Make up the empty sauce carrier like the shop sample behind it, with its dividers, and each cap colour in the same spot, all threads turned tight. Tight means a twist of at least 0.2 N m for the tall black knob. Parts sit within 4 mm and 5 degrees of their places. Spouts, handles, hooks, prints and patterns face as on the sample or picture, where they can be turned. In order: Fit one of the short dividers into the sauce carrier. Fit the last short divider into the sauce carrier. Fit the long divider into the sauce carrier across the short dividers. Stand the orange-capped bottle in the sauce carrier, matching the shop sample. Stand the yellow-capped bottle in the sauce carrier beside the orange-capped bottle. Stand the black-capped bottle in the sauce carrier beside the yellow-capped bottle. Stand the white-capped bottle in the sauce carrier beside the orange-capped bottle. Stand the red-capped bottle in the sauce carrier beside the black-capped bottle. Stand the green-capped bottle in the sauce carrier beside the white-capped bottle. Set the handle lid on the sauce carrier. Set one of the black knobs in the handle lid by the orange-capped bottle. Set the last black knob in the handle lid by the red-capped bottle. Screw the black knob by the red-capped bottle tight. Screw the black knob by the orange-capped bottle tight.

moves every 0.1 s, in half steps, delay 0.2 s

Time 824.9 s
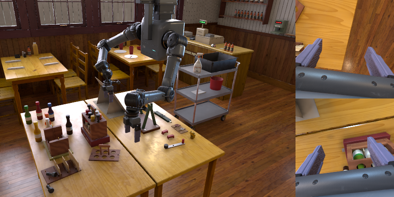C524 R426703689500600500554500416094e410609756 L486676519500600500554500416094e533643591

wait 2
R501500498
R502500494499500497500
R504498491495500496500
R507498488493502495500
R508498486494502493500e505508508
R507496481492500493500e509510510
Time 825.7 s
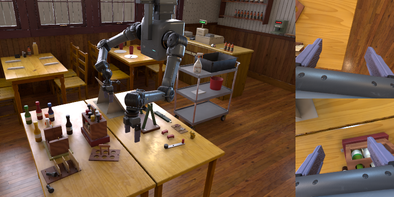C524 R427703687501600498554498416094e410609756 L486676519500600500554500416094e533643591

R508494479490500492500e508508512
R505494474487502489500e508506512
R505492470485502488500e510508514
R504488467483502489500e510508514
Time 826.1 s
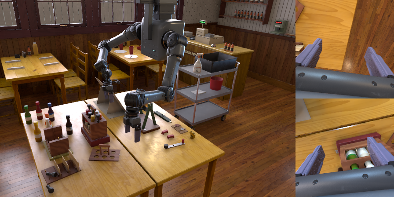C524 R428702683507599492553490416094e412611758 L486676519500600500554500416094e533643591

R505486465483500489500e511510517
R499482463480500490500e513510518
R493480461476502489500e514508520
R490476460474502490500e515508523
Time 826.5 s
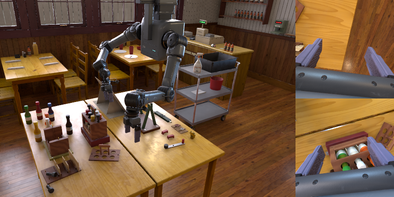C524 R429700676515597480551475418094e414613761 L486677519500600500554500416094e533643591

R486470458473502492500e517508523
R480466458471502493500e518508526
R470460461467502496500e519508529
R460454464465502497500e518506531
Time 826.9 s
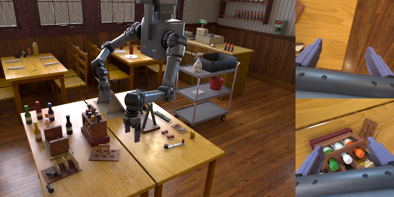C524 R427694667522590462547456424094e417615765 L486676519500600500554500416094e533643591

R453450467463502501500e521506529
R444444472462502505500e523504530
R438438478460502508500e522502532
R428432486458504514500e523502535
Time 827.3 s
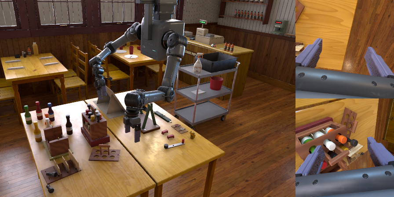C524 R419684659522576440546437437094e421616771 L486676519500600500554500416094e533643591

R420424495459504519500e525500535
R414418506458504525500e525496535
R410412517459506529500e525494535
R408406529459506534500e524492537
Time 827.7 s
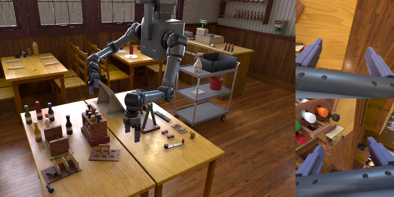C524 R403669656514556418552426458094e426617779 L486676519500600500554500416094e533643591

R407400542459506540500e525490535
R409392553461506547500e527488536
R413386565463508552500e525486535
R421380573465508557500e525484535
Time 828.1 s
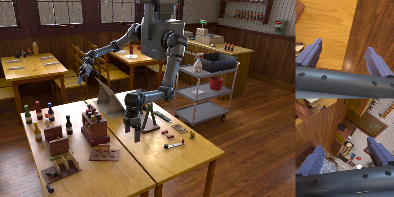C524 R382648662499530405570432478094e432615787 L486676519500600500554500416094e533643591

R432374579468510563500e525486531
R444370579471510566500e526490527
R459370579472512568500e526500521
R470368579469518570500e532518510
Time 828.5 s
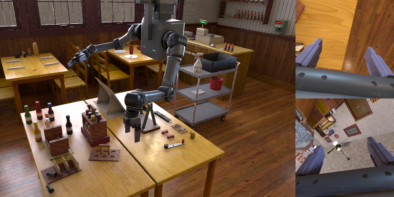C524 R365621679487501401593465487094e437611794 L486676519500600500554500416094e533643591

R478368579466528566500e542544497
R477380577463538552500e547568477
R473404571460542527500e545582459
R466426562454540502500e541586443
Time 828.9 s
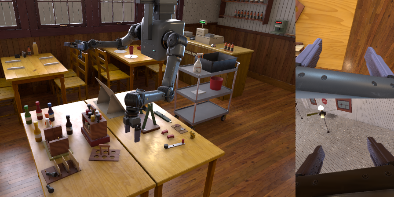C524 R358591697480470407596513476094e444614797 L486676519500600500554500416094e533643591

R460442555447534482500e532586427
R457452552436524467500e524582413
R456462554425516456500e518574402
R458474555414506450500e513566392
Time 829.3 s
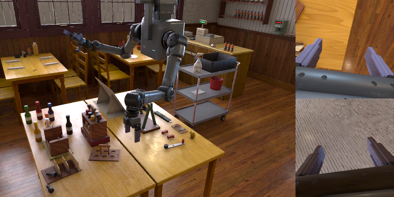C524 R350574711457441431583505444094e453632785 L486676519500600500554500416094e533643591

R461488552404498449500e509556379
R468504544396490452500e506544372
R476520534389484454500e505534367
R482538519384480456500e504522365
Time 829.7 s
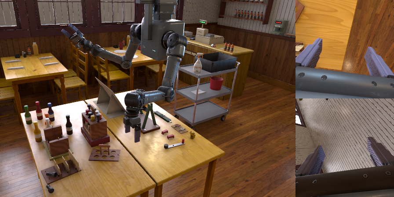C524 R341567724430432477570443457094e456646762 L486676519500600500554500416094e533643591

R491548501380478461500e503508362
R499550485376476466500e501494357
R505542474370476472500e495478355
R509524478366482481500e484460357
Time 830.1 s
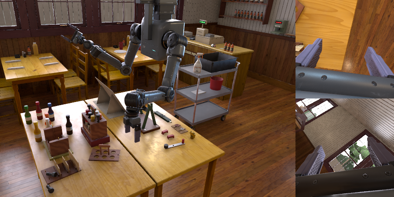C524 R337575729411457517546417533094e457651733 L486676519500600500554500416094e533643591

R507498505377494492500e470444371
R505480543399508502500e457436394
R505470577418520507500e448432416
R507474601432528510500e443430436
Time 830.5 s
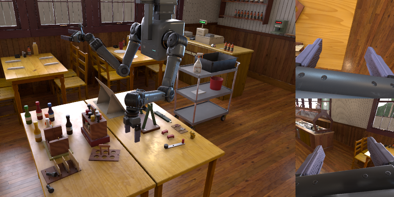C524 R339580727404495529529481594094e453643703 L486676519500600500554500416094e533643591

R510482609441534510500e445426449
R517496607444536507500e446424456
R521508598444534507500e451420460
R524522582447532505500e458422463
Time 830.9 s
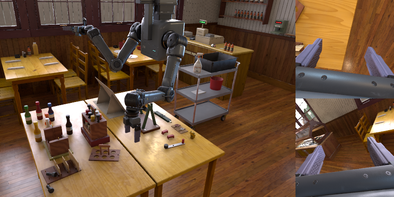C524 R341575747411508546545536582094e441628688 L486676519500600500554500416094e533643591

R526532568448530502500e462418466
R524540554449526500500e464414471
R523544541451526499500e471414476
R523548535454526497500e472416485
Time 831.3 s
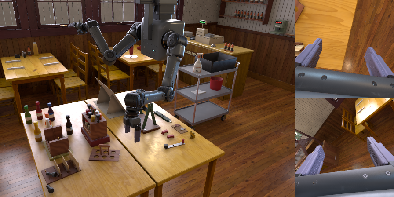C524 R346579765423527558559566546094e431610680 L486676519500600500554500416094e533643591

R523550530458524493500e471416491
R521552529461524490500e470418499
R522556527466524487500e471420508
R522558526470522482500e475422510
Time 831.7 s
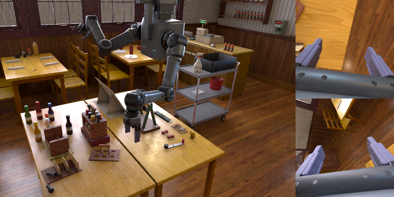C524 R351590773435550558566575509094e425592676 L486676519500600500554500416094e533643591

R522558521474520479500e473424520
R521556517474518477500e475424520
R522558509477514476500e480424524
R518552498479512477500e483428528
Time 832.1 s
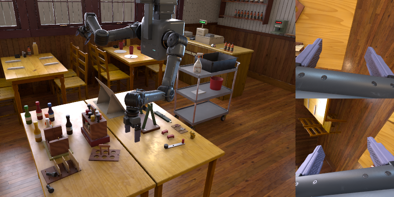C524 R356603779452570553573565480094e419574678 L486676519500600500554500416094e533643591

R515550489479510477500e484438530
R512544481478506479500e486440531
R510540474480502480500e492436531
R506534466479500481500e495440530
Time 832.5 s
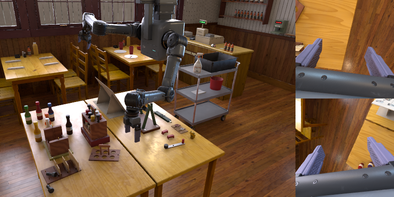C524 R360615779471586543580546462094e415559684 L486676519500600500554500416094e533643591

R504528461480500484500e498448529
R501522458482498485500e499450530
R500518455482496487500e500454528
R497512456483494489500e500458528
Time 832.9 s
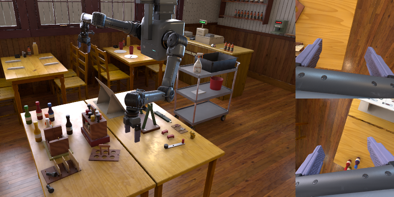C524 R361623771484594529585528456094e414546691 L486676519500600500554500416094e533643591

R496508456485494490500e503460525
R496504456486494491500e505464526
R495498457488494493500e506466524
R495496462488494493500e505470521
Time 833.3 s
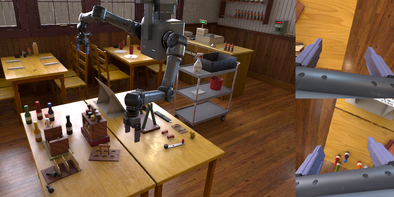C524 R361626761492598516589514456094e414536697 L486676519500600500554500416094e533643591

R496496464489494494500e504476519
R496496466491494495500e504478517
R496494471493494497500e505480515
R497494475493496497500e504484512
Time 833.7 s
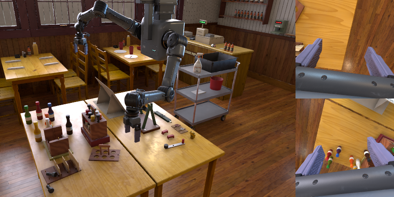C524 R360625752497600507591505460094e415530701 L486676519500600500554500416094e533643591

R497494480494496498500e502488511
R497494484496496499500e503490510
R498496489496498499500
R500498494
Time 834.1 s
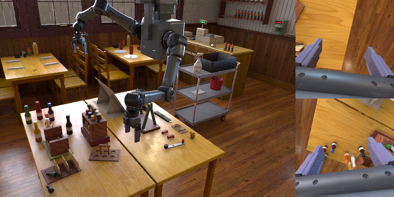C524 R359624747499600502593501463094e416526704 L486676519500600500554500416094e533643591

R501500498
hold
hold
R500522500 L468492505500508500500
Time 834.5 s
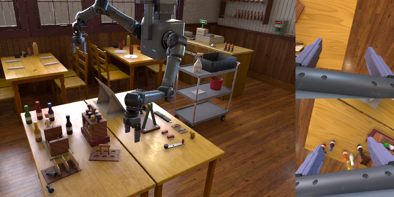C524 R359624745500600500593500464094e417525705 L486676519500600500554500416094e533643591

R500548500 L436484512500516500500
R497566501500502500500 L412478518500520500500
R500574500500504500500 L402474521500522500500
R500566500 L400470522500524500500
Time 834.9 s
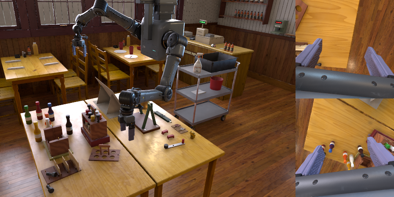C524 R358631745500600500593500464094e415528705 L476674521500600500547500412094e529642590

R500548500 L402464523500524500500
R500524500 L405460526499524502500
L406458527499524502500
L410452530500524500500
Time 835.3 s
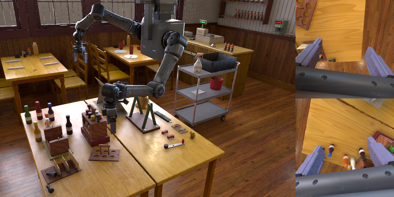C524 R359644745500600500593500462094e411536705 L454667526501600500530500405094e516636588

L411448531500524500500
L415444532502524501500
L419442533502524501500
L422436537499524502500
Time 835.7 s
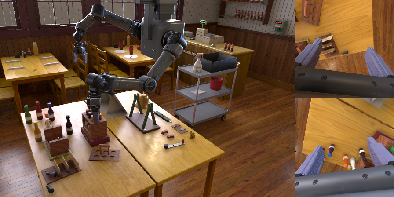C524 R358644745500600500593500462094e410537705 L434656533501600500512500401094e503627588

L426434538499524502500
L429432539500524500500
R500500500 L432432538500524500500
L442440534500520500500
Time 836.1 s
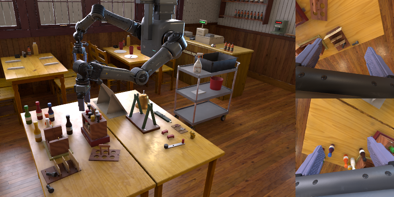C524 R359644745500600500593500462094e411537705 L417642541500600500493500400094e490615589

L458452527500516500500
L477474515
L493492506
hold
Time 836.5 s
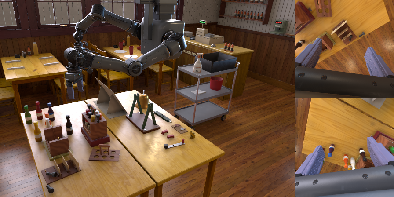C524 R358644745500600500593500462094e411537705 L406630548500600500479500402094e481602591

hold
B500500501
B501500508
B504500520
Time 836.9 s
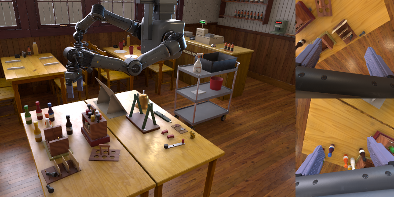C524 R358644745500600500593500462094e410537705 L406629548500600500479500402094e481601591

B506500534
B508500547
B510501558
B512501565
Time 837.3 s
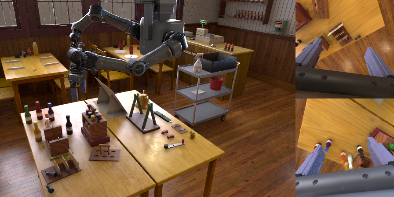C524 R353644731500600500595500470094e409537697 L415629539500600500487500401094e485601588

B513501569
B513500571
B512500569
B511501564
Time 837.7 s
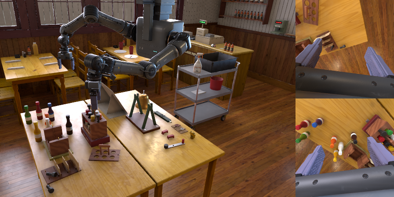C524 R344644692500600500599500490094e405537671 L444629516500600500507500400094e502601579

B510501556
B508500546
B506500534
B503500520
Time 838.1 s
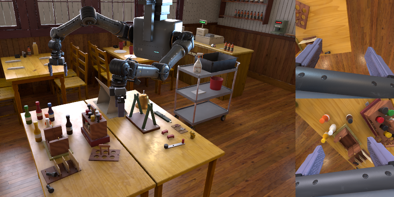C524 R343644655500600500600500509094e407537645 L474629501500600500526500403094e520601574

B501500509
B501499510
B504498522
B506497538
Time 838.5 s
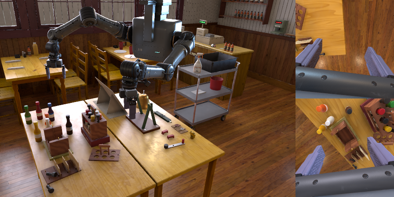C524 R344644644500600500599500514094e409537635 L484629498500600500532500405094e526601573

B508496550
B510495560
B511494567
B511494570
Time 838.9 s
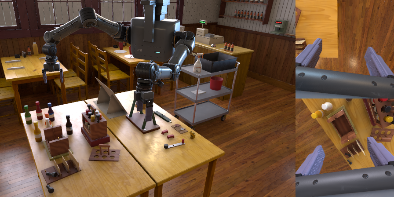C524 R347644621500600500596500527094e412537623 L504629494500600500543500410094e535601573

B511495570
B511495568
B510495562
B508496553
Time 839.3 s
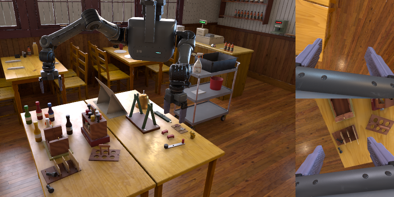C524 R359644582500600500588500547094e422537599 L540629492500600500562500421094e553601576

B506497542
B504497529
B502498515
hold
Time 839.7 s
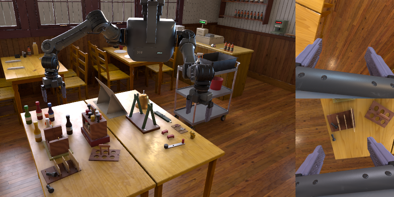C524 R373644557500600500580500560094e433537582 L566629496500600500573500432094e566601582

hold
hold
hold
hold
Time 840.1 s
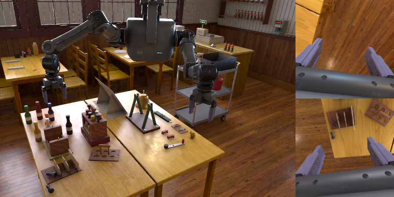C524 R374644555500600500579500561094e435537579 L568629496500600500574500433094e568601583

R500502500 L500502500
R500508500e500508500 L500508500e500508500
R500518500e500518500 L500518500e500518500
R500526500e500526500 L500526500e500526500
R500532500e500532500 L500532500e500532500
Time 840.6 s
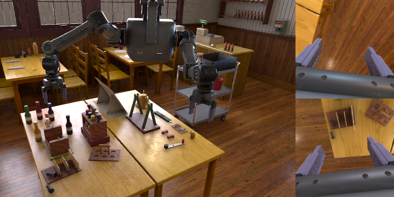C524 R374645555500600500579500561094e435537579 L568631496500600500574500433094e568602583

R500538500e500538500 L500538500e500538500
R499546502e500544500 L500546500e500544500
R500552500e499548497 L500552500e499548502
R500548500e499546497 L500550500e499546502
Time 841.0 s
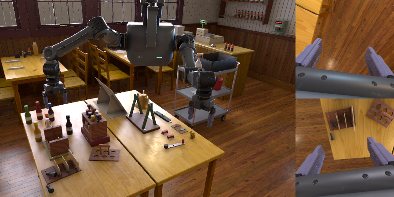C524 R374653555500600500579500561094e435544579 L568639496500600500574500433094e568609583

R500542500e500542500 L500542500e500540500
R500538500e500540500 L500538500e500540500
R500540500e500540500 L500538500e500540500
R500538500e502538501 L500538500e500538500
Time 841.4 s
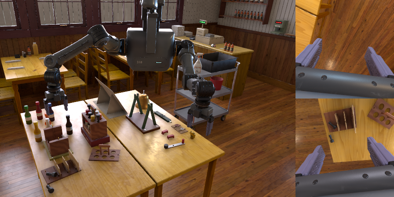C524 R374664555500600500579500561094e435555579 L568649496500600500574500433094e568619583

R500538500e500538500 L500538500e500538500
R500538500e500538500 L500538500e500538500
R500538500e500538500 L500538500e500538500
R500536500e502538501 L500536500e500538500
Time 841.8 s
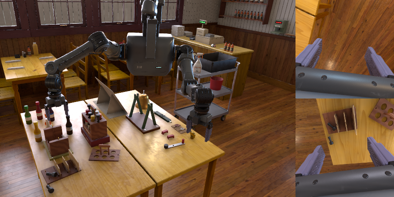C524 R374672555500600500579500561094e435564579 L568658496500600500574500433094e568627583

R500540500e500540500 L500538500e500540500
R500540500e500540500 L500540500e500540500
R499538502e500538500 L500540500e500538500
R500536500e502536501 L500536500e500536500
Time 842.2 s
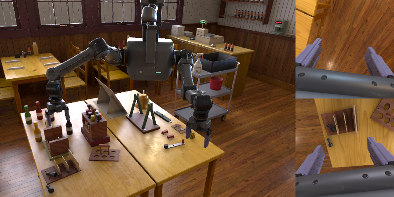C524 R374681555500600500579500561094e435572579 L568667496500600500574500433094e568636583

R500536500e500536500 L500536500e500536500
R500536500e500536500 L500536500e500536500
R500536500e500536500 L500536500e500536500
R500536500e500536500 L500534500e500536500
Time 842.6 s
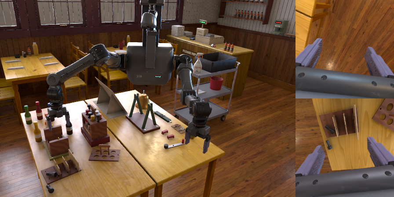C524 R374689555500600500579500561094e435581579 L568675496500600500574500433094e568645583

R500538500e500536500 L500536500e500538500
R500538500e500538500 L500538500e500538500
R500536500e502536501 L500538500e500538500
R500536500e502536501 L500538500e500538500
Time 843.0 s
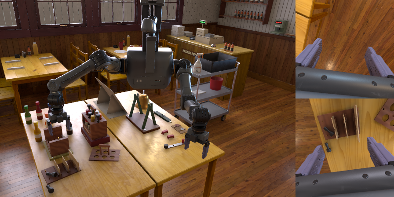C524 R374698555500600500579500561094e435589579 L568683496500600500574500433094e568653583

R502538501e500538500 L500538500e500538500
R500538500e500538500 L500538500e500538500
R500538500e500538500 L500538500e500538500
R500538500e500538500 L500536500e500538500
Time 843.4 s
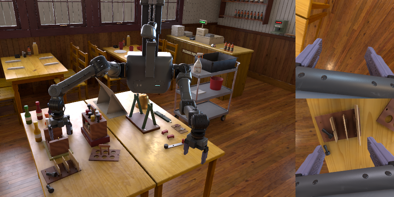C524 R374706555500600500579500561094e435597579 L568692496500600500574500433094e568661583

R500536500e500536500 L500536500e501536498
R500530500e501534503 L500532500e501534498
R500522500e503528503 L500524500e501532498
R500516500e501518503 L500514500e501520498
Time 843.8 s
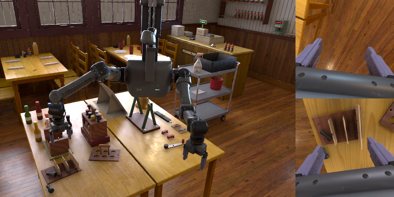C524 R374714555500600500579500561094e435606579 L568700496500600500574500433094e568670583

L500506500
hold
hold
hold
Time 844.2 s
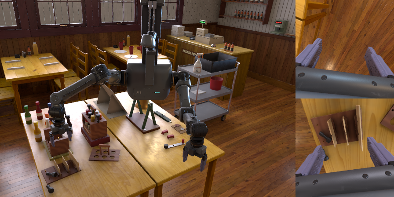C524 R374717555500600500579500561094e435610580 L568702496500600500574500433094e568674583

hold
R501534498500500500460
R503570499500500500460
R504590500500500500460
R505594498
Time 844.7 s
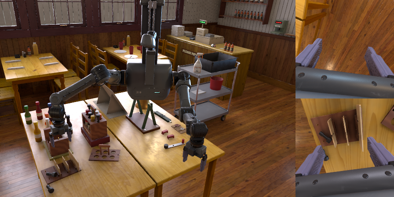C524 R374720555500600500579500561094e434612579 L568703496500600500574500433094e568674583

R503586499500500500460
R501570498500500500460
R500540500500500500466
hold
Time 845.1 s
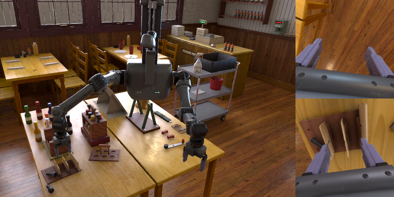C524 R375740554500600500579499561060e431625575 L568703496500600500574500433094e568674583

R500500500
hold
R501502498
R504518495
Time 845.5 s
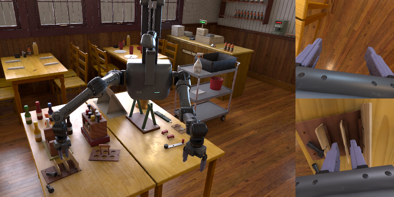C524 R375745554500600500579499561026e430628575 L568703496500600500574500433094e568674583

R508534490
R511538489
R507534492
R502520494
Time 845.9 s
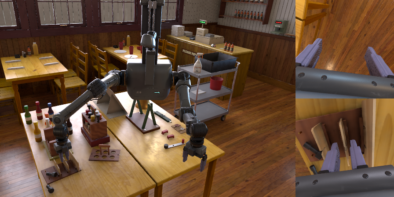C524 R376750553500600501579499561026e430631574 L568703496500600500574500433094e568674583

hold
hold
hold
R500500500499500502474
hold
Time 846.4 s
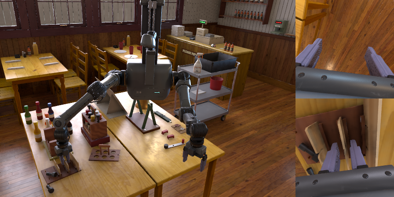C524 R377753552500600500579499561026e429634574 L568703496500600500574500433094e568674583

hold
hold
hold
hold
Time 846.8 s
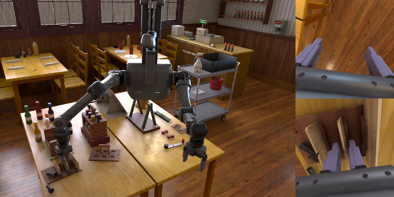C524 R377753552499600500579500561008e430634574 L568703496500600500574500433094e568674583

R500484500
R500456500
R500434500501496498500
R500422500501488498500
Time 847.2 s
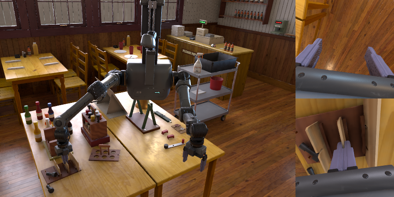C524 R377752552499600500579500561003e430633574 L568703496500600500574500433094e568674583

R499416504500480500500
R495414509500474500500
R488416521500470500500
R479422533500466500500
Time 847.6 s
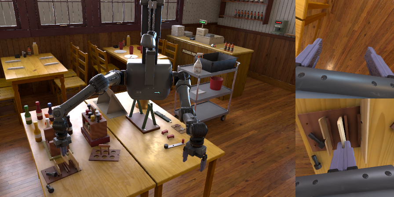C524 R377735552500600500574500568003e434622575 L568703496500600500574500433094e568674583

R469436548500464500500
R462454560503464499500
R459472568503464499500
R457484569500464500500
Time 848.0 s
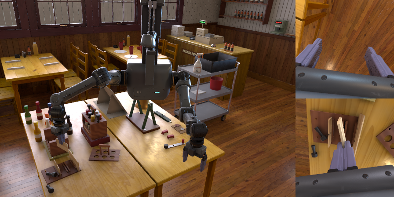C524 R372718560500600499554501584003e436613578 L568703496500600500574500433094e568674583

R457492569500464500500
R457496569500464500500
R457498569500466500500
R457498567502466501500
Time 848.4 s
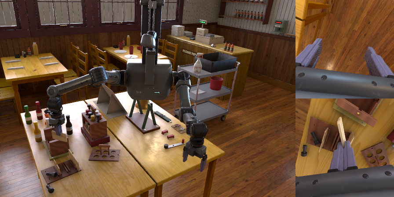C524 R363713575500600500529500596003e430613579 L568703496500600500574500433094e568674583

R457498569502464501500
R457498569500464500500
R456504571500464500500
R456514571500464500500
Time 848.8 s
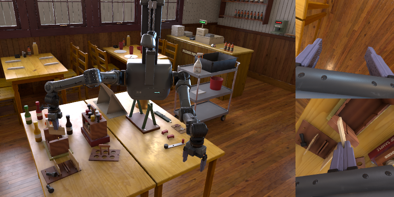C524 R353713590500600501502499600003e422616580 L568703496500600500574500433094e568674583

R458530565500464500500e440508524
R463550559499464502500e441514525
R472568545499466502500
R483580528502468501500
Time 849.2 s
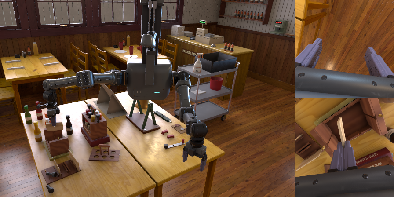C524 R344716606500600500474500597003e409619584 L568703496500600500574500433094e568674583

R492578514500472500500
R496570505500478500500
R497550501499486502500
R501522498499494502500
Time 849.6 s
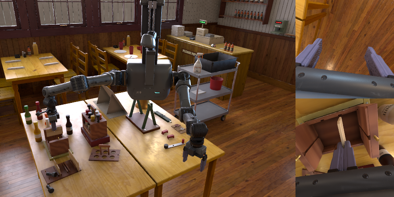C524 R340733613500600500451500587003e400630586 L568703496500600500574500433094e568674583

hold
hold
hold
R500516500
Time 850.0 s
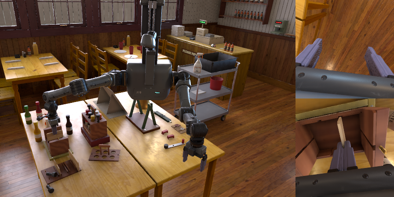C524 R339739613499600500446499584003e399635586 L568703496500600500574500433094e568674583

R502532501
R502538501
R500540500
R499542502
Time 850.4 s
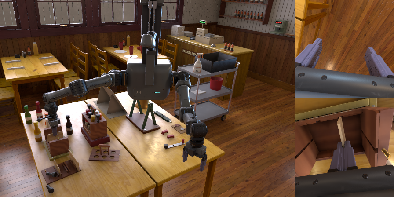C524 R340743613499600500446499584003e398637586 L568703496500600500574500433094e568674583

R500542500
R500526500
hold
hold
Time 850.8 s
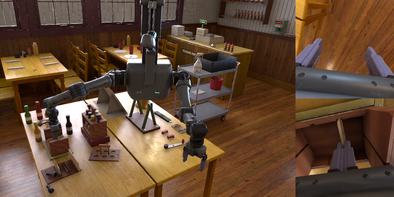C524 R340752613499600500446499584003e396642587 L568703496500600500574500433094e568674583

R500500500500500500523
hold
hold
hold
hold
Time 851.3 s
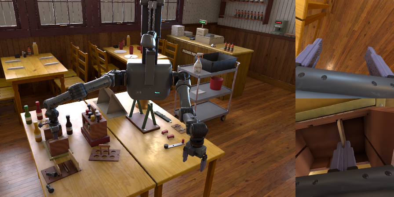C524 R340753613499600500446500584003e396643587 L568703496500600500574500433094e568674583

hold
R500494500
R500468500
R501440496500502500500
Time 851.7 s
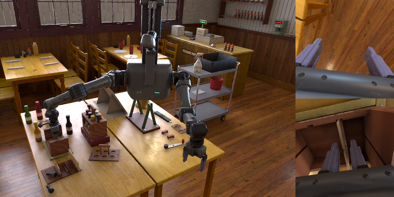C524 R340753613499600500446500584026e396643587 L568703496500600500574500433094e568674583

R503420486500514500500
R507410475501526498500
R517418455501536498500
R524434436500542500500
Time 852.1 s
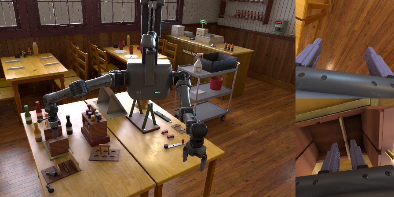C524 R340741612499600500450499587026e399635586 L568703496500600500574500433094e568674583

R530454421500544500500
R533472412500546500500
R535486408500550500500
R536494407498552499500
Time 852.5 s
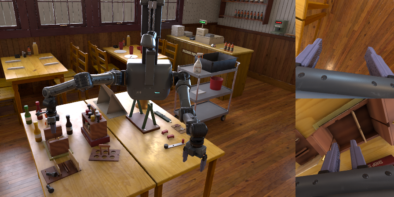C524 R345726599499600500478500598026e409622583 L568703496500600500574500433094e568674583

R536496405500552500500
R536498407500552500500
R534500406498552499500e512480502
R534502406500550500500e505484504
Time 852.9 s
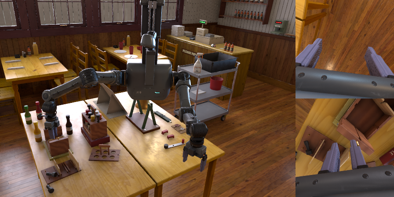C524 R352724578499600500517500599026e417616581 L568703496500600500574500433094e568674583

R532516411500548500500e501504498
R531534418498546499500e496520494
R526556437500544500500e488536491
R517572455500540500500e493558485
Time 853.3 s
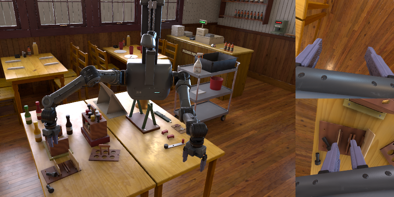C524 R360725557500600500553500585026e419614581 L567703496500600500574500433094e568674583

R509576476498532499500e499574480
R504566491498524499500e499562487
R501538498500514500500e498532495
Re498508499
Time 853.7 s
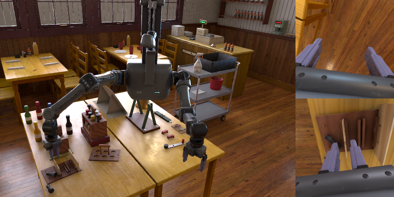C524 R364740546500600500576500565026e418626578 L568703496500600500574500433094e568674583

hold
hold
R504518495
R508534490
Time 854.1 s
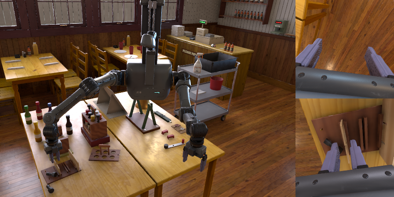C524 R364745546500600500580500560026e417631578 L568703496500600500574500433094e568674583

R510540491
R507534492e504536495
R503520497e508530495
R501506498e506508496
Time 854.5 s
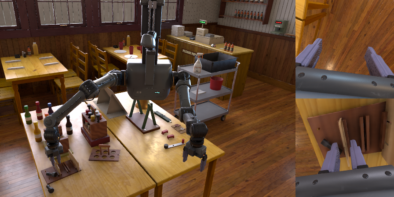C524 R365751544500600500580500561026e417635577 L568703496500600500574500433094e568674583

hold
hold
hold
hold
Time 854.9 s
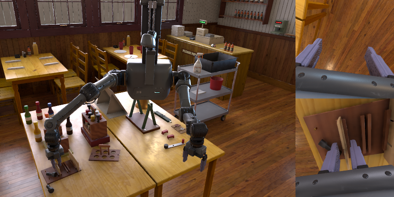C524 R366753544500600500580500561026e418639577 L568703496500600500574500433094e568674583

R500500500500500500474
hold
hold
hold
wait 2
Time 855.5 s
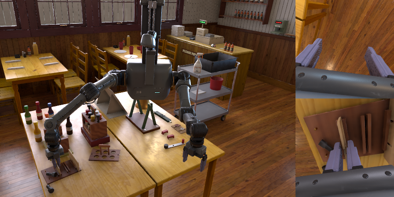C524 R366753544500600500580500561008e417639577 L568703496500600500574500433094e568674583

R499484502
R499452504
R496428509500492500500
R492418521500480500500
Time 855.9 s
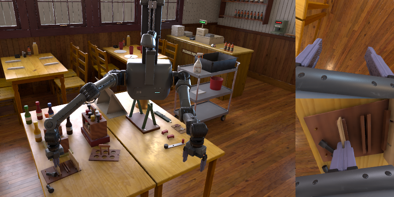C524 R366752544500600500580500561003e418637577 L568703496500600500574500433094e568674583

R488418538500470500500
R481424555500462500500
R478434569501456498500
R474444580503452499500
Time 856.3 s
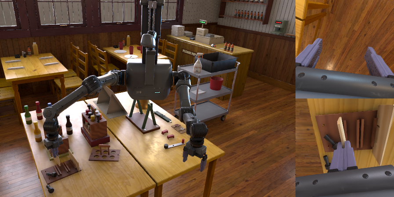C524 R364735549500600500570501571003e422625577 L568703496500600500574500433094e568674583

R471452587502450501500
R470458591500446500500
R469462593500444500500
R468462595502446501500
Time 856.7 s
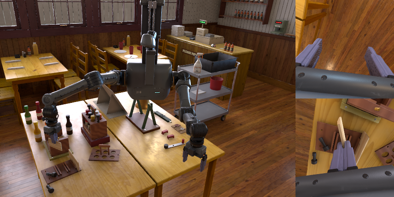C524 R359721566500600500541500591003e425619578 L568703496500600500574500433094e568674583

R469472593502446501500
R470492591501446498500e458494516
R473520582501450498500e453500516
R479552561500454500500
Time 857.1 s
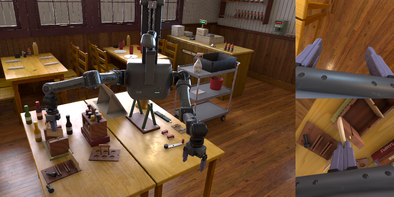C524 R352713587499600500500500600003e421619579 L568703496500600500574500433094e568674583

R488576536500458500500
R496584516500462500500
R498580506499466502500
R499572502499472502500
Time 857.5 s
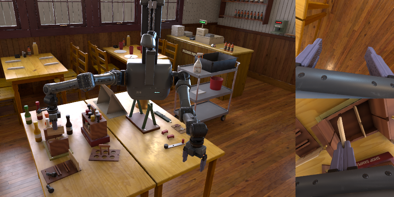C524 R347724601501600500465500594003e411625581 L568703496500600500574500433094e568674583

R500550500500482500500
R500520500
hold
R499500497
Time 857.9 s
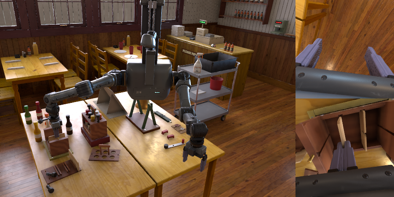C524 R347739602500600500446500584003e409636580 L568703496500600500574500433094e568674583

R501500498
R500508500
R500524500
R500536500
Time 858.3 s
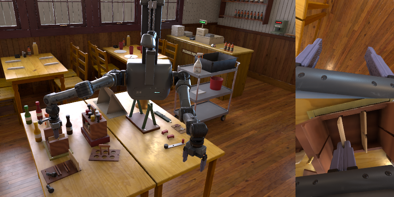C524 R347739601500600500446500584003e409636580 L568703496500600500574500433094e568674583

R500538500
R498540499
R500544500
R499536502
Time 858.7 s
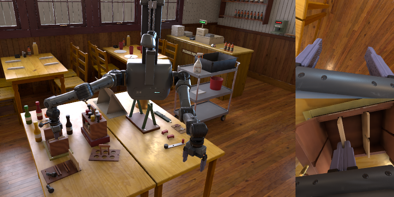C524 R347746601500600500446500584003e407640581 L568703496500600500574500433094e568674583

R500516500
hold
hold
hold
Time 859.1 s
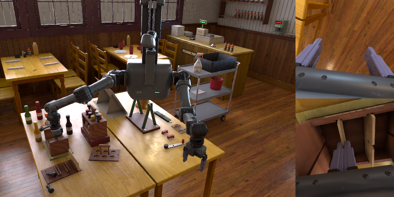C524 R347753602500600500446500584003e406645581 L568703496500600500574500433094e568674583

R500500500500500500523
hold
hold
hold
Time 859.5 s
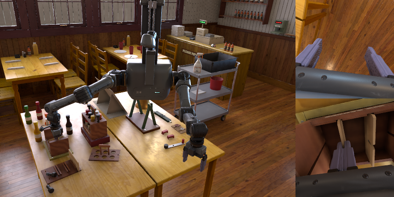C524 R347753601500600500446500584003e406645581 L568703496500600500574500433094e568674583

hold
hold
hold
hold
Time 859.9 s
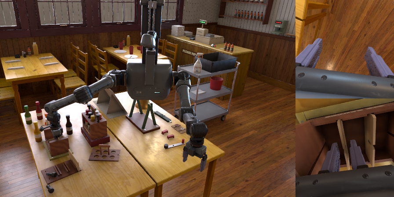C524 R347753601500600500446500584026e406645581 L568703496500600500574500433094e568674583

R500482500
R500452500
R500424500500490500500
R500406500500474500500
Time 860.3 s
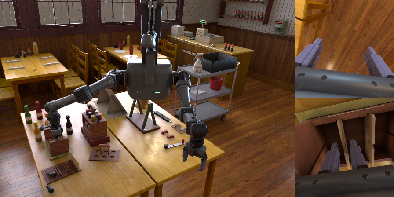C524 R347752601500600500446500584026e406644581 L568703496500600500574500433094e568674583

R505400493500460500500e529448492
R518404481500450500500e534432496
R536430462500444500500e550442491
R556472442503442499500
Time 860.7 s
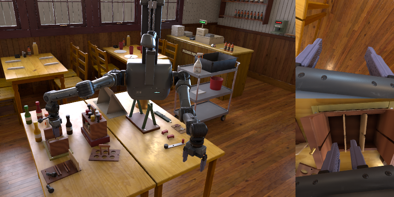C524 R347732601500600500432500573026e411633580 L568703496500600500574500433094e568674583

R572506429503438499500e576492480
R576520424501438498500e572490485
R571522424500438500500e574502485
R571524426500436500500
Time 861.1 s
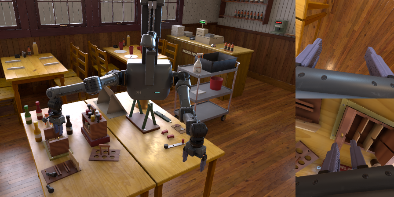C524 R359724589500600500407500536026e425626576 L568703496500600500574500433094e568674583

R573524425500436500500
R573522425498440499500
R573524425499444497500
R571526426500446500500
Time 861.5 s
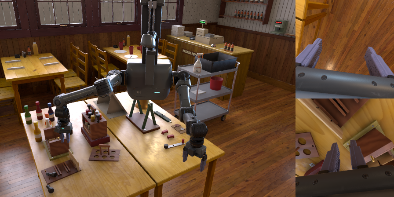C524 R375729572499600500401499487026e442628573 L568703496500600500574500433094e568674583

R561534435500452500500
R546544453500462500500
R524538475500476500500
R510518491498490499500
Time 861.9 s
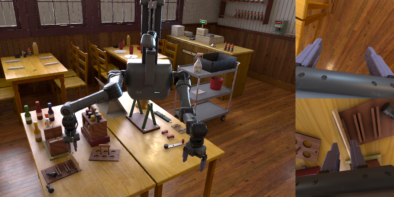C524 R390735556500600500414500448026e454634573 L568703496500600500574500433094e568674583

hold
R498500499500500500500
R500500500
hold
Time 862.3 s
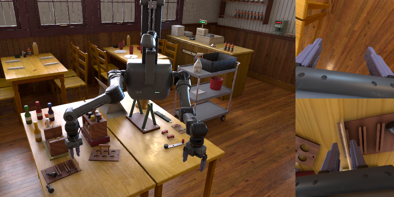C524 R393740553500600500421500439026e456638573 L568703496500600500574500433094e568674583

R495506507
R488520515
R483528523
R482528525
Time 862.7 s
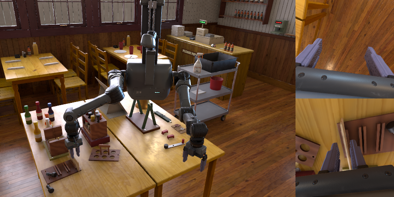C524 R393741553500600500421500439026e456638573 L568703496500600500574500433094e568674583

R481528523
R481528521
R488520515
hold
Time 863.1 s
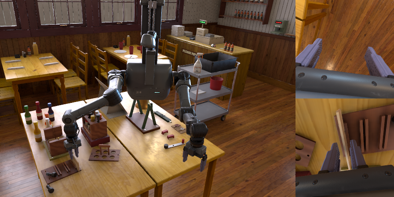C524 R389747558500600500421500439026e452643572 L568703496500600500574500433094e568674583

hold
hold
hold
R500500500500500500474
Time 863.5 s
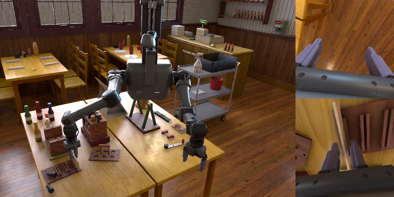C524 R388750560500600500421500439026e451645572 L568703496500600500574500433094e568674583

hold
hold
hold
hold
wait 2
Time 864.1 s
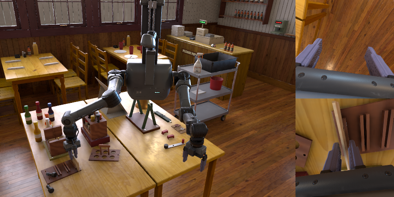C524 R388750560500600500421500439013e451645572 L568703496500600500574500433094e568674583

hold
R500496500
R500472500e504476500
R500444500e508456501
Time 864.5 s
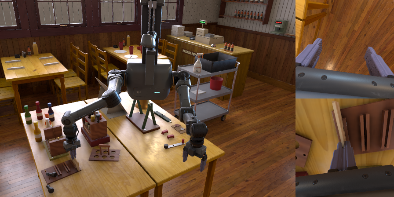C524 R388750560500600500421500439003e451645572 L568703496500600500574500433094e568674583

R500426500
R498420499500502500500
R499418502
R495418507500502500500e498428512
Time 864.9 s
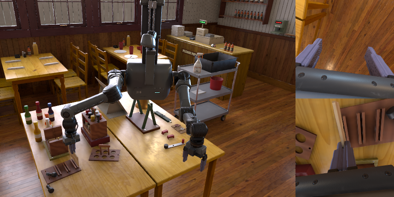C524 R388737560500600500421500439003e453637572 L568703496500600500574500433094e568674583

R480422520e484426513
R463430535503504499500e475448510
R450450554e462472505
R437468566500502500500e446470507
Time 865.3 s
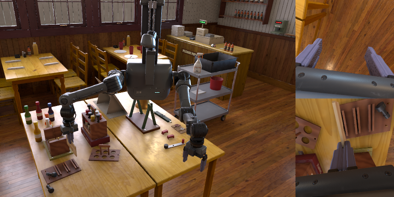C524 R383717565500600500419500441003e451621575 L568703496500600500574500433094e568674583

R430478572500502500500e431464512
R429480574500504500500e431474512
R430480572e434488511
R432480573500502500500e431494512
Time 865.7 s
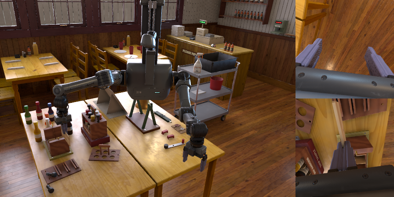C524 R371712578500600500418500442003e441615577 L568703496500600500574500433094e568674583

R430480572500504500500e430494516
R430482572e428492522
R433494571500502500500e425486529
R437510564502502501500e427486534
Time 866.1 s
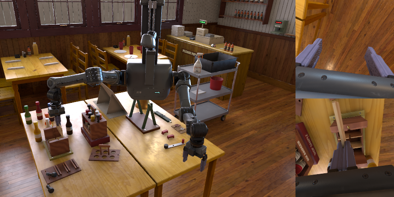C524 R355707594500600500417500444003e425613580 L568703496500600500574500433094e568674583

R458534542502502501500e447506521
R481550521
R495536507499502502500
hold
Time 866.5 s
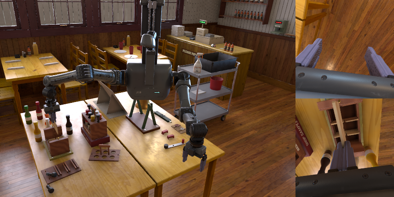C524 R344712606501600500416501445003e410612586 L567703496500600500574500433094e568674583

hold
hold
R500518500
R501536498
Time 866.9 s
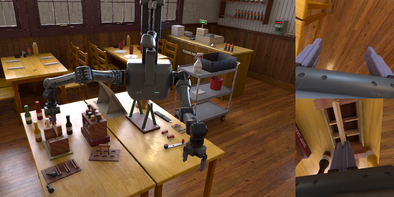C524 R344715607500600500416500446003e408615586 L568703496500600500574500433094e568674583

R500538500
R498538499
R500552500
R503566499
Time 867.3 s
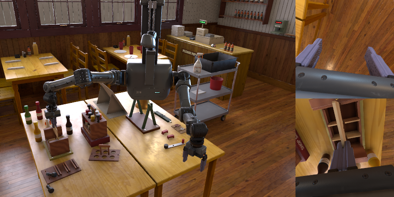C524 R343722607500600500416500446003e407618585 L568703496500600500574500433094e568674583

R501560498
R501548498
R501552498
R501560498e481532506
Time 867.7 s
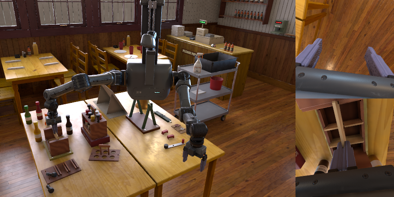C524 R343735607500600500416500446003e404626585 L568703496500600500574500433094e568674583

R503560499
R501552498
R501532498
hold
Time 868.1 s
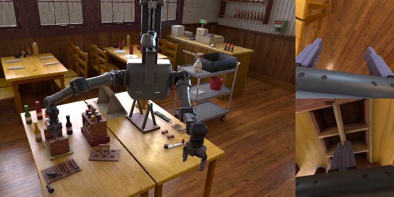C524 R343747607500600500416500446003e400633585 L568703496500600500574500433094e568674583

hold
R501500498500500500537
hold
hold
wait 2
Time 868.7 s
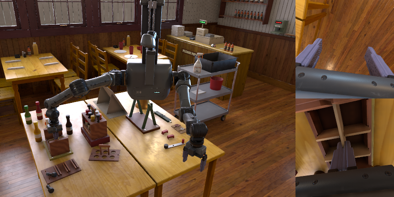C524 R343750607500600500416500446003e399636586 L568703496500600500574500433094e568674583

hold
R500494500
R500466500
R499436502500506500500
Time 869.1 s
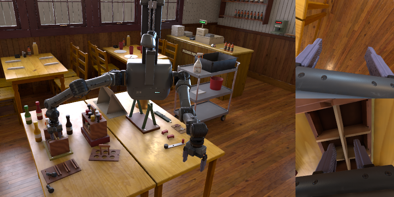C524 R343750607500600500416500446040e399636586 L568703496500600500574500433094e568674583

R492418510500532500500
R486414520501560498500
R480424531501574498500
R474440541500578500500e478440536
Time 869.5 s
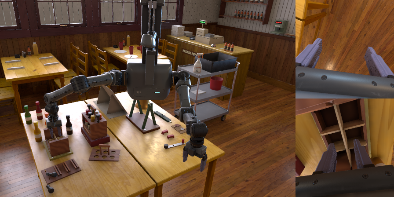C524 R343738607499600500410500455040e401627586 L568703496500600500574500433094e568674583

R471456549500578500500
R467468554500578500500
R464478555500578500500
R464486555500578500500
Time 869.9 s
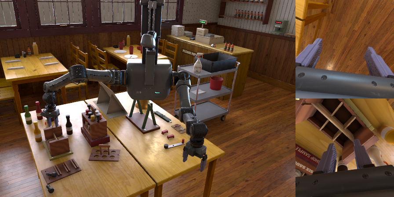C524 R338723616500600500401500513040e397614593 L568703496500600500574500433094e568674583

R464492555500578500500
R465494553500576500500
R465494553500576500500
R464494555502578501500
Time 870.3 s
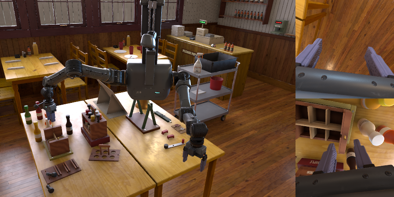C524 R330720628500600500426500567040e388610603 L568703496500600500574500433094e568674583

R465494553502578501500e468486556
R465494553500578500500
R464494555500578500500
R463494557500578500500
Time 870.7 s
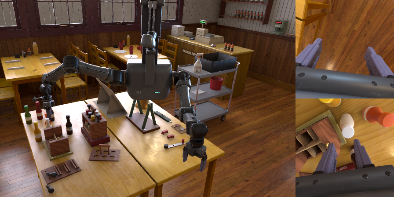C524 R322718640500600500476500597040e381607615 L568703496500600500574500433094e568674583

R462494556500578500500
R460494560502578501500
R459496563502578501500
R458502565500576500500e471530549
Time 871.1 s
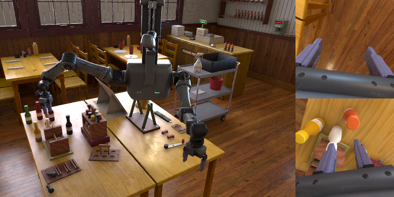C524 R314717653501600500536500593040e374606629 L568703496500600500574500433094e568674583

R463516557499568502500e469550531
R470526544502558501500e474552524
R484520524500534500500e484536515
hold
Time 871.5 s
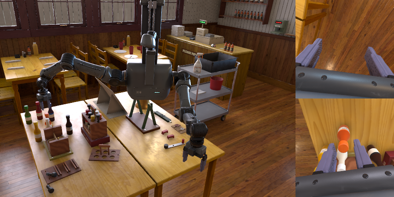C524 R305718667500600500581500559040e368613640 L567703496500600500574500433094e568674583

hold
R500500500500500500500
R500500500
R501502498
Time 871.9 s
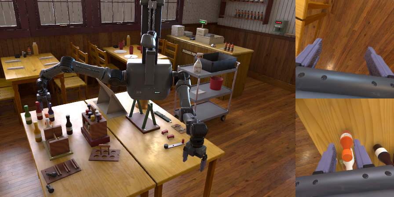C524 R303721670500600500589500546040e366617642 L568703496500600500574500433094e568674583

R506512485
R513522473
R516526470
R515528472
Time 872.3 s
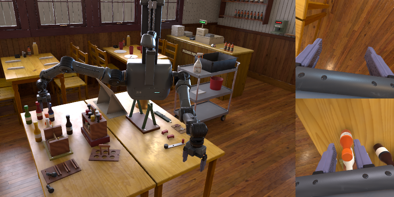C524 R304722668500600500589500546040e366617641 L568703496500600500574500433094e568674583

R514526473
R513524477
R508514486
R502504494
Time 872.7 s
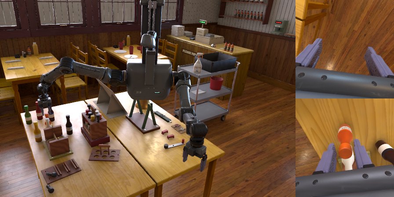C524 R307728662500600500589500546040e367617637 L568703496500600500574500433094e568674583

hold
hold
R500500500500500500460
hold
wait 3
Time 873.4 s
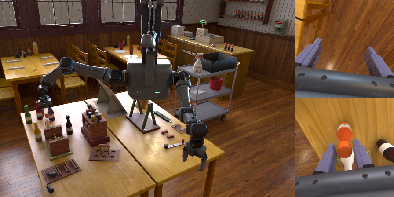C524 R308730660500600500589500546040e367618636 L568703496500600500574500433094e568674583

hold
R502494501
R500470500
R498440499500498500500
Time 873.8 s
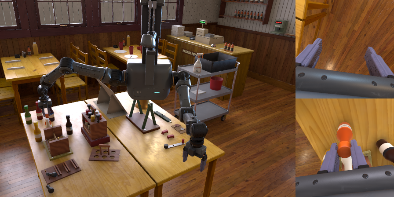C524 R308730660500600500589500546028e367618636 L568703496500600500574500433094e568674583

R498418499500488500500
R498410499500474500500
R498410499500464500500
R500412500500460500500
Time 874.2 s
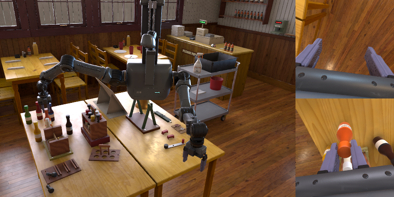C524 R308718660500600500587500549028e370612634 L568703496500600500574500433094e568674583

R503410497500456500500
R509410488500452500500
R520416471499448502500
R535428453500444500500
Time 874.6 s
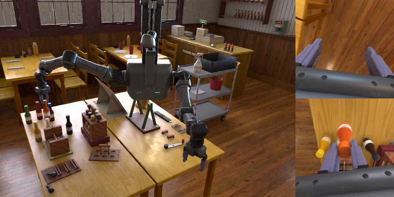C524 R308699660501600500568500573028e375604632 L568703496500600500574500433094e568674583

R551450438502440501500
R561474425500436500500e561482425
R566492416501434498500e566484429
R568502417501432498500e566494427
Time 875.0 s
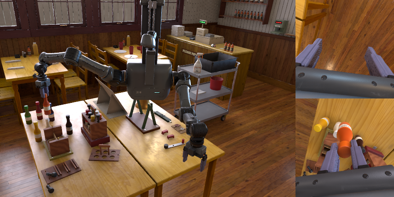C524 R316683650500600500531500595028e384597621 L568703496500600500574500433094e568674583

R568508417500432500500e568496434
R568508417500434500500e573492444
R569508415501434498500e574500447
R566508416498436499500e572510446
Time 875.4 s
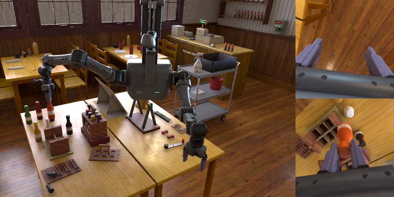C524 R331683632500600500479499598028e399595605 L568703496500600500574500433094e568674583

R565514418498438499500e569516449
R561524423500442500500e566522455
R555542433501448498500e554532459
R544556446501454498500e538538463
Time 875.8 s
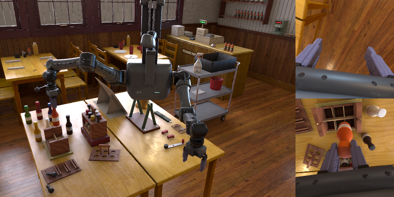C524 R346686613500600500435500576028e415597592 L568703496500600500574500433094e568674583

R525564467500462500500e518542470
R512562485500470500500e501540479
R503538497500484500500
R498510499500494500500
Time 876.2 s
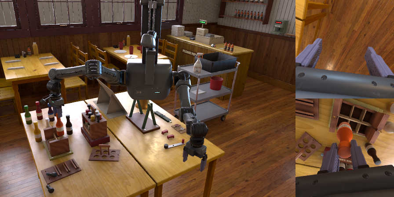C524 R355698601500600500412500548028e424605584 L568703496500600500574500433094e568674583

hold
R500496500
R500500500
R501512496
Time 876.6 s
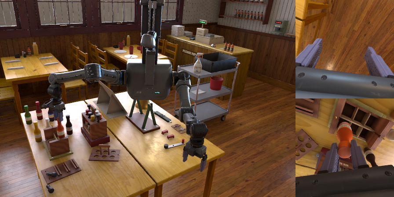C524 R356703600500600500409500541028e423609582 L568703496500600500574500433094e568674583

R505526493
R504532495
R501536498
R498538499
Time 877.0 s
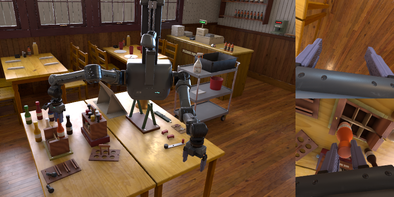C524 R356707599500600500409500541028e423610582 L568703496500600500574500433094e568674583

R500542500
R500546500
R499550502
R500548500
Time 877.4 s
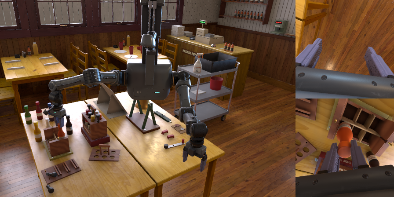C524 R357716599500600500409500541028e421616580 L568703496500600500574500433094e568674583

R500542500
R500524500
hold
R498498499
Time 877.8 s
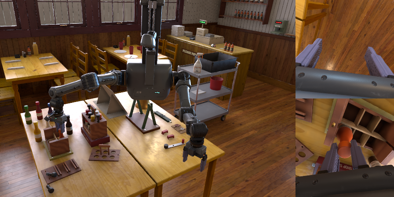C524 R357727599500600500409500541028e419623579 L568703496500600500574500433094e568674583

hold
R500500500500500500512
hold
hold
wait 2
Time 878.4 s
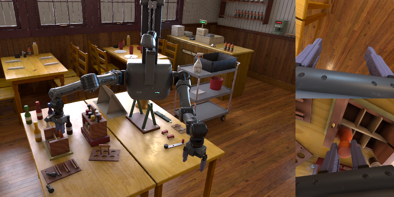C524 R357728599500600500409500541028e418623579 L568703496500600500574500433094e568674583

hold
R500496500
R500470500
R497442501500504500500
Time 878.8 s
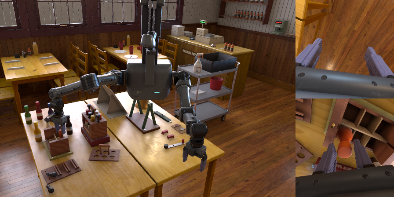C524 R357728599500600500409500541040e418623579 L568703496500600500574500433094e568674583

R485430507500522500500
R468434518500540500500e477448528
R440464533500554500500
R419496544500564500500
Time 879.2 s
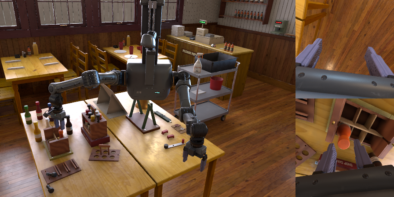C524 R355717600500600500412500547040e420617580 L568703496500600500574500433094e568674583

R414512546500570500500
R416514547500572500500
R417512543500572500500
R417512543499574502500
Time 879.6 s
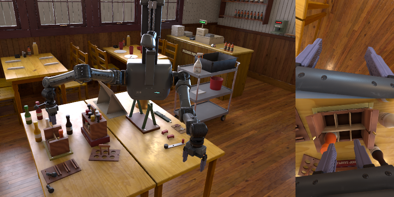C524 R339714609500600500443500582040e404612589 L567703496500600500574500433094e568674583

R419512544499574502500
R418512546500572500500
R416512545502572501500
R414512546501572503500
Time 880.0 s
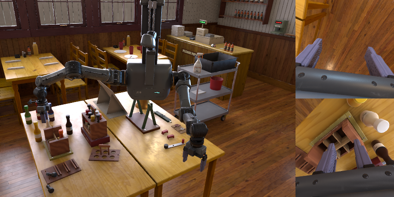C524 R321716619500600500496500600040e387613604 L568703496500600500574500433094e568674583

R414512546499566502500
R419512544499558502500
R440510533499542502500
R462506520499524502500
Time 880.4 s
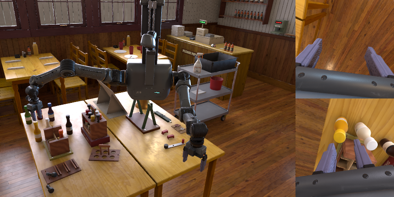C524 R302719629501600500548500588040e372617623 L568703496500600500574500433094e568674583

R482502508500510500500
hold
R498500499
hold
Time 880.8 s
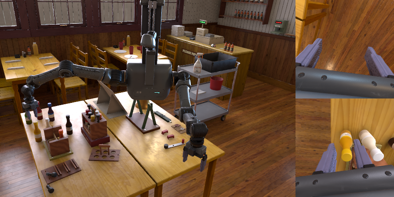C524 R293721635501600500566500575040e366622634 L568703496500600500574500433094e568674583

R501502498
R511510489
R520522480
R526528476
R526528478
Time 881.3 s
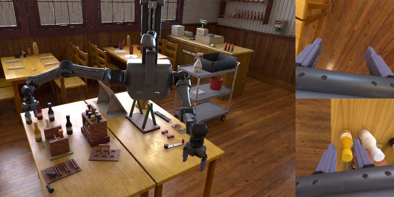C524 R293722634500600500566500575040e367622633 L567703496500600500574500433094e568674583

R522526481
R522524483
R512514490
hold
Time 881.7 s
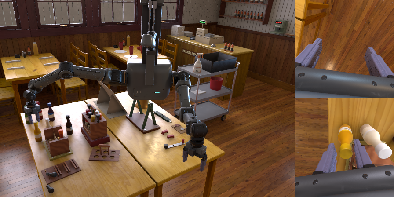C524 R299728629500600500566500575040e369622627 L568703496500600500574500433094e568674583

hold
R500498500
hold
R501500498500502500460
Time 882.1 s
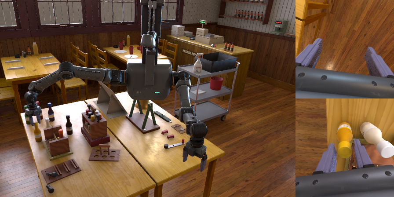C524 R300730627500600500566500575040e369623625 L568703496500600500574500433094e568674583

hold
hold
hold
hold
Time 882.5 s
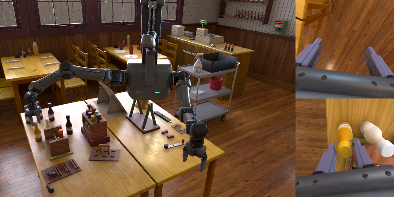C524 R300729627500600500567500574040e369622625 L568703496500600500574500433094e568674583

hold
hold
hold
R499484502
R499454502
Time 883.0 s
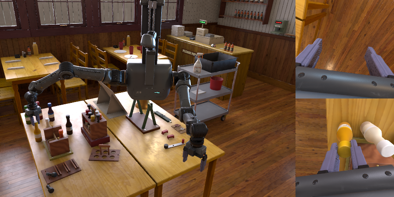C524 R300729627500600500567500574028e369622625 L568703496500600500574500433094e568674583

R498428499
R499414497
R503412497500494500500
R509412493500484500500
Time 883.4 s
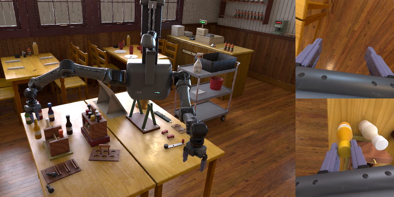C524 R301721627500600500567500574028e371617625 L568703496500600500574500433094e568674583

R521416484502466501500
R535422470500442500500
R549440461500428500500
R558460456500422500500
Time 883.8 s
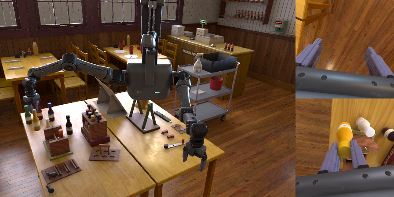C524 R303701626500600500556500583028e377606623 L568703496500600500574500433094e568674583

R562478451501420498500
R561492453501422498500
R561498453500422500500
R559500452500422500500
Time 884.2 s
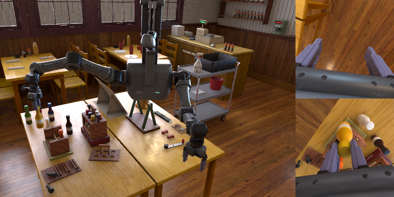C524 R315692616500600500500500600028e388601610 L568703496500600500574500433094e568674583

R559502452500420500500e556500455
R561504453500420500500e557494462
R563510451500422500500e559506458
R564522449503422499500e557506462
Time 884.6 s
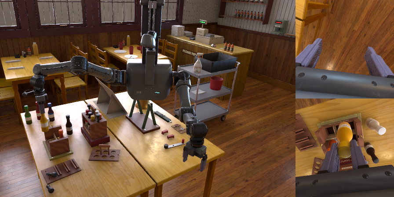C524 R330692604500600500437500578028e404603595 L568703496500600500574500433094e568674583

R555536457503428499500e546512470
R537550471500438500500e526530471
R518544487498458499500
R506520496500482500500
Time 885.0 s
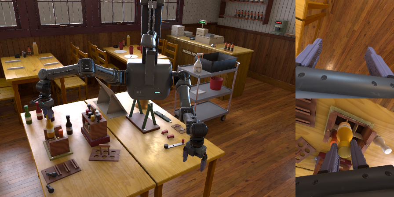C524 R342697594500600501407500537028e413605588 L568703496500600500574500433094e568674583

R499502497500496500500
hold
hold
R503514499
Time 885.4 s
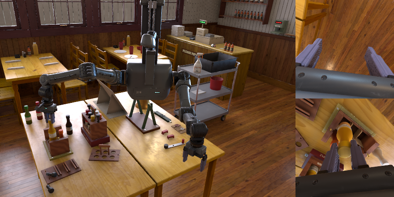C524 R344703592500600500402500518028e414609585 L568703496500600500574500433094e568674583

R503528497
R501534496502500501500
R499536497
R500540500
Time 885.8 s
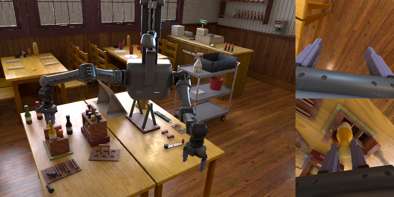C524 R345706592500600500402500518028e414611585 L568703496500600500574500433094e568674583

R499542502
R499546502
R500548500
R501550498
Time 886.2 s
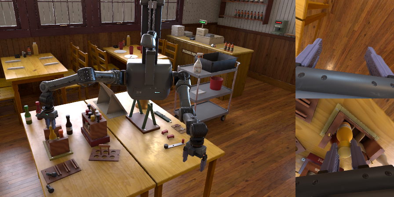C524 R345716592500600501402500518028e413616583 L568703496500600500574500433094e568674583

R500544500
R500524500
R500506500
hold
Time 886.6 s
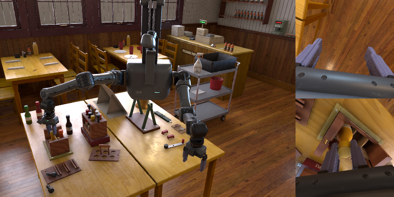C524 R345727592500600501402499518028e410623582 L568703496500600500574500433094e568674583

hold
R500500500500500500512
hold
hold
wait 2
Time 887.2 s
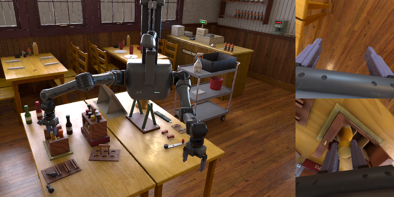C524 R345727592500600501402500518028e410624582 L568703496500600500574500433094e568674583

hold
R500496500
R500470500
R500444504
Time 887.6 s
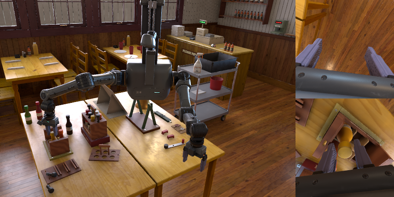C524 R345727592500600501402500518040e410624582 L568703496500600500574500433094e568674583

R501434526e509456510
R502440552500502500500
R506470575
R507500588
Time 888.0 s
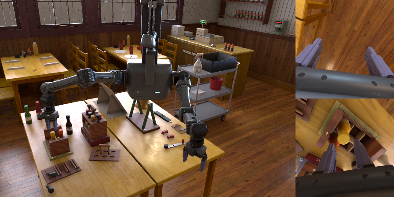C524 R345715596499600501402499518040e412617583 L568703496500600500574500433094e568674583

R507514595
R507516595
R507518595
R507518595
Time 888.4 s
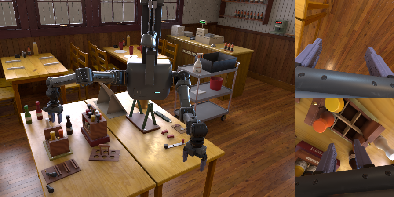C524 R347715615500600501402499519040e409616585 L568703496500600500574500433094e568674583

R507516595498502499500
R506516590e447510533
R505512572e460508526
R503508548e471508521
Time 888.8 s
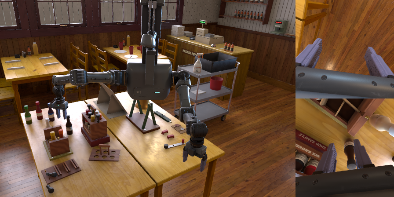C524 R348719636500600500402500520040e399620589 L568703496500600500574500433094e568674583

R502504524
hold
R500500500
hold
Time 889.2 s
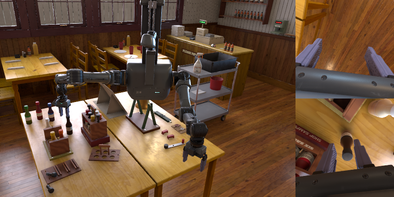C524 R349720646500600500402500520040e392621594 L568703496500600500574500433094e568674583

R502502501
R503512514
R505524526
R506528530
R506528530
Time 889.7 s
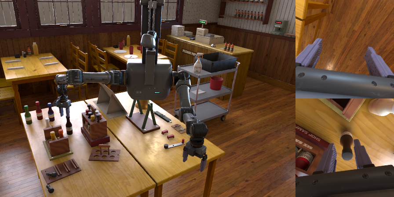C524 R349722648500600500402500520040e391622595 L568703496500600500574500433094e568674583

R506526530
R505522526
R503514514
R500504504
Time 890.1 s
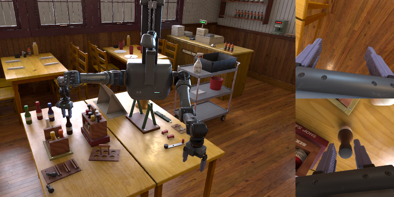C524 R351728654500600500402500520040e386626598 L568703496500600500574500433094e568674583

hold
hold
R500500500500500500460
hold
hold
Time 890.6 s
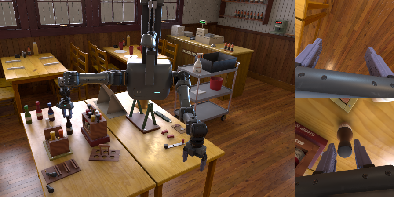C524 R351729655500600500402500520040e385627599 L568703496500600500574500433094e568674583

hold
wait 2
R500496500
R500470500
R500438500500502500500
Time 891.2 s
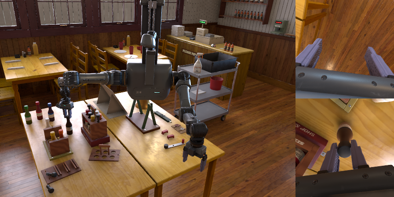C524 R351729655500600500402500520028e385627599 L568703496500600500574500433094e568674583

R498420499502510501500e524440498
R499412497500518500500e526426505
R497408490500524500500e535416509
R494410483500530500500e542426503
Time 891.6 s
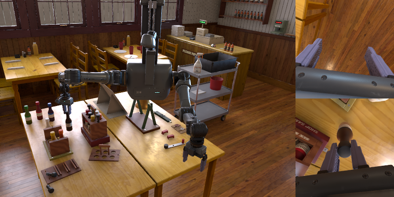C524 R351718655500600500403500523028e388620598 L568703496500600500574500433094e568674583

R489420462500534500500e545446494
R485432443500536500500e550458487
R481450426500536500500e548468486
R477470419499536502500e541476488
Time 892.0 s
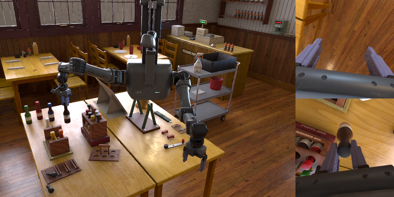C524 R350699651500600500410500544028e397605599 L568703496500600500574500433094e568674583

R477486414499536502500e534482489
R478496412500538500500e526488493
R477502408500538500500e519492494
R475506407499538502500e514494497
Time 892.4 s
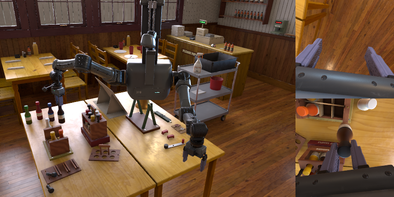C524 R345691633500600500426500567028e406599596 L568703496500600500574500433094e568674583

R475516407499536502500e505498498
R477528414500534500500
R483544438500528500500
R490552464499522502500
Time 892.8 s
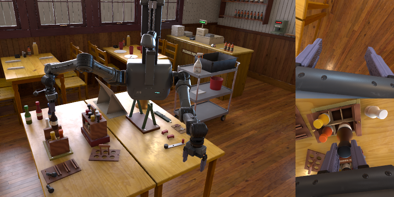C524 R340694613500600501448499585028e409598595 L568703496500600500574500433094e568674583

R497534486497512501500
hold
hold
R500498500
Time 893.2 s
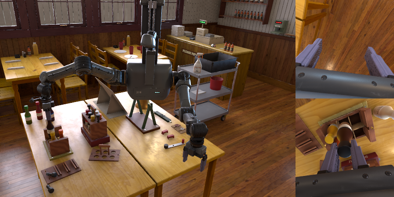C524 R338703603499600500463500593028e406602594 L568703496500600500574500433094e568674583

R500502500
R500514500
R499526502
R499532502
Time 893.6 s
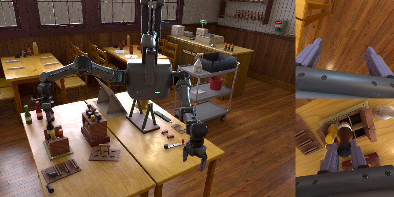C524 R338703603500600500463500593028e406602594 L568703496500600500574500433094e568674583

R500536500501500498500
R500540500
R500542500
R500544500
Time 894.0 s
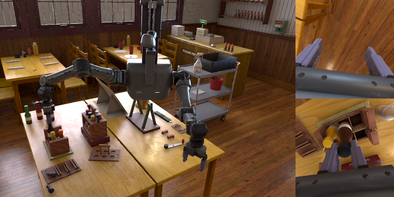C524 R338711603500600500463500593028e404606593 L568703496500600500574500433094e568674583

R500548500
R498548499
R498542499
R500524500
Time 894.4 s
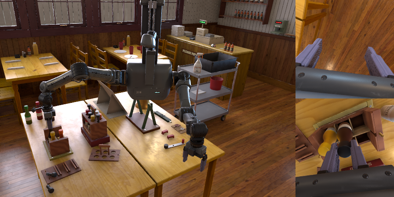C524 R338721603500600500463500593028e400612592 L568703496500600500574500433094e568674583

R500506500
hold
hold
R500500500499500502512
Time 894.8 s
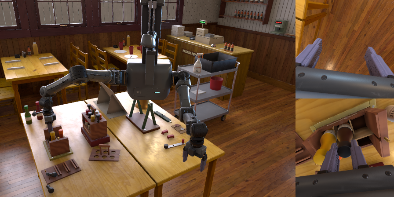C524 R337727603501600500463500593028e399616591 L568703496500600500574500433094e568674583

hold
hold
hold
hold
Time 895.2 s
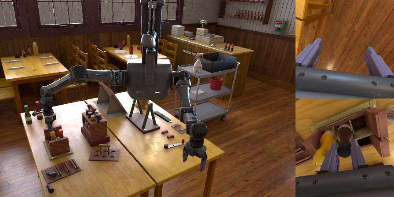C524 R338727604500600500463500593028e399616591 L568703496500600500574500433094e568674583

hold
R500484500
R500452500
R487436512500490500500
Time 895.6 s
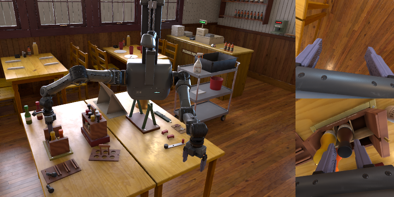C524 R337727604500600500463500593040e399616591 L568703496500600500574500433094e568674583

R464440538501472498500
R446464557501454498500
R435498569500444500500
R433520575500442500500
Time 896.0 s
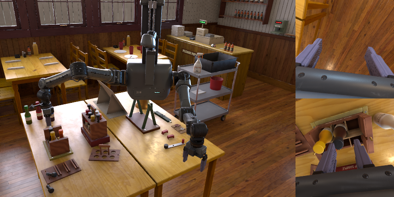C524 R332715609500600500449500586040e399611593 L568703496500600500574500433094e568674583

R432526577500442500500
R438524566500448500500
R450518552500462500500
R468512533500478500500
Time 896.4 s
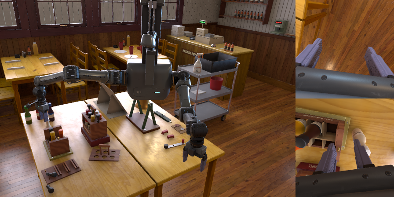C524 R318718625500600500417500556040e385620602 L568703496500600500574500433094e568674583

R486506514
hold
hold
hold
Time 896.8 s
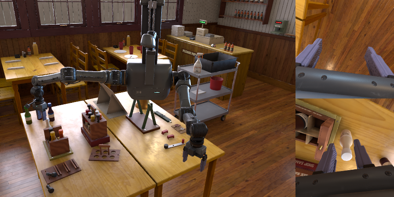C524 R312721631501600500410500544040e377625609 L568703496500600500574500433094e568674583

R508512512
R517524523
R517528528
R513528527
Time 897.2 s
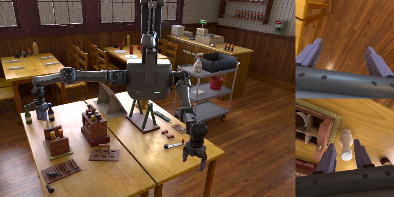C524 R314723634500600500410500544040e378626609 L568703496500600500574500433094e568674583

R512526526
R512522524
R508514514
hold
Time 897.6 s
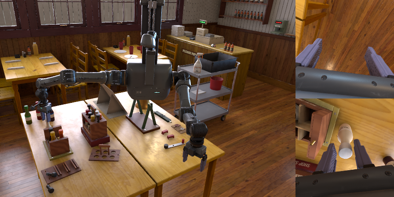C524 R316728639500600500410500544040e377628609 L568703496500600500574500433094e568674583

hold
hold
R500500500500500500460
hold
hold
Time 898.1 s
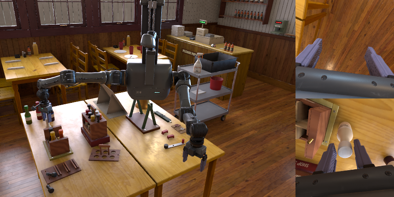C524 R317729640500600500410500544040e376629609 L568703496500600500574500433094e568674583

hold
hold
hold
R499494502
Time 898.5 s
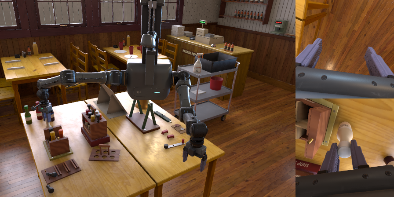C524 R317730640500600500410500544028e376629609 L568703496500600500574500433094e568674583

R500470500
R498440499
R498418499499506502500
R498410499500512500500e518438505
R500410500500514500500e517430513
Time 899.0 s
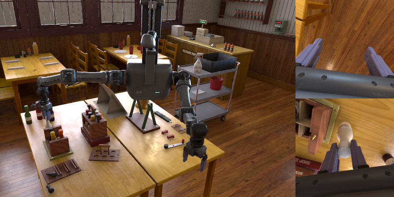C524 R317723640500600500410500544028e378626609 L568703496500600500574500433094e568674583

R501410498500518500500e521426517
R510410491500520500500e530424511
R522414481500522500500e539436498
R543428461500524500500e557448474
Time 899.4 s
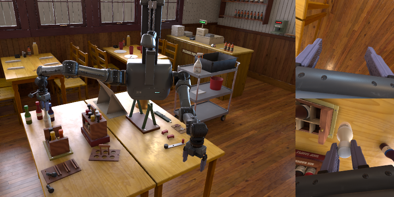C524 R317703640500600500416500554028e382611610 L568703496500600500574500433094e568674583

R563444442500526500500e573456459
R572454433500528500500e582460454
R576460430500528500500e587466458
R578464429501528498500
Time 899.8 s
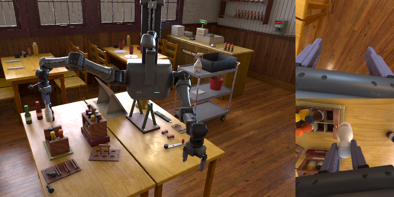C524 R326687632500600500427500568028e394599606 L568703496500600500574500433094e568674583

R575474432501526498500
R562510444500524500500
R545550459500522500500
R522574481500520500500
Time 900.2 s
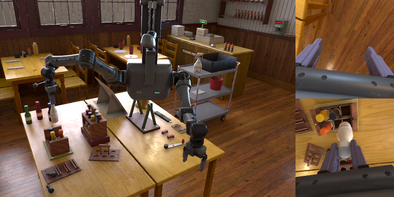C524 R343679616500600500443500582028e414592597 L568703496500600500574500433094e568674583

R505582493500518500500
R500578500500516500500
R499562502500512500500
R499534502
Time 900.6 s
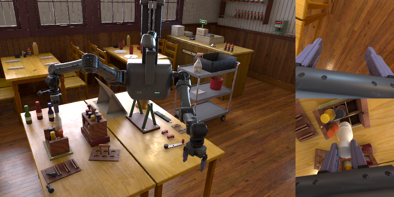C524 R349694611500600500457500590028e417599591 L568703496500600500574500433094e568674583

R498508499
hold
hold
R500514500499500497500
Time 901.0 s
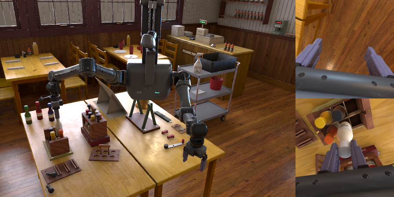C524 R349703611500600500462500593028e414603589 L568703496500600500574500433094e568674583

R500528500
R500534500
R500536500
R500540500
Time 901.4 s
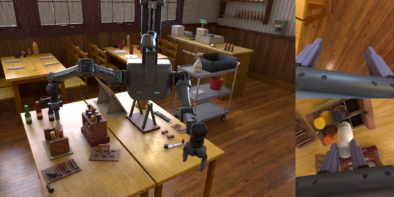C524 R349707611501600500462501593028e412605589 L568703496500600500574500433094e568674583

R500542500
R500546500e484520498
R500550500
R500548500
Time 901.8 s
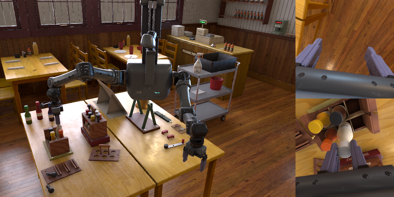C524 R349716611501600500462501593028e409610588 L568703496500600500574500433094e568674583

R500542500
R500524500
R500506500
hold
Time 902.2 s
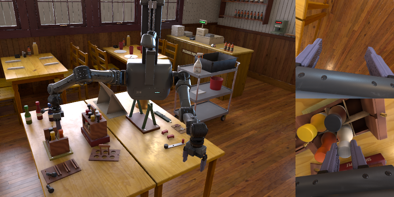C524 R349727611501600500462501593028e405616587 L568703496500600500574500433094e568674583

hold
R500500500500500500512
hold
hold
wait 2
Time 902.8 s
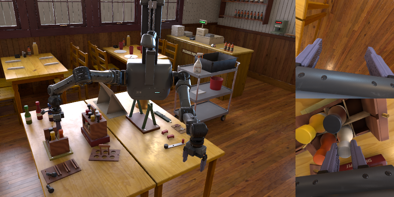C524 R349728611501600500462501593028e405616587 L568703496500600500574500433094e568674583

hold
R500496500
R499470502
R493442502
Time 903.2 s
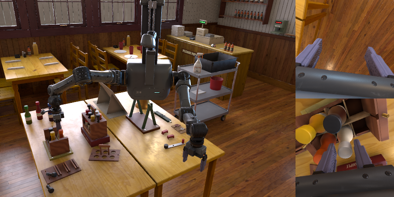C524 R349727611501600500462501593040e405616587 L568703496500600500574500433094e568674583

R470436510500494500500
R445446522500486500500
R426480532500482500500
R419514533500480500500
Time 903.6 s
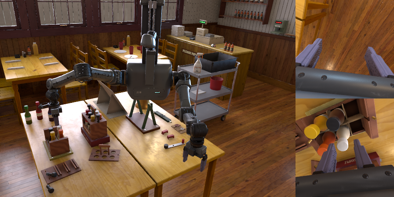C524 R345716613501600500459501591040e406611589 L568703496500600500574500433094e568674583

R436538527500482500500
R459544517499488502500
R480530507499494502500
hold
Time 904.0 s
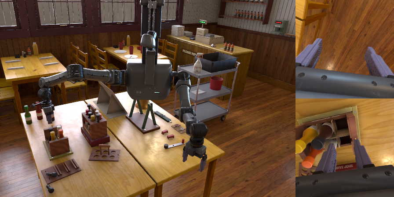C524 R329721619501600500446500584040e391617597 L567703496500600500574500433094e568674583

hold
hold
B496498499
B486492497
B473484494
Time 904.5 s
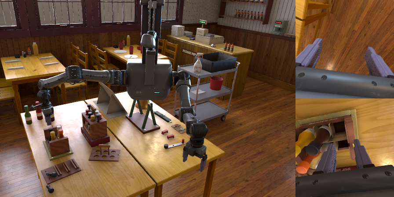C524 R328722620501600500446500584040e390618597 L568703496500600500574500433094e568674583

B462477492
B457473491
B457473491
B462477493
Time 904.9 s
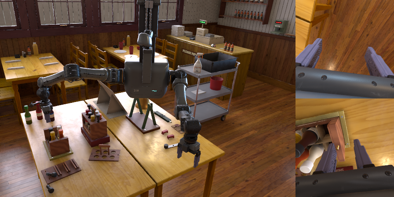C524 R321722632501600500447500585040e382618609 L558703505500600500573500432094e560674592

B473484495
R504502495 B487492497
B493495498
B486490497
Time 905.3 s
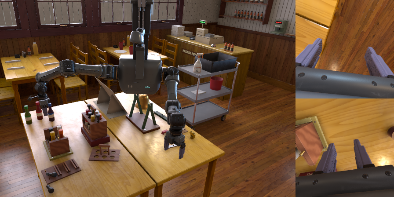C524 R308722654501600500449500586040e370618629 L543703522500600500571500430094e547674607

B473482494
B462474491
B457471490
B458472491
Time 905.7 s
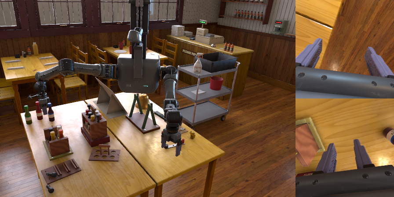C524 R305722661501600500450501586040e365618637 L538702526500600500571500429094e542674613

B466477493
B478485496
B491494498
hold
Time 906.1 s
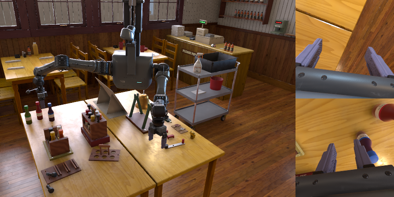C524 R291722686501600500452500588040e351618658 L520703544500600500568500427094e527674630

hold
hold
hold
hold
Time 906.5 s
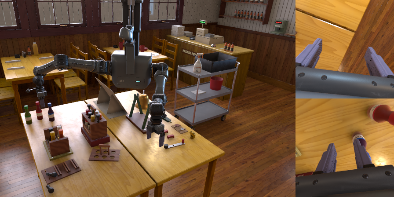C524 R290722687501600500453501588040e349618661 L519702545500600500568500427094e526674632

hold
hold
hold
R479486511
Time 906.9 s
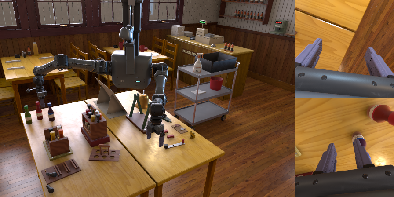C524 R289722688501600500453500588040e350618661 L518703546500600500568500427094e526674632

R455474523500498500500
R433482536500494500500
R421496545500490500500
R418504548500490500500
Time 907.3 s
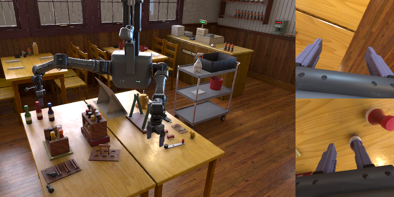C524 R285719690501600500452500588040e347618664 L518703546500600500568500427094e526674632

R418508546499492502500
R430510538499492502500
R447508527
R471504515
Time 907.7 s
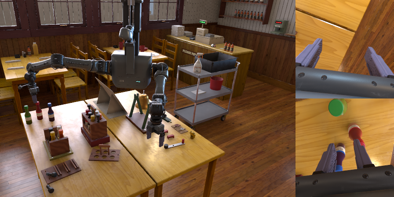C524 R267719701501600500446500584040e334623681 L518703546500600500568500427094e526674632

hold
hold
hold
R513512505
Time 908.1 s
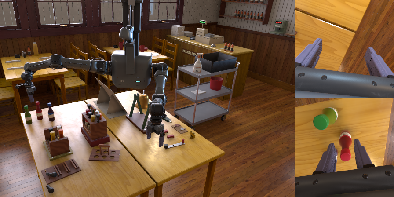C524 R260721705501600500444500583040e330627691 L518703546500600500568500427094e526674632

R526524510500498500500
R532528512
R527526514
R523526517
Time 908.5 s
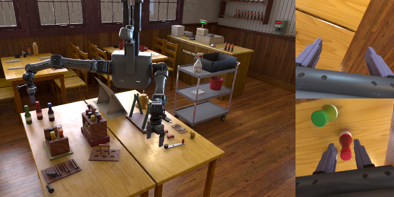C524 R262723706500600500444500583040e331627688 L518703546500600500568500427094e526674632

R522524515
R514514508
R504504501
hold
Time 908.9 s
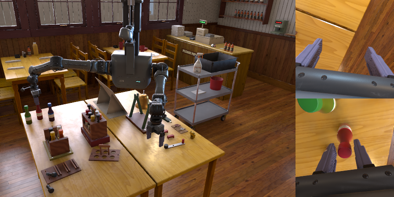C524 R268729709500600500444500583040e332629684 L518703546500600500568500427094e526674632

hold
R500500500500500500460
hold
R500500500
hold
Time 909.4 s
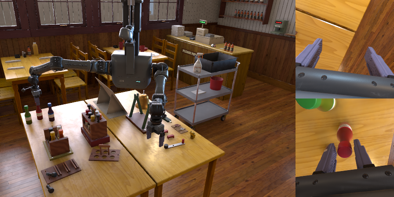C524 R269729709500600500444500583040e332629684 L518703546500600500568500427094e526674632

hold
hold
R503496499
R509474486
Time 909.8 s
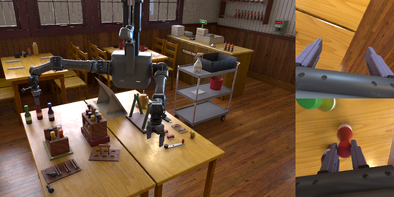C524 R269729709500600500443500582028e332629684 L518703546500600500568500427094e526674632

R519452467
R535446443500502500500
R547452428
R552460419500502500500
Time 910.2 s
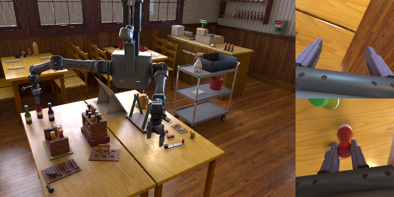C524 R271724706500600500444500583028e334625680 L518703546500600500568500427094e526674632

R555462418500504500500
R554462420501504498500
R552462419501504498500
R553462417500504500500
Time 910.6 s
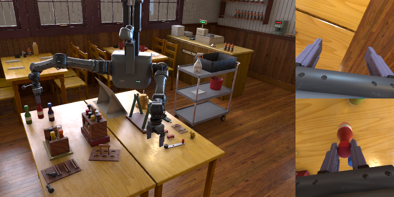C524 R282715689500600500446500584028e347617664 L518703546500600500568500427094e526674632

R553462417500504500500
R555462418500504500500
R552462419500504500500
R552462419500504500500
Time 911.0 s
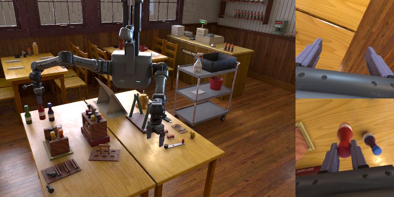C524 R294706670500600500448500586028e362610654 L518703546500600500568500427094e526674632

R552462419498504499500e561466487
R552462419498506499500e559466492
R552462419e556472493
R553462417500504500500
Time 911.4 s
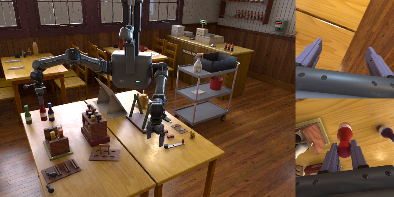C524 R306698652500600500451500587028e377603648 L518703546500600500568500427094e526674632

R555462418500504500500
R555462418500504500500
R552466419500504500500
R549484422500504500500
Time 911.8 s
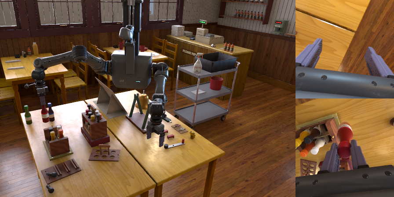C524 R319689632500600500455500589028e391597647 L518703546500600500568500427094e526674632

R546508430498504499500
R530544456
R512570481500502500500
R503574497
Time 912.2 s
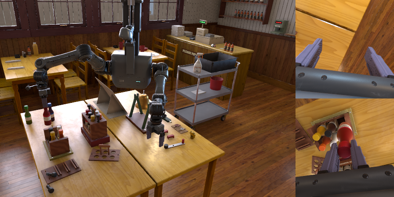C524 R329687617500600500457500590028e396597646 L518703546500600500568500427094e526674632

R500560500500502500500
R500534500
hold
hold
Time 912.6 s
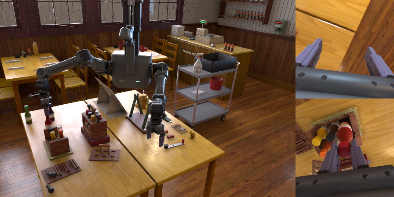C524 R331702614500600500458500591028e396605641 L518703546500600500568500427094e526674632

hold
hold
R497514503
R494528504
R497536503
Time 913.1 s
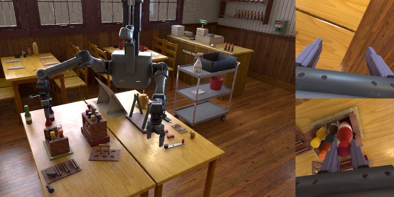C524 R330703614500600500459500591028e396606641 L518703546500600500568500427094e526674632

R500536500
R502540501
R500542500
R500546500
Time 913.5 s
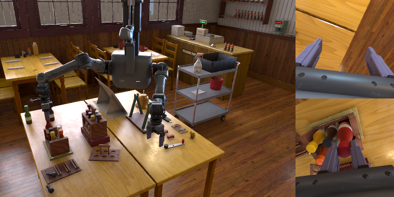C524 R330711615500600500459500591028e394610639 L518703546500600500568500427094e526674632

R500548500
R500550500e485526494
R498544499
R500524500
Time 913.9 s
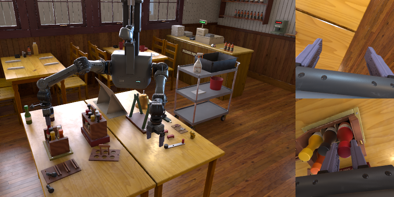C524 R330721615500600500458500591028e393616637 L518703546500600500568500427094e526674632

R500506500
hold
hold
R500500500500500500512
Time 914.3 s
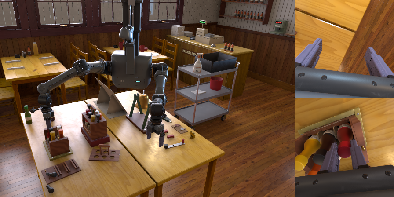C524 R330727615500600500459500591028e391620636 L518703546500600500568500427094e526674632

hold
hold
hold
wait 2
R500496500
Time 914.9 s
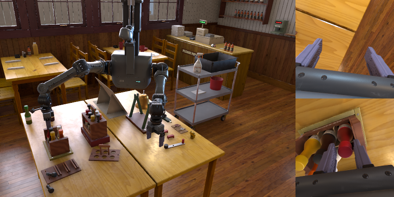C524 R330727615500600500459500591040e391620636 L518703546500600500568500427094e526674632

R500470500
R495440502
R476430519
R456438537
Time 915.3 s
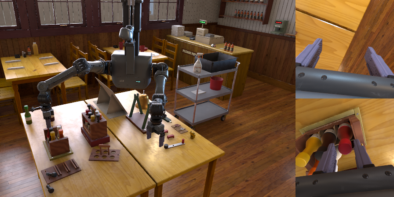C524 R330723615500600500458500591040e392618636 L518703546500600500568500427094e526674632

R435466552
R425492561
R422506565
R420510564
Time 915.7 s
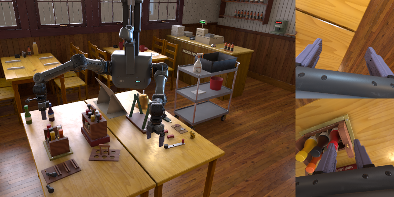C524 R319712624500600500459500591040e387611640 L518703546500600500568500427094e526674632

R420510564
R420508564
R423508563
R423508563
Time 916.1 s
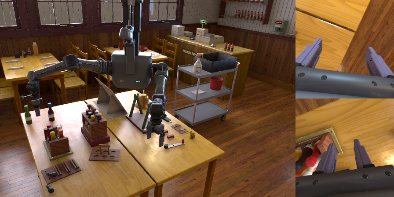C524 R301714638500600500458500591040e372615645 L518703546500600500568500427094e526674632

R423510563
R420510564
R420508564
R422508565
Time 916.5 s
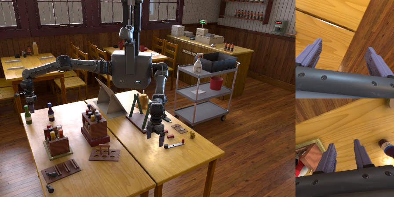C524 R284716653500600500458500591040e356619654 L518703546500600500568500427094e526674632

R422508565
R423510563
R421510562
R422510560500498500500
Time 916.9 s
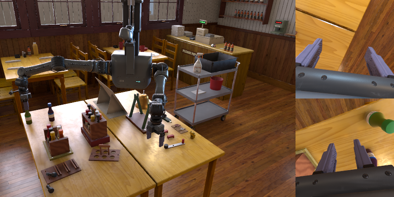C524 R266718667500600500458500591040e340625670 L518703546500600500568500427094e526674632

R424510559
R429506557499500502500e471556598
R448504540e488526549
R471502519e497510518
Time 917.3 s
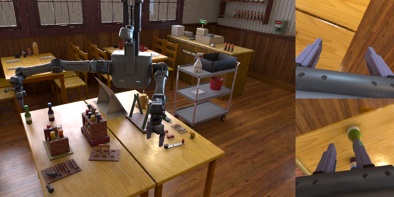C524 R249720681501600501458500591040e327638696 L518703546500600500568500427094e526674632

R485502505499500502500
hold
hold
hold
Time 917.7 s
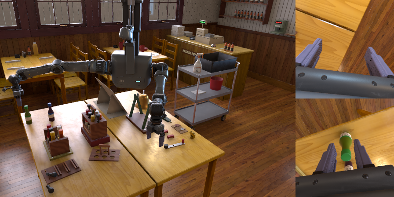C524 R244721686501600500458500591040e325642704 L518703546500600500568500427094e526674632

hold
hold
R516512502e504482489
R530524505e506464472
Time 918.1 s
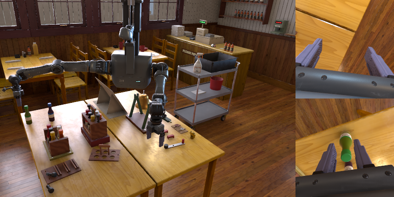C524 R244721685500600500458500591040e325642703 L518703546500600500568500427094e526674632

R532526510
R529526513
R527526513
R525522512
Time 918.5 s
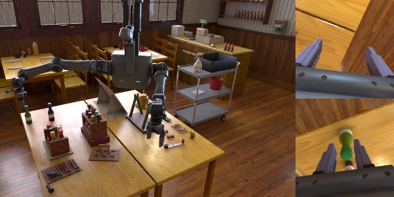C524 R249726687500600500458500591040e326636699 L518703546500600500568500427094e526674632

R516512508
hold
hold
hold
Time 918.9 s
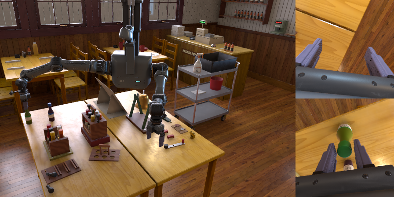C524 R254729689500600500458500591040e328633693 L518703546500600500568500427094e526674632

hold
hold
R501502498
hold
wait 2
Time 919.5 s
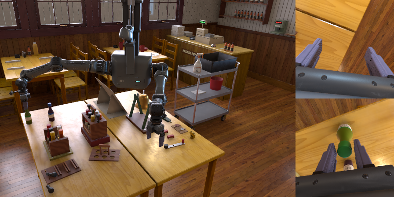C524 R254729689500600500458500591040e328634693 L518703546500600500568500427094e526674632

R500500500500500500460
hold
hold
hold
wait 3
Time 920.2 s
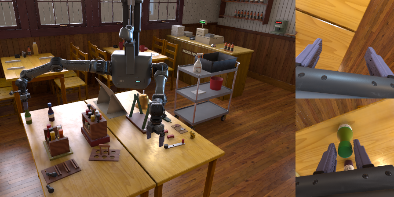C524 R254730689500600500458500591031e328634693 L518703546500600500568500427094e526674632

hold
R499484502
R500454504
R505430510500502500500
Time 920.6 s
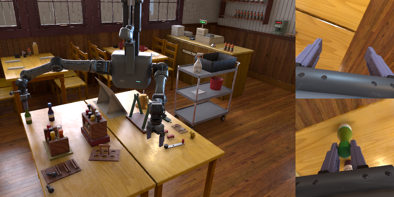C524 R254729689500600500458500591027e328634693 L518703546500600500568500427094e526674632

R509420521500504500500
R515420534500508500500
R521422546502510501500
R526426555503512499500
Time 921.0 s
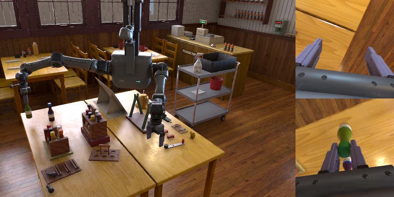C524 R256714692500600499460500592027e330624692 L518703546500600500568500427094e526674632

R530430563501514498500
R532434568500514500500
R533436570500512500500
R534436568501512498500
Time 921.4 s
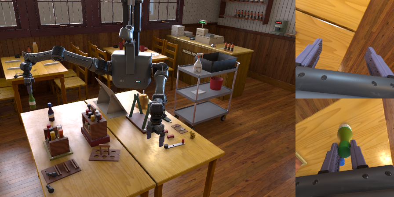C524 R262698705500600500470500595027e334612691 L518703546500600500568500427094e526674632

R533436570503512499500
R530442563502510501500
R523456547500508500500
R514474531e509480516
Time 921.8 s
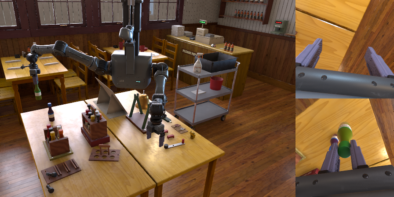C524 R269684721500600500479500598027e339602693 L518703546500600500568500427094e526674632

R506488513
hold
hold
R498500499
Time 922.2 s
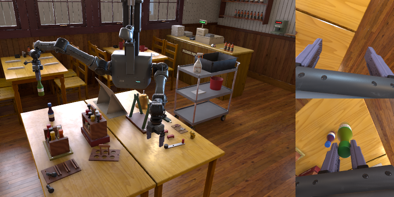C524 R272679726500600500481500598027e341597696 L518703546500600500568500427094e526674632

B501504505
B504514519
B507526536
B508534547
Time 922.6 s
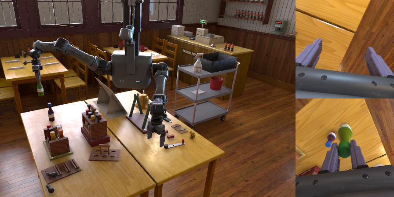C524 R273679724500600500480500598027e342597695 L521703546500600500569500428094e527674632

B508534546
B507525534
B503512517
B503508513
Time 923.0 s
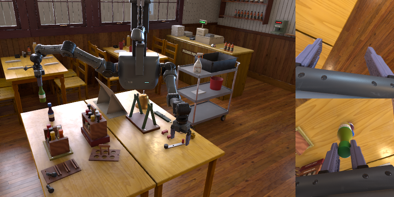C524 R290680693500600500467500594027e359597675 L560702550501600500578500438094e551674636

B508516525
B512527540
B514533547
B513530542
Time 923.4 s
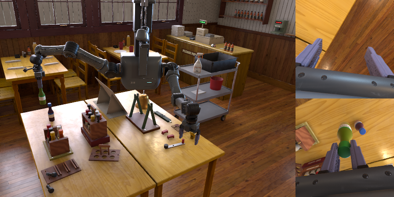C524 R296678678500600500461500592027e369597666 L575704554500600500582500443094e563674639

B508519526
B504508512
B507509517
B513519533
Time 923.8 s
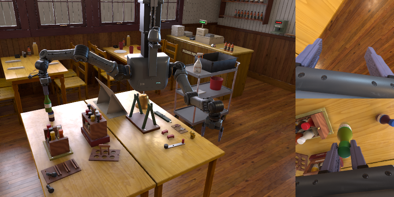C524 R316680654500600500451500587027e389597648 L606702561500600500588500452094e585674645

B518528546
B518530547
B515524538
B508512520
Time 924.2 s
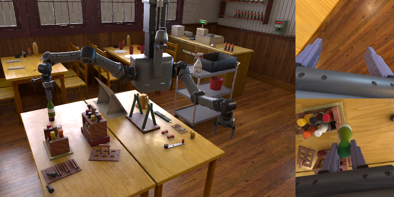C524 R334679631500600500442500581027e404597635 L632702570501600500592500462094e600674650

hold
hold
hold
hold
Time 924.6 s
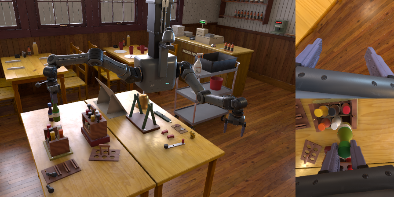C524 R343679621500600500438500578027e418597626 L645703575500600500594500467094e612674655

hold
hold
hold
hold
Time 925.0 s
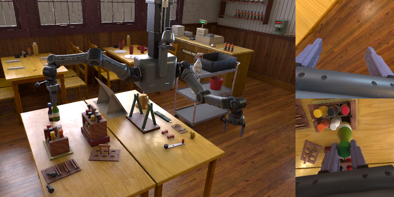C524 R343679621500600500438500578027e418597626 L644703575500600500594500467094e611674655

R500528500500502500500
R498560499500504500500
R499576502500508500500
R499580502500512500500
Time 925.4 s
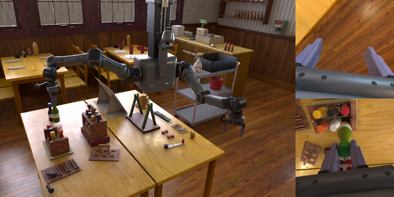C524 R343684621500600500439500579027e417599625 L644703575500600500594500467094e611674655

R500574500500512500500
R500558500500510500500
R498530499
R500508500
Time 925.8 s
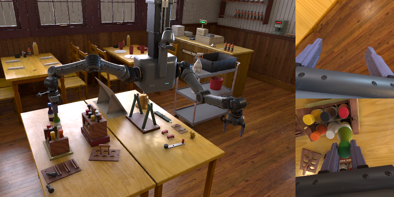C524 R343702621500600500446500584027e414608621 L644703575500600500594500467094e611674655

hold
R500498500
hold
hold
R497498501
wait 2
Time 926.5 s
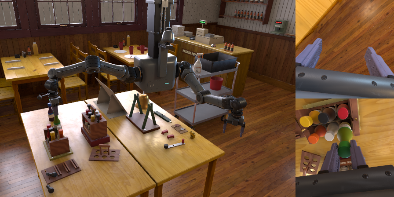C524 R343703621500600500446500584027e414608621 L644703575500600500594500467094e611674655

hold
R497512503
R494526504
R497536503
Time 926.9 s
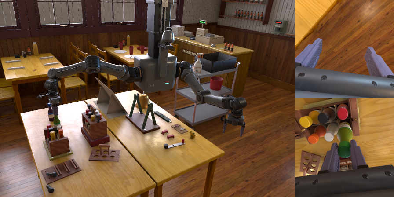C524 R342703622500600500446500584027e414608621 L644703575500600500594500467094e611674655

R498538499
R500538500
R500542500
R500546500
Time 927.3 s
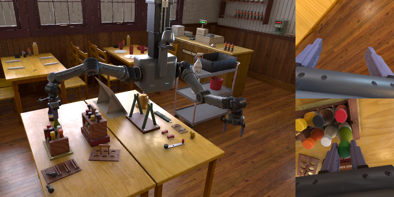C524 R341712622500600500446500584027e412612621 L644703575500600500594500467094e611674655

R500550500
R500550500
R500544500
R500524500
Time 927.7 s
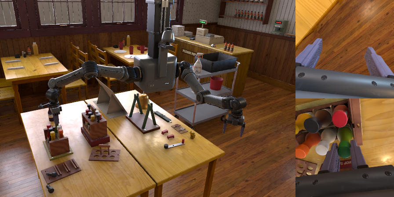C524 R342723622500600500446500584027e410617621 L644703575500600500594500467094e611674655

hold
R498498499
hold
R500500500500500500514
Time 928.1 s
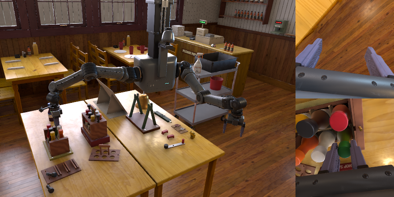C524 R342727622500600500446500584027e408620621 L644703575500600500594500467094e611674655

hold
hold
hold
hold
hold
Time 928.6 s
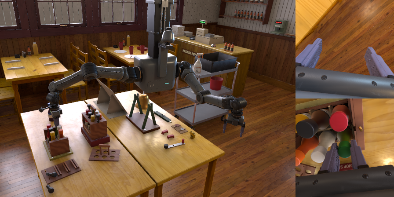C524 R341728622500600500446500584035e408621621 L644703575500600500594500467094e611674655

R500496500
R500468500
R505442498
R530438488500504500500
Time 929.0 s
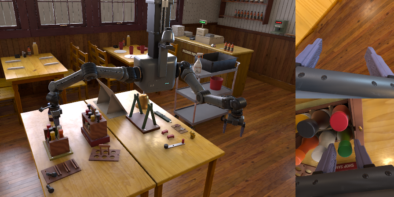C524 R342726622500600500446500584041e408620621 L644703575500600500594500467094e611674655

R558450482501510498500
R578482474501514498500
R589514469500514500500
R593526469500514500500
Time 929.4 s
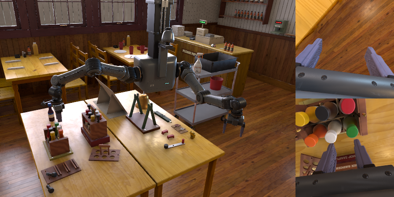C524 R350714619500600500451500587041e416612617 L644703575500600500594500467094e611674655

R593528469501516498500
R591528468501518498500
R591528468500518500500
R591528468500518500500
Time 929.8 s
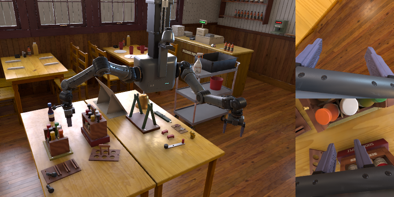C524 R371720612500600500462500592041e431607609 L644703575500600500594500467094e611674655

R593528469502518501500
R591528468500518500500e554488488
R591528468500518500500e548488492
R590528470500516500500e550492491
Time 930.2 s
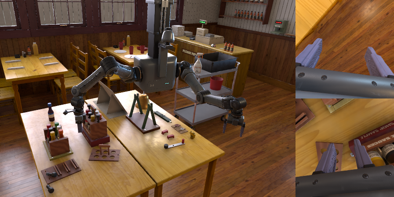C524 R391726605500600500475500597041e445604604 L644703575500600500594500467094e611674655

R590528470500516500500
R591528468501516498500
R591526468501516498500
R589526469500514500500
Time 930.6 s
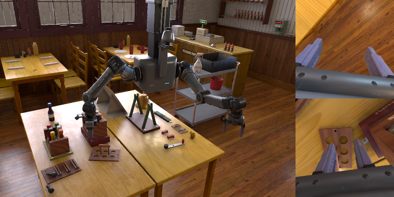C524 R412733598500600500488500599041e456603602 L644703575500600500594500467094e611674655

R581526473500512500500
R559518480500508500500
R535510488500504500500
R515504493
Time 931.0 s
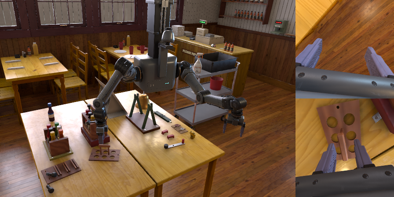C524 R431739591500600500499500600041e469604600 L644703575500600500594500467094e611674655

hold
R500500500
hold
R500502500
R500518500
R500534500
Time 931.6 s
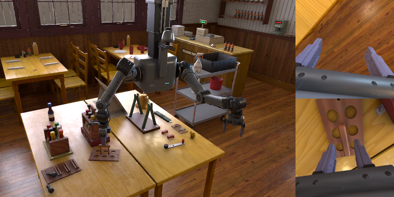C524 R433739590500600500499500600041e470604600 L644703575500600500594500467094e611674655

R500540500
R502536501
R502522501
hold
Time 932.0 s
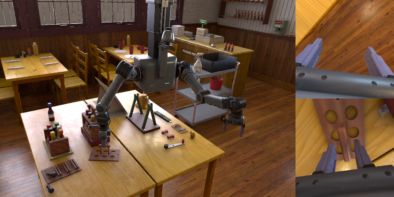C524 R433746590500600500499500600041e468609598 L644703575500600500594500467094e611674655

R498500499
hold
R500500500500500500460
hold
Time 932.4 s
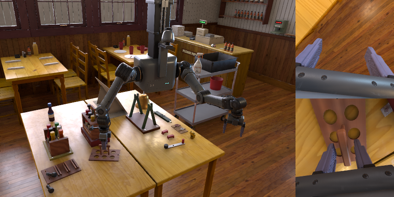C524 R434748590500600500499500600041e468612597 L644703575500600500594500467094e611674655

hold
hold
hold
hold
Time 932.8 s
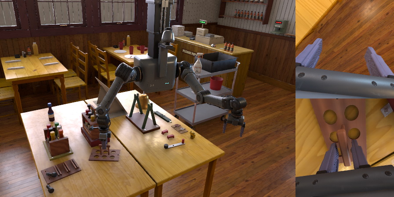C524 R434749590500600500499500600024e468612597 L644703575500600500594500467094e611674655

R500494500
R500468500
R500440500
R500422500e512434535
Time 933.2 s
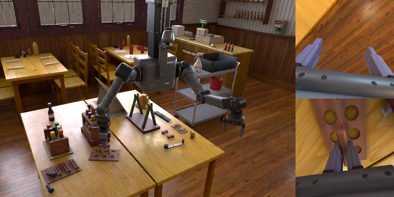C524 R434748590500600500499500600015e468611597 L644703575500600500594500467094e611674655

R500416500e512428541
R498412499500502500500
R494412500500504500500
R484412503500510500500
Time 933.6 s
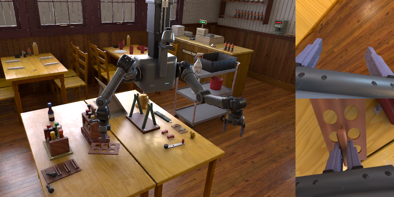C524 R433732590500600500499500600015e471598604 L644703575500600500594500467094e611674655

R467414507500516500500
R445424509500522500500
R427438513500526500500
R411456515500530500500
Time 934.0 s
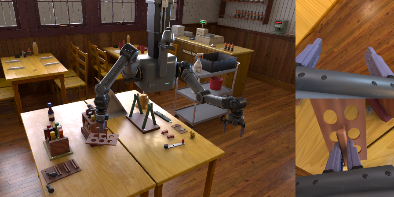C524 R430712591500600500507500600015e474584615 L644703575500600500594500467094e611674655

R399472517500532500500e429494512
R395484518502532501500e422502509
R392488519502532501500
R392488519500534500500
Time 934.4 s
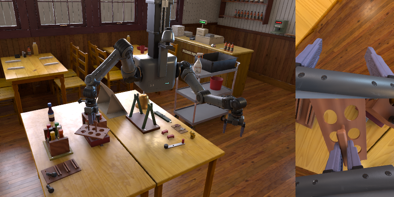C524 R411702594500600500529500596015e463580619 L644703575500600500594500467094e611674655

R394488520500536500500
R395488518499534502500
R393488517499532502500
R393488517500532500500
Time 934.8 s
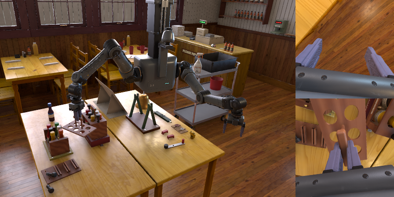C524 R387699599501600501553499585015e445582622 L644703575500600500594500467094e611674655

R394490520500532500500
R397492519499530502500e433538513
R401498518499526502500e438548504
R418514514499520502500e441548508
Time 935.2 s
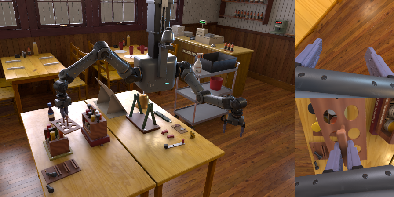C524 R363697603501600500572499569015e428587627 L644703575500600500594500467094e611674655

R439526509499516502500e452544508
R468518505500510500500e473528503
R490506503
R500500500
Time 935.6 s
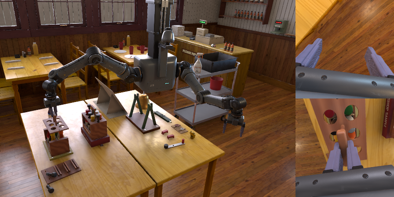C524 R344699607500600500583500556015e415598629 L644703575500600500594500467094e611674655

hold
hold
hold
R500516500
R500532500
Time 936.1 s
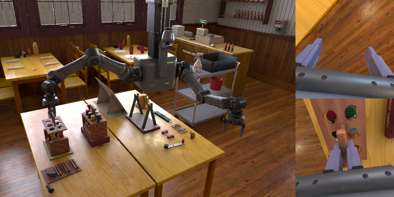C524 R343700607501600500584500555015e414599629 L644703575500600500594500467094e611674655

R500536500
R500534500
R500532500
R500528500
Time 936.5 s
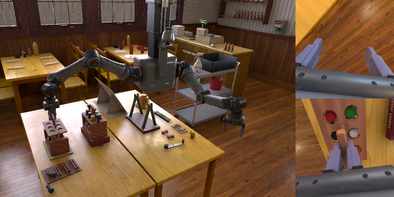C524 R343706607501600500584499555015e412602628 L644703575500600500594500467094e611674655

R500522500
R500518500
R498520499
R498524499
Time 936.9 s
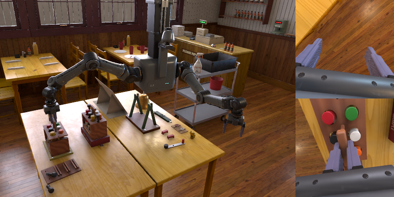C524 R343712607501600500584499555015e411605627 L644703575500600500594500467094e611674655

R500516500
hold
hold
R500500500502498501521
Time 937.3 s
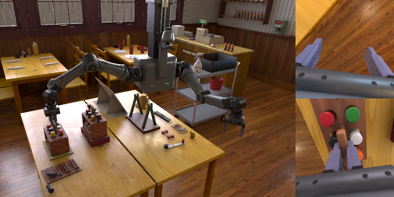C524 R343716607501600500584499555015e410608627 L644703575500600500594500467094e611674655

hold
hold
hold
hold
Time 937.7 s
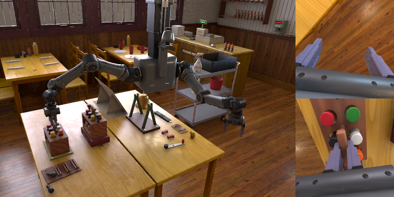C524 R343716607500600501583500555015e410608626 L644703575500600500594500467094e611674655

hold
R500494500
R500472500
R500450500
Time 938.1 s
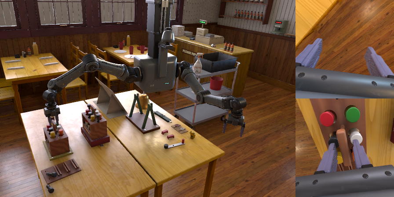C524 R343716607500600501583499555036e410608626 L644703575500600500594500467094e611674655

R498442499
R500448500
R502470501
hold
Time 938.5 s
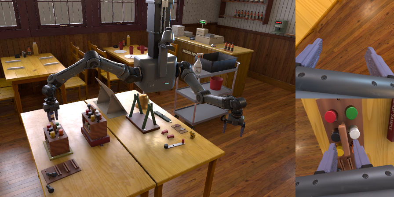C524 R343706607500600501583500555036e412603627 L644703575500600500594500467094e611674655

R500500500
hold
B500499501
B500492510
B501480525
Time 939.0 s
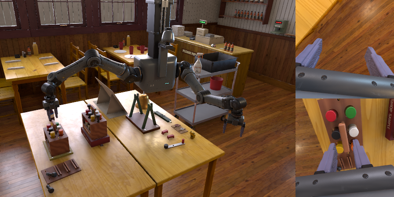C524 R343703607500600501583499555036e413601628 L644703575500600500594500467094e611674655

B503467542
B504457555
B505452561
B505452561
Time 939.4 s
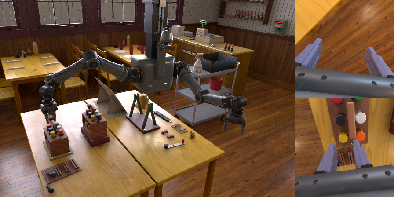C524 R345704591500600501579499561036e413601617 L647703581500600500596500474094e608674658

B504457555
B503467543
B502479527
B501492511
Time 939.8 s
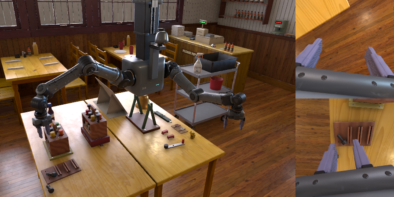C524 R352703548500600501566499575036e414601587 L651703594500600500600500492094e599674663

hold
hold
hold
hold
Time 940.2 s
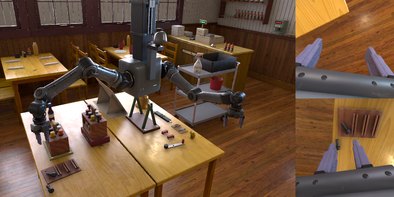C524 R355703537500600501563499578036e416601579 L652703598500600500600500497094e596674664

hold
hold
R503506499
R508528495503494508500
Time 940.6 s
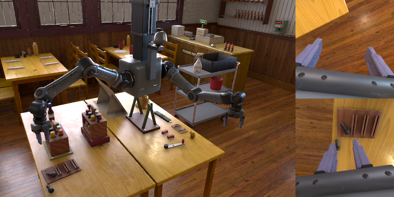C524 R355703538500600501563499578036e416601579 L652703598500600500600500497094e597674664

R514556490507488515500
R519568490513478527500
R516570491518470537500e589546440
R514570490522466543500
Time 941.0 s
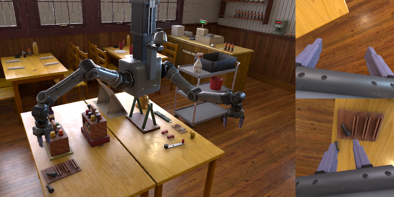C524 R357710537494600503559501581036e420604575 L652703598500600500600500497094e596674664

R512570492528464545500
R512570492534464545500
R512572492539466545500
R509574493541468545500
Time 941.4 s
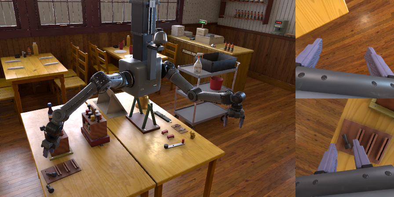C524 R360725534462591515537500593036e441618561 L652703598500600500600500497094e596674664

R506572496537474538500
R503566499532480529500
R500540500519488518500
hold
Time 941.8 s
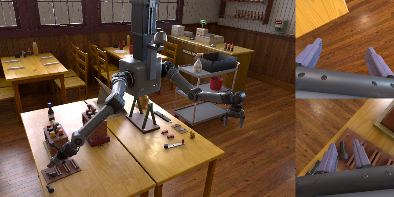C524 R362742533432568527517479596036e459648556 L652703598500600500600500497094e596674664

hold
R499498497
R498502499
R498518499500504500500
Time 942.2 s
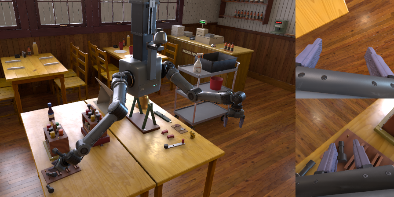C524 R362747533425560528514473595036e462657558 L652703598500600500600500497094e596674664

R500536496500510500500
R500540496e478540507
R498536499e490540509
R502534501e493536508
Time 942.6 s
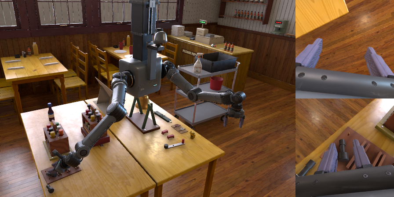C524 R362751533426560531517473595036e458661558 L652703598500600500600500497094e596674664

R502530501e493530508
R500518500e494520504
hold
hold
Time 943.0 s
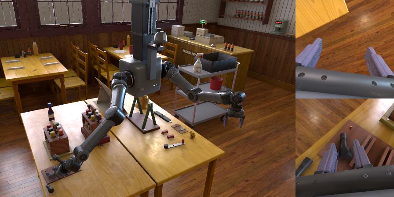C524 R362758533426560532518473594036e456669560 L652703598500600500600500497094e596674664

R501500498
R500500500500500500464
hold
hold
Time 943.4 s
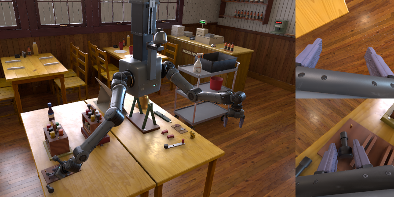C524 R362759532427560531518473594036e456670560 L652703598500600500600500497094e596674664

hold
hold
hold
R500496500
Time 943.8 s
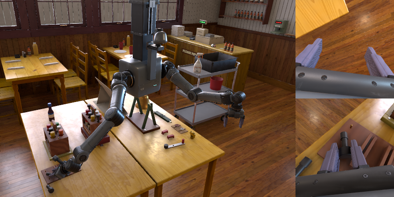C524 R362759533427560532518473594028e456670560 L652703598500600500600500497094e596674664

R498472506
R497444514501498498500
R497428531516488485500
R495426547535476470500
R491432557545468461500
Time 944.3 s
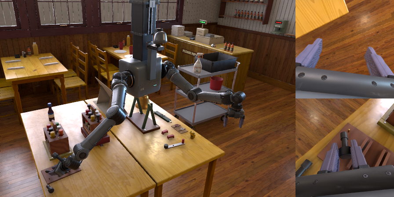C524 R361751535427561531515471594028e462661558 L652703598500600500600500497094e596674664

R492440561546464458500
R492446561545460455500
R492450559544456452500
R492454559542456452500
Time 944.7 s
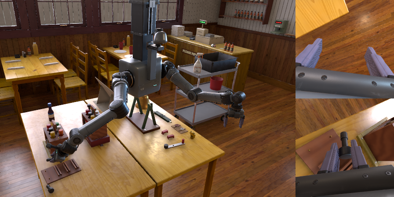C524 R360738546437570535484445582028e464653557 L652703598500600500600500497094e596674664

R493454557539454453500
R495454558537452452500
R495454558534452449500
R493454557532452450500
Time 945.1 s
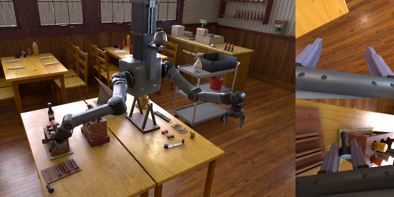C524 R359727559452578539439438549028e461649557 L652703598500600500600500497094e596674664

R492452561528450449500
R492454567526448448500
R492460572524448449500e450462502
R494492562520454454500e451456505
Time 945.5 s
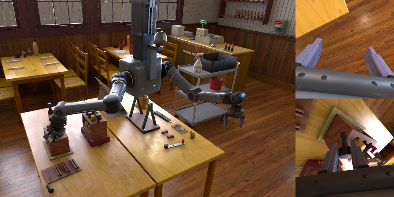C524 R358716572468585543408462507028e453646556 L652703598500600500600500497094e596674664

R496526544512464462500e455486506
R498526523509478478500
R499508508
hold
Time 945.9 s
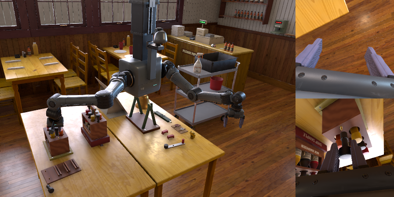C524 R357714585483587546404497471028e442641557 L652703598500600500600500497094e596674664

hold
R498510499
R498522499
R500522500
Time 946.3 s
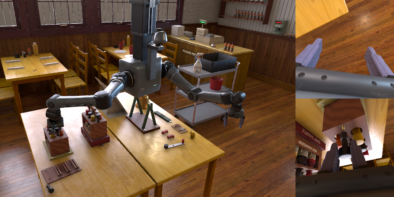C524 R356715586484587547406500467028e441641557 L652703598500600500600500497094e596674664

R500514500
R500512500
R497512501
R499508502
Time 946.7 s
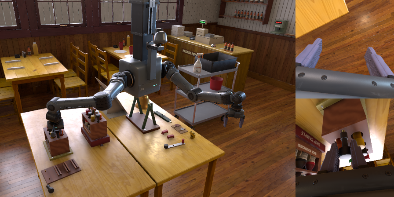C524 R356720586484587547406500467028e441643557 L652703598500600500600500497094e596674664

hold
hold
hold
R499502502500500500516
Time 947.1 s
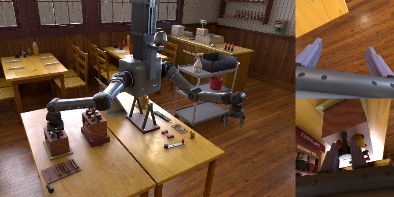C524 R356721586484587547406500467028e440643557 L652703598500600500600500497094e596674664

hold
hold
hold
hold
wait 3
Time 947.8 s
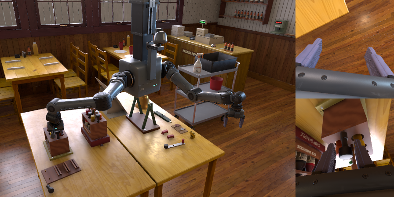C524 R356721586484587547405500467044e440644557 L652703598500600500600500497094e596674664

R500484500
R501456498
R506446485496494499500
R511458466493482495500e522464500
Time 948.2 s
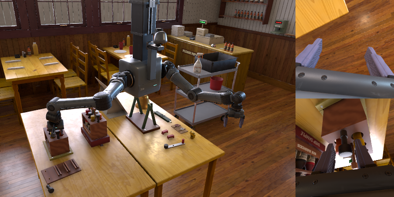C524 R356719586484587547406500467044e440643557 L652703598500600500600500497094e596674664

R513478454494474493500e523464500
R514494452495470492500e522480500
R514512458494468493500
R509532469494470493500
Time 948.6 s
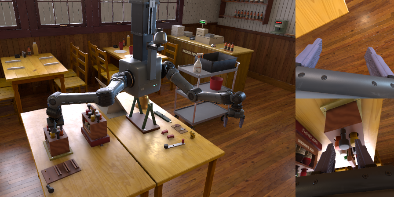C524 R359711578481589540411502454044e445636557 L652703598500600500600500497094e596674664

R505532482495478496500
R500516494
hold
hold
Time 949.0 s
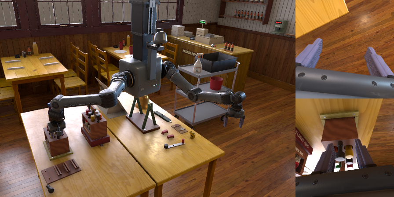C524 R360716573477592533422503438044e449638557 L652703598500600500600500497094e596674664

hold
B503500498
B510500493
B521500487
B533500480
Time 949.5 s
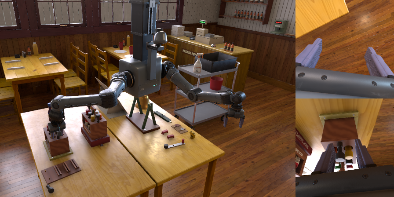C524 R360716573477592533422503438044e449638556 L652703598500600500600500497094e597674664

B543499473
B551499468
B557498464
B561498461
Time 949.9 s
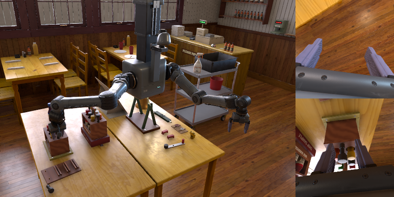C524 R362716571479592534418503443044e450638549 L655703579500600500600500491094e604674648

B563498460
B564498460
B563497461
B559498463
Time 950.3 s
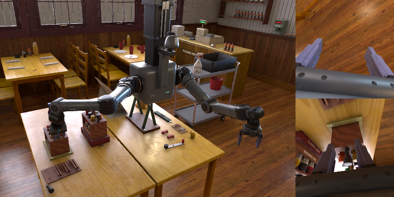C524 R366716566484592536412503453044e451638535 L658703539500600500598500479094e615674614

B553498466
B546499470
B537499476
B527499483
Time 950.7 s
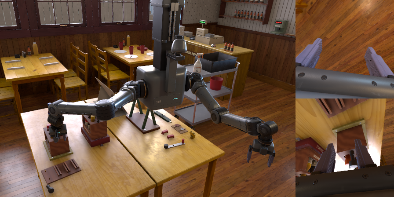C524 R370716561488592538407503463044e450638520 L656703500500600500595500468094e622674580

B517500490
hold
hold
hold
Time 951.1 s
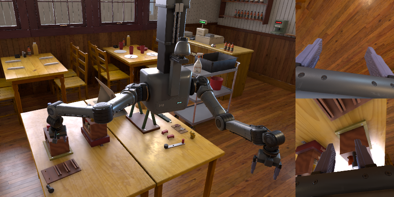C524 R371716558490592539405503469044e449638513 L654703481500600500593500462094e624674563

hold
hold
hold
hold
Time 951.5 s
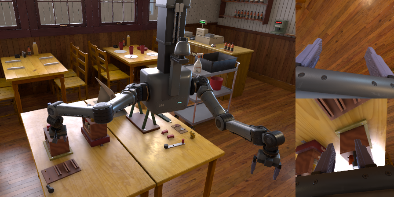C524 R371716559490592539405503469044e449638513 L654703482500600500593500462094e624674563

hold
hold
R501512481
R500526460500496500500
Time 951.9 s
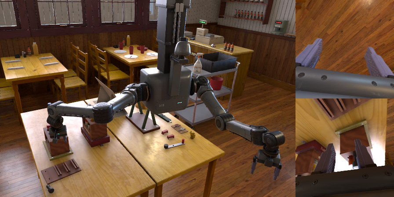C524 R371716559490592539405503469044e449638513 L654703482500600500593500462094e624674563

R500540438498490499500
R499550425496484499500
R497554418496480499500
R498554416496480500500
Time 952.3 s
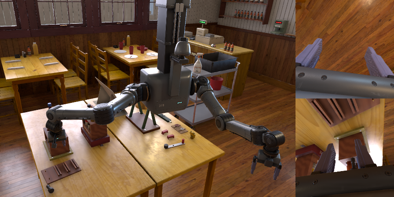C524 R371722551489592538406503465044e450640512 L654703482500600500593500462094e624674563

R500556416494478500500
R500556416494476500500
R498554416496478500500
R498554416496478500500
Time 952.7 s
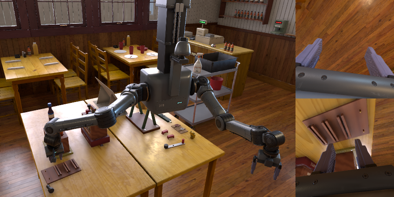C524 R370736530483593532414502449044e452646511 L654703482500600500593500462094e624674563

R497552418497478501500
R499550423497482501500
R499538442497488501500
R499524463497492501500
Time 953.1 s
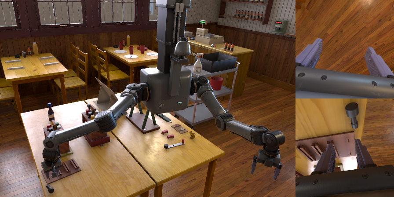C524 R370746513479594527423501437044e451651512 L654703482500600500593500462094e624674563

R498510482
hold
R500500500
hold
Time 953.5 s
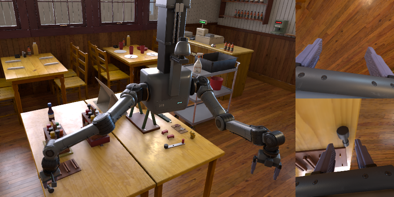C524 R370752504476594525427500432044e449655513 L654703482500600500593500462094e624674563

R500504500
R500518500
R500534500501498498500
R502538501
R499536502
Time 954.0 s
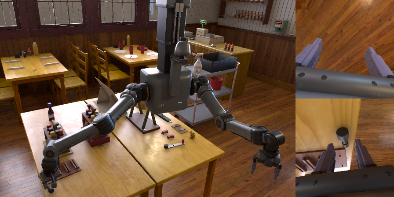C524 R370754504476594525427500432044e449656514 L654703482500600500593500462094e624674563

R500534500
R500532500
R500520500
hold
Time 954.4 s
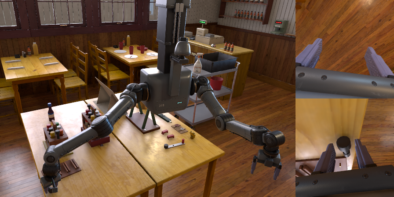C524 R370762504477594525428500431044e446661516 L654703482500600500593500462094e624674563

hold
hold
hold
R500500500500500500460
R500500500500500500460
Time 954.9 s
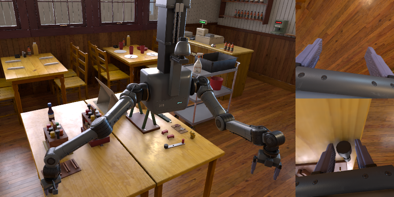C524 R370765504477594525428500431044e445663517 L654703482500600500593500462094e624674563

R500500500500500500460
hold
R500500500500500500466
hold
R500496500
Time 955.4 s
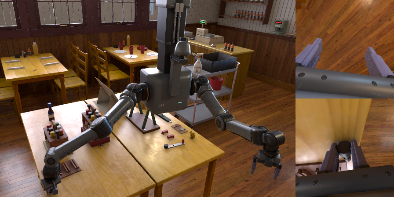C524 R370765504477594525428500431029e445663517 L654703482500600500593500462094e624674563

R500474500
R500448500
R501428498
R501420498e520448482
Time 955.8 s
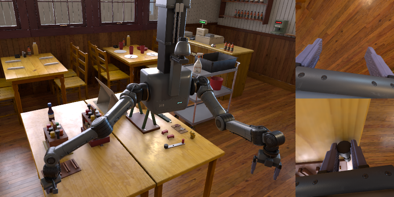C524 R370762504477594524428500431028e446661516 L654703482500600500593500462094e624674563

R500418500e519444488
R499418502
R499418502
R500418500
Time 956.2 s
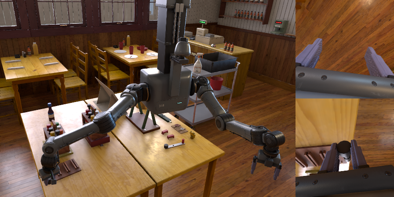C524 R370745504477594524428500431028e451650512 L654703482500600500593500462094e624674563

R500418500
R500418500
R500416500
R500414500
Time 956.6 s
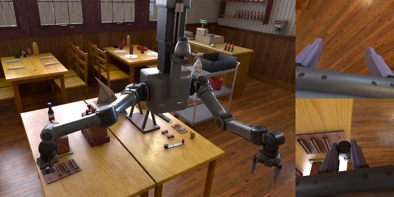C524 R370727504477594524428500431028e454640511 L654703482500600500593500462094e624674563

R500420500
R500432500
R500460500
hold
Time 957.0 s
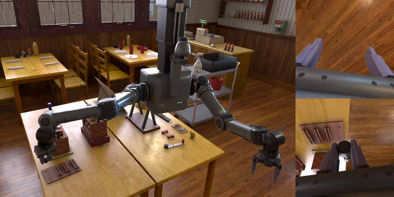C524 R370708504477594524428500431028e456630511 L654703482500600500593500462094e624674563

hold
hold
R500500500
hold
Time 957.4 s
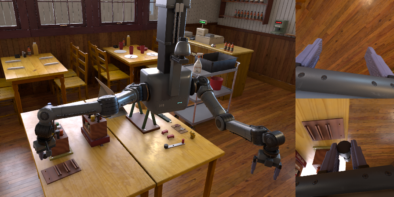C524 R370703504477594525428500431028e456627512 L654703482500600500593500462094e624674563

B496501495
B484503481
B469505463
B459507452
B459507452
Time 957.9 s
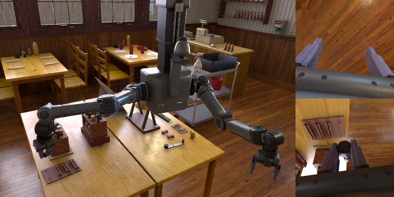C524 R367703510478594525426500433028e453627517 L650702481500600500592500460094e622674564

B468506462
B483503480
B491501488
B483500479
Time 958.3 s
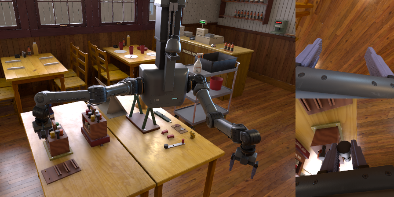C524 R349703553481594528417500444028e435627546 L625703486500600501585500448094e610674569

B468500461
B459500450
B459500452
B469500464
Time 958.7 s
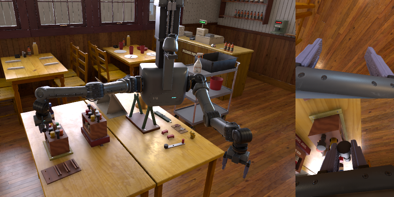C524 R342703573483594529414500450028e427627562 L613702485500600500581500442094e603674572

B485500482
hold
hold
hold
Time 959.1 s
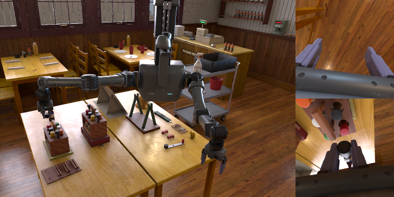C524 R332703611487594531408500460028e416627588 L591703493500600501574500433094e592674578

hold
hold
hold
hold
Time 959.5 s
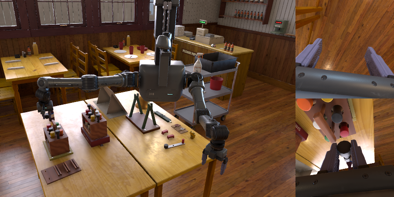C524 R332703608487594531409500460028e416627587 L592703492500600500574500433094e592674578

hold
R499500525490510509500
R497500546479522522500
R496502545465534530500
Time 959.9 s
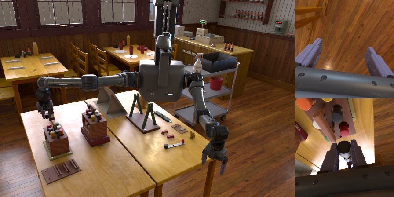C524 R332703608487594531409500460028e416627587 L592703492500600500574500433094e592674578

R494502534454542536500
R492504531450546537500
R494506528447546533500
R493508523442544529500
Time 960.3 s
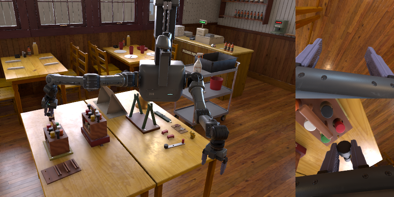C524 R331703618471595512405473487028e420624585 L592703492500600500574500433094e592674578

R494512521439542526500
R493516519436540521500
R494518515433538518500
R494522511432536517500
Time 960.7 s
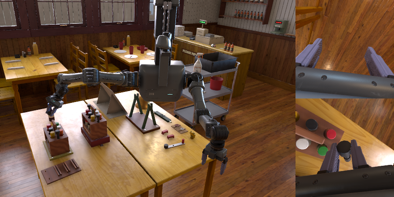C524 R330705623449585485417457535028e417616589 L592703492500600500574500433094e592674578

R495526507430532514500
R495530502430526510500
R496530500435522507500
R498518499460512504500
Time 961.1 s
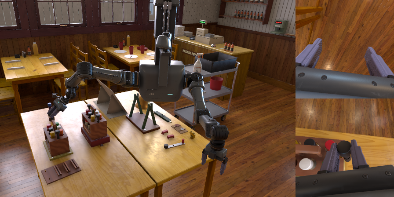C524 R329710626432563462437477574028e404614605 L592703492500600500574500433094e592674578

R501506498
hold
R498500499500500500500
R499502502
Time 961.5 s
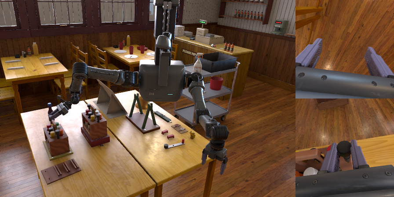C524 R329715626426547452446500584028e394620618 L592703492500600500574500433094e592674578

R500510500
R499518497
R498520499
R500516500
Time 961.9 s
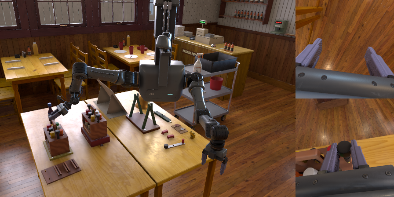C524 R328715626426547452446500584028e394620619 L592703492500600500574500433094e592674578

R500514500
R502518501
R502520501
hold
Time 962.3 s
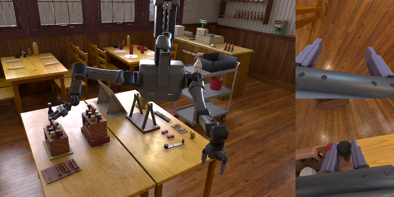C524 R328718625426547452446500584028e393621620 L592703492500600500574500433094e592674578

hold
R502510501
R502500501
R504500501
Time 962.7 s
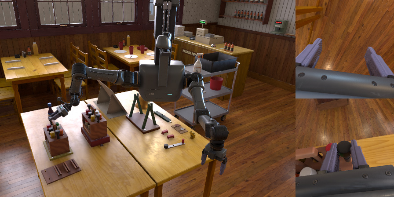C524 R328718625426547452446500584028e392622620 L591703492500600500574500433094e592674578

R504504501
R501504503
R497502503
R495500502
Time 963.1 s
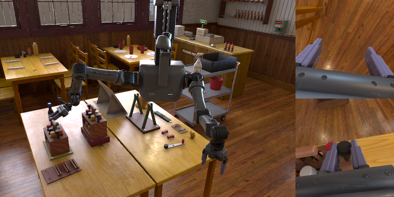C524 R329718626426547452446500584028e393622620 L592703492500600500574500433094e592674578

R494500500
R495500496
R496500494
R498500495
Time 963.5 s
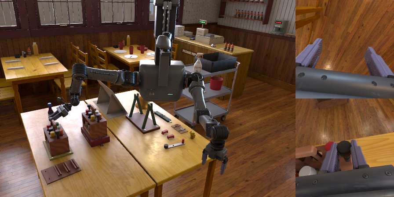C524 R328719626427548452446500584028e393622620 L592703492500600500574500433094e592674578

R501500496
R503500499
R502500501
R499502502
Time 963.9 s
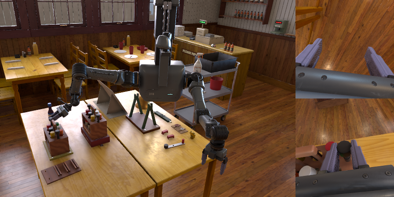C524 R329719626426548453446500584028e393622620 L592703492500600500574500433094e592674578

R496504500
R496506499
R498506499
R498504499
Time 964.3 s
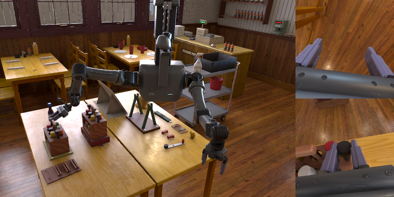C524 R328719626426548452446500584028e392622620 L592703492500600500574500433094e592674578

R498504499
hold
hold
R498504499500500500514
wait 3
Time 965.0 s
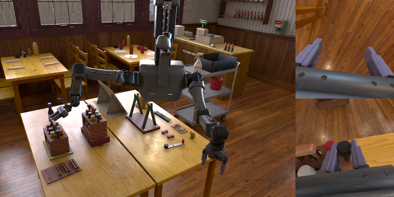C524 R328720626426547452446499584028e392623621 L592703492500600500574500433094e592674578

hold
hold
R503500499508500486500e515474484
R504498500523500462500
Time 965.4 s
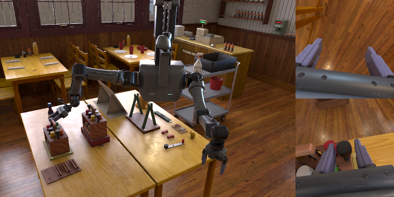C524 R328720626426547452446499584042e392623621 L592703492500600500574500433094e592674578

R502494501536500445500
R501494503540500440500
R504498506540502440500
R506504507541502443500
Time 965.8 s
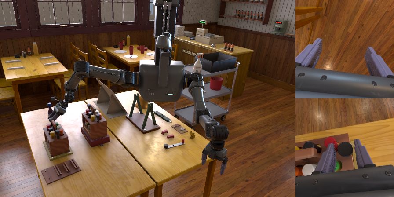C524 R329720625445575463445501584042e399615612 L592703492500600500574500433094e592674578

R505506504539500442500
R506508502540500440500
R504506506534476455500
R504502506518434481500
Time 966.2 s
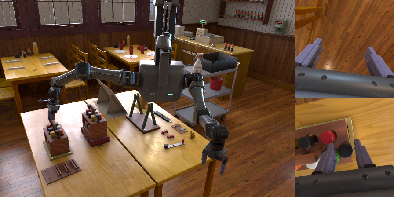C524 R330721626485598490446501584042e402616607 L592703492500600500574500433094e592674578

R504502501504406495500
R503502499500396500500
R500500500500396500500
R500500500500398500500
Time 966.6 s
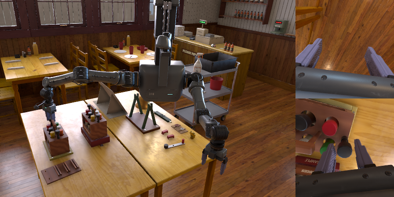C524 R330721627500600500411500545042e397623609 L592703492500600500574500433094e592674578

R500500500498398499500e498508499
R500500500499398497500e499498504
R500500500500398500500e500500500
R500500500500396500500e500498500
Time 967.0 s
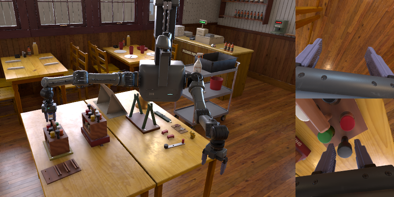C524 R330721627500600500405500468042e398628607 L592703492500600500574500433094e592674578

R500500500500396500500e499498502
R500500500500398500500e497502503
R500500500500398500500e500500500
R500500500500396500500e497500503
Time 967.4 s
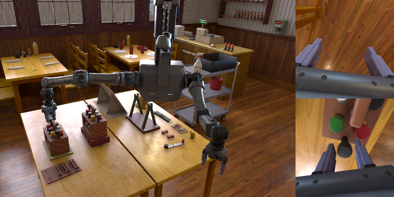C524 R330721627500600500457500410042e398628607 L592703492500600500574500433094e592674578

R500500500500396500500e501502498
R500500500500396500500
R500500500501420498500
R500500500501464498500
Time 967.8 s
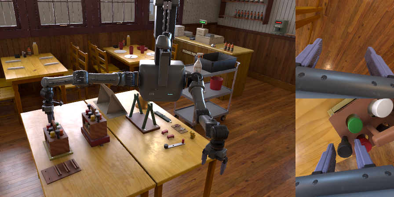C524 R330721627500600500534500406042e398628607 L592703492500600500574500433094e592674578

R500500500500492500500
hold
hold
hold
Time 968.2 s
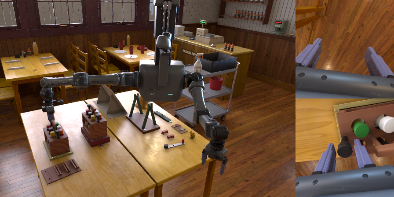C524 R330721627500600500557500418042e397631606 L592703492500600500574500433094e592674578

hold
R501500498
hold
hold
hold
R500500500500500500480
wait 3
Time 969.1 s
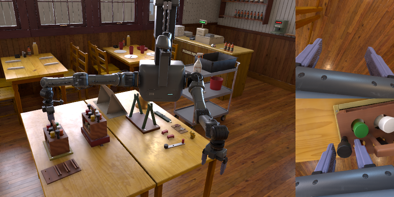C524 R330721627500600500557500418042e398631606 L592703492500600500574500433094e592674578

hold
hold
R501500498500524500500
R501500498500568500500
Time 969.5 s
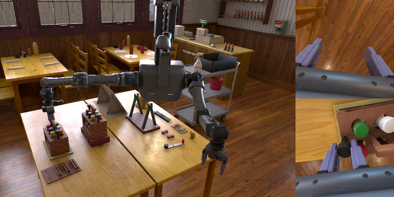C524 R330721627500600500557500418028e398631606 L592703492500600500574500433094e592674578

R501500498500596500500e500470511
R501500498500604500500
R501500498500606500500
R501500498500606500500
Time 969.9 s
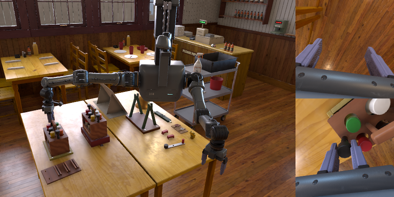C524 R330721627500600500497500400028e397626608 L592703492500600500574500433094e592674578

R501500498500604500500e501468515
R501500498502606501500
R501500498502606501500
R501500498500606500500
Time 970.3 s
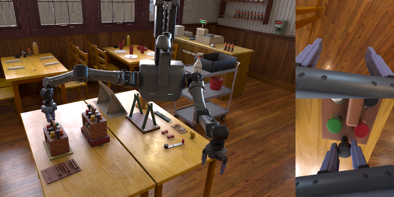C524 R330721627500600500432500426028e397621611 L592703492500600500574500433094e592674578

R501500498500604500500e498468527
R501500498500604500500
R501500498500606500500
R501500498500606500500
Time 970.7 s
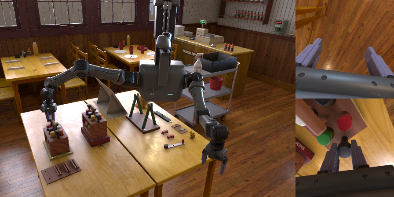C524 R330721627500600500400500498028e397615615 L592703492500600500574500433094e592674578

R501500498500606500500
R501500498500606500500
R501500498500606500500e497478535
R501500498500604500500
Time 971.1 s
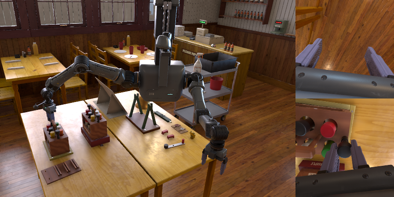C524 R330721627500600500430500572028e397609621 L592703492500600500574500433094e592674578

R501500498500604500500e499490519
R501500498500606500500e500498504
R501500498502606501500e501500498
R501498498502606501500e499500497
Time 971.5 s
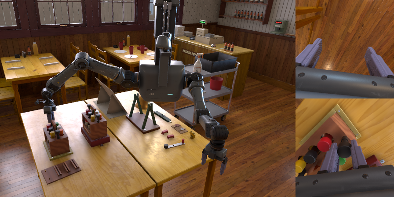C524 R330721627500600500504500600028e396606628 L592703492500600500574500433094e592674578

R501498498502606501500e499500497
R500498500500604500500e501500498
R500498500500604500500e501500496
R501498498501606498500e500502496
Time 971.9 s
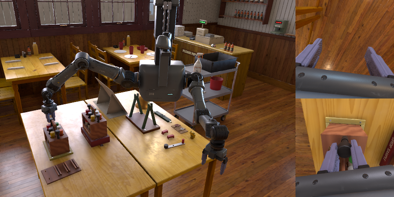C524 R330721627500600500575500566028e396606628 L592703492500600500574500433094e592674578

R501498498501606498500e499500502
R501498498500606500500e500498504
R501498498500606500500e500496506
R501498498501606498500
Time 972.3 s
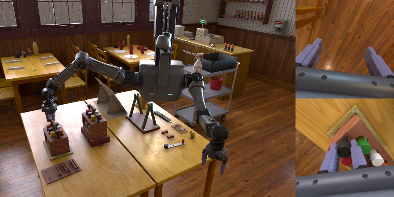C524 R330721627500600500600500491028e396606627 L592703492500600500574500433094e592674578

R500498500501606498500
R500498500500604500500
R501498498500580500500
R501498498500538500500
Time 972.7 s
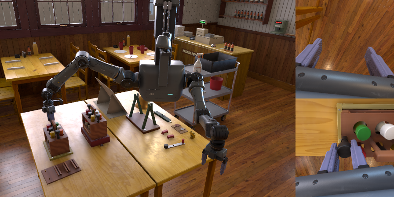C524 R330721627500600500562500422028e396605632 L592703492500600500574500433094e592674578

R501498498500510500500
hold
hold
R501498498500498500510
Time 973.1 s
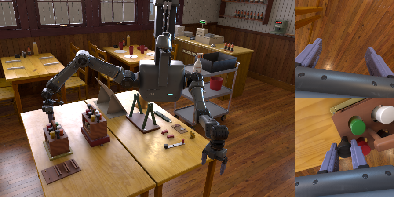C524 R330721627500600500539500408028e395604635 L592703492500600500574500433094e592674578

hold
hold
hold
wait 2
R499500502500476500500
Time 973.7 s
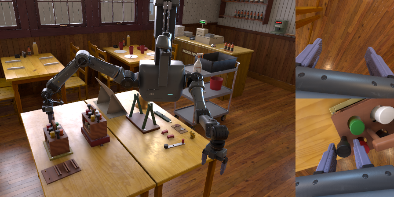C524 R330721626500600500539500408038e395604635 L592703492500600500574500433094e592674578

R499500502500434500500
R500500500500404500500
R500500500501396498500
R499500502501396498500
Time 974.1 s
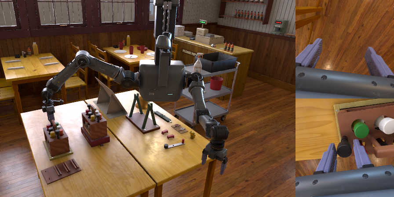C524 R330721627500600500567500426038e396604633 L592703492500600500574500433094e592674578

R499500502500394500500
R500500500498394499500
R501500498498396499500
R500500500500396500500
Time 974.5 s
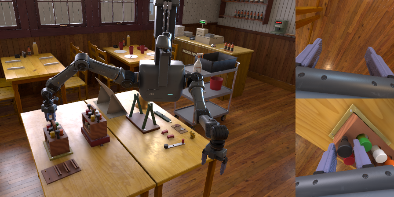C524 R330721627500600501600500498038e396607625 L592703492500600500574500433094e592674578

R500500500500394500500
R500500500500394500500
R500500500500396500500
R500500500498396499500
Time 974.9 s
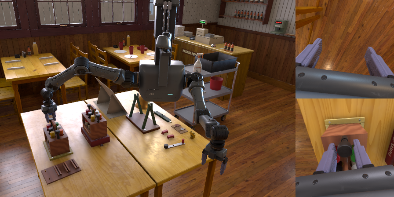C524 R330721627500600500570500572038e397611619 L592703492500600500574500433094e592674578

R500500500498396499500
R500500500500396500500
R500500500500394500500
R498500499500394500500
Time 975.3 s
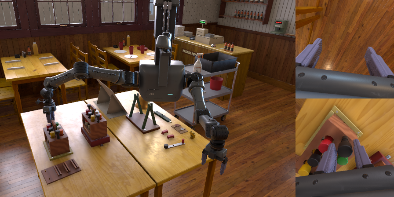C524 R330721627500600500497500600038e397617613 L592703492500600500574500433094e592674578

R499500502500396500500
R500500500500396500500
R500500500500394500500
R500500500501394498500e498522495
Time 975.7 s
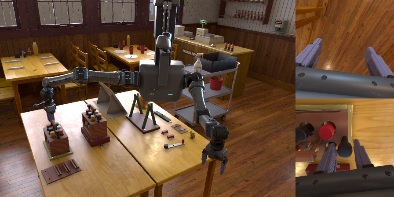C524 R330721627500600500425500567038e398624609 L592703492500600500574500433094e592674578

R500500500501396498500e497506501
R500500500498396499500e499500502
R500500500498396499500e499500502
R500500500500394500500e499498502
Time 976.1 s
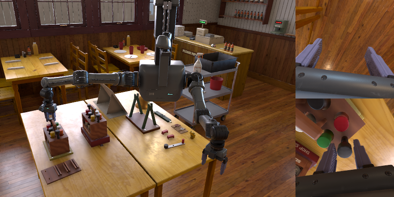C524 R330721627500600500400500492038e398628607 L592703492500600500574500433094e592674578

R500500500500394500500e500500500
R500500500500394500500e501502498
R500500500500394500500e500500500
R500500500501396498500e499498502
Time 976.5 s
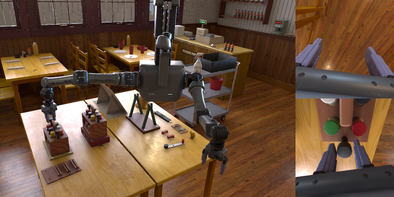C524 R330721627500600500437500422038e398628607 L592703492500600500574500433094e592674578

R500500500501396498500e499498502
R500500500500394500500
R500500500500394500500
R500500500500418500500e500516496
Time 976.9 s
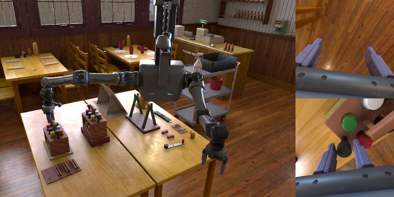C524 R330721626500600500513500401038e397628607 L592703492500600500574500433094e592674578

R500500500500462500500
hold
hold
hold
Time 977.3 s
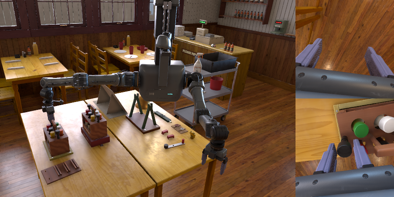C524 R330721627500600500558500418038e398631606 L592703492500600500574500433094e592674578

R500500500500500500484
hold
hold
hold
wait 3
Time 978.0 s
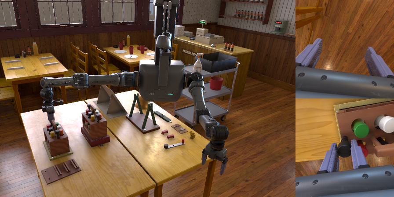C524 R330721627500600500557500418029e398631606 L592703492500600500574500433094e592674578

hold
R501500498500524500500
R501500498500568500500
R500500500500596500500
R500500500500604500500
R501500498500606500500
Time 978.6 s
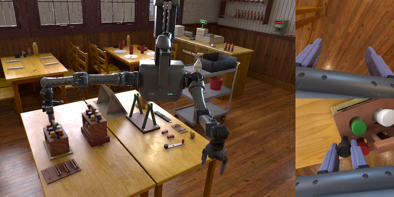C524 R330721627500600501536501407028e398630606 L592703492500600500574500433094e592674578

R501500498500606500500e501466515
R501500498500604500500
R501500498500604500500
R501500498500606500500
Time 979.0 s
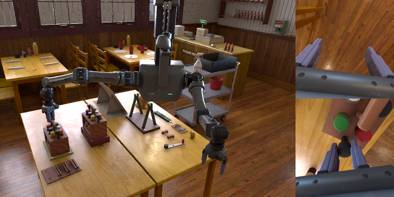C524 R330721627500600500457501410028e397624609 L592703492500600500574500433094e592674578

R501500498500606500500
R501500498500606500500e500468523
R501500498502606501500
R501500498502604501500
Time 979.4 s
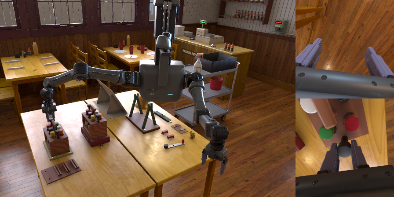C524 R330721627501600500405500469028e397617613 L592703492500600500574500433094e592674578

R501500498500604500500
R499500497500606500500
R499500497500606500500e498474533
R499500497501606503500
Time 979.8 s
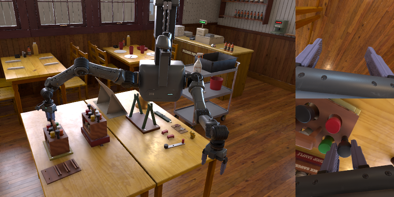C524 R330721627501600500412500547028e397611619 L592703492500600500574500433094e592674578

R499500497502606501500
R499500497502606501500
R500500500502604501500e499494513
R500500500502604501500e501500498
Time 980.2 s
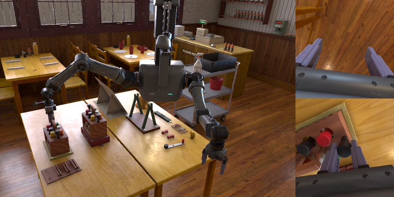C524 R330721627501600500474500597028e396607626 L592703492500600500574500433094e592674578

R500498500502606501500e502500494
R500498500502606501500e502500494
R500498500502604501500e501500498
R500498500503606499500e500498500
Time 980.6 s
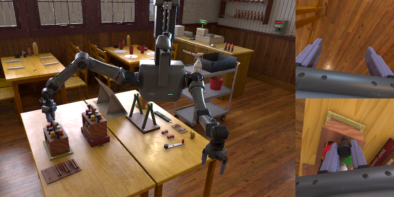C524 R330721627500600499552500585028e396606628 L592703492500600500574500433094e592674578

R500498500503606499500e501500498
R500498500503606499500e501500496
R500498500503606499500e501500496
R500498500501604498500
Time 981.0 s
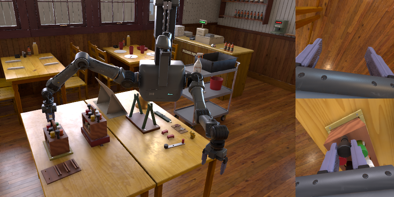C524 R330721627500600500598500521028e396606628 L592703492500600500574500433094e592674578

R500498500501604498500
R500498500501606498500
R500498500500606500500
R501498498500582500500
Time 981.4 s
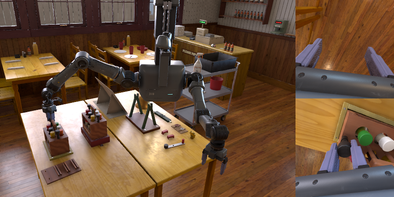C524 R330721627500600500583500444028e396605631 L592703492500600500574500433094e592674578

R501498498500538500500
hold
hold
R501498498500498500510
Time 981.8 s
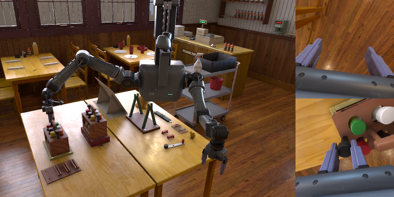C524 R330721627500600500539500408028e395604637 L592703492500600500574500433094e592674578

hold
hold
hold
R500500500500492500500
R499500502500456500500
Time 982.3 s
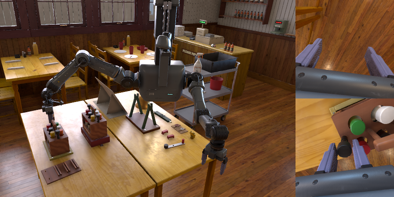C524 R330721626500600500539500408038e395604637 L592703492500600500574500433094e592674578

R499500502500416500500
R500500500500398500500
R500500500500394500500
R500500500501394498500
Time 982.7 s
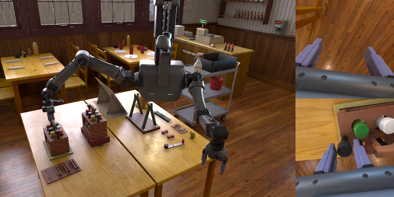C524 R330721627500600500567500426038e396604633 L592703492500600500574500433094e592674578

R500500500501396498500
R500500500500396500500
R500500500498394499500
R500500500498394499500
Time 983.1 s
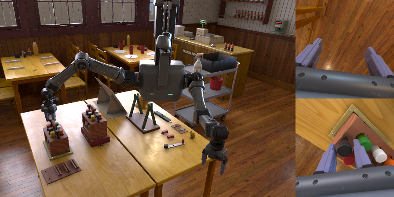C524 R330721627500600501600500498038e396607626 L592703492500600500574500433094e592674578

R499500502500396500500
R500500500500396500500
R500500500500396500500
R500500500500396500500
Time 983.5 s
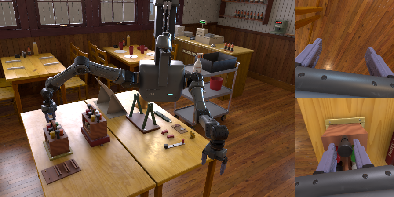C524 R330721627500600501570499571038e397611619 L592703492500600500574500433094e592674578

R500500500498394499500
R500500500498394499500
R500500500500396500500
R500500500500396500500
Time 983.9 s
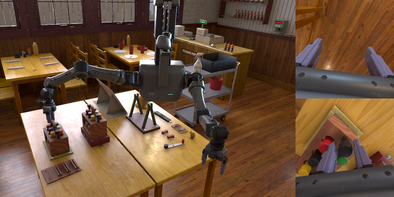C524 R330721626500600500497500600038e397617613 L592703492500600500574500433094e592674578

R500500500500394500500
R499500502500394500500
R500500500501396498500
R500500500501396498500e500518494
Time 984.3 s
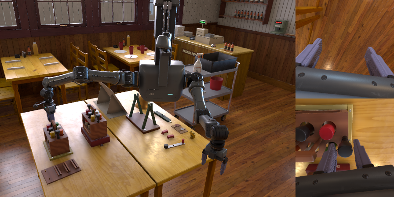C524 R330721627500600500425500566038e398624609 L592703492500600500574500433094e592674578

R500500500498394499500e498510499
R500500500498394499500e501504498
R500500500500396500500e499496502
R500500500500396500500e500500500
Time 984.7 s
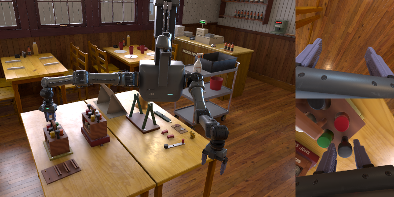C524 R330721627500600500400500491038e398628607 L592703492500600500574500433094e592674578

R500500500500394500500e500500500
R500500500500394500500e499498502
R500500500500394500500e499496502
R500500500500394500500e501502498
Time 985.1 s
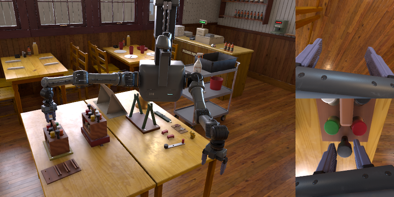C524 R330721627500600500438500422038e398628607 L592703492500600500574500433094e592674578

R501500498501396498500e500502500
R500500500501396498500
R499500502500402500500
R499500502500440500500e499512497
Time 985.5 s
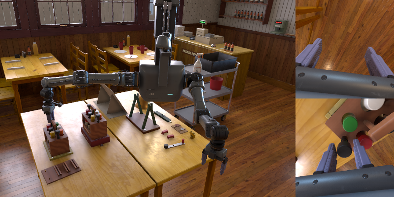C524 R330721626500600500514500401038e398628607 L592703492500600500574500433094e592674578

R501500498500480500500
hold
R500500500500500500500
R500500500500500500484
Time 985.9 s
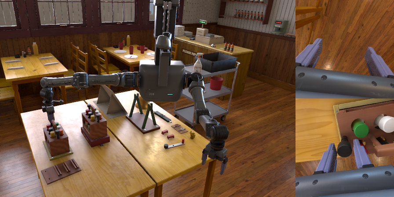C524 R330721627500600500557500418038e398631606 L592703492500600500574500433094e592674578

hold
hold
hold
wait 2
R501500498500508500500
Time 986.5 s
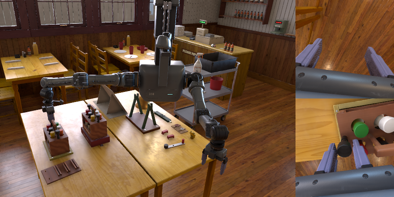C524 R330721627500600500557500418030e398631606 L592703492500600500574500433094e592674578

R500500500500546500500
R500500500500584500500
R501500498500602500500
R501500498500606500500e499466515
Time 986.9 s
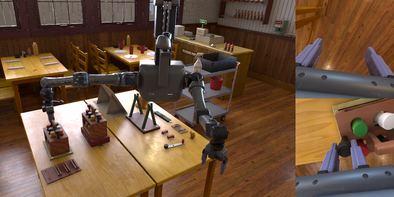C524 R330721627500600500544500410028e398630607 L592703492500600500574500433094e592674578

R501500498500606500500
R501500498500604500500
R501500498500604500500
R501500498500606500500
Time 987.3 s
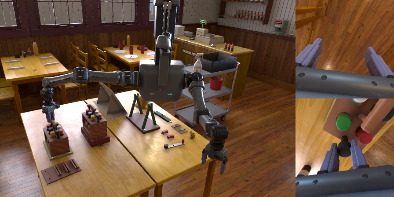C524 R330721627500600500466500406028e397623610 L592703492500600500574500433094e592674578

R501500498500606500500e500468522
R501500498502604501500
R501500498502604501500
R501500498500606500500
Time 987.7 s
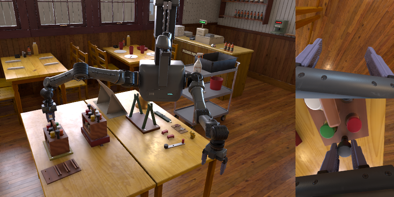C524 R330721627500600500409500459028e397617614 L592703492500600500574500433094e592674578

R501500498499606502500e499470530
R501500498499606502500
R499500497500606500500
R499500497500604500500
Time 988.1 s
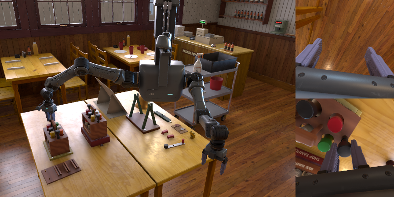C524 R330721627500600500408500538028e397611619 L592703492500600500574500433094e592674578

R499500497501604503500
R501500498502606501500
R501500498502606501500e500492511
R500500500502604501500e501500496
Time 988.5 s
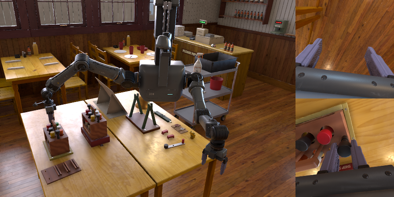C524 R330721627501600500464500593028e396607626 L592703492500600500574500433094e592674578

R500498500502604501500e501498498
R500498500502606501500e501498498
R500498500502606501500e501500496
R500498500503606499500e502502494
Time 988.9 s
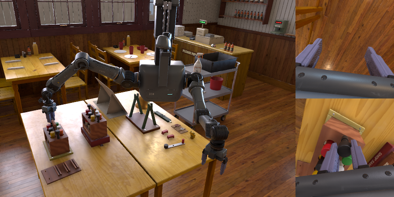C524 R330721627500600499543500590028e396606628 L592703492500600500574500433094e592674578

R500498500503606499500e501500498
R500498500503606499500e500498500
R500498500503606499500e501500498
R500498500501604498500e501502496
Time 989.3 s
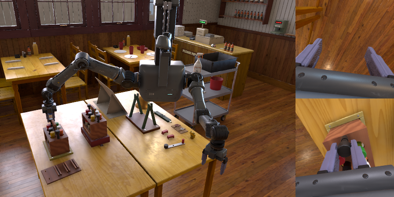C524 R330721627500600499595500531028e396606628 L592703492500600500574500433094e592674578

R500498500501604498500
R500498500501606498500
R500498500500606500500
R500498500500598500500
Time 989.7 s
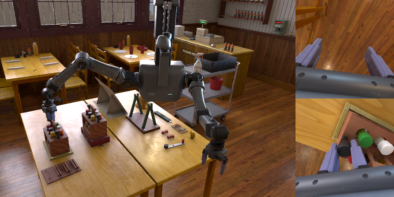C524 R330721627500600500588500453028e396605629 L592703492500600500574500433094e592674578

R501498498500560500500
R501498498500520500500
hold
hold
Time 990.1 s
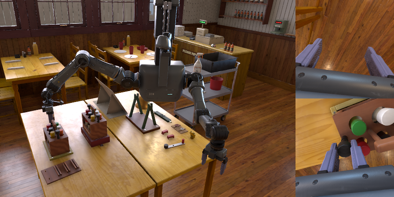C524 R330721627500600500540500408028e395604635 L592703492500600500574500433094e592674578

R501498498500500500510
hold
hold
hold
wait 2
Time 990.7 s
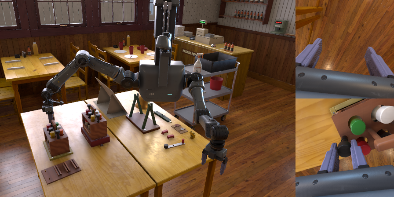C524 R330721627500600500538500408035e395604635 L592703492500600500574500433094e592674578

R499500502500474500500
R499500502500432500500
R499500502500406500500
R500500500501396498500
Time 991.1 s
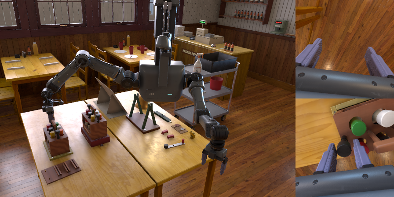C524 R330721626500600500552500415038e395604634 L592703492500600500574500433094e592674578

R500500500501396498500
R500500500500396500500
R500500500498396499500
R500500500498396499500
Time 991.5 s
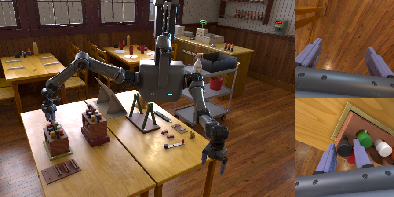C524 R330721627500600501597500477038e396606627 L592703492500600500574500433094e592674578

R500500500500396500500
R500500500500396500500
R500500500500396500500
R499500502500396500500
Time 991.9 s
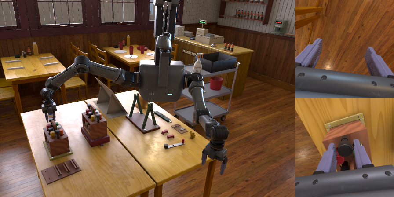C524 R330721626500600500584500555038e397610621 L592703492500600500574500433094e592674578

R500500500500396500500
R500500500498394499500
R500500500498394499500
R500500500500396500500
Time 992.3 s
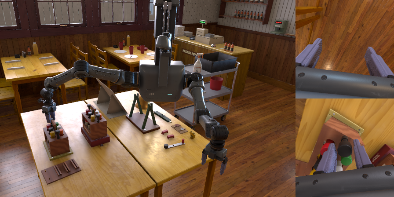C524 R330721627500600500518500598038e397615614 L592703492500600500574500433094e592674578

R500500500500396500500
R500500500500396500500
R500500500500396500500
R500500500501396498500
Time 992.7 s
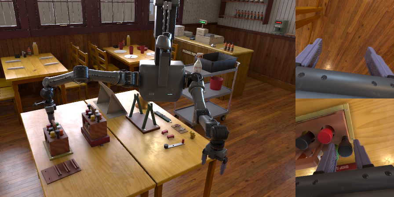C524 R330721627500600500442500581038e398622610 L592703492500600500574500433094e592674578

R500500500501396498500e498520495
R500500500498396499500e498508499
R500500500498396499500e500502500
R499500502500396500500e499498502
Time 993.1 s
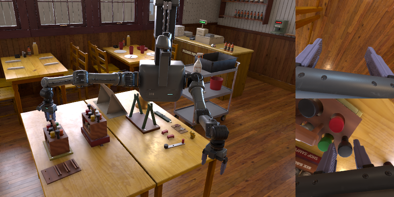C524 R330721626500600501401500514038e398628607 L592703492500600500574500433094e592674578

R500500500500394500500e499496502
R501500498500394500500e501500498
R500500500500396500500e501502498
R500500500500396500500e500500500
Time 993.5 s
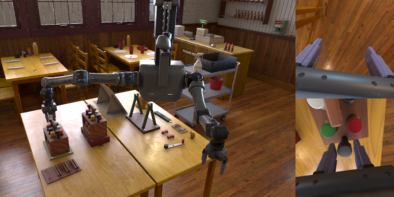C524 R330721627500600500422500438038e398628607 L592703492500600500574500433094e592674578

R500500500500396500500e500500500
R500500500501394498500e499500502
R500500500501394498500
R500500500500396500500e501520492
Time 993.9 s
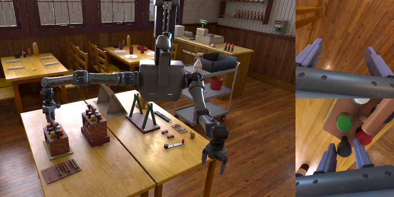C524 R330721627500600500490500400038e398628607 L592703492500600500574500433094e592674578

R499500502500420500500
R500500500500462500500
R500500500
hold
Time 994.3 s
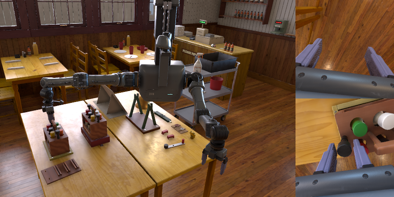C524 R330721627500600500553500415038e398631606 L592703492500600500574500433094e592674578

hold
R500500500500500500481
hold
hold
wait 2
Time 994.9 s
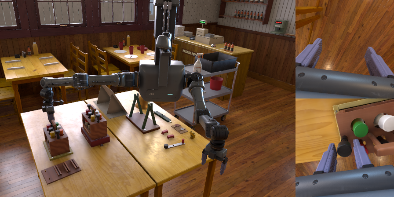C524 R330721627500600500555500416036e398632606 L592703492500600500574500433094e592674578

hold
R501500498500524500500
R501500498500568500500
R500500500500596500500
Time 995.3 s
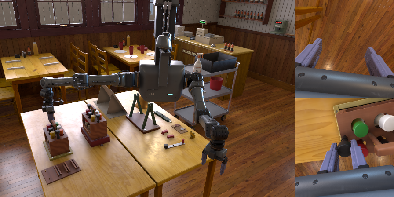C524 R330721627500600501552501415028e398632606 L592703492500600500574500433094e592674578

R500500500500604500500e499466515
R500500500500604500500
R501500498500604500500
R501500498499604502500
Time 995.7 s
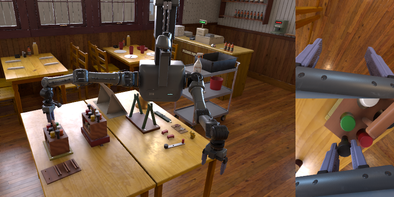C524 R330721627500600500483500401028e397626608 L592703492500600500574500433094e592674578

R501500498499606502500
R501500498500606500500
R501500498500604500500e500468522
R501500498502604501500
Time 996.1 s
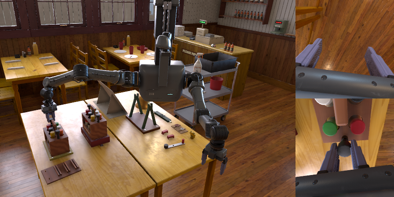C524 R330721627501600500417500444028e397620611 L592703492500600500574500433094e592674578

R501500498502604501500
R501500498500604500500
R501500498500606500500
R501500498502606501500e499472530
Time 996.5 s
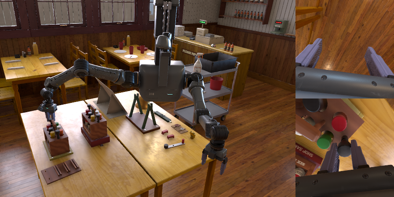C524 R330721627500600500402500521028e397614616 L592703492500600500574500433094e592674578

R501500498502604501500
R501500498500604500500
R500500500502604501500
R500500500502604501500e499488519
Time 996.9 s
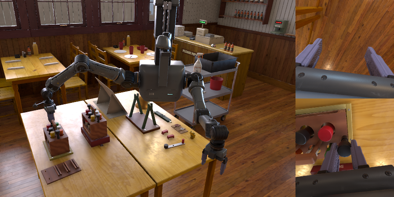C524 R330721627501600500448500585028e397608623 L592703492500600500574500433094e592674578

R501500498502606501500e500492511
R501500498502604501500e502496501
R500500500502604501500e502500494
R500500500502604501500e501502492
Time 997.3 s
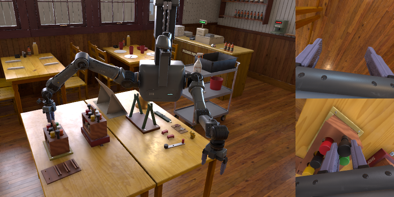C524 R330721627500600499525500597028e396606628 L592703492500600500574500433094e592674578

R500500500502604501500e501500498
R500500500503606499500e500500500
R500498500503606499500e501500496
R500498500503604499500e500502494
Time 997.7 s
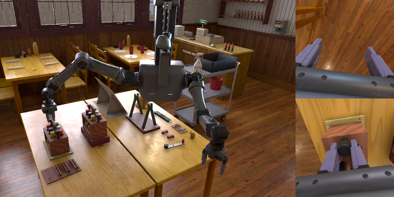C524 R330721627500600499587500549028e396606628 L592703492500600500574500433094e592674578

R500498500503604499500e501502496
R500498500501606498500
R500498500501606498500
R500498500501606498500
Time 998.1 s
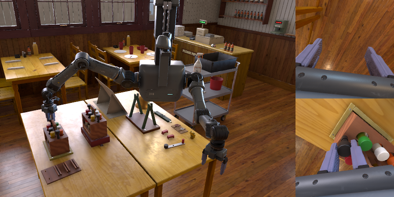C524 R330721627499600500596500471028e396606628 L592703492500600500574500433094e592674578

R501498498501606498500
R501498498500584500500
R501498498500542500500
hold
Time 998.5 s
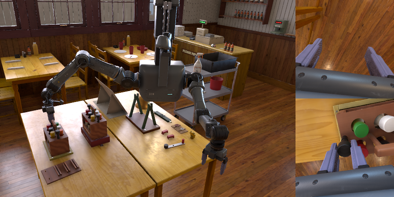C524 R330721627500600501549500413029e395604634 L592703492500600500574500433094e592674578

hold
R498498499500506500514
hold
hold
hold
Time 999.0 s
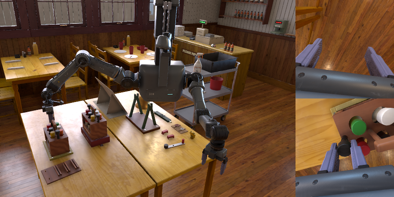C524 R330721627500600501541500409028e395604636 L592703492500600500574500433094e592674578

hold
hold
R501496498
R500468500
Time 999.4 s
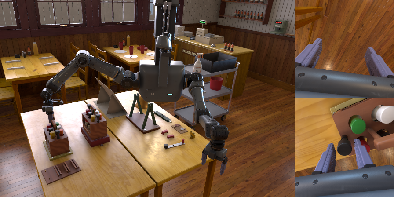C524 R330721627500600501539501408042e395604636 L592703492500600500574500433094e592674578

R500440500500496500500
R500440500498468499500
R501456498498440499500
R504468495500426500500
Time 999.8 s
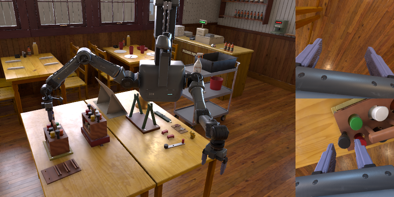C524 R330712626500600500544500410042e398599636 L592703492500600500574500433094e592674578

R508474490500422500500
R510482485500422500500e515496454
R512490481500422500500e515506444
R514494480500422500500
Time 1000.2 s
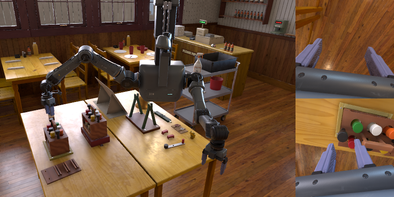C524 R331705625500600500585500448042e402595632 L592703492500600500574500433094e592674578

R515498478501422498500
R514500480500422500500
R514498480500422500500
R514498480500422500500
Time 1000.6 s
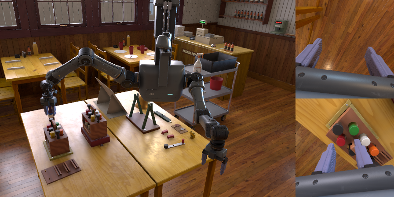C524 R334704620500600500600500506042e405597621 L592703492500600500574500433094e592674578

R512500479500422500500
R512500481500422500500
R512498481499422497500
R513498483499422497500e509510478
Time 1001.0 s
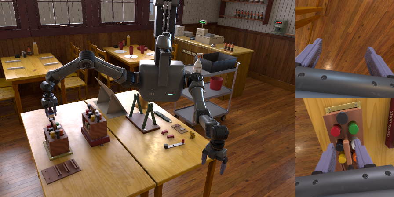C524 R337704616500600500578500562042e408599613 L592703492500600500574500433094e592674578

R513498482500422500500e513510473
R513500482500422500500
R512500481500422500500
R512498481500422500500
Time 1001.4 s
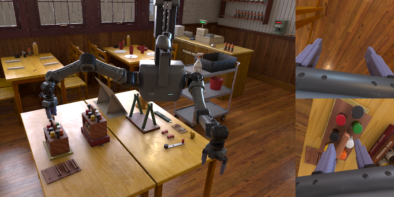C524 R340704611500600501529499596042e410601606 L592703492500600500574500433094e592674578

R512498481498420499500
R513500483498420499500
R511500483500422500500
R511500483500422500500
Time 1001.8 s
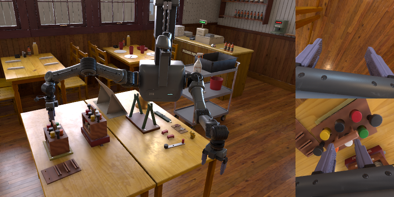C524 R343704607500600500469500595042e413606600 L592703492500600500574500433094e592674578

R513500482500422500500
R513498482500422500500
R512498481501422498500e510512485
R511500483501422498500e511506489
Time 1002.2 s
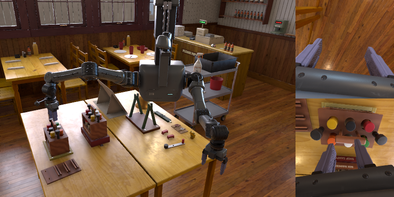C524 R345704603500600500420500560042e416610594 L592703492500600500574500433094e592674578

R511500483500422500500e511494493
R513498482500422500500e512498490
R513498482498420499500e512498492
R513500482500420500500e512498492
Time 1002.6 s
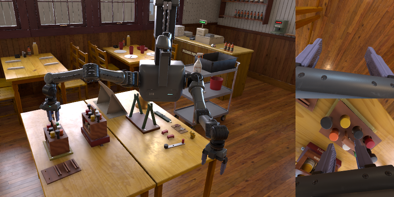C524 R348703599500600500400500504042e418612591 L592703492500600500574500433094e592674578

R512500481500422500500e514496492
R512500481500422500500e512498492
R513498482500422500500e512502490
R514498480500422500500e514498492
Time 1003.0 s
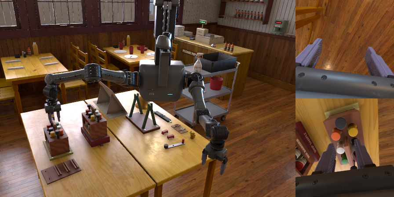C524 R351703595500600500416500446042e421611588 L592703492500600500574500433094e592674578

R514500480500422500500e512502490
R514504480500420500500e512500492
R512508481500420500500e509504493
R509516486501422498500e507518488
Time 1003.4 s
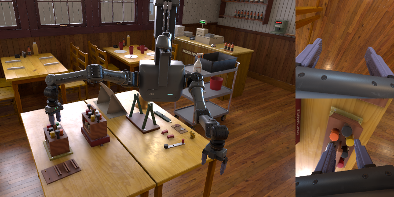C524 R354703591500600500462500408042e425611586 L592703492500600500574500433094e592674578

R506522489500422500500e501514492
R504526495500422500500e498516493
R503528499500420500500e498530489
R500532500500420500500e497540486
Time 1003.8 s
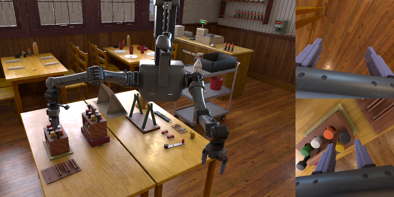C524 R356707587500600500522500402042e426613584 L592703492500600500574500433094e592674578

R500536500500428500500e496542488
R500548500500456500500
R500556500
R499536502500498500500
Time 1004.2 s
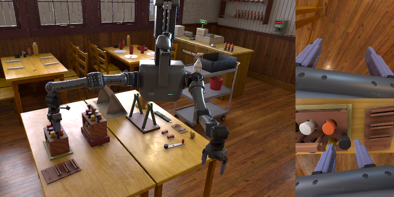C524 R356717587500600500571500430042e425624581 L592703492500600500574500433094e592674578

hold
hold
hold
R503500499500500500480
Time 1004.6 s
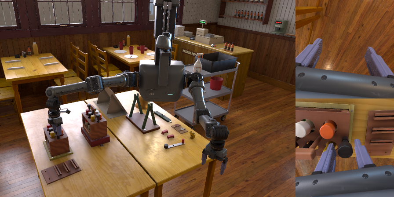C524 R356721588500600500572500431042e425627581 L592703492500600500574500433094e592674578

hold
R500500500
hold
hold
hold
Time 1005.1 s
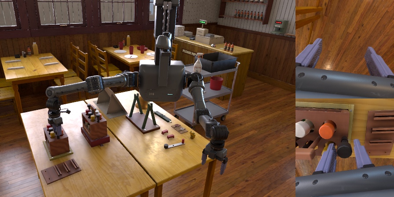C524 R356721587500600500572500431033e425626580 L592703492500600500574500433094e592674578

R500500500500508500500
R500500500500546500500
R500500500500586500500e493470512
R500500500500602500500
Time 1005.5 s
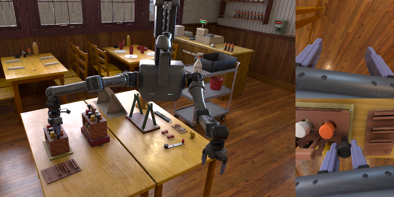C524 R356721588500600500570500429028e425626581 L592703492500600500574500433094e592674578

R500500500500604500500
R500500500500606500500e491466518
R500500500500606500500
R500500500500606500500
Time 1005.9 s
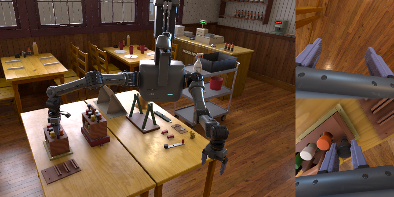C524 R356721587500600500506500400028e423620583 L592703492500600500574500433094e592674578

R500500500500604500500e488466525
R500500500500604500500
R500500500500606500500
R500500500500606500500e484468530
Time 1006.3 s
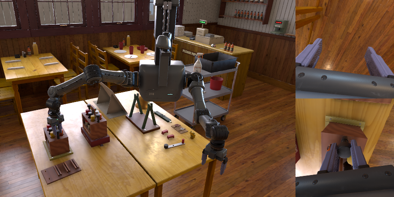C524 R356721587500600500431500427028e421612588 L592703492500600500574500433094e592674578

R500500500500606500500
R500500500500604500500
R500500500500604500500
R500500500500606500500e482476536
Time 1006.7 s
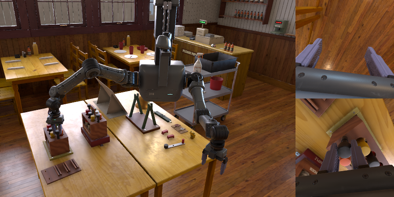C524 R356721587500600500400500500028e418605595 L592703492500600500574500433094e592674578

R500500500500606500500
R500500500500606500500
R500500500500604500500
R500500500500604500500e479486539
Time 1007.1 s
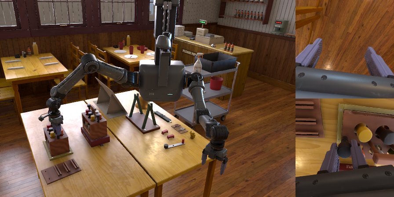C524 R356721587500600500431500573028e414601602 L592703492500600500574500433094e592674578

R500500500500606500500
R500500500500606500500
R500500500500604500500
R500500500500604500500
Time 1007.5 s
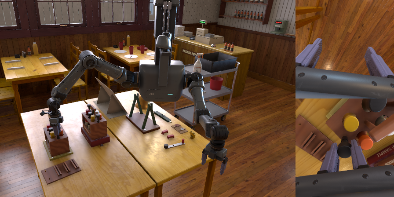C524 R356721587500600500505500600028e410598610 L592703492500600500574500433094e592674578

R500500500500604500500e488500519
R500500500501606498500e495502507
R500500500500606500500e500500500
R500500500500606500500e501500498
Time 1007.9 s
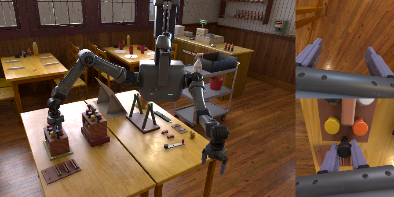C524 R356721587500600500576500565028e407597617 L592703492500600500574500433094e592674578

R500500500501604498500e500500500
R500498500500604500500e495500509
R500498500500606500500
R500498500500606500500
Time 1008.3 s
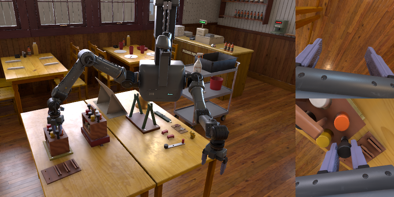C524 R356721588500600500600500490028e406597617 L592703492500600500574500433094e592674578

R500498500500598500500
R500498500500560500500
R500498500500520500500
hold
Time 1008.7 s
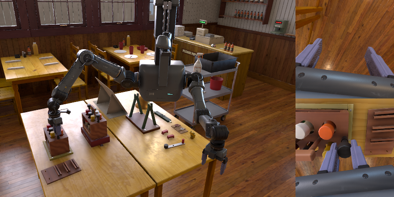C524 R356721587500600500563500422028e403598623 L592703492500600500574500433094e592674578

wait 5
R500496500500500500510
hold
hold
hold
hold
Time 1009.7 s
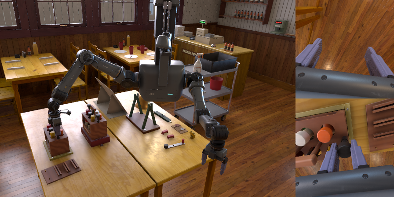C524 R356721588500600500556500417028e402598624 L592703492500600500574500433094e592674578

hold
R500502500500476500500
R500502500500432500500
R500500500500404500500
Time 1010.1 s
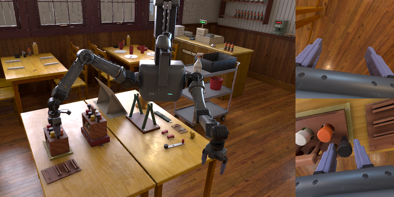C524 R356721587500600500558500418038e402598624 L592703492500600500574500433094e592674578

R500500500501396498500
R500500500501396498500
R499500502500396500500
R500500500500394500500
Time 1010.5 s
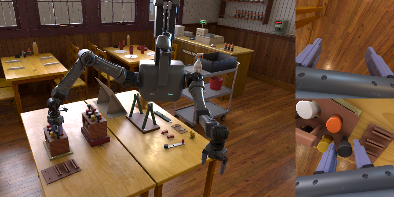C524 R356721587500600500597500477038e406597617 L592703492500600500574500433094e592674578

R500500500500394500500
R500500500498396499500
R500500500498396499500
R500500500500394500500e516514470
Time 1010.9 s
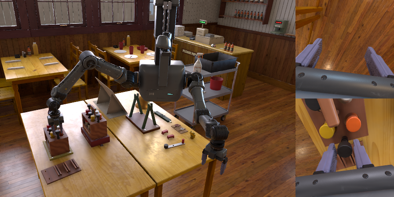C524 R356721588500600500584500555038e411598608 L592703492500600500574500433094e592674578

R500500500500394500500
R500498500500396500500
R500500500500396500500
R500500500500394500500
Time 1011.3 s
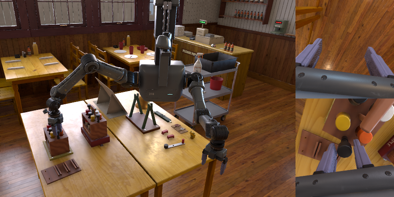C524 R356721588500600500518500598038e415601601 L592703492500600500574500433094e592674578

R500500500500396500500
R500500500500396500500
R500500500501396498500
R500500500501394498500e508528479
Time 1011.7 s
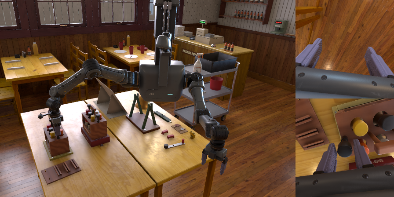C524 R356721587500600500441499581038e419607593 L592703492500600500574500433094e592674578

R498500499498394499500
R499500502498396499500
R500500500500396500500
R500500500500394500500
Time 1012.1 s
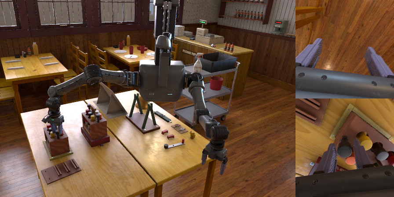C524 R356721587500600500401500513038e422613587 L592703492500600500574500433094e592674578

R500500500500394500500e506530485
R500502500501396498500
R500502500501396498500
R500500500500394500500e504524491
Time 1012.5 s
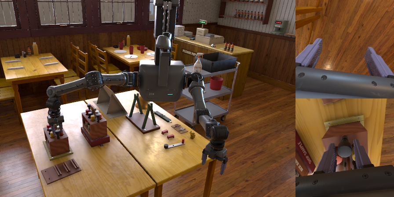C524 R356721587500600500422500437038e424621583 L592703492500600500574500433094e592674578

R500500500500394500500e501508496
R500500500500396500500e497500501
R499500502500396500500e500502500
R499500502500394500500e500502500
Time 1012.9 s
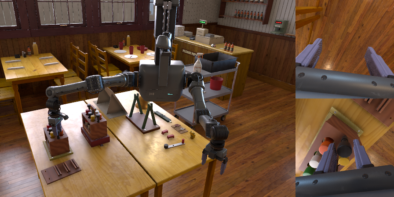C524 R356721587500600500492500400038e425626581 L592703492500600500574500433094e592674578

R500500500500394500500e501506498
R501500498501420498500
R501500498501462498500
R500500500
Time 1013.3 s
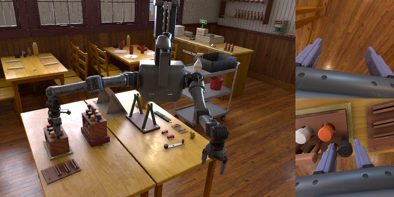C524 R356721588500600500565500424038e425626581 L592703492500600500574500433094e592674578

hold
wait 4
R500502500
hold
hold
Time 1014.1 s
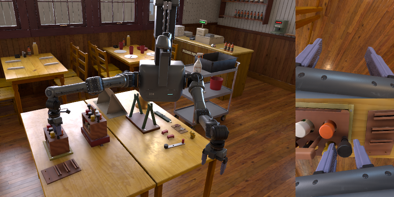C524 R356721587500600500571500430038e425628580 L592703492500600500574500433094e592674578

hold
R500500500500500500484
hold
hold
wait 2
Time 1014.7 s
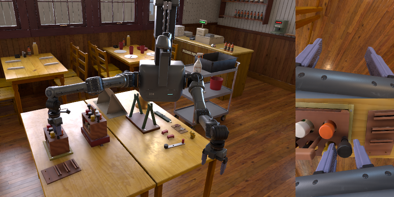C524 R356721587500600500571500430036e425628580 L592703492500600500574500433094e592674578

hold
R500500500500524500500
R500500500499566502500
R500500500499596502500e496466511
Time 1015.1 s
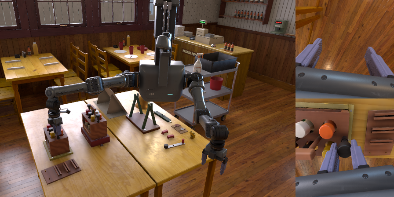C524 R356721587500600500570500428028e425628580 L592703492500600500574500433094e592674578

R500500500500604500500
R500498500500606500500
R500498500500606500500
R500498500500606500500e493464519
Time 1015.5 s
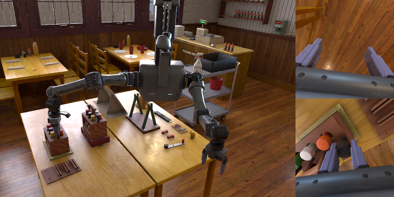C524 R356721587501600500506500400028e424622583 L592703492500600500574500433094e592674578

R500498500502604501500
R500498500502604501500
R500498500502606501500e488464525
R500498500500606500500
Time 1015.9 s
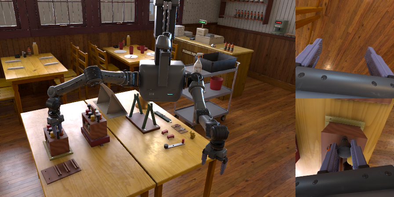C524 R356721587500600500432500427028e422615586 L592703492500600500574500433094e592674578

R500498500500606500500
R500498500500606500500
R500498500500604500500
R500498500500604500500e483472534
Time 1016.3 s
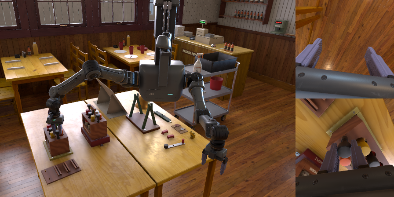C524 R356721587500600500400500500028e419608592 L592703492500600500574500433094e592674578

R500498500500606500500
R500498500500606500500
R500498500500604500500
R500498500500604500500e481482540
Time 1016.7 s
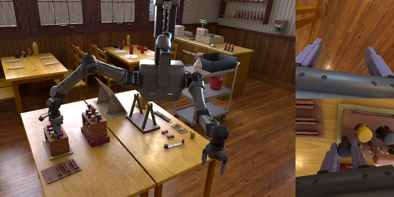C524 R356721587500600500431500573028e416602599 L592703492500600500574500433094e592674578

R500498500500606500500
R500498500500606500500
R500498500500604500500
R500498500500604500500
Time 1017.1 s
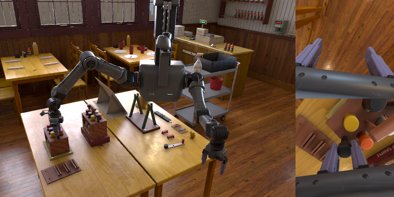C524 R356721587500600500515500599028e411598609 L592703492500600500574500433094e592674578

R500498500500606500500e476496540
R500498500500606500500e482498530
R500498500500604500500e495500509
R500498500500604500500e499500502
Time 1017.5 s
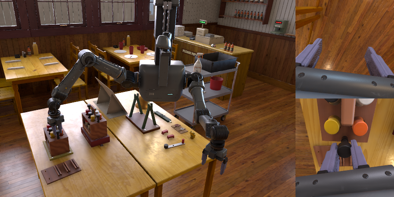C524 R356721587500600500576500565028e407597616 L592703492500600500574500433094e592674578

R500498500500606500500e501500498
R500498500500606500500e499500502
R500498500500604500500
R500498500500606500500
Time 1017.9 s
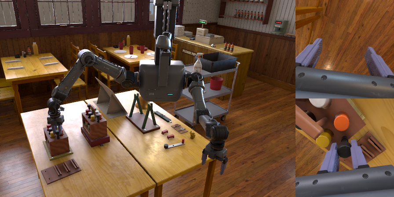C524 R356721587500600500599500490028e406597617 L592703492500600500574500433094e592674578

R500498500500606500500
R500498500500580500500
R500498500500538500500
hold
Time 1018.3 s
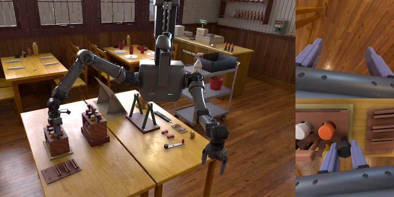C524 R356721587500600500563500422028e403598623 L592703492500600500574500433094e592674578

hold
hold
hold
R500496500
hold
hold
R500496500500500500510
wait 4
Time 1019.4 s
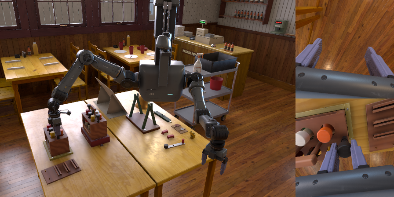C524 R356721587500600500555500417028e402598624 L592703492500600500574500433094e592674578

hold
R500500500500476500500
R500500500500432500500
R500500500500404500500
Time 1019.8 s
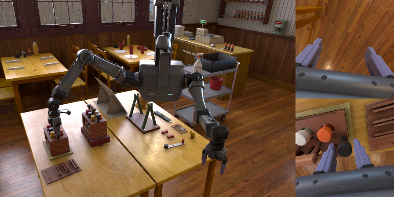C524 R356721587500600500558500418038e402598624 L592703492500600500574500433094e592674578

R500500500501396498500
R500500500500394500500
R499500502500394500500
R502500501500396500500
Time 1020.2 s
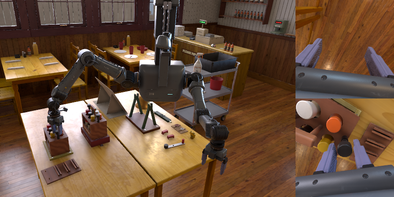C524 R356721587500600500597500477038e406597618 L592703492500600500574500433094e592674578

R500500500500396500500
R500500500500396500500
R500500500500396500500
R500500500500394500500e515512472
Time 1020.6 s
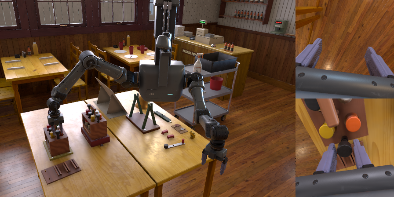C524 R356721588500600500584500554038e411598609 L592703492500600500574500433094e592674578

R500500500501394498500
R498498499500396500500
R500500500498396499500
R500500500498394499500
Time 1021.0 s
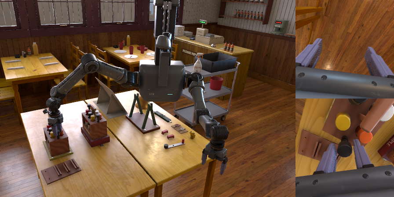C524 R356721587500600501518499598038e415601601 L592703492500600500574500433094e592674578

R499500502500394500500
R500500500500396500500
R500500500500396500500
R500500500500396500500
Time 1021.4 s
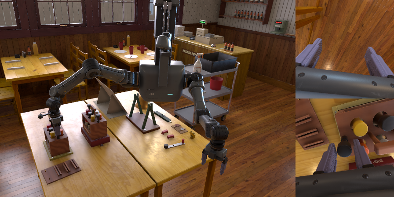C524 R356721588500600500441500581038e419606594 L592703492500600500574500433094e592674578

R500500500500396500500e508528479
R500500500501394498500
R500500500501394498500
R500500500500396500500
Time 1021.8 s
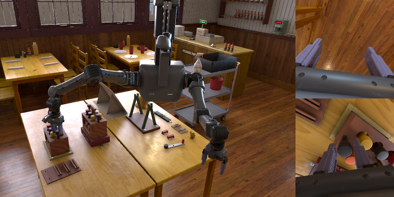C524 R356721587500600500401500513038e422613587 L592703492500600500574500433094e592674578

R500500500498396499500
R500502500500394500500e505528487
R500502500500394500500
R500500500500396500500
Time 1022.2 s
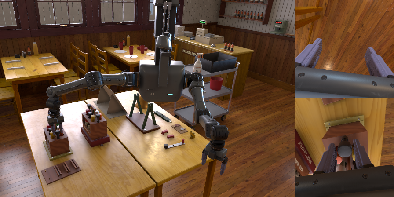C524 R356721588500600500422500437038e424621583 L592703492500600500574500433094e592674578

R500500500501396498500e499512497
R500500500501394498500e497498503
R500500500500394500500e500500500
R499500502500394500500e501506498
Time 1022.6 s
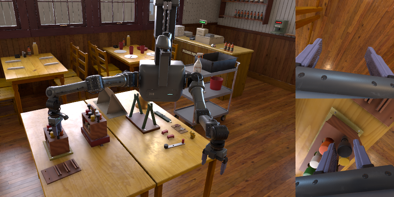C524 R356721587500600500492500400038e425626581 L592703492500600500574500433094e592674578

R500500500500394500500e501506498
R500500500500420500500
R500500500500462500500
R500500500
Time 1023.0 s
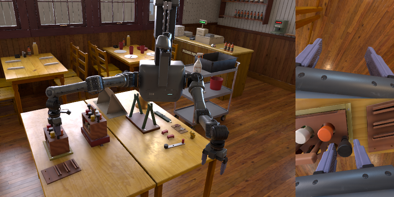C524 R356721587500600500565500424038e425627581 L592703492500600500574500433094e592674578

hold
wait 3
R500502500
hold
hold
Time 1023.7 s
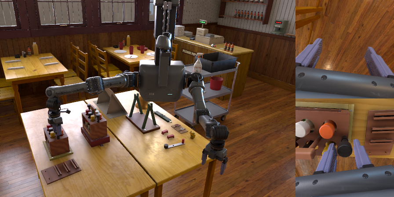C524 R356721587500600500572500430038e425628580 L592703492500600500574500433094e592674578

hold
R500500500500500500484
hold
hold
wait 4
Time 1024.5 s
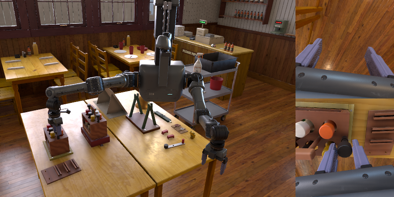C524 R356721588500600500572500430029e425628580 L592703492500600500574500433094e592674578

hold
R500500500500524500500
R500500500500568500500
R500500500500596500500e492462514
R500500500500604500500
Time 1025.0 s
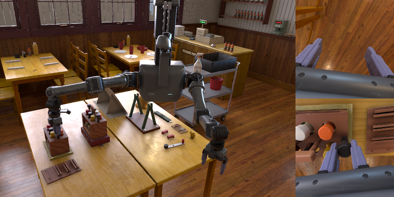C524 R356721587500600500560500420028e425627580 L592703492500600500574500433094e592674578

R500500500500606500500
R500500500500604500500
R500500500500604500500
R500500500500606500500e489464524
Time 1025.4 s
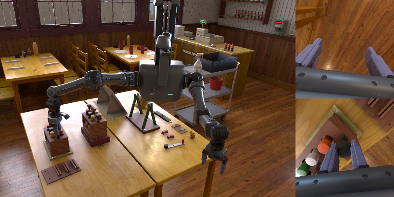C524 R356721587500600500485500401028e423620583 L592703492500600500574500433094e592674578

R500500500500606500500
R499500502500606500500
R499500502500606500500e487468527
R499498502500604500500
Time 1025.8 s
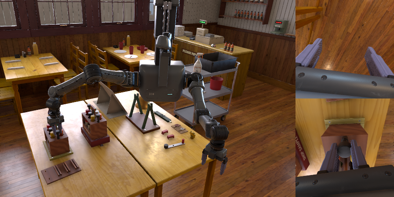C524 R356721587500600500413500451028e420611589 L592703492500600500574500433094e592674578

R500498500500604500500
R500498500500606500500e483470532
R500498500500606500500
R499498502500606500500
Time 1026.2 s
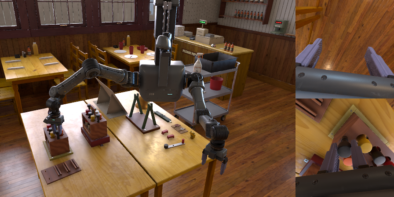C524 R356721587500600500402500520028e418606594 L592703492500600500574500433094e592674578

R499498502502606501500
R500498500502604501500e481480538
R500498500502604501500
R499498502502604501500
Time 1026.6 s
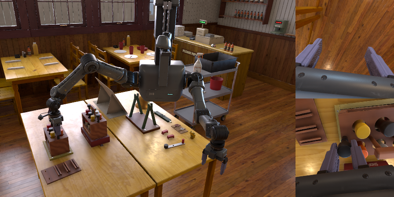C524 R356721587500600500447500585028e414601601 L592703492500600500574500433094e592674578

R499498502502606501500
R500498500502606501500
R500498500500606500500
R500498500500604500500
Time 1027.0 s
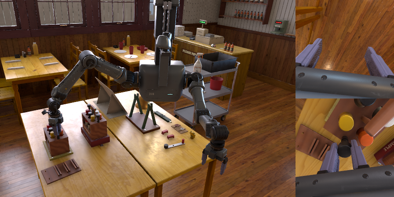C524 R356721587500600500525500597028e410598610 L592703492500600500574500433094e592674578

R500498500501604498500e487500523
R500498500501606498500e495500509
R500498500500606500500e499500502
R500498500501604498500e501500498
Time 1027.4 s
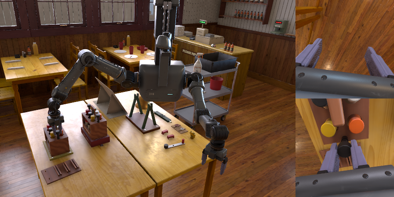C524 R356721587500600500588500548028e407597617 L592703492500600500574500433094e592674578

R500498500501604498500
R500498500500606500500
R500498500500606500500
R500498500500606500500
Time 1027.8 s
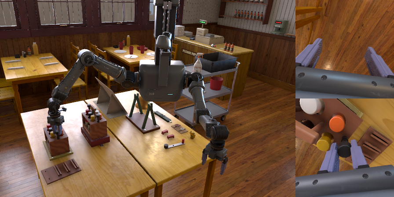C524 R356721587500600500595500470028e406597618 L592703492500600500574500433094e592674578

R500498500500580500500
R500498500500538500500
hold
hold
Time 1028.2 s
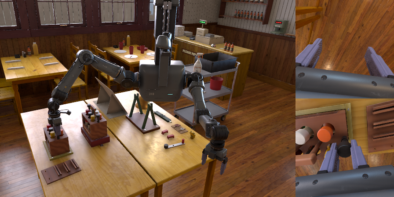C524 R356721587500600500556500417028e401599625 L592703492500600500574500433094e592674578

hold
hold
hold
R500496500
hold
hold
R500496500500500500510
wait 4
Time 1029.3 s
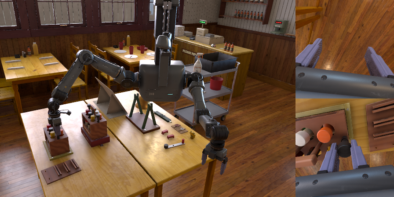C524 R356721587500600500556500417039e401598625 L592703492500600500574500433094e592674578

hold
R500500500500476500500
R500500500500432500500
R500500500500404500500
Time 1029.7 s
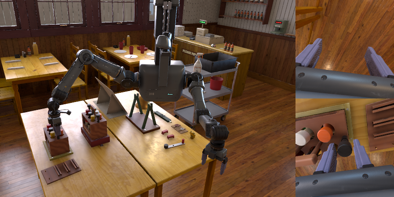C524 R356721587500600500558500418038e402598625 L592703492500600500574500433094e592674578

R500500500501396498500
R499500502501396498500
R500500500500396500500
R500500500500396500500
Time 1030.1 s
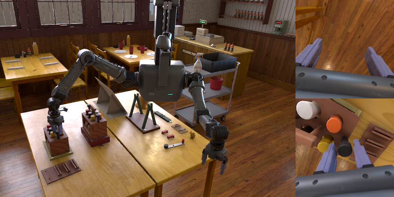C524 R356721588500600501597500477038e405597618 L592703492500600500574500433094e592674578

R500500500500396500500
R500500500498396499500
R500500500498396499500
R500500500500396500500
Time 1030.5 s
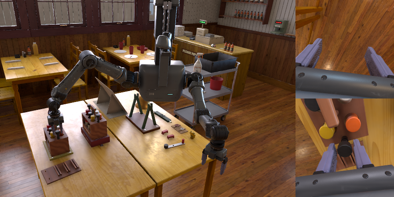C524 R356721587500600500584500554038e410598610 L592703492500600500574500433094e592674578

R500500500500396500500
R500500500500396500500
R500500500500396500500
R500500500500396500500e513520473
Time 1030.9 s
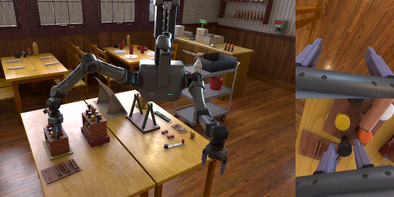C524 R356721588500600500520500598038e415601601 L592703492500600500574500433094e592674578

R500500500500396500500
R498500499500394500500
R500500500501394498500
R500500500499396497500
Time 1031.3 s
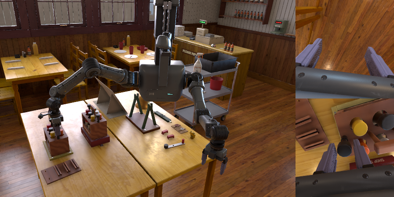C524 R356721588500600500443499582038e418605594 L592703492500600500574500433094e592674578

R500500500498396499500
R500500500500396500500e510528478
R500500500500396500500
R500500500500396500500
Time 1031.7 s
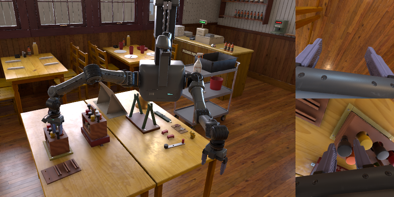C524 R356721587500600500401500515038e421613588 L592703492500600500574500433094e592674578

R500500500500396500500
R500500500501396498500
R499500502501396498500e502530490
R500500500498396499500
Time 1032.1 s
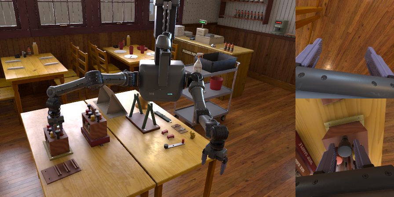C524 R356721587500600500421500439038e424620583 L592703492500600500574500433094e592674578

R500500500498396499500e501512496
R500500500500394500500e501504498
R500500500500394500500e500500500
R500500500500396500500
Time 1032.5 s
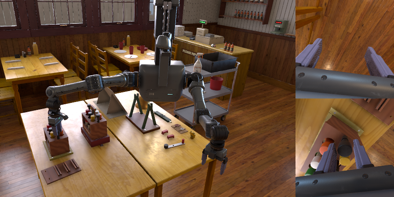C524 R356721588500600500489500401038e425625581 L592703492500600500574500433094e592674578

R500500500500396500500e501514496
R500500500500420500500e497500501
R500500500500462500500
hold
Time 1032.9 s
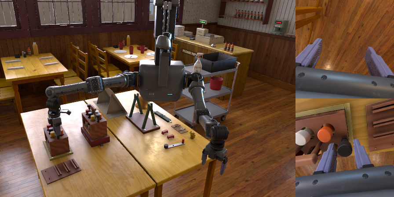C524 R356721587500600500562500422038e425627580 L592703492500600500574500433094e592674578

hold
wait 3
R500502500
hold
hold
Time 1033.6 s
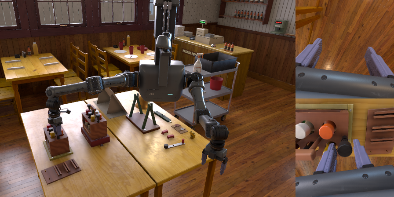C524 R356721588500600500569500428038e425627580 L592703492500600500574500433094e592674578

hold
R500500500500500500481
hold
hold
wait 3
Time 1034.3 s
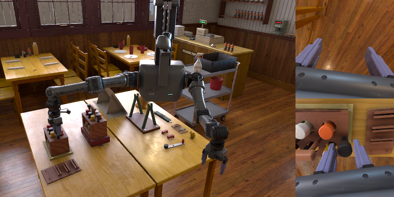C524 R356721588500600500569500428036e425627580 L592703492500600500574500433094e592674578

hold
hold
R498500499500524500500
R498500499500566500500e494474511
R500500500500596500500
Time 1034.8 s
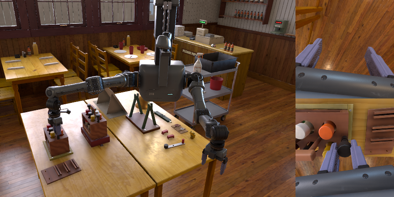C524 R356721588500600500567500426028e425627580 L592703492500600500574500433094e592674578

R500500500500604500500
R500500500500604500500e491464518
R500500500500604500500
R500500500500606500500
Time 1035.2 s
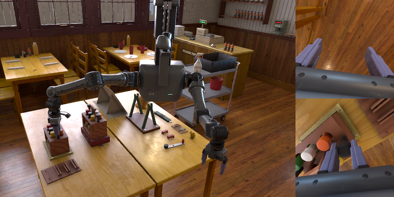C524 R356721587500600500503500400028e424621583 L592703492500600500574500433094e592674578

R500500500500606500500
R500500500500604500500e486466527
R499500502500604500500
R499500502500606500500
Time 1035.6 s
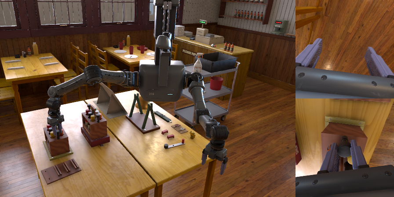C524 R356721587500600500429500429028e422614587 L592703492500600500574500433094e592674578

R500500500500606500500
R500500500500604500500e483470532
R500500500500604500500
R499500502500604500500
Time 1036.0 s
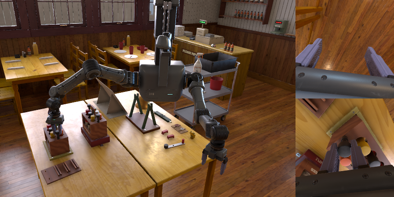C524 R356721587500600500400500502028e419607593 L592703492500600500574500433094e592674578

R499500502500604500500
R500500500500604500500e481480538
R500498500500606500500
R500498500500606500500
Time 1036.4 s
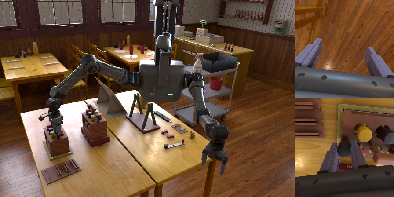C524 R356721587500600500432500573028e415602600 L592703492500600500574500433094e592674578

R500498500500604500500
R500498500500604500500
R500498500500604500500e476492540
R500498500500604500500
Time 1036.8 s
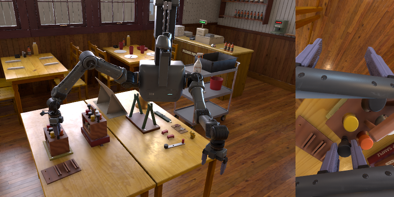C524 R356721587500600500507500600028e411598608 L592703492500600500574500433094e592674578

R500498500500604500500
R500498500500604500500e493500512
R500498500500604500500e500500500
R500498500500606500500e500500500
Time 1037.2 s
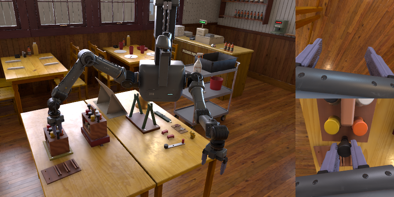C524 R356721588500600500576500564028e406597617 L592703492500600500574500433094e592674578

R500498500500606500500e501500498
R500498500500604500500e501500498
R500498500500604500500
R500498500500606500500
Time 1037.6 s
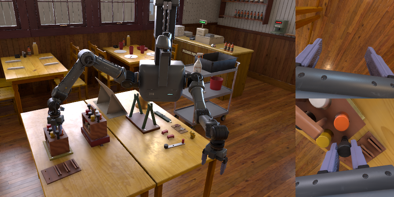C524 R356721588500600500599500489028e406597617 L592703492500600500574500433094e592674578

R500498500500606500500
R500498500500584500500
R500498500500542500500
R498498499500514500500
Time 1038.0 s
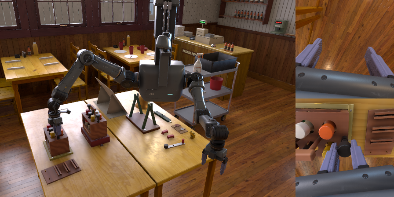C524 R356721588500600500565500424029e403598622 L592703492500600500574500433094e592674578

hold
hold
R498498499500506500500
R498498499500506500522
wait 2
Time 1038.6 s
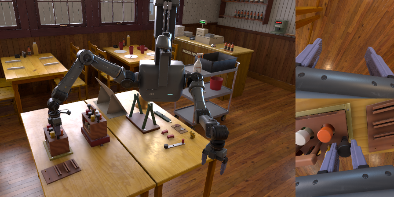C524 R356721588500600500557500418028e402598623 L592703492500600500574500433094e592674578

hold
hold
hold
R502496501
R502472501
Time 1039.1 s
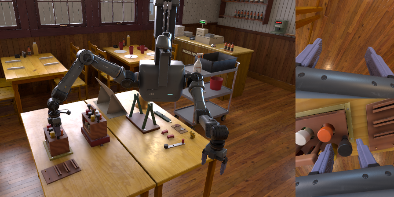C524 R356721588500600500556500417050e402598624 L592703492500600500574500433094e592674578

R501444498
R502426494
R511418489
R528424472
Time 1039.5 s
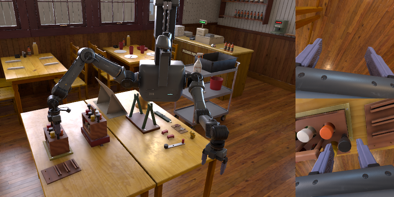C524 R356715587500600500556500417050e405594625 L592703492500600500574500433094e592674578

R540438455
R544454452
R536466462e518486498
R519482479e505494504
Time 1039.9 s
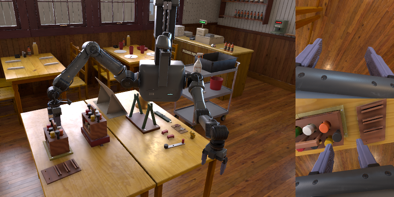C524 R361698581500600500556500417050e413585626 L592703492500600500574500433094e592674578

R504494495
hold
hold
hold
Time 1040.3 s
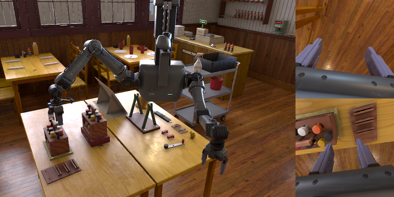C524 R366694576500600500556500417050e415582626 L592703492500600500574500433094e592674578

hold
hold
hold
hold
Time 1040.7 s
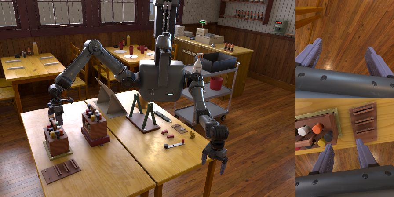C524 R366694576500600500556500417050e415583626 L592703492500600500574500433094e592674578

hold
hold
hold
hold
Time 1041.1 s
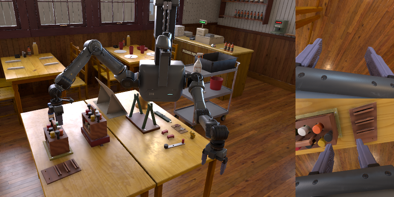C524 R366694576500600500556500417050e415583626 L592703492500600500574500433094e592674578

done
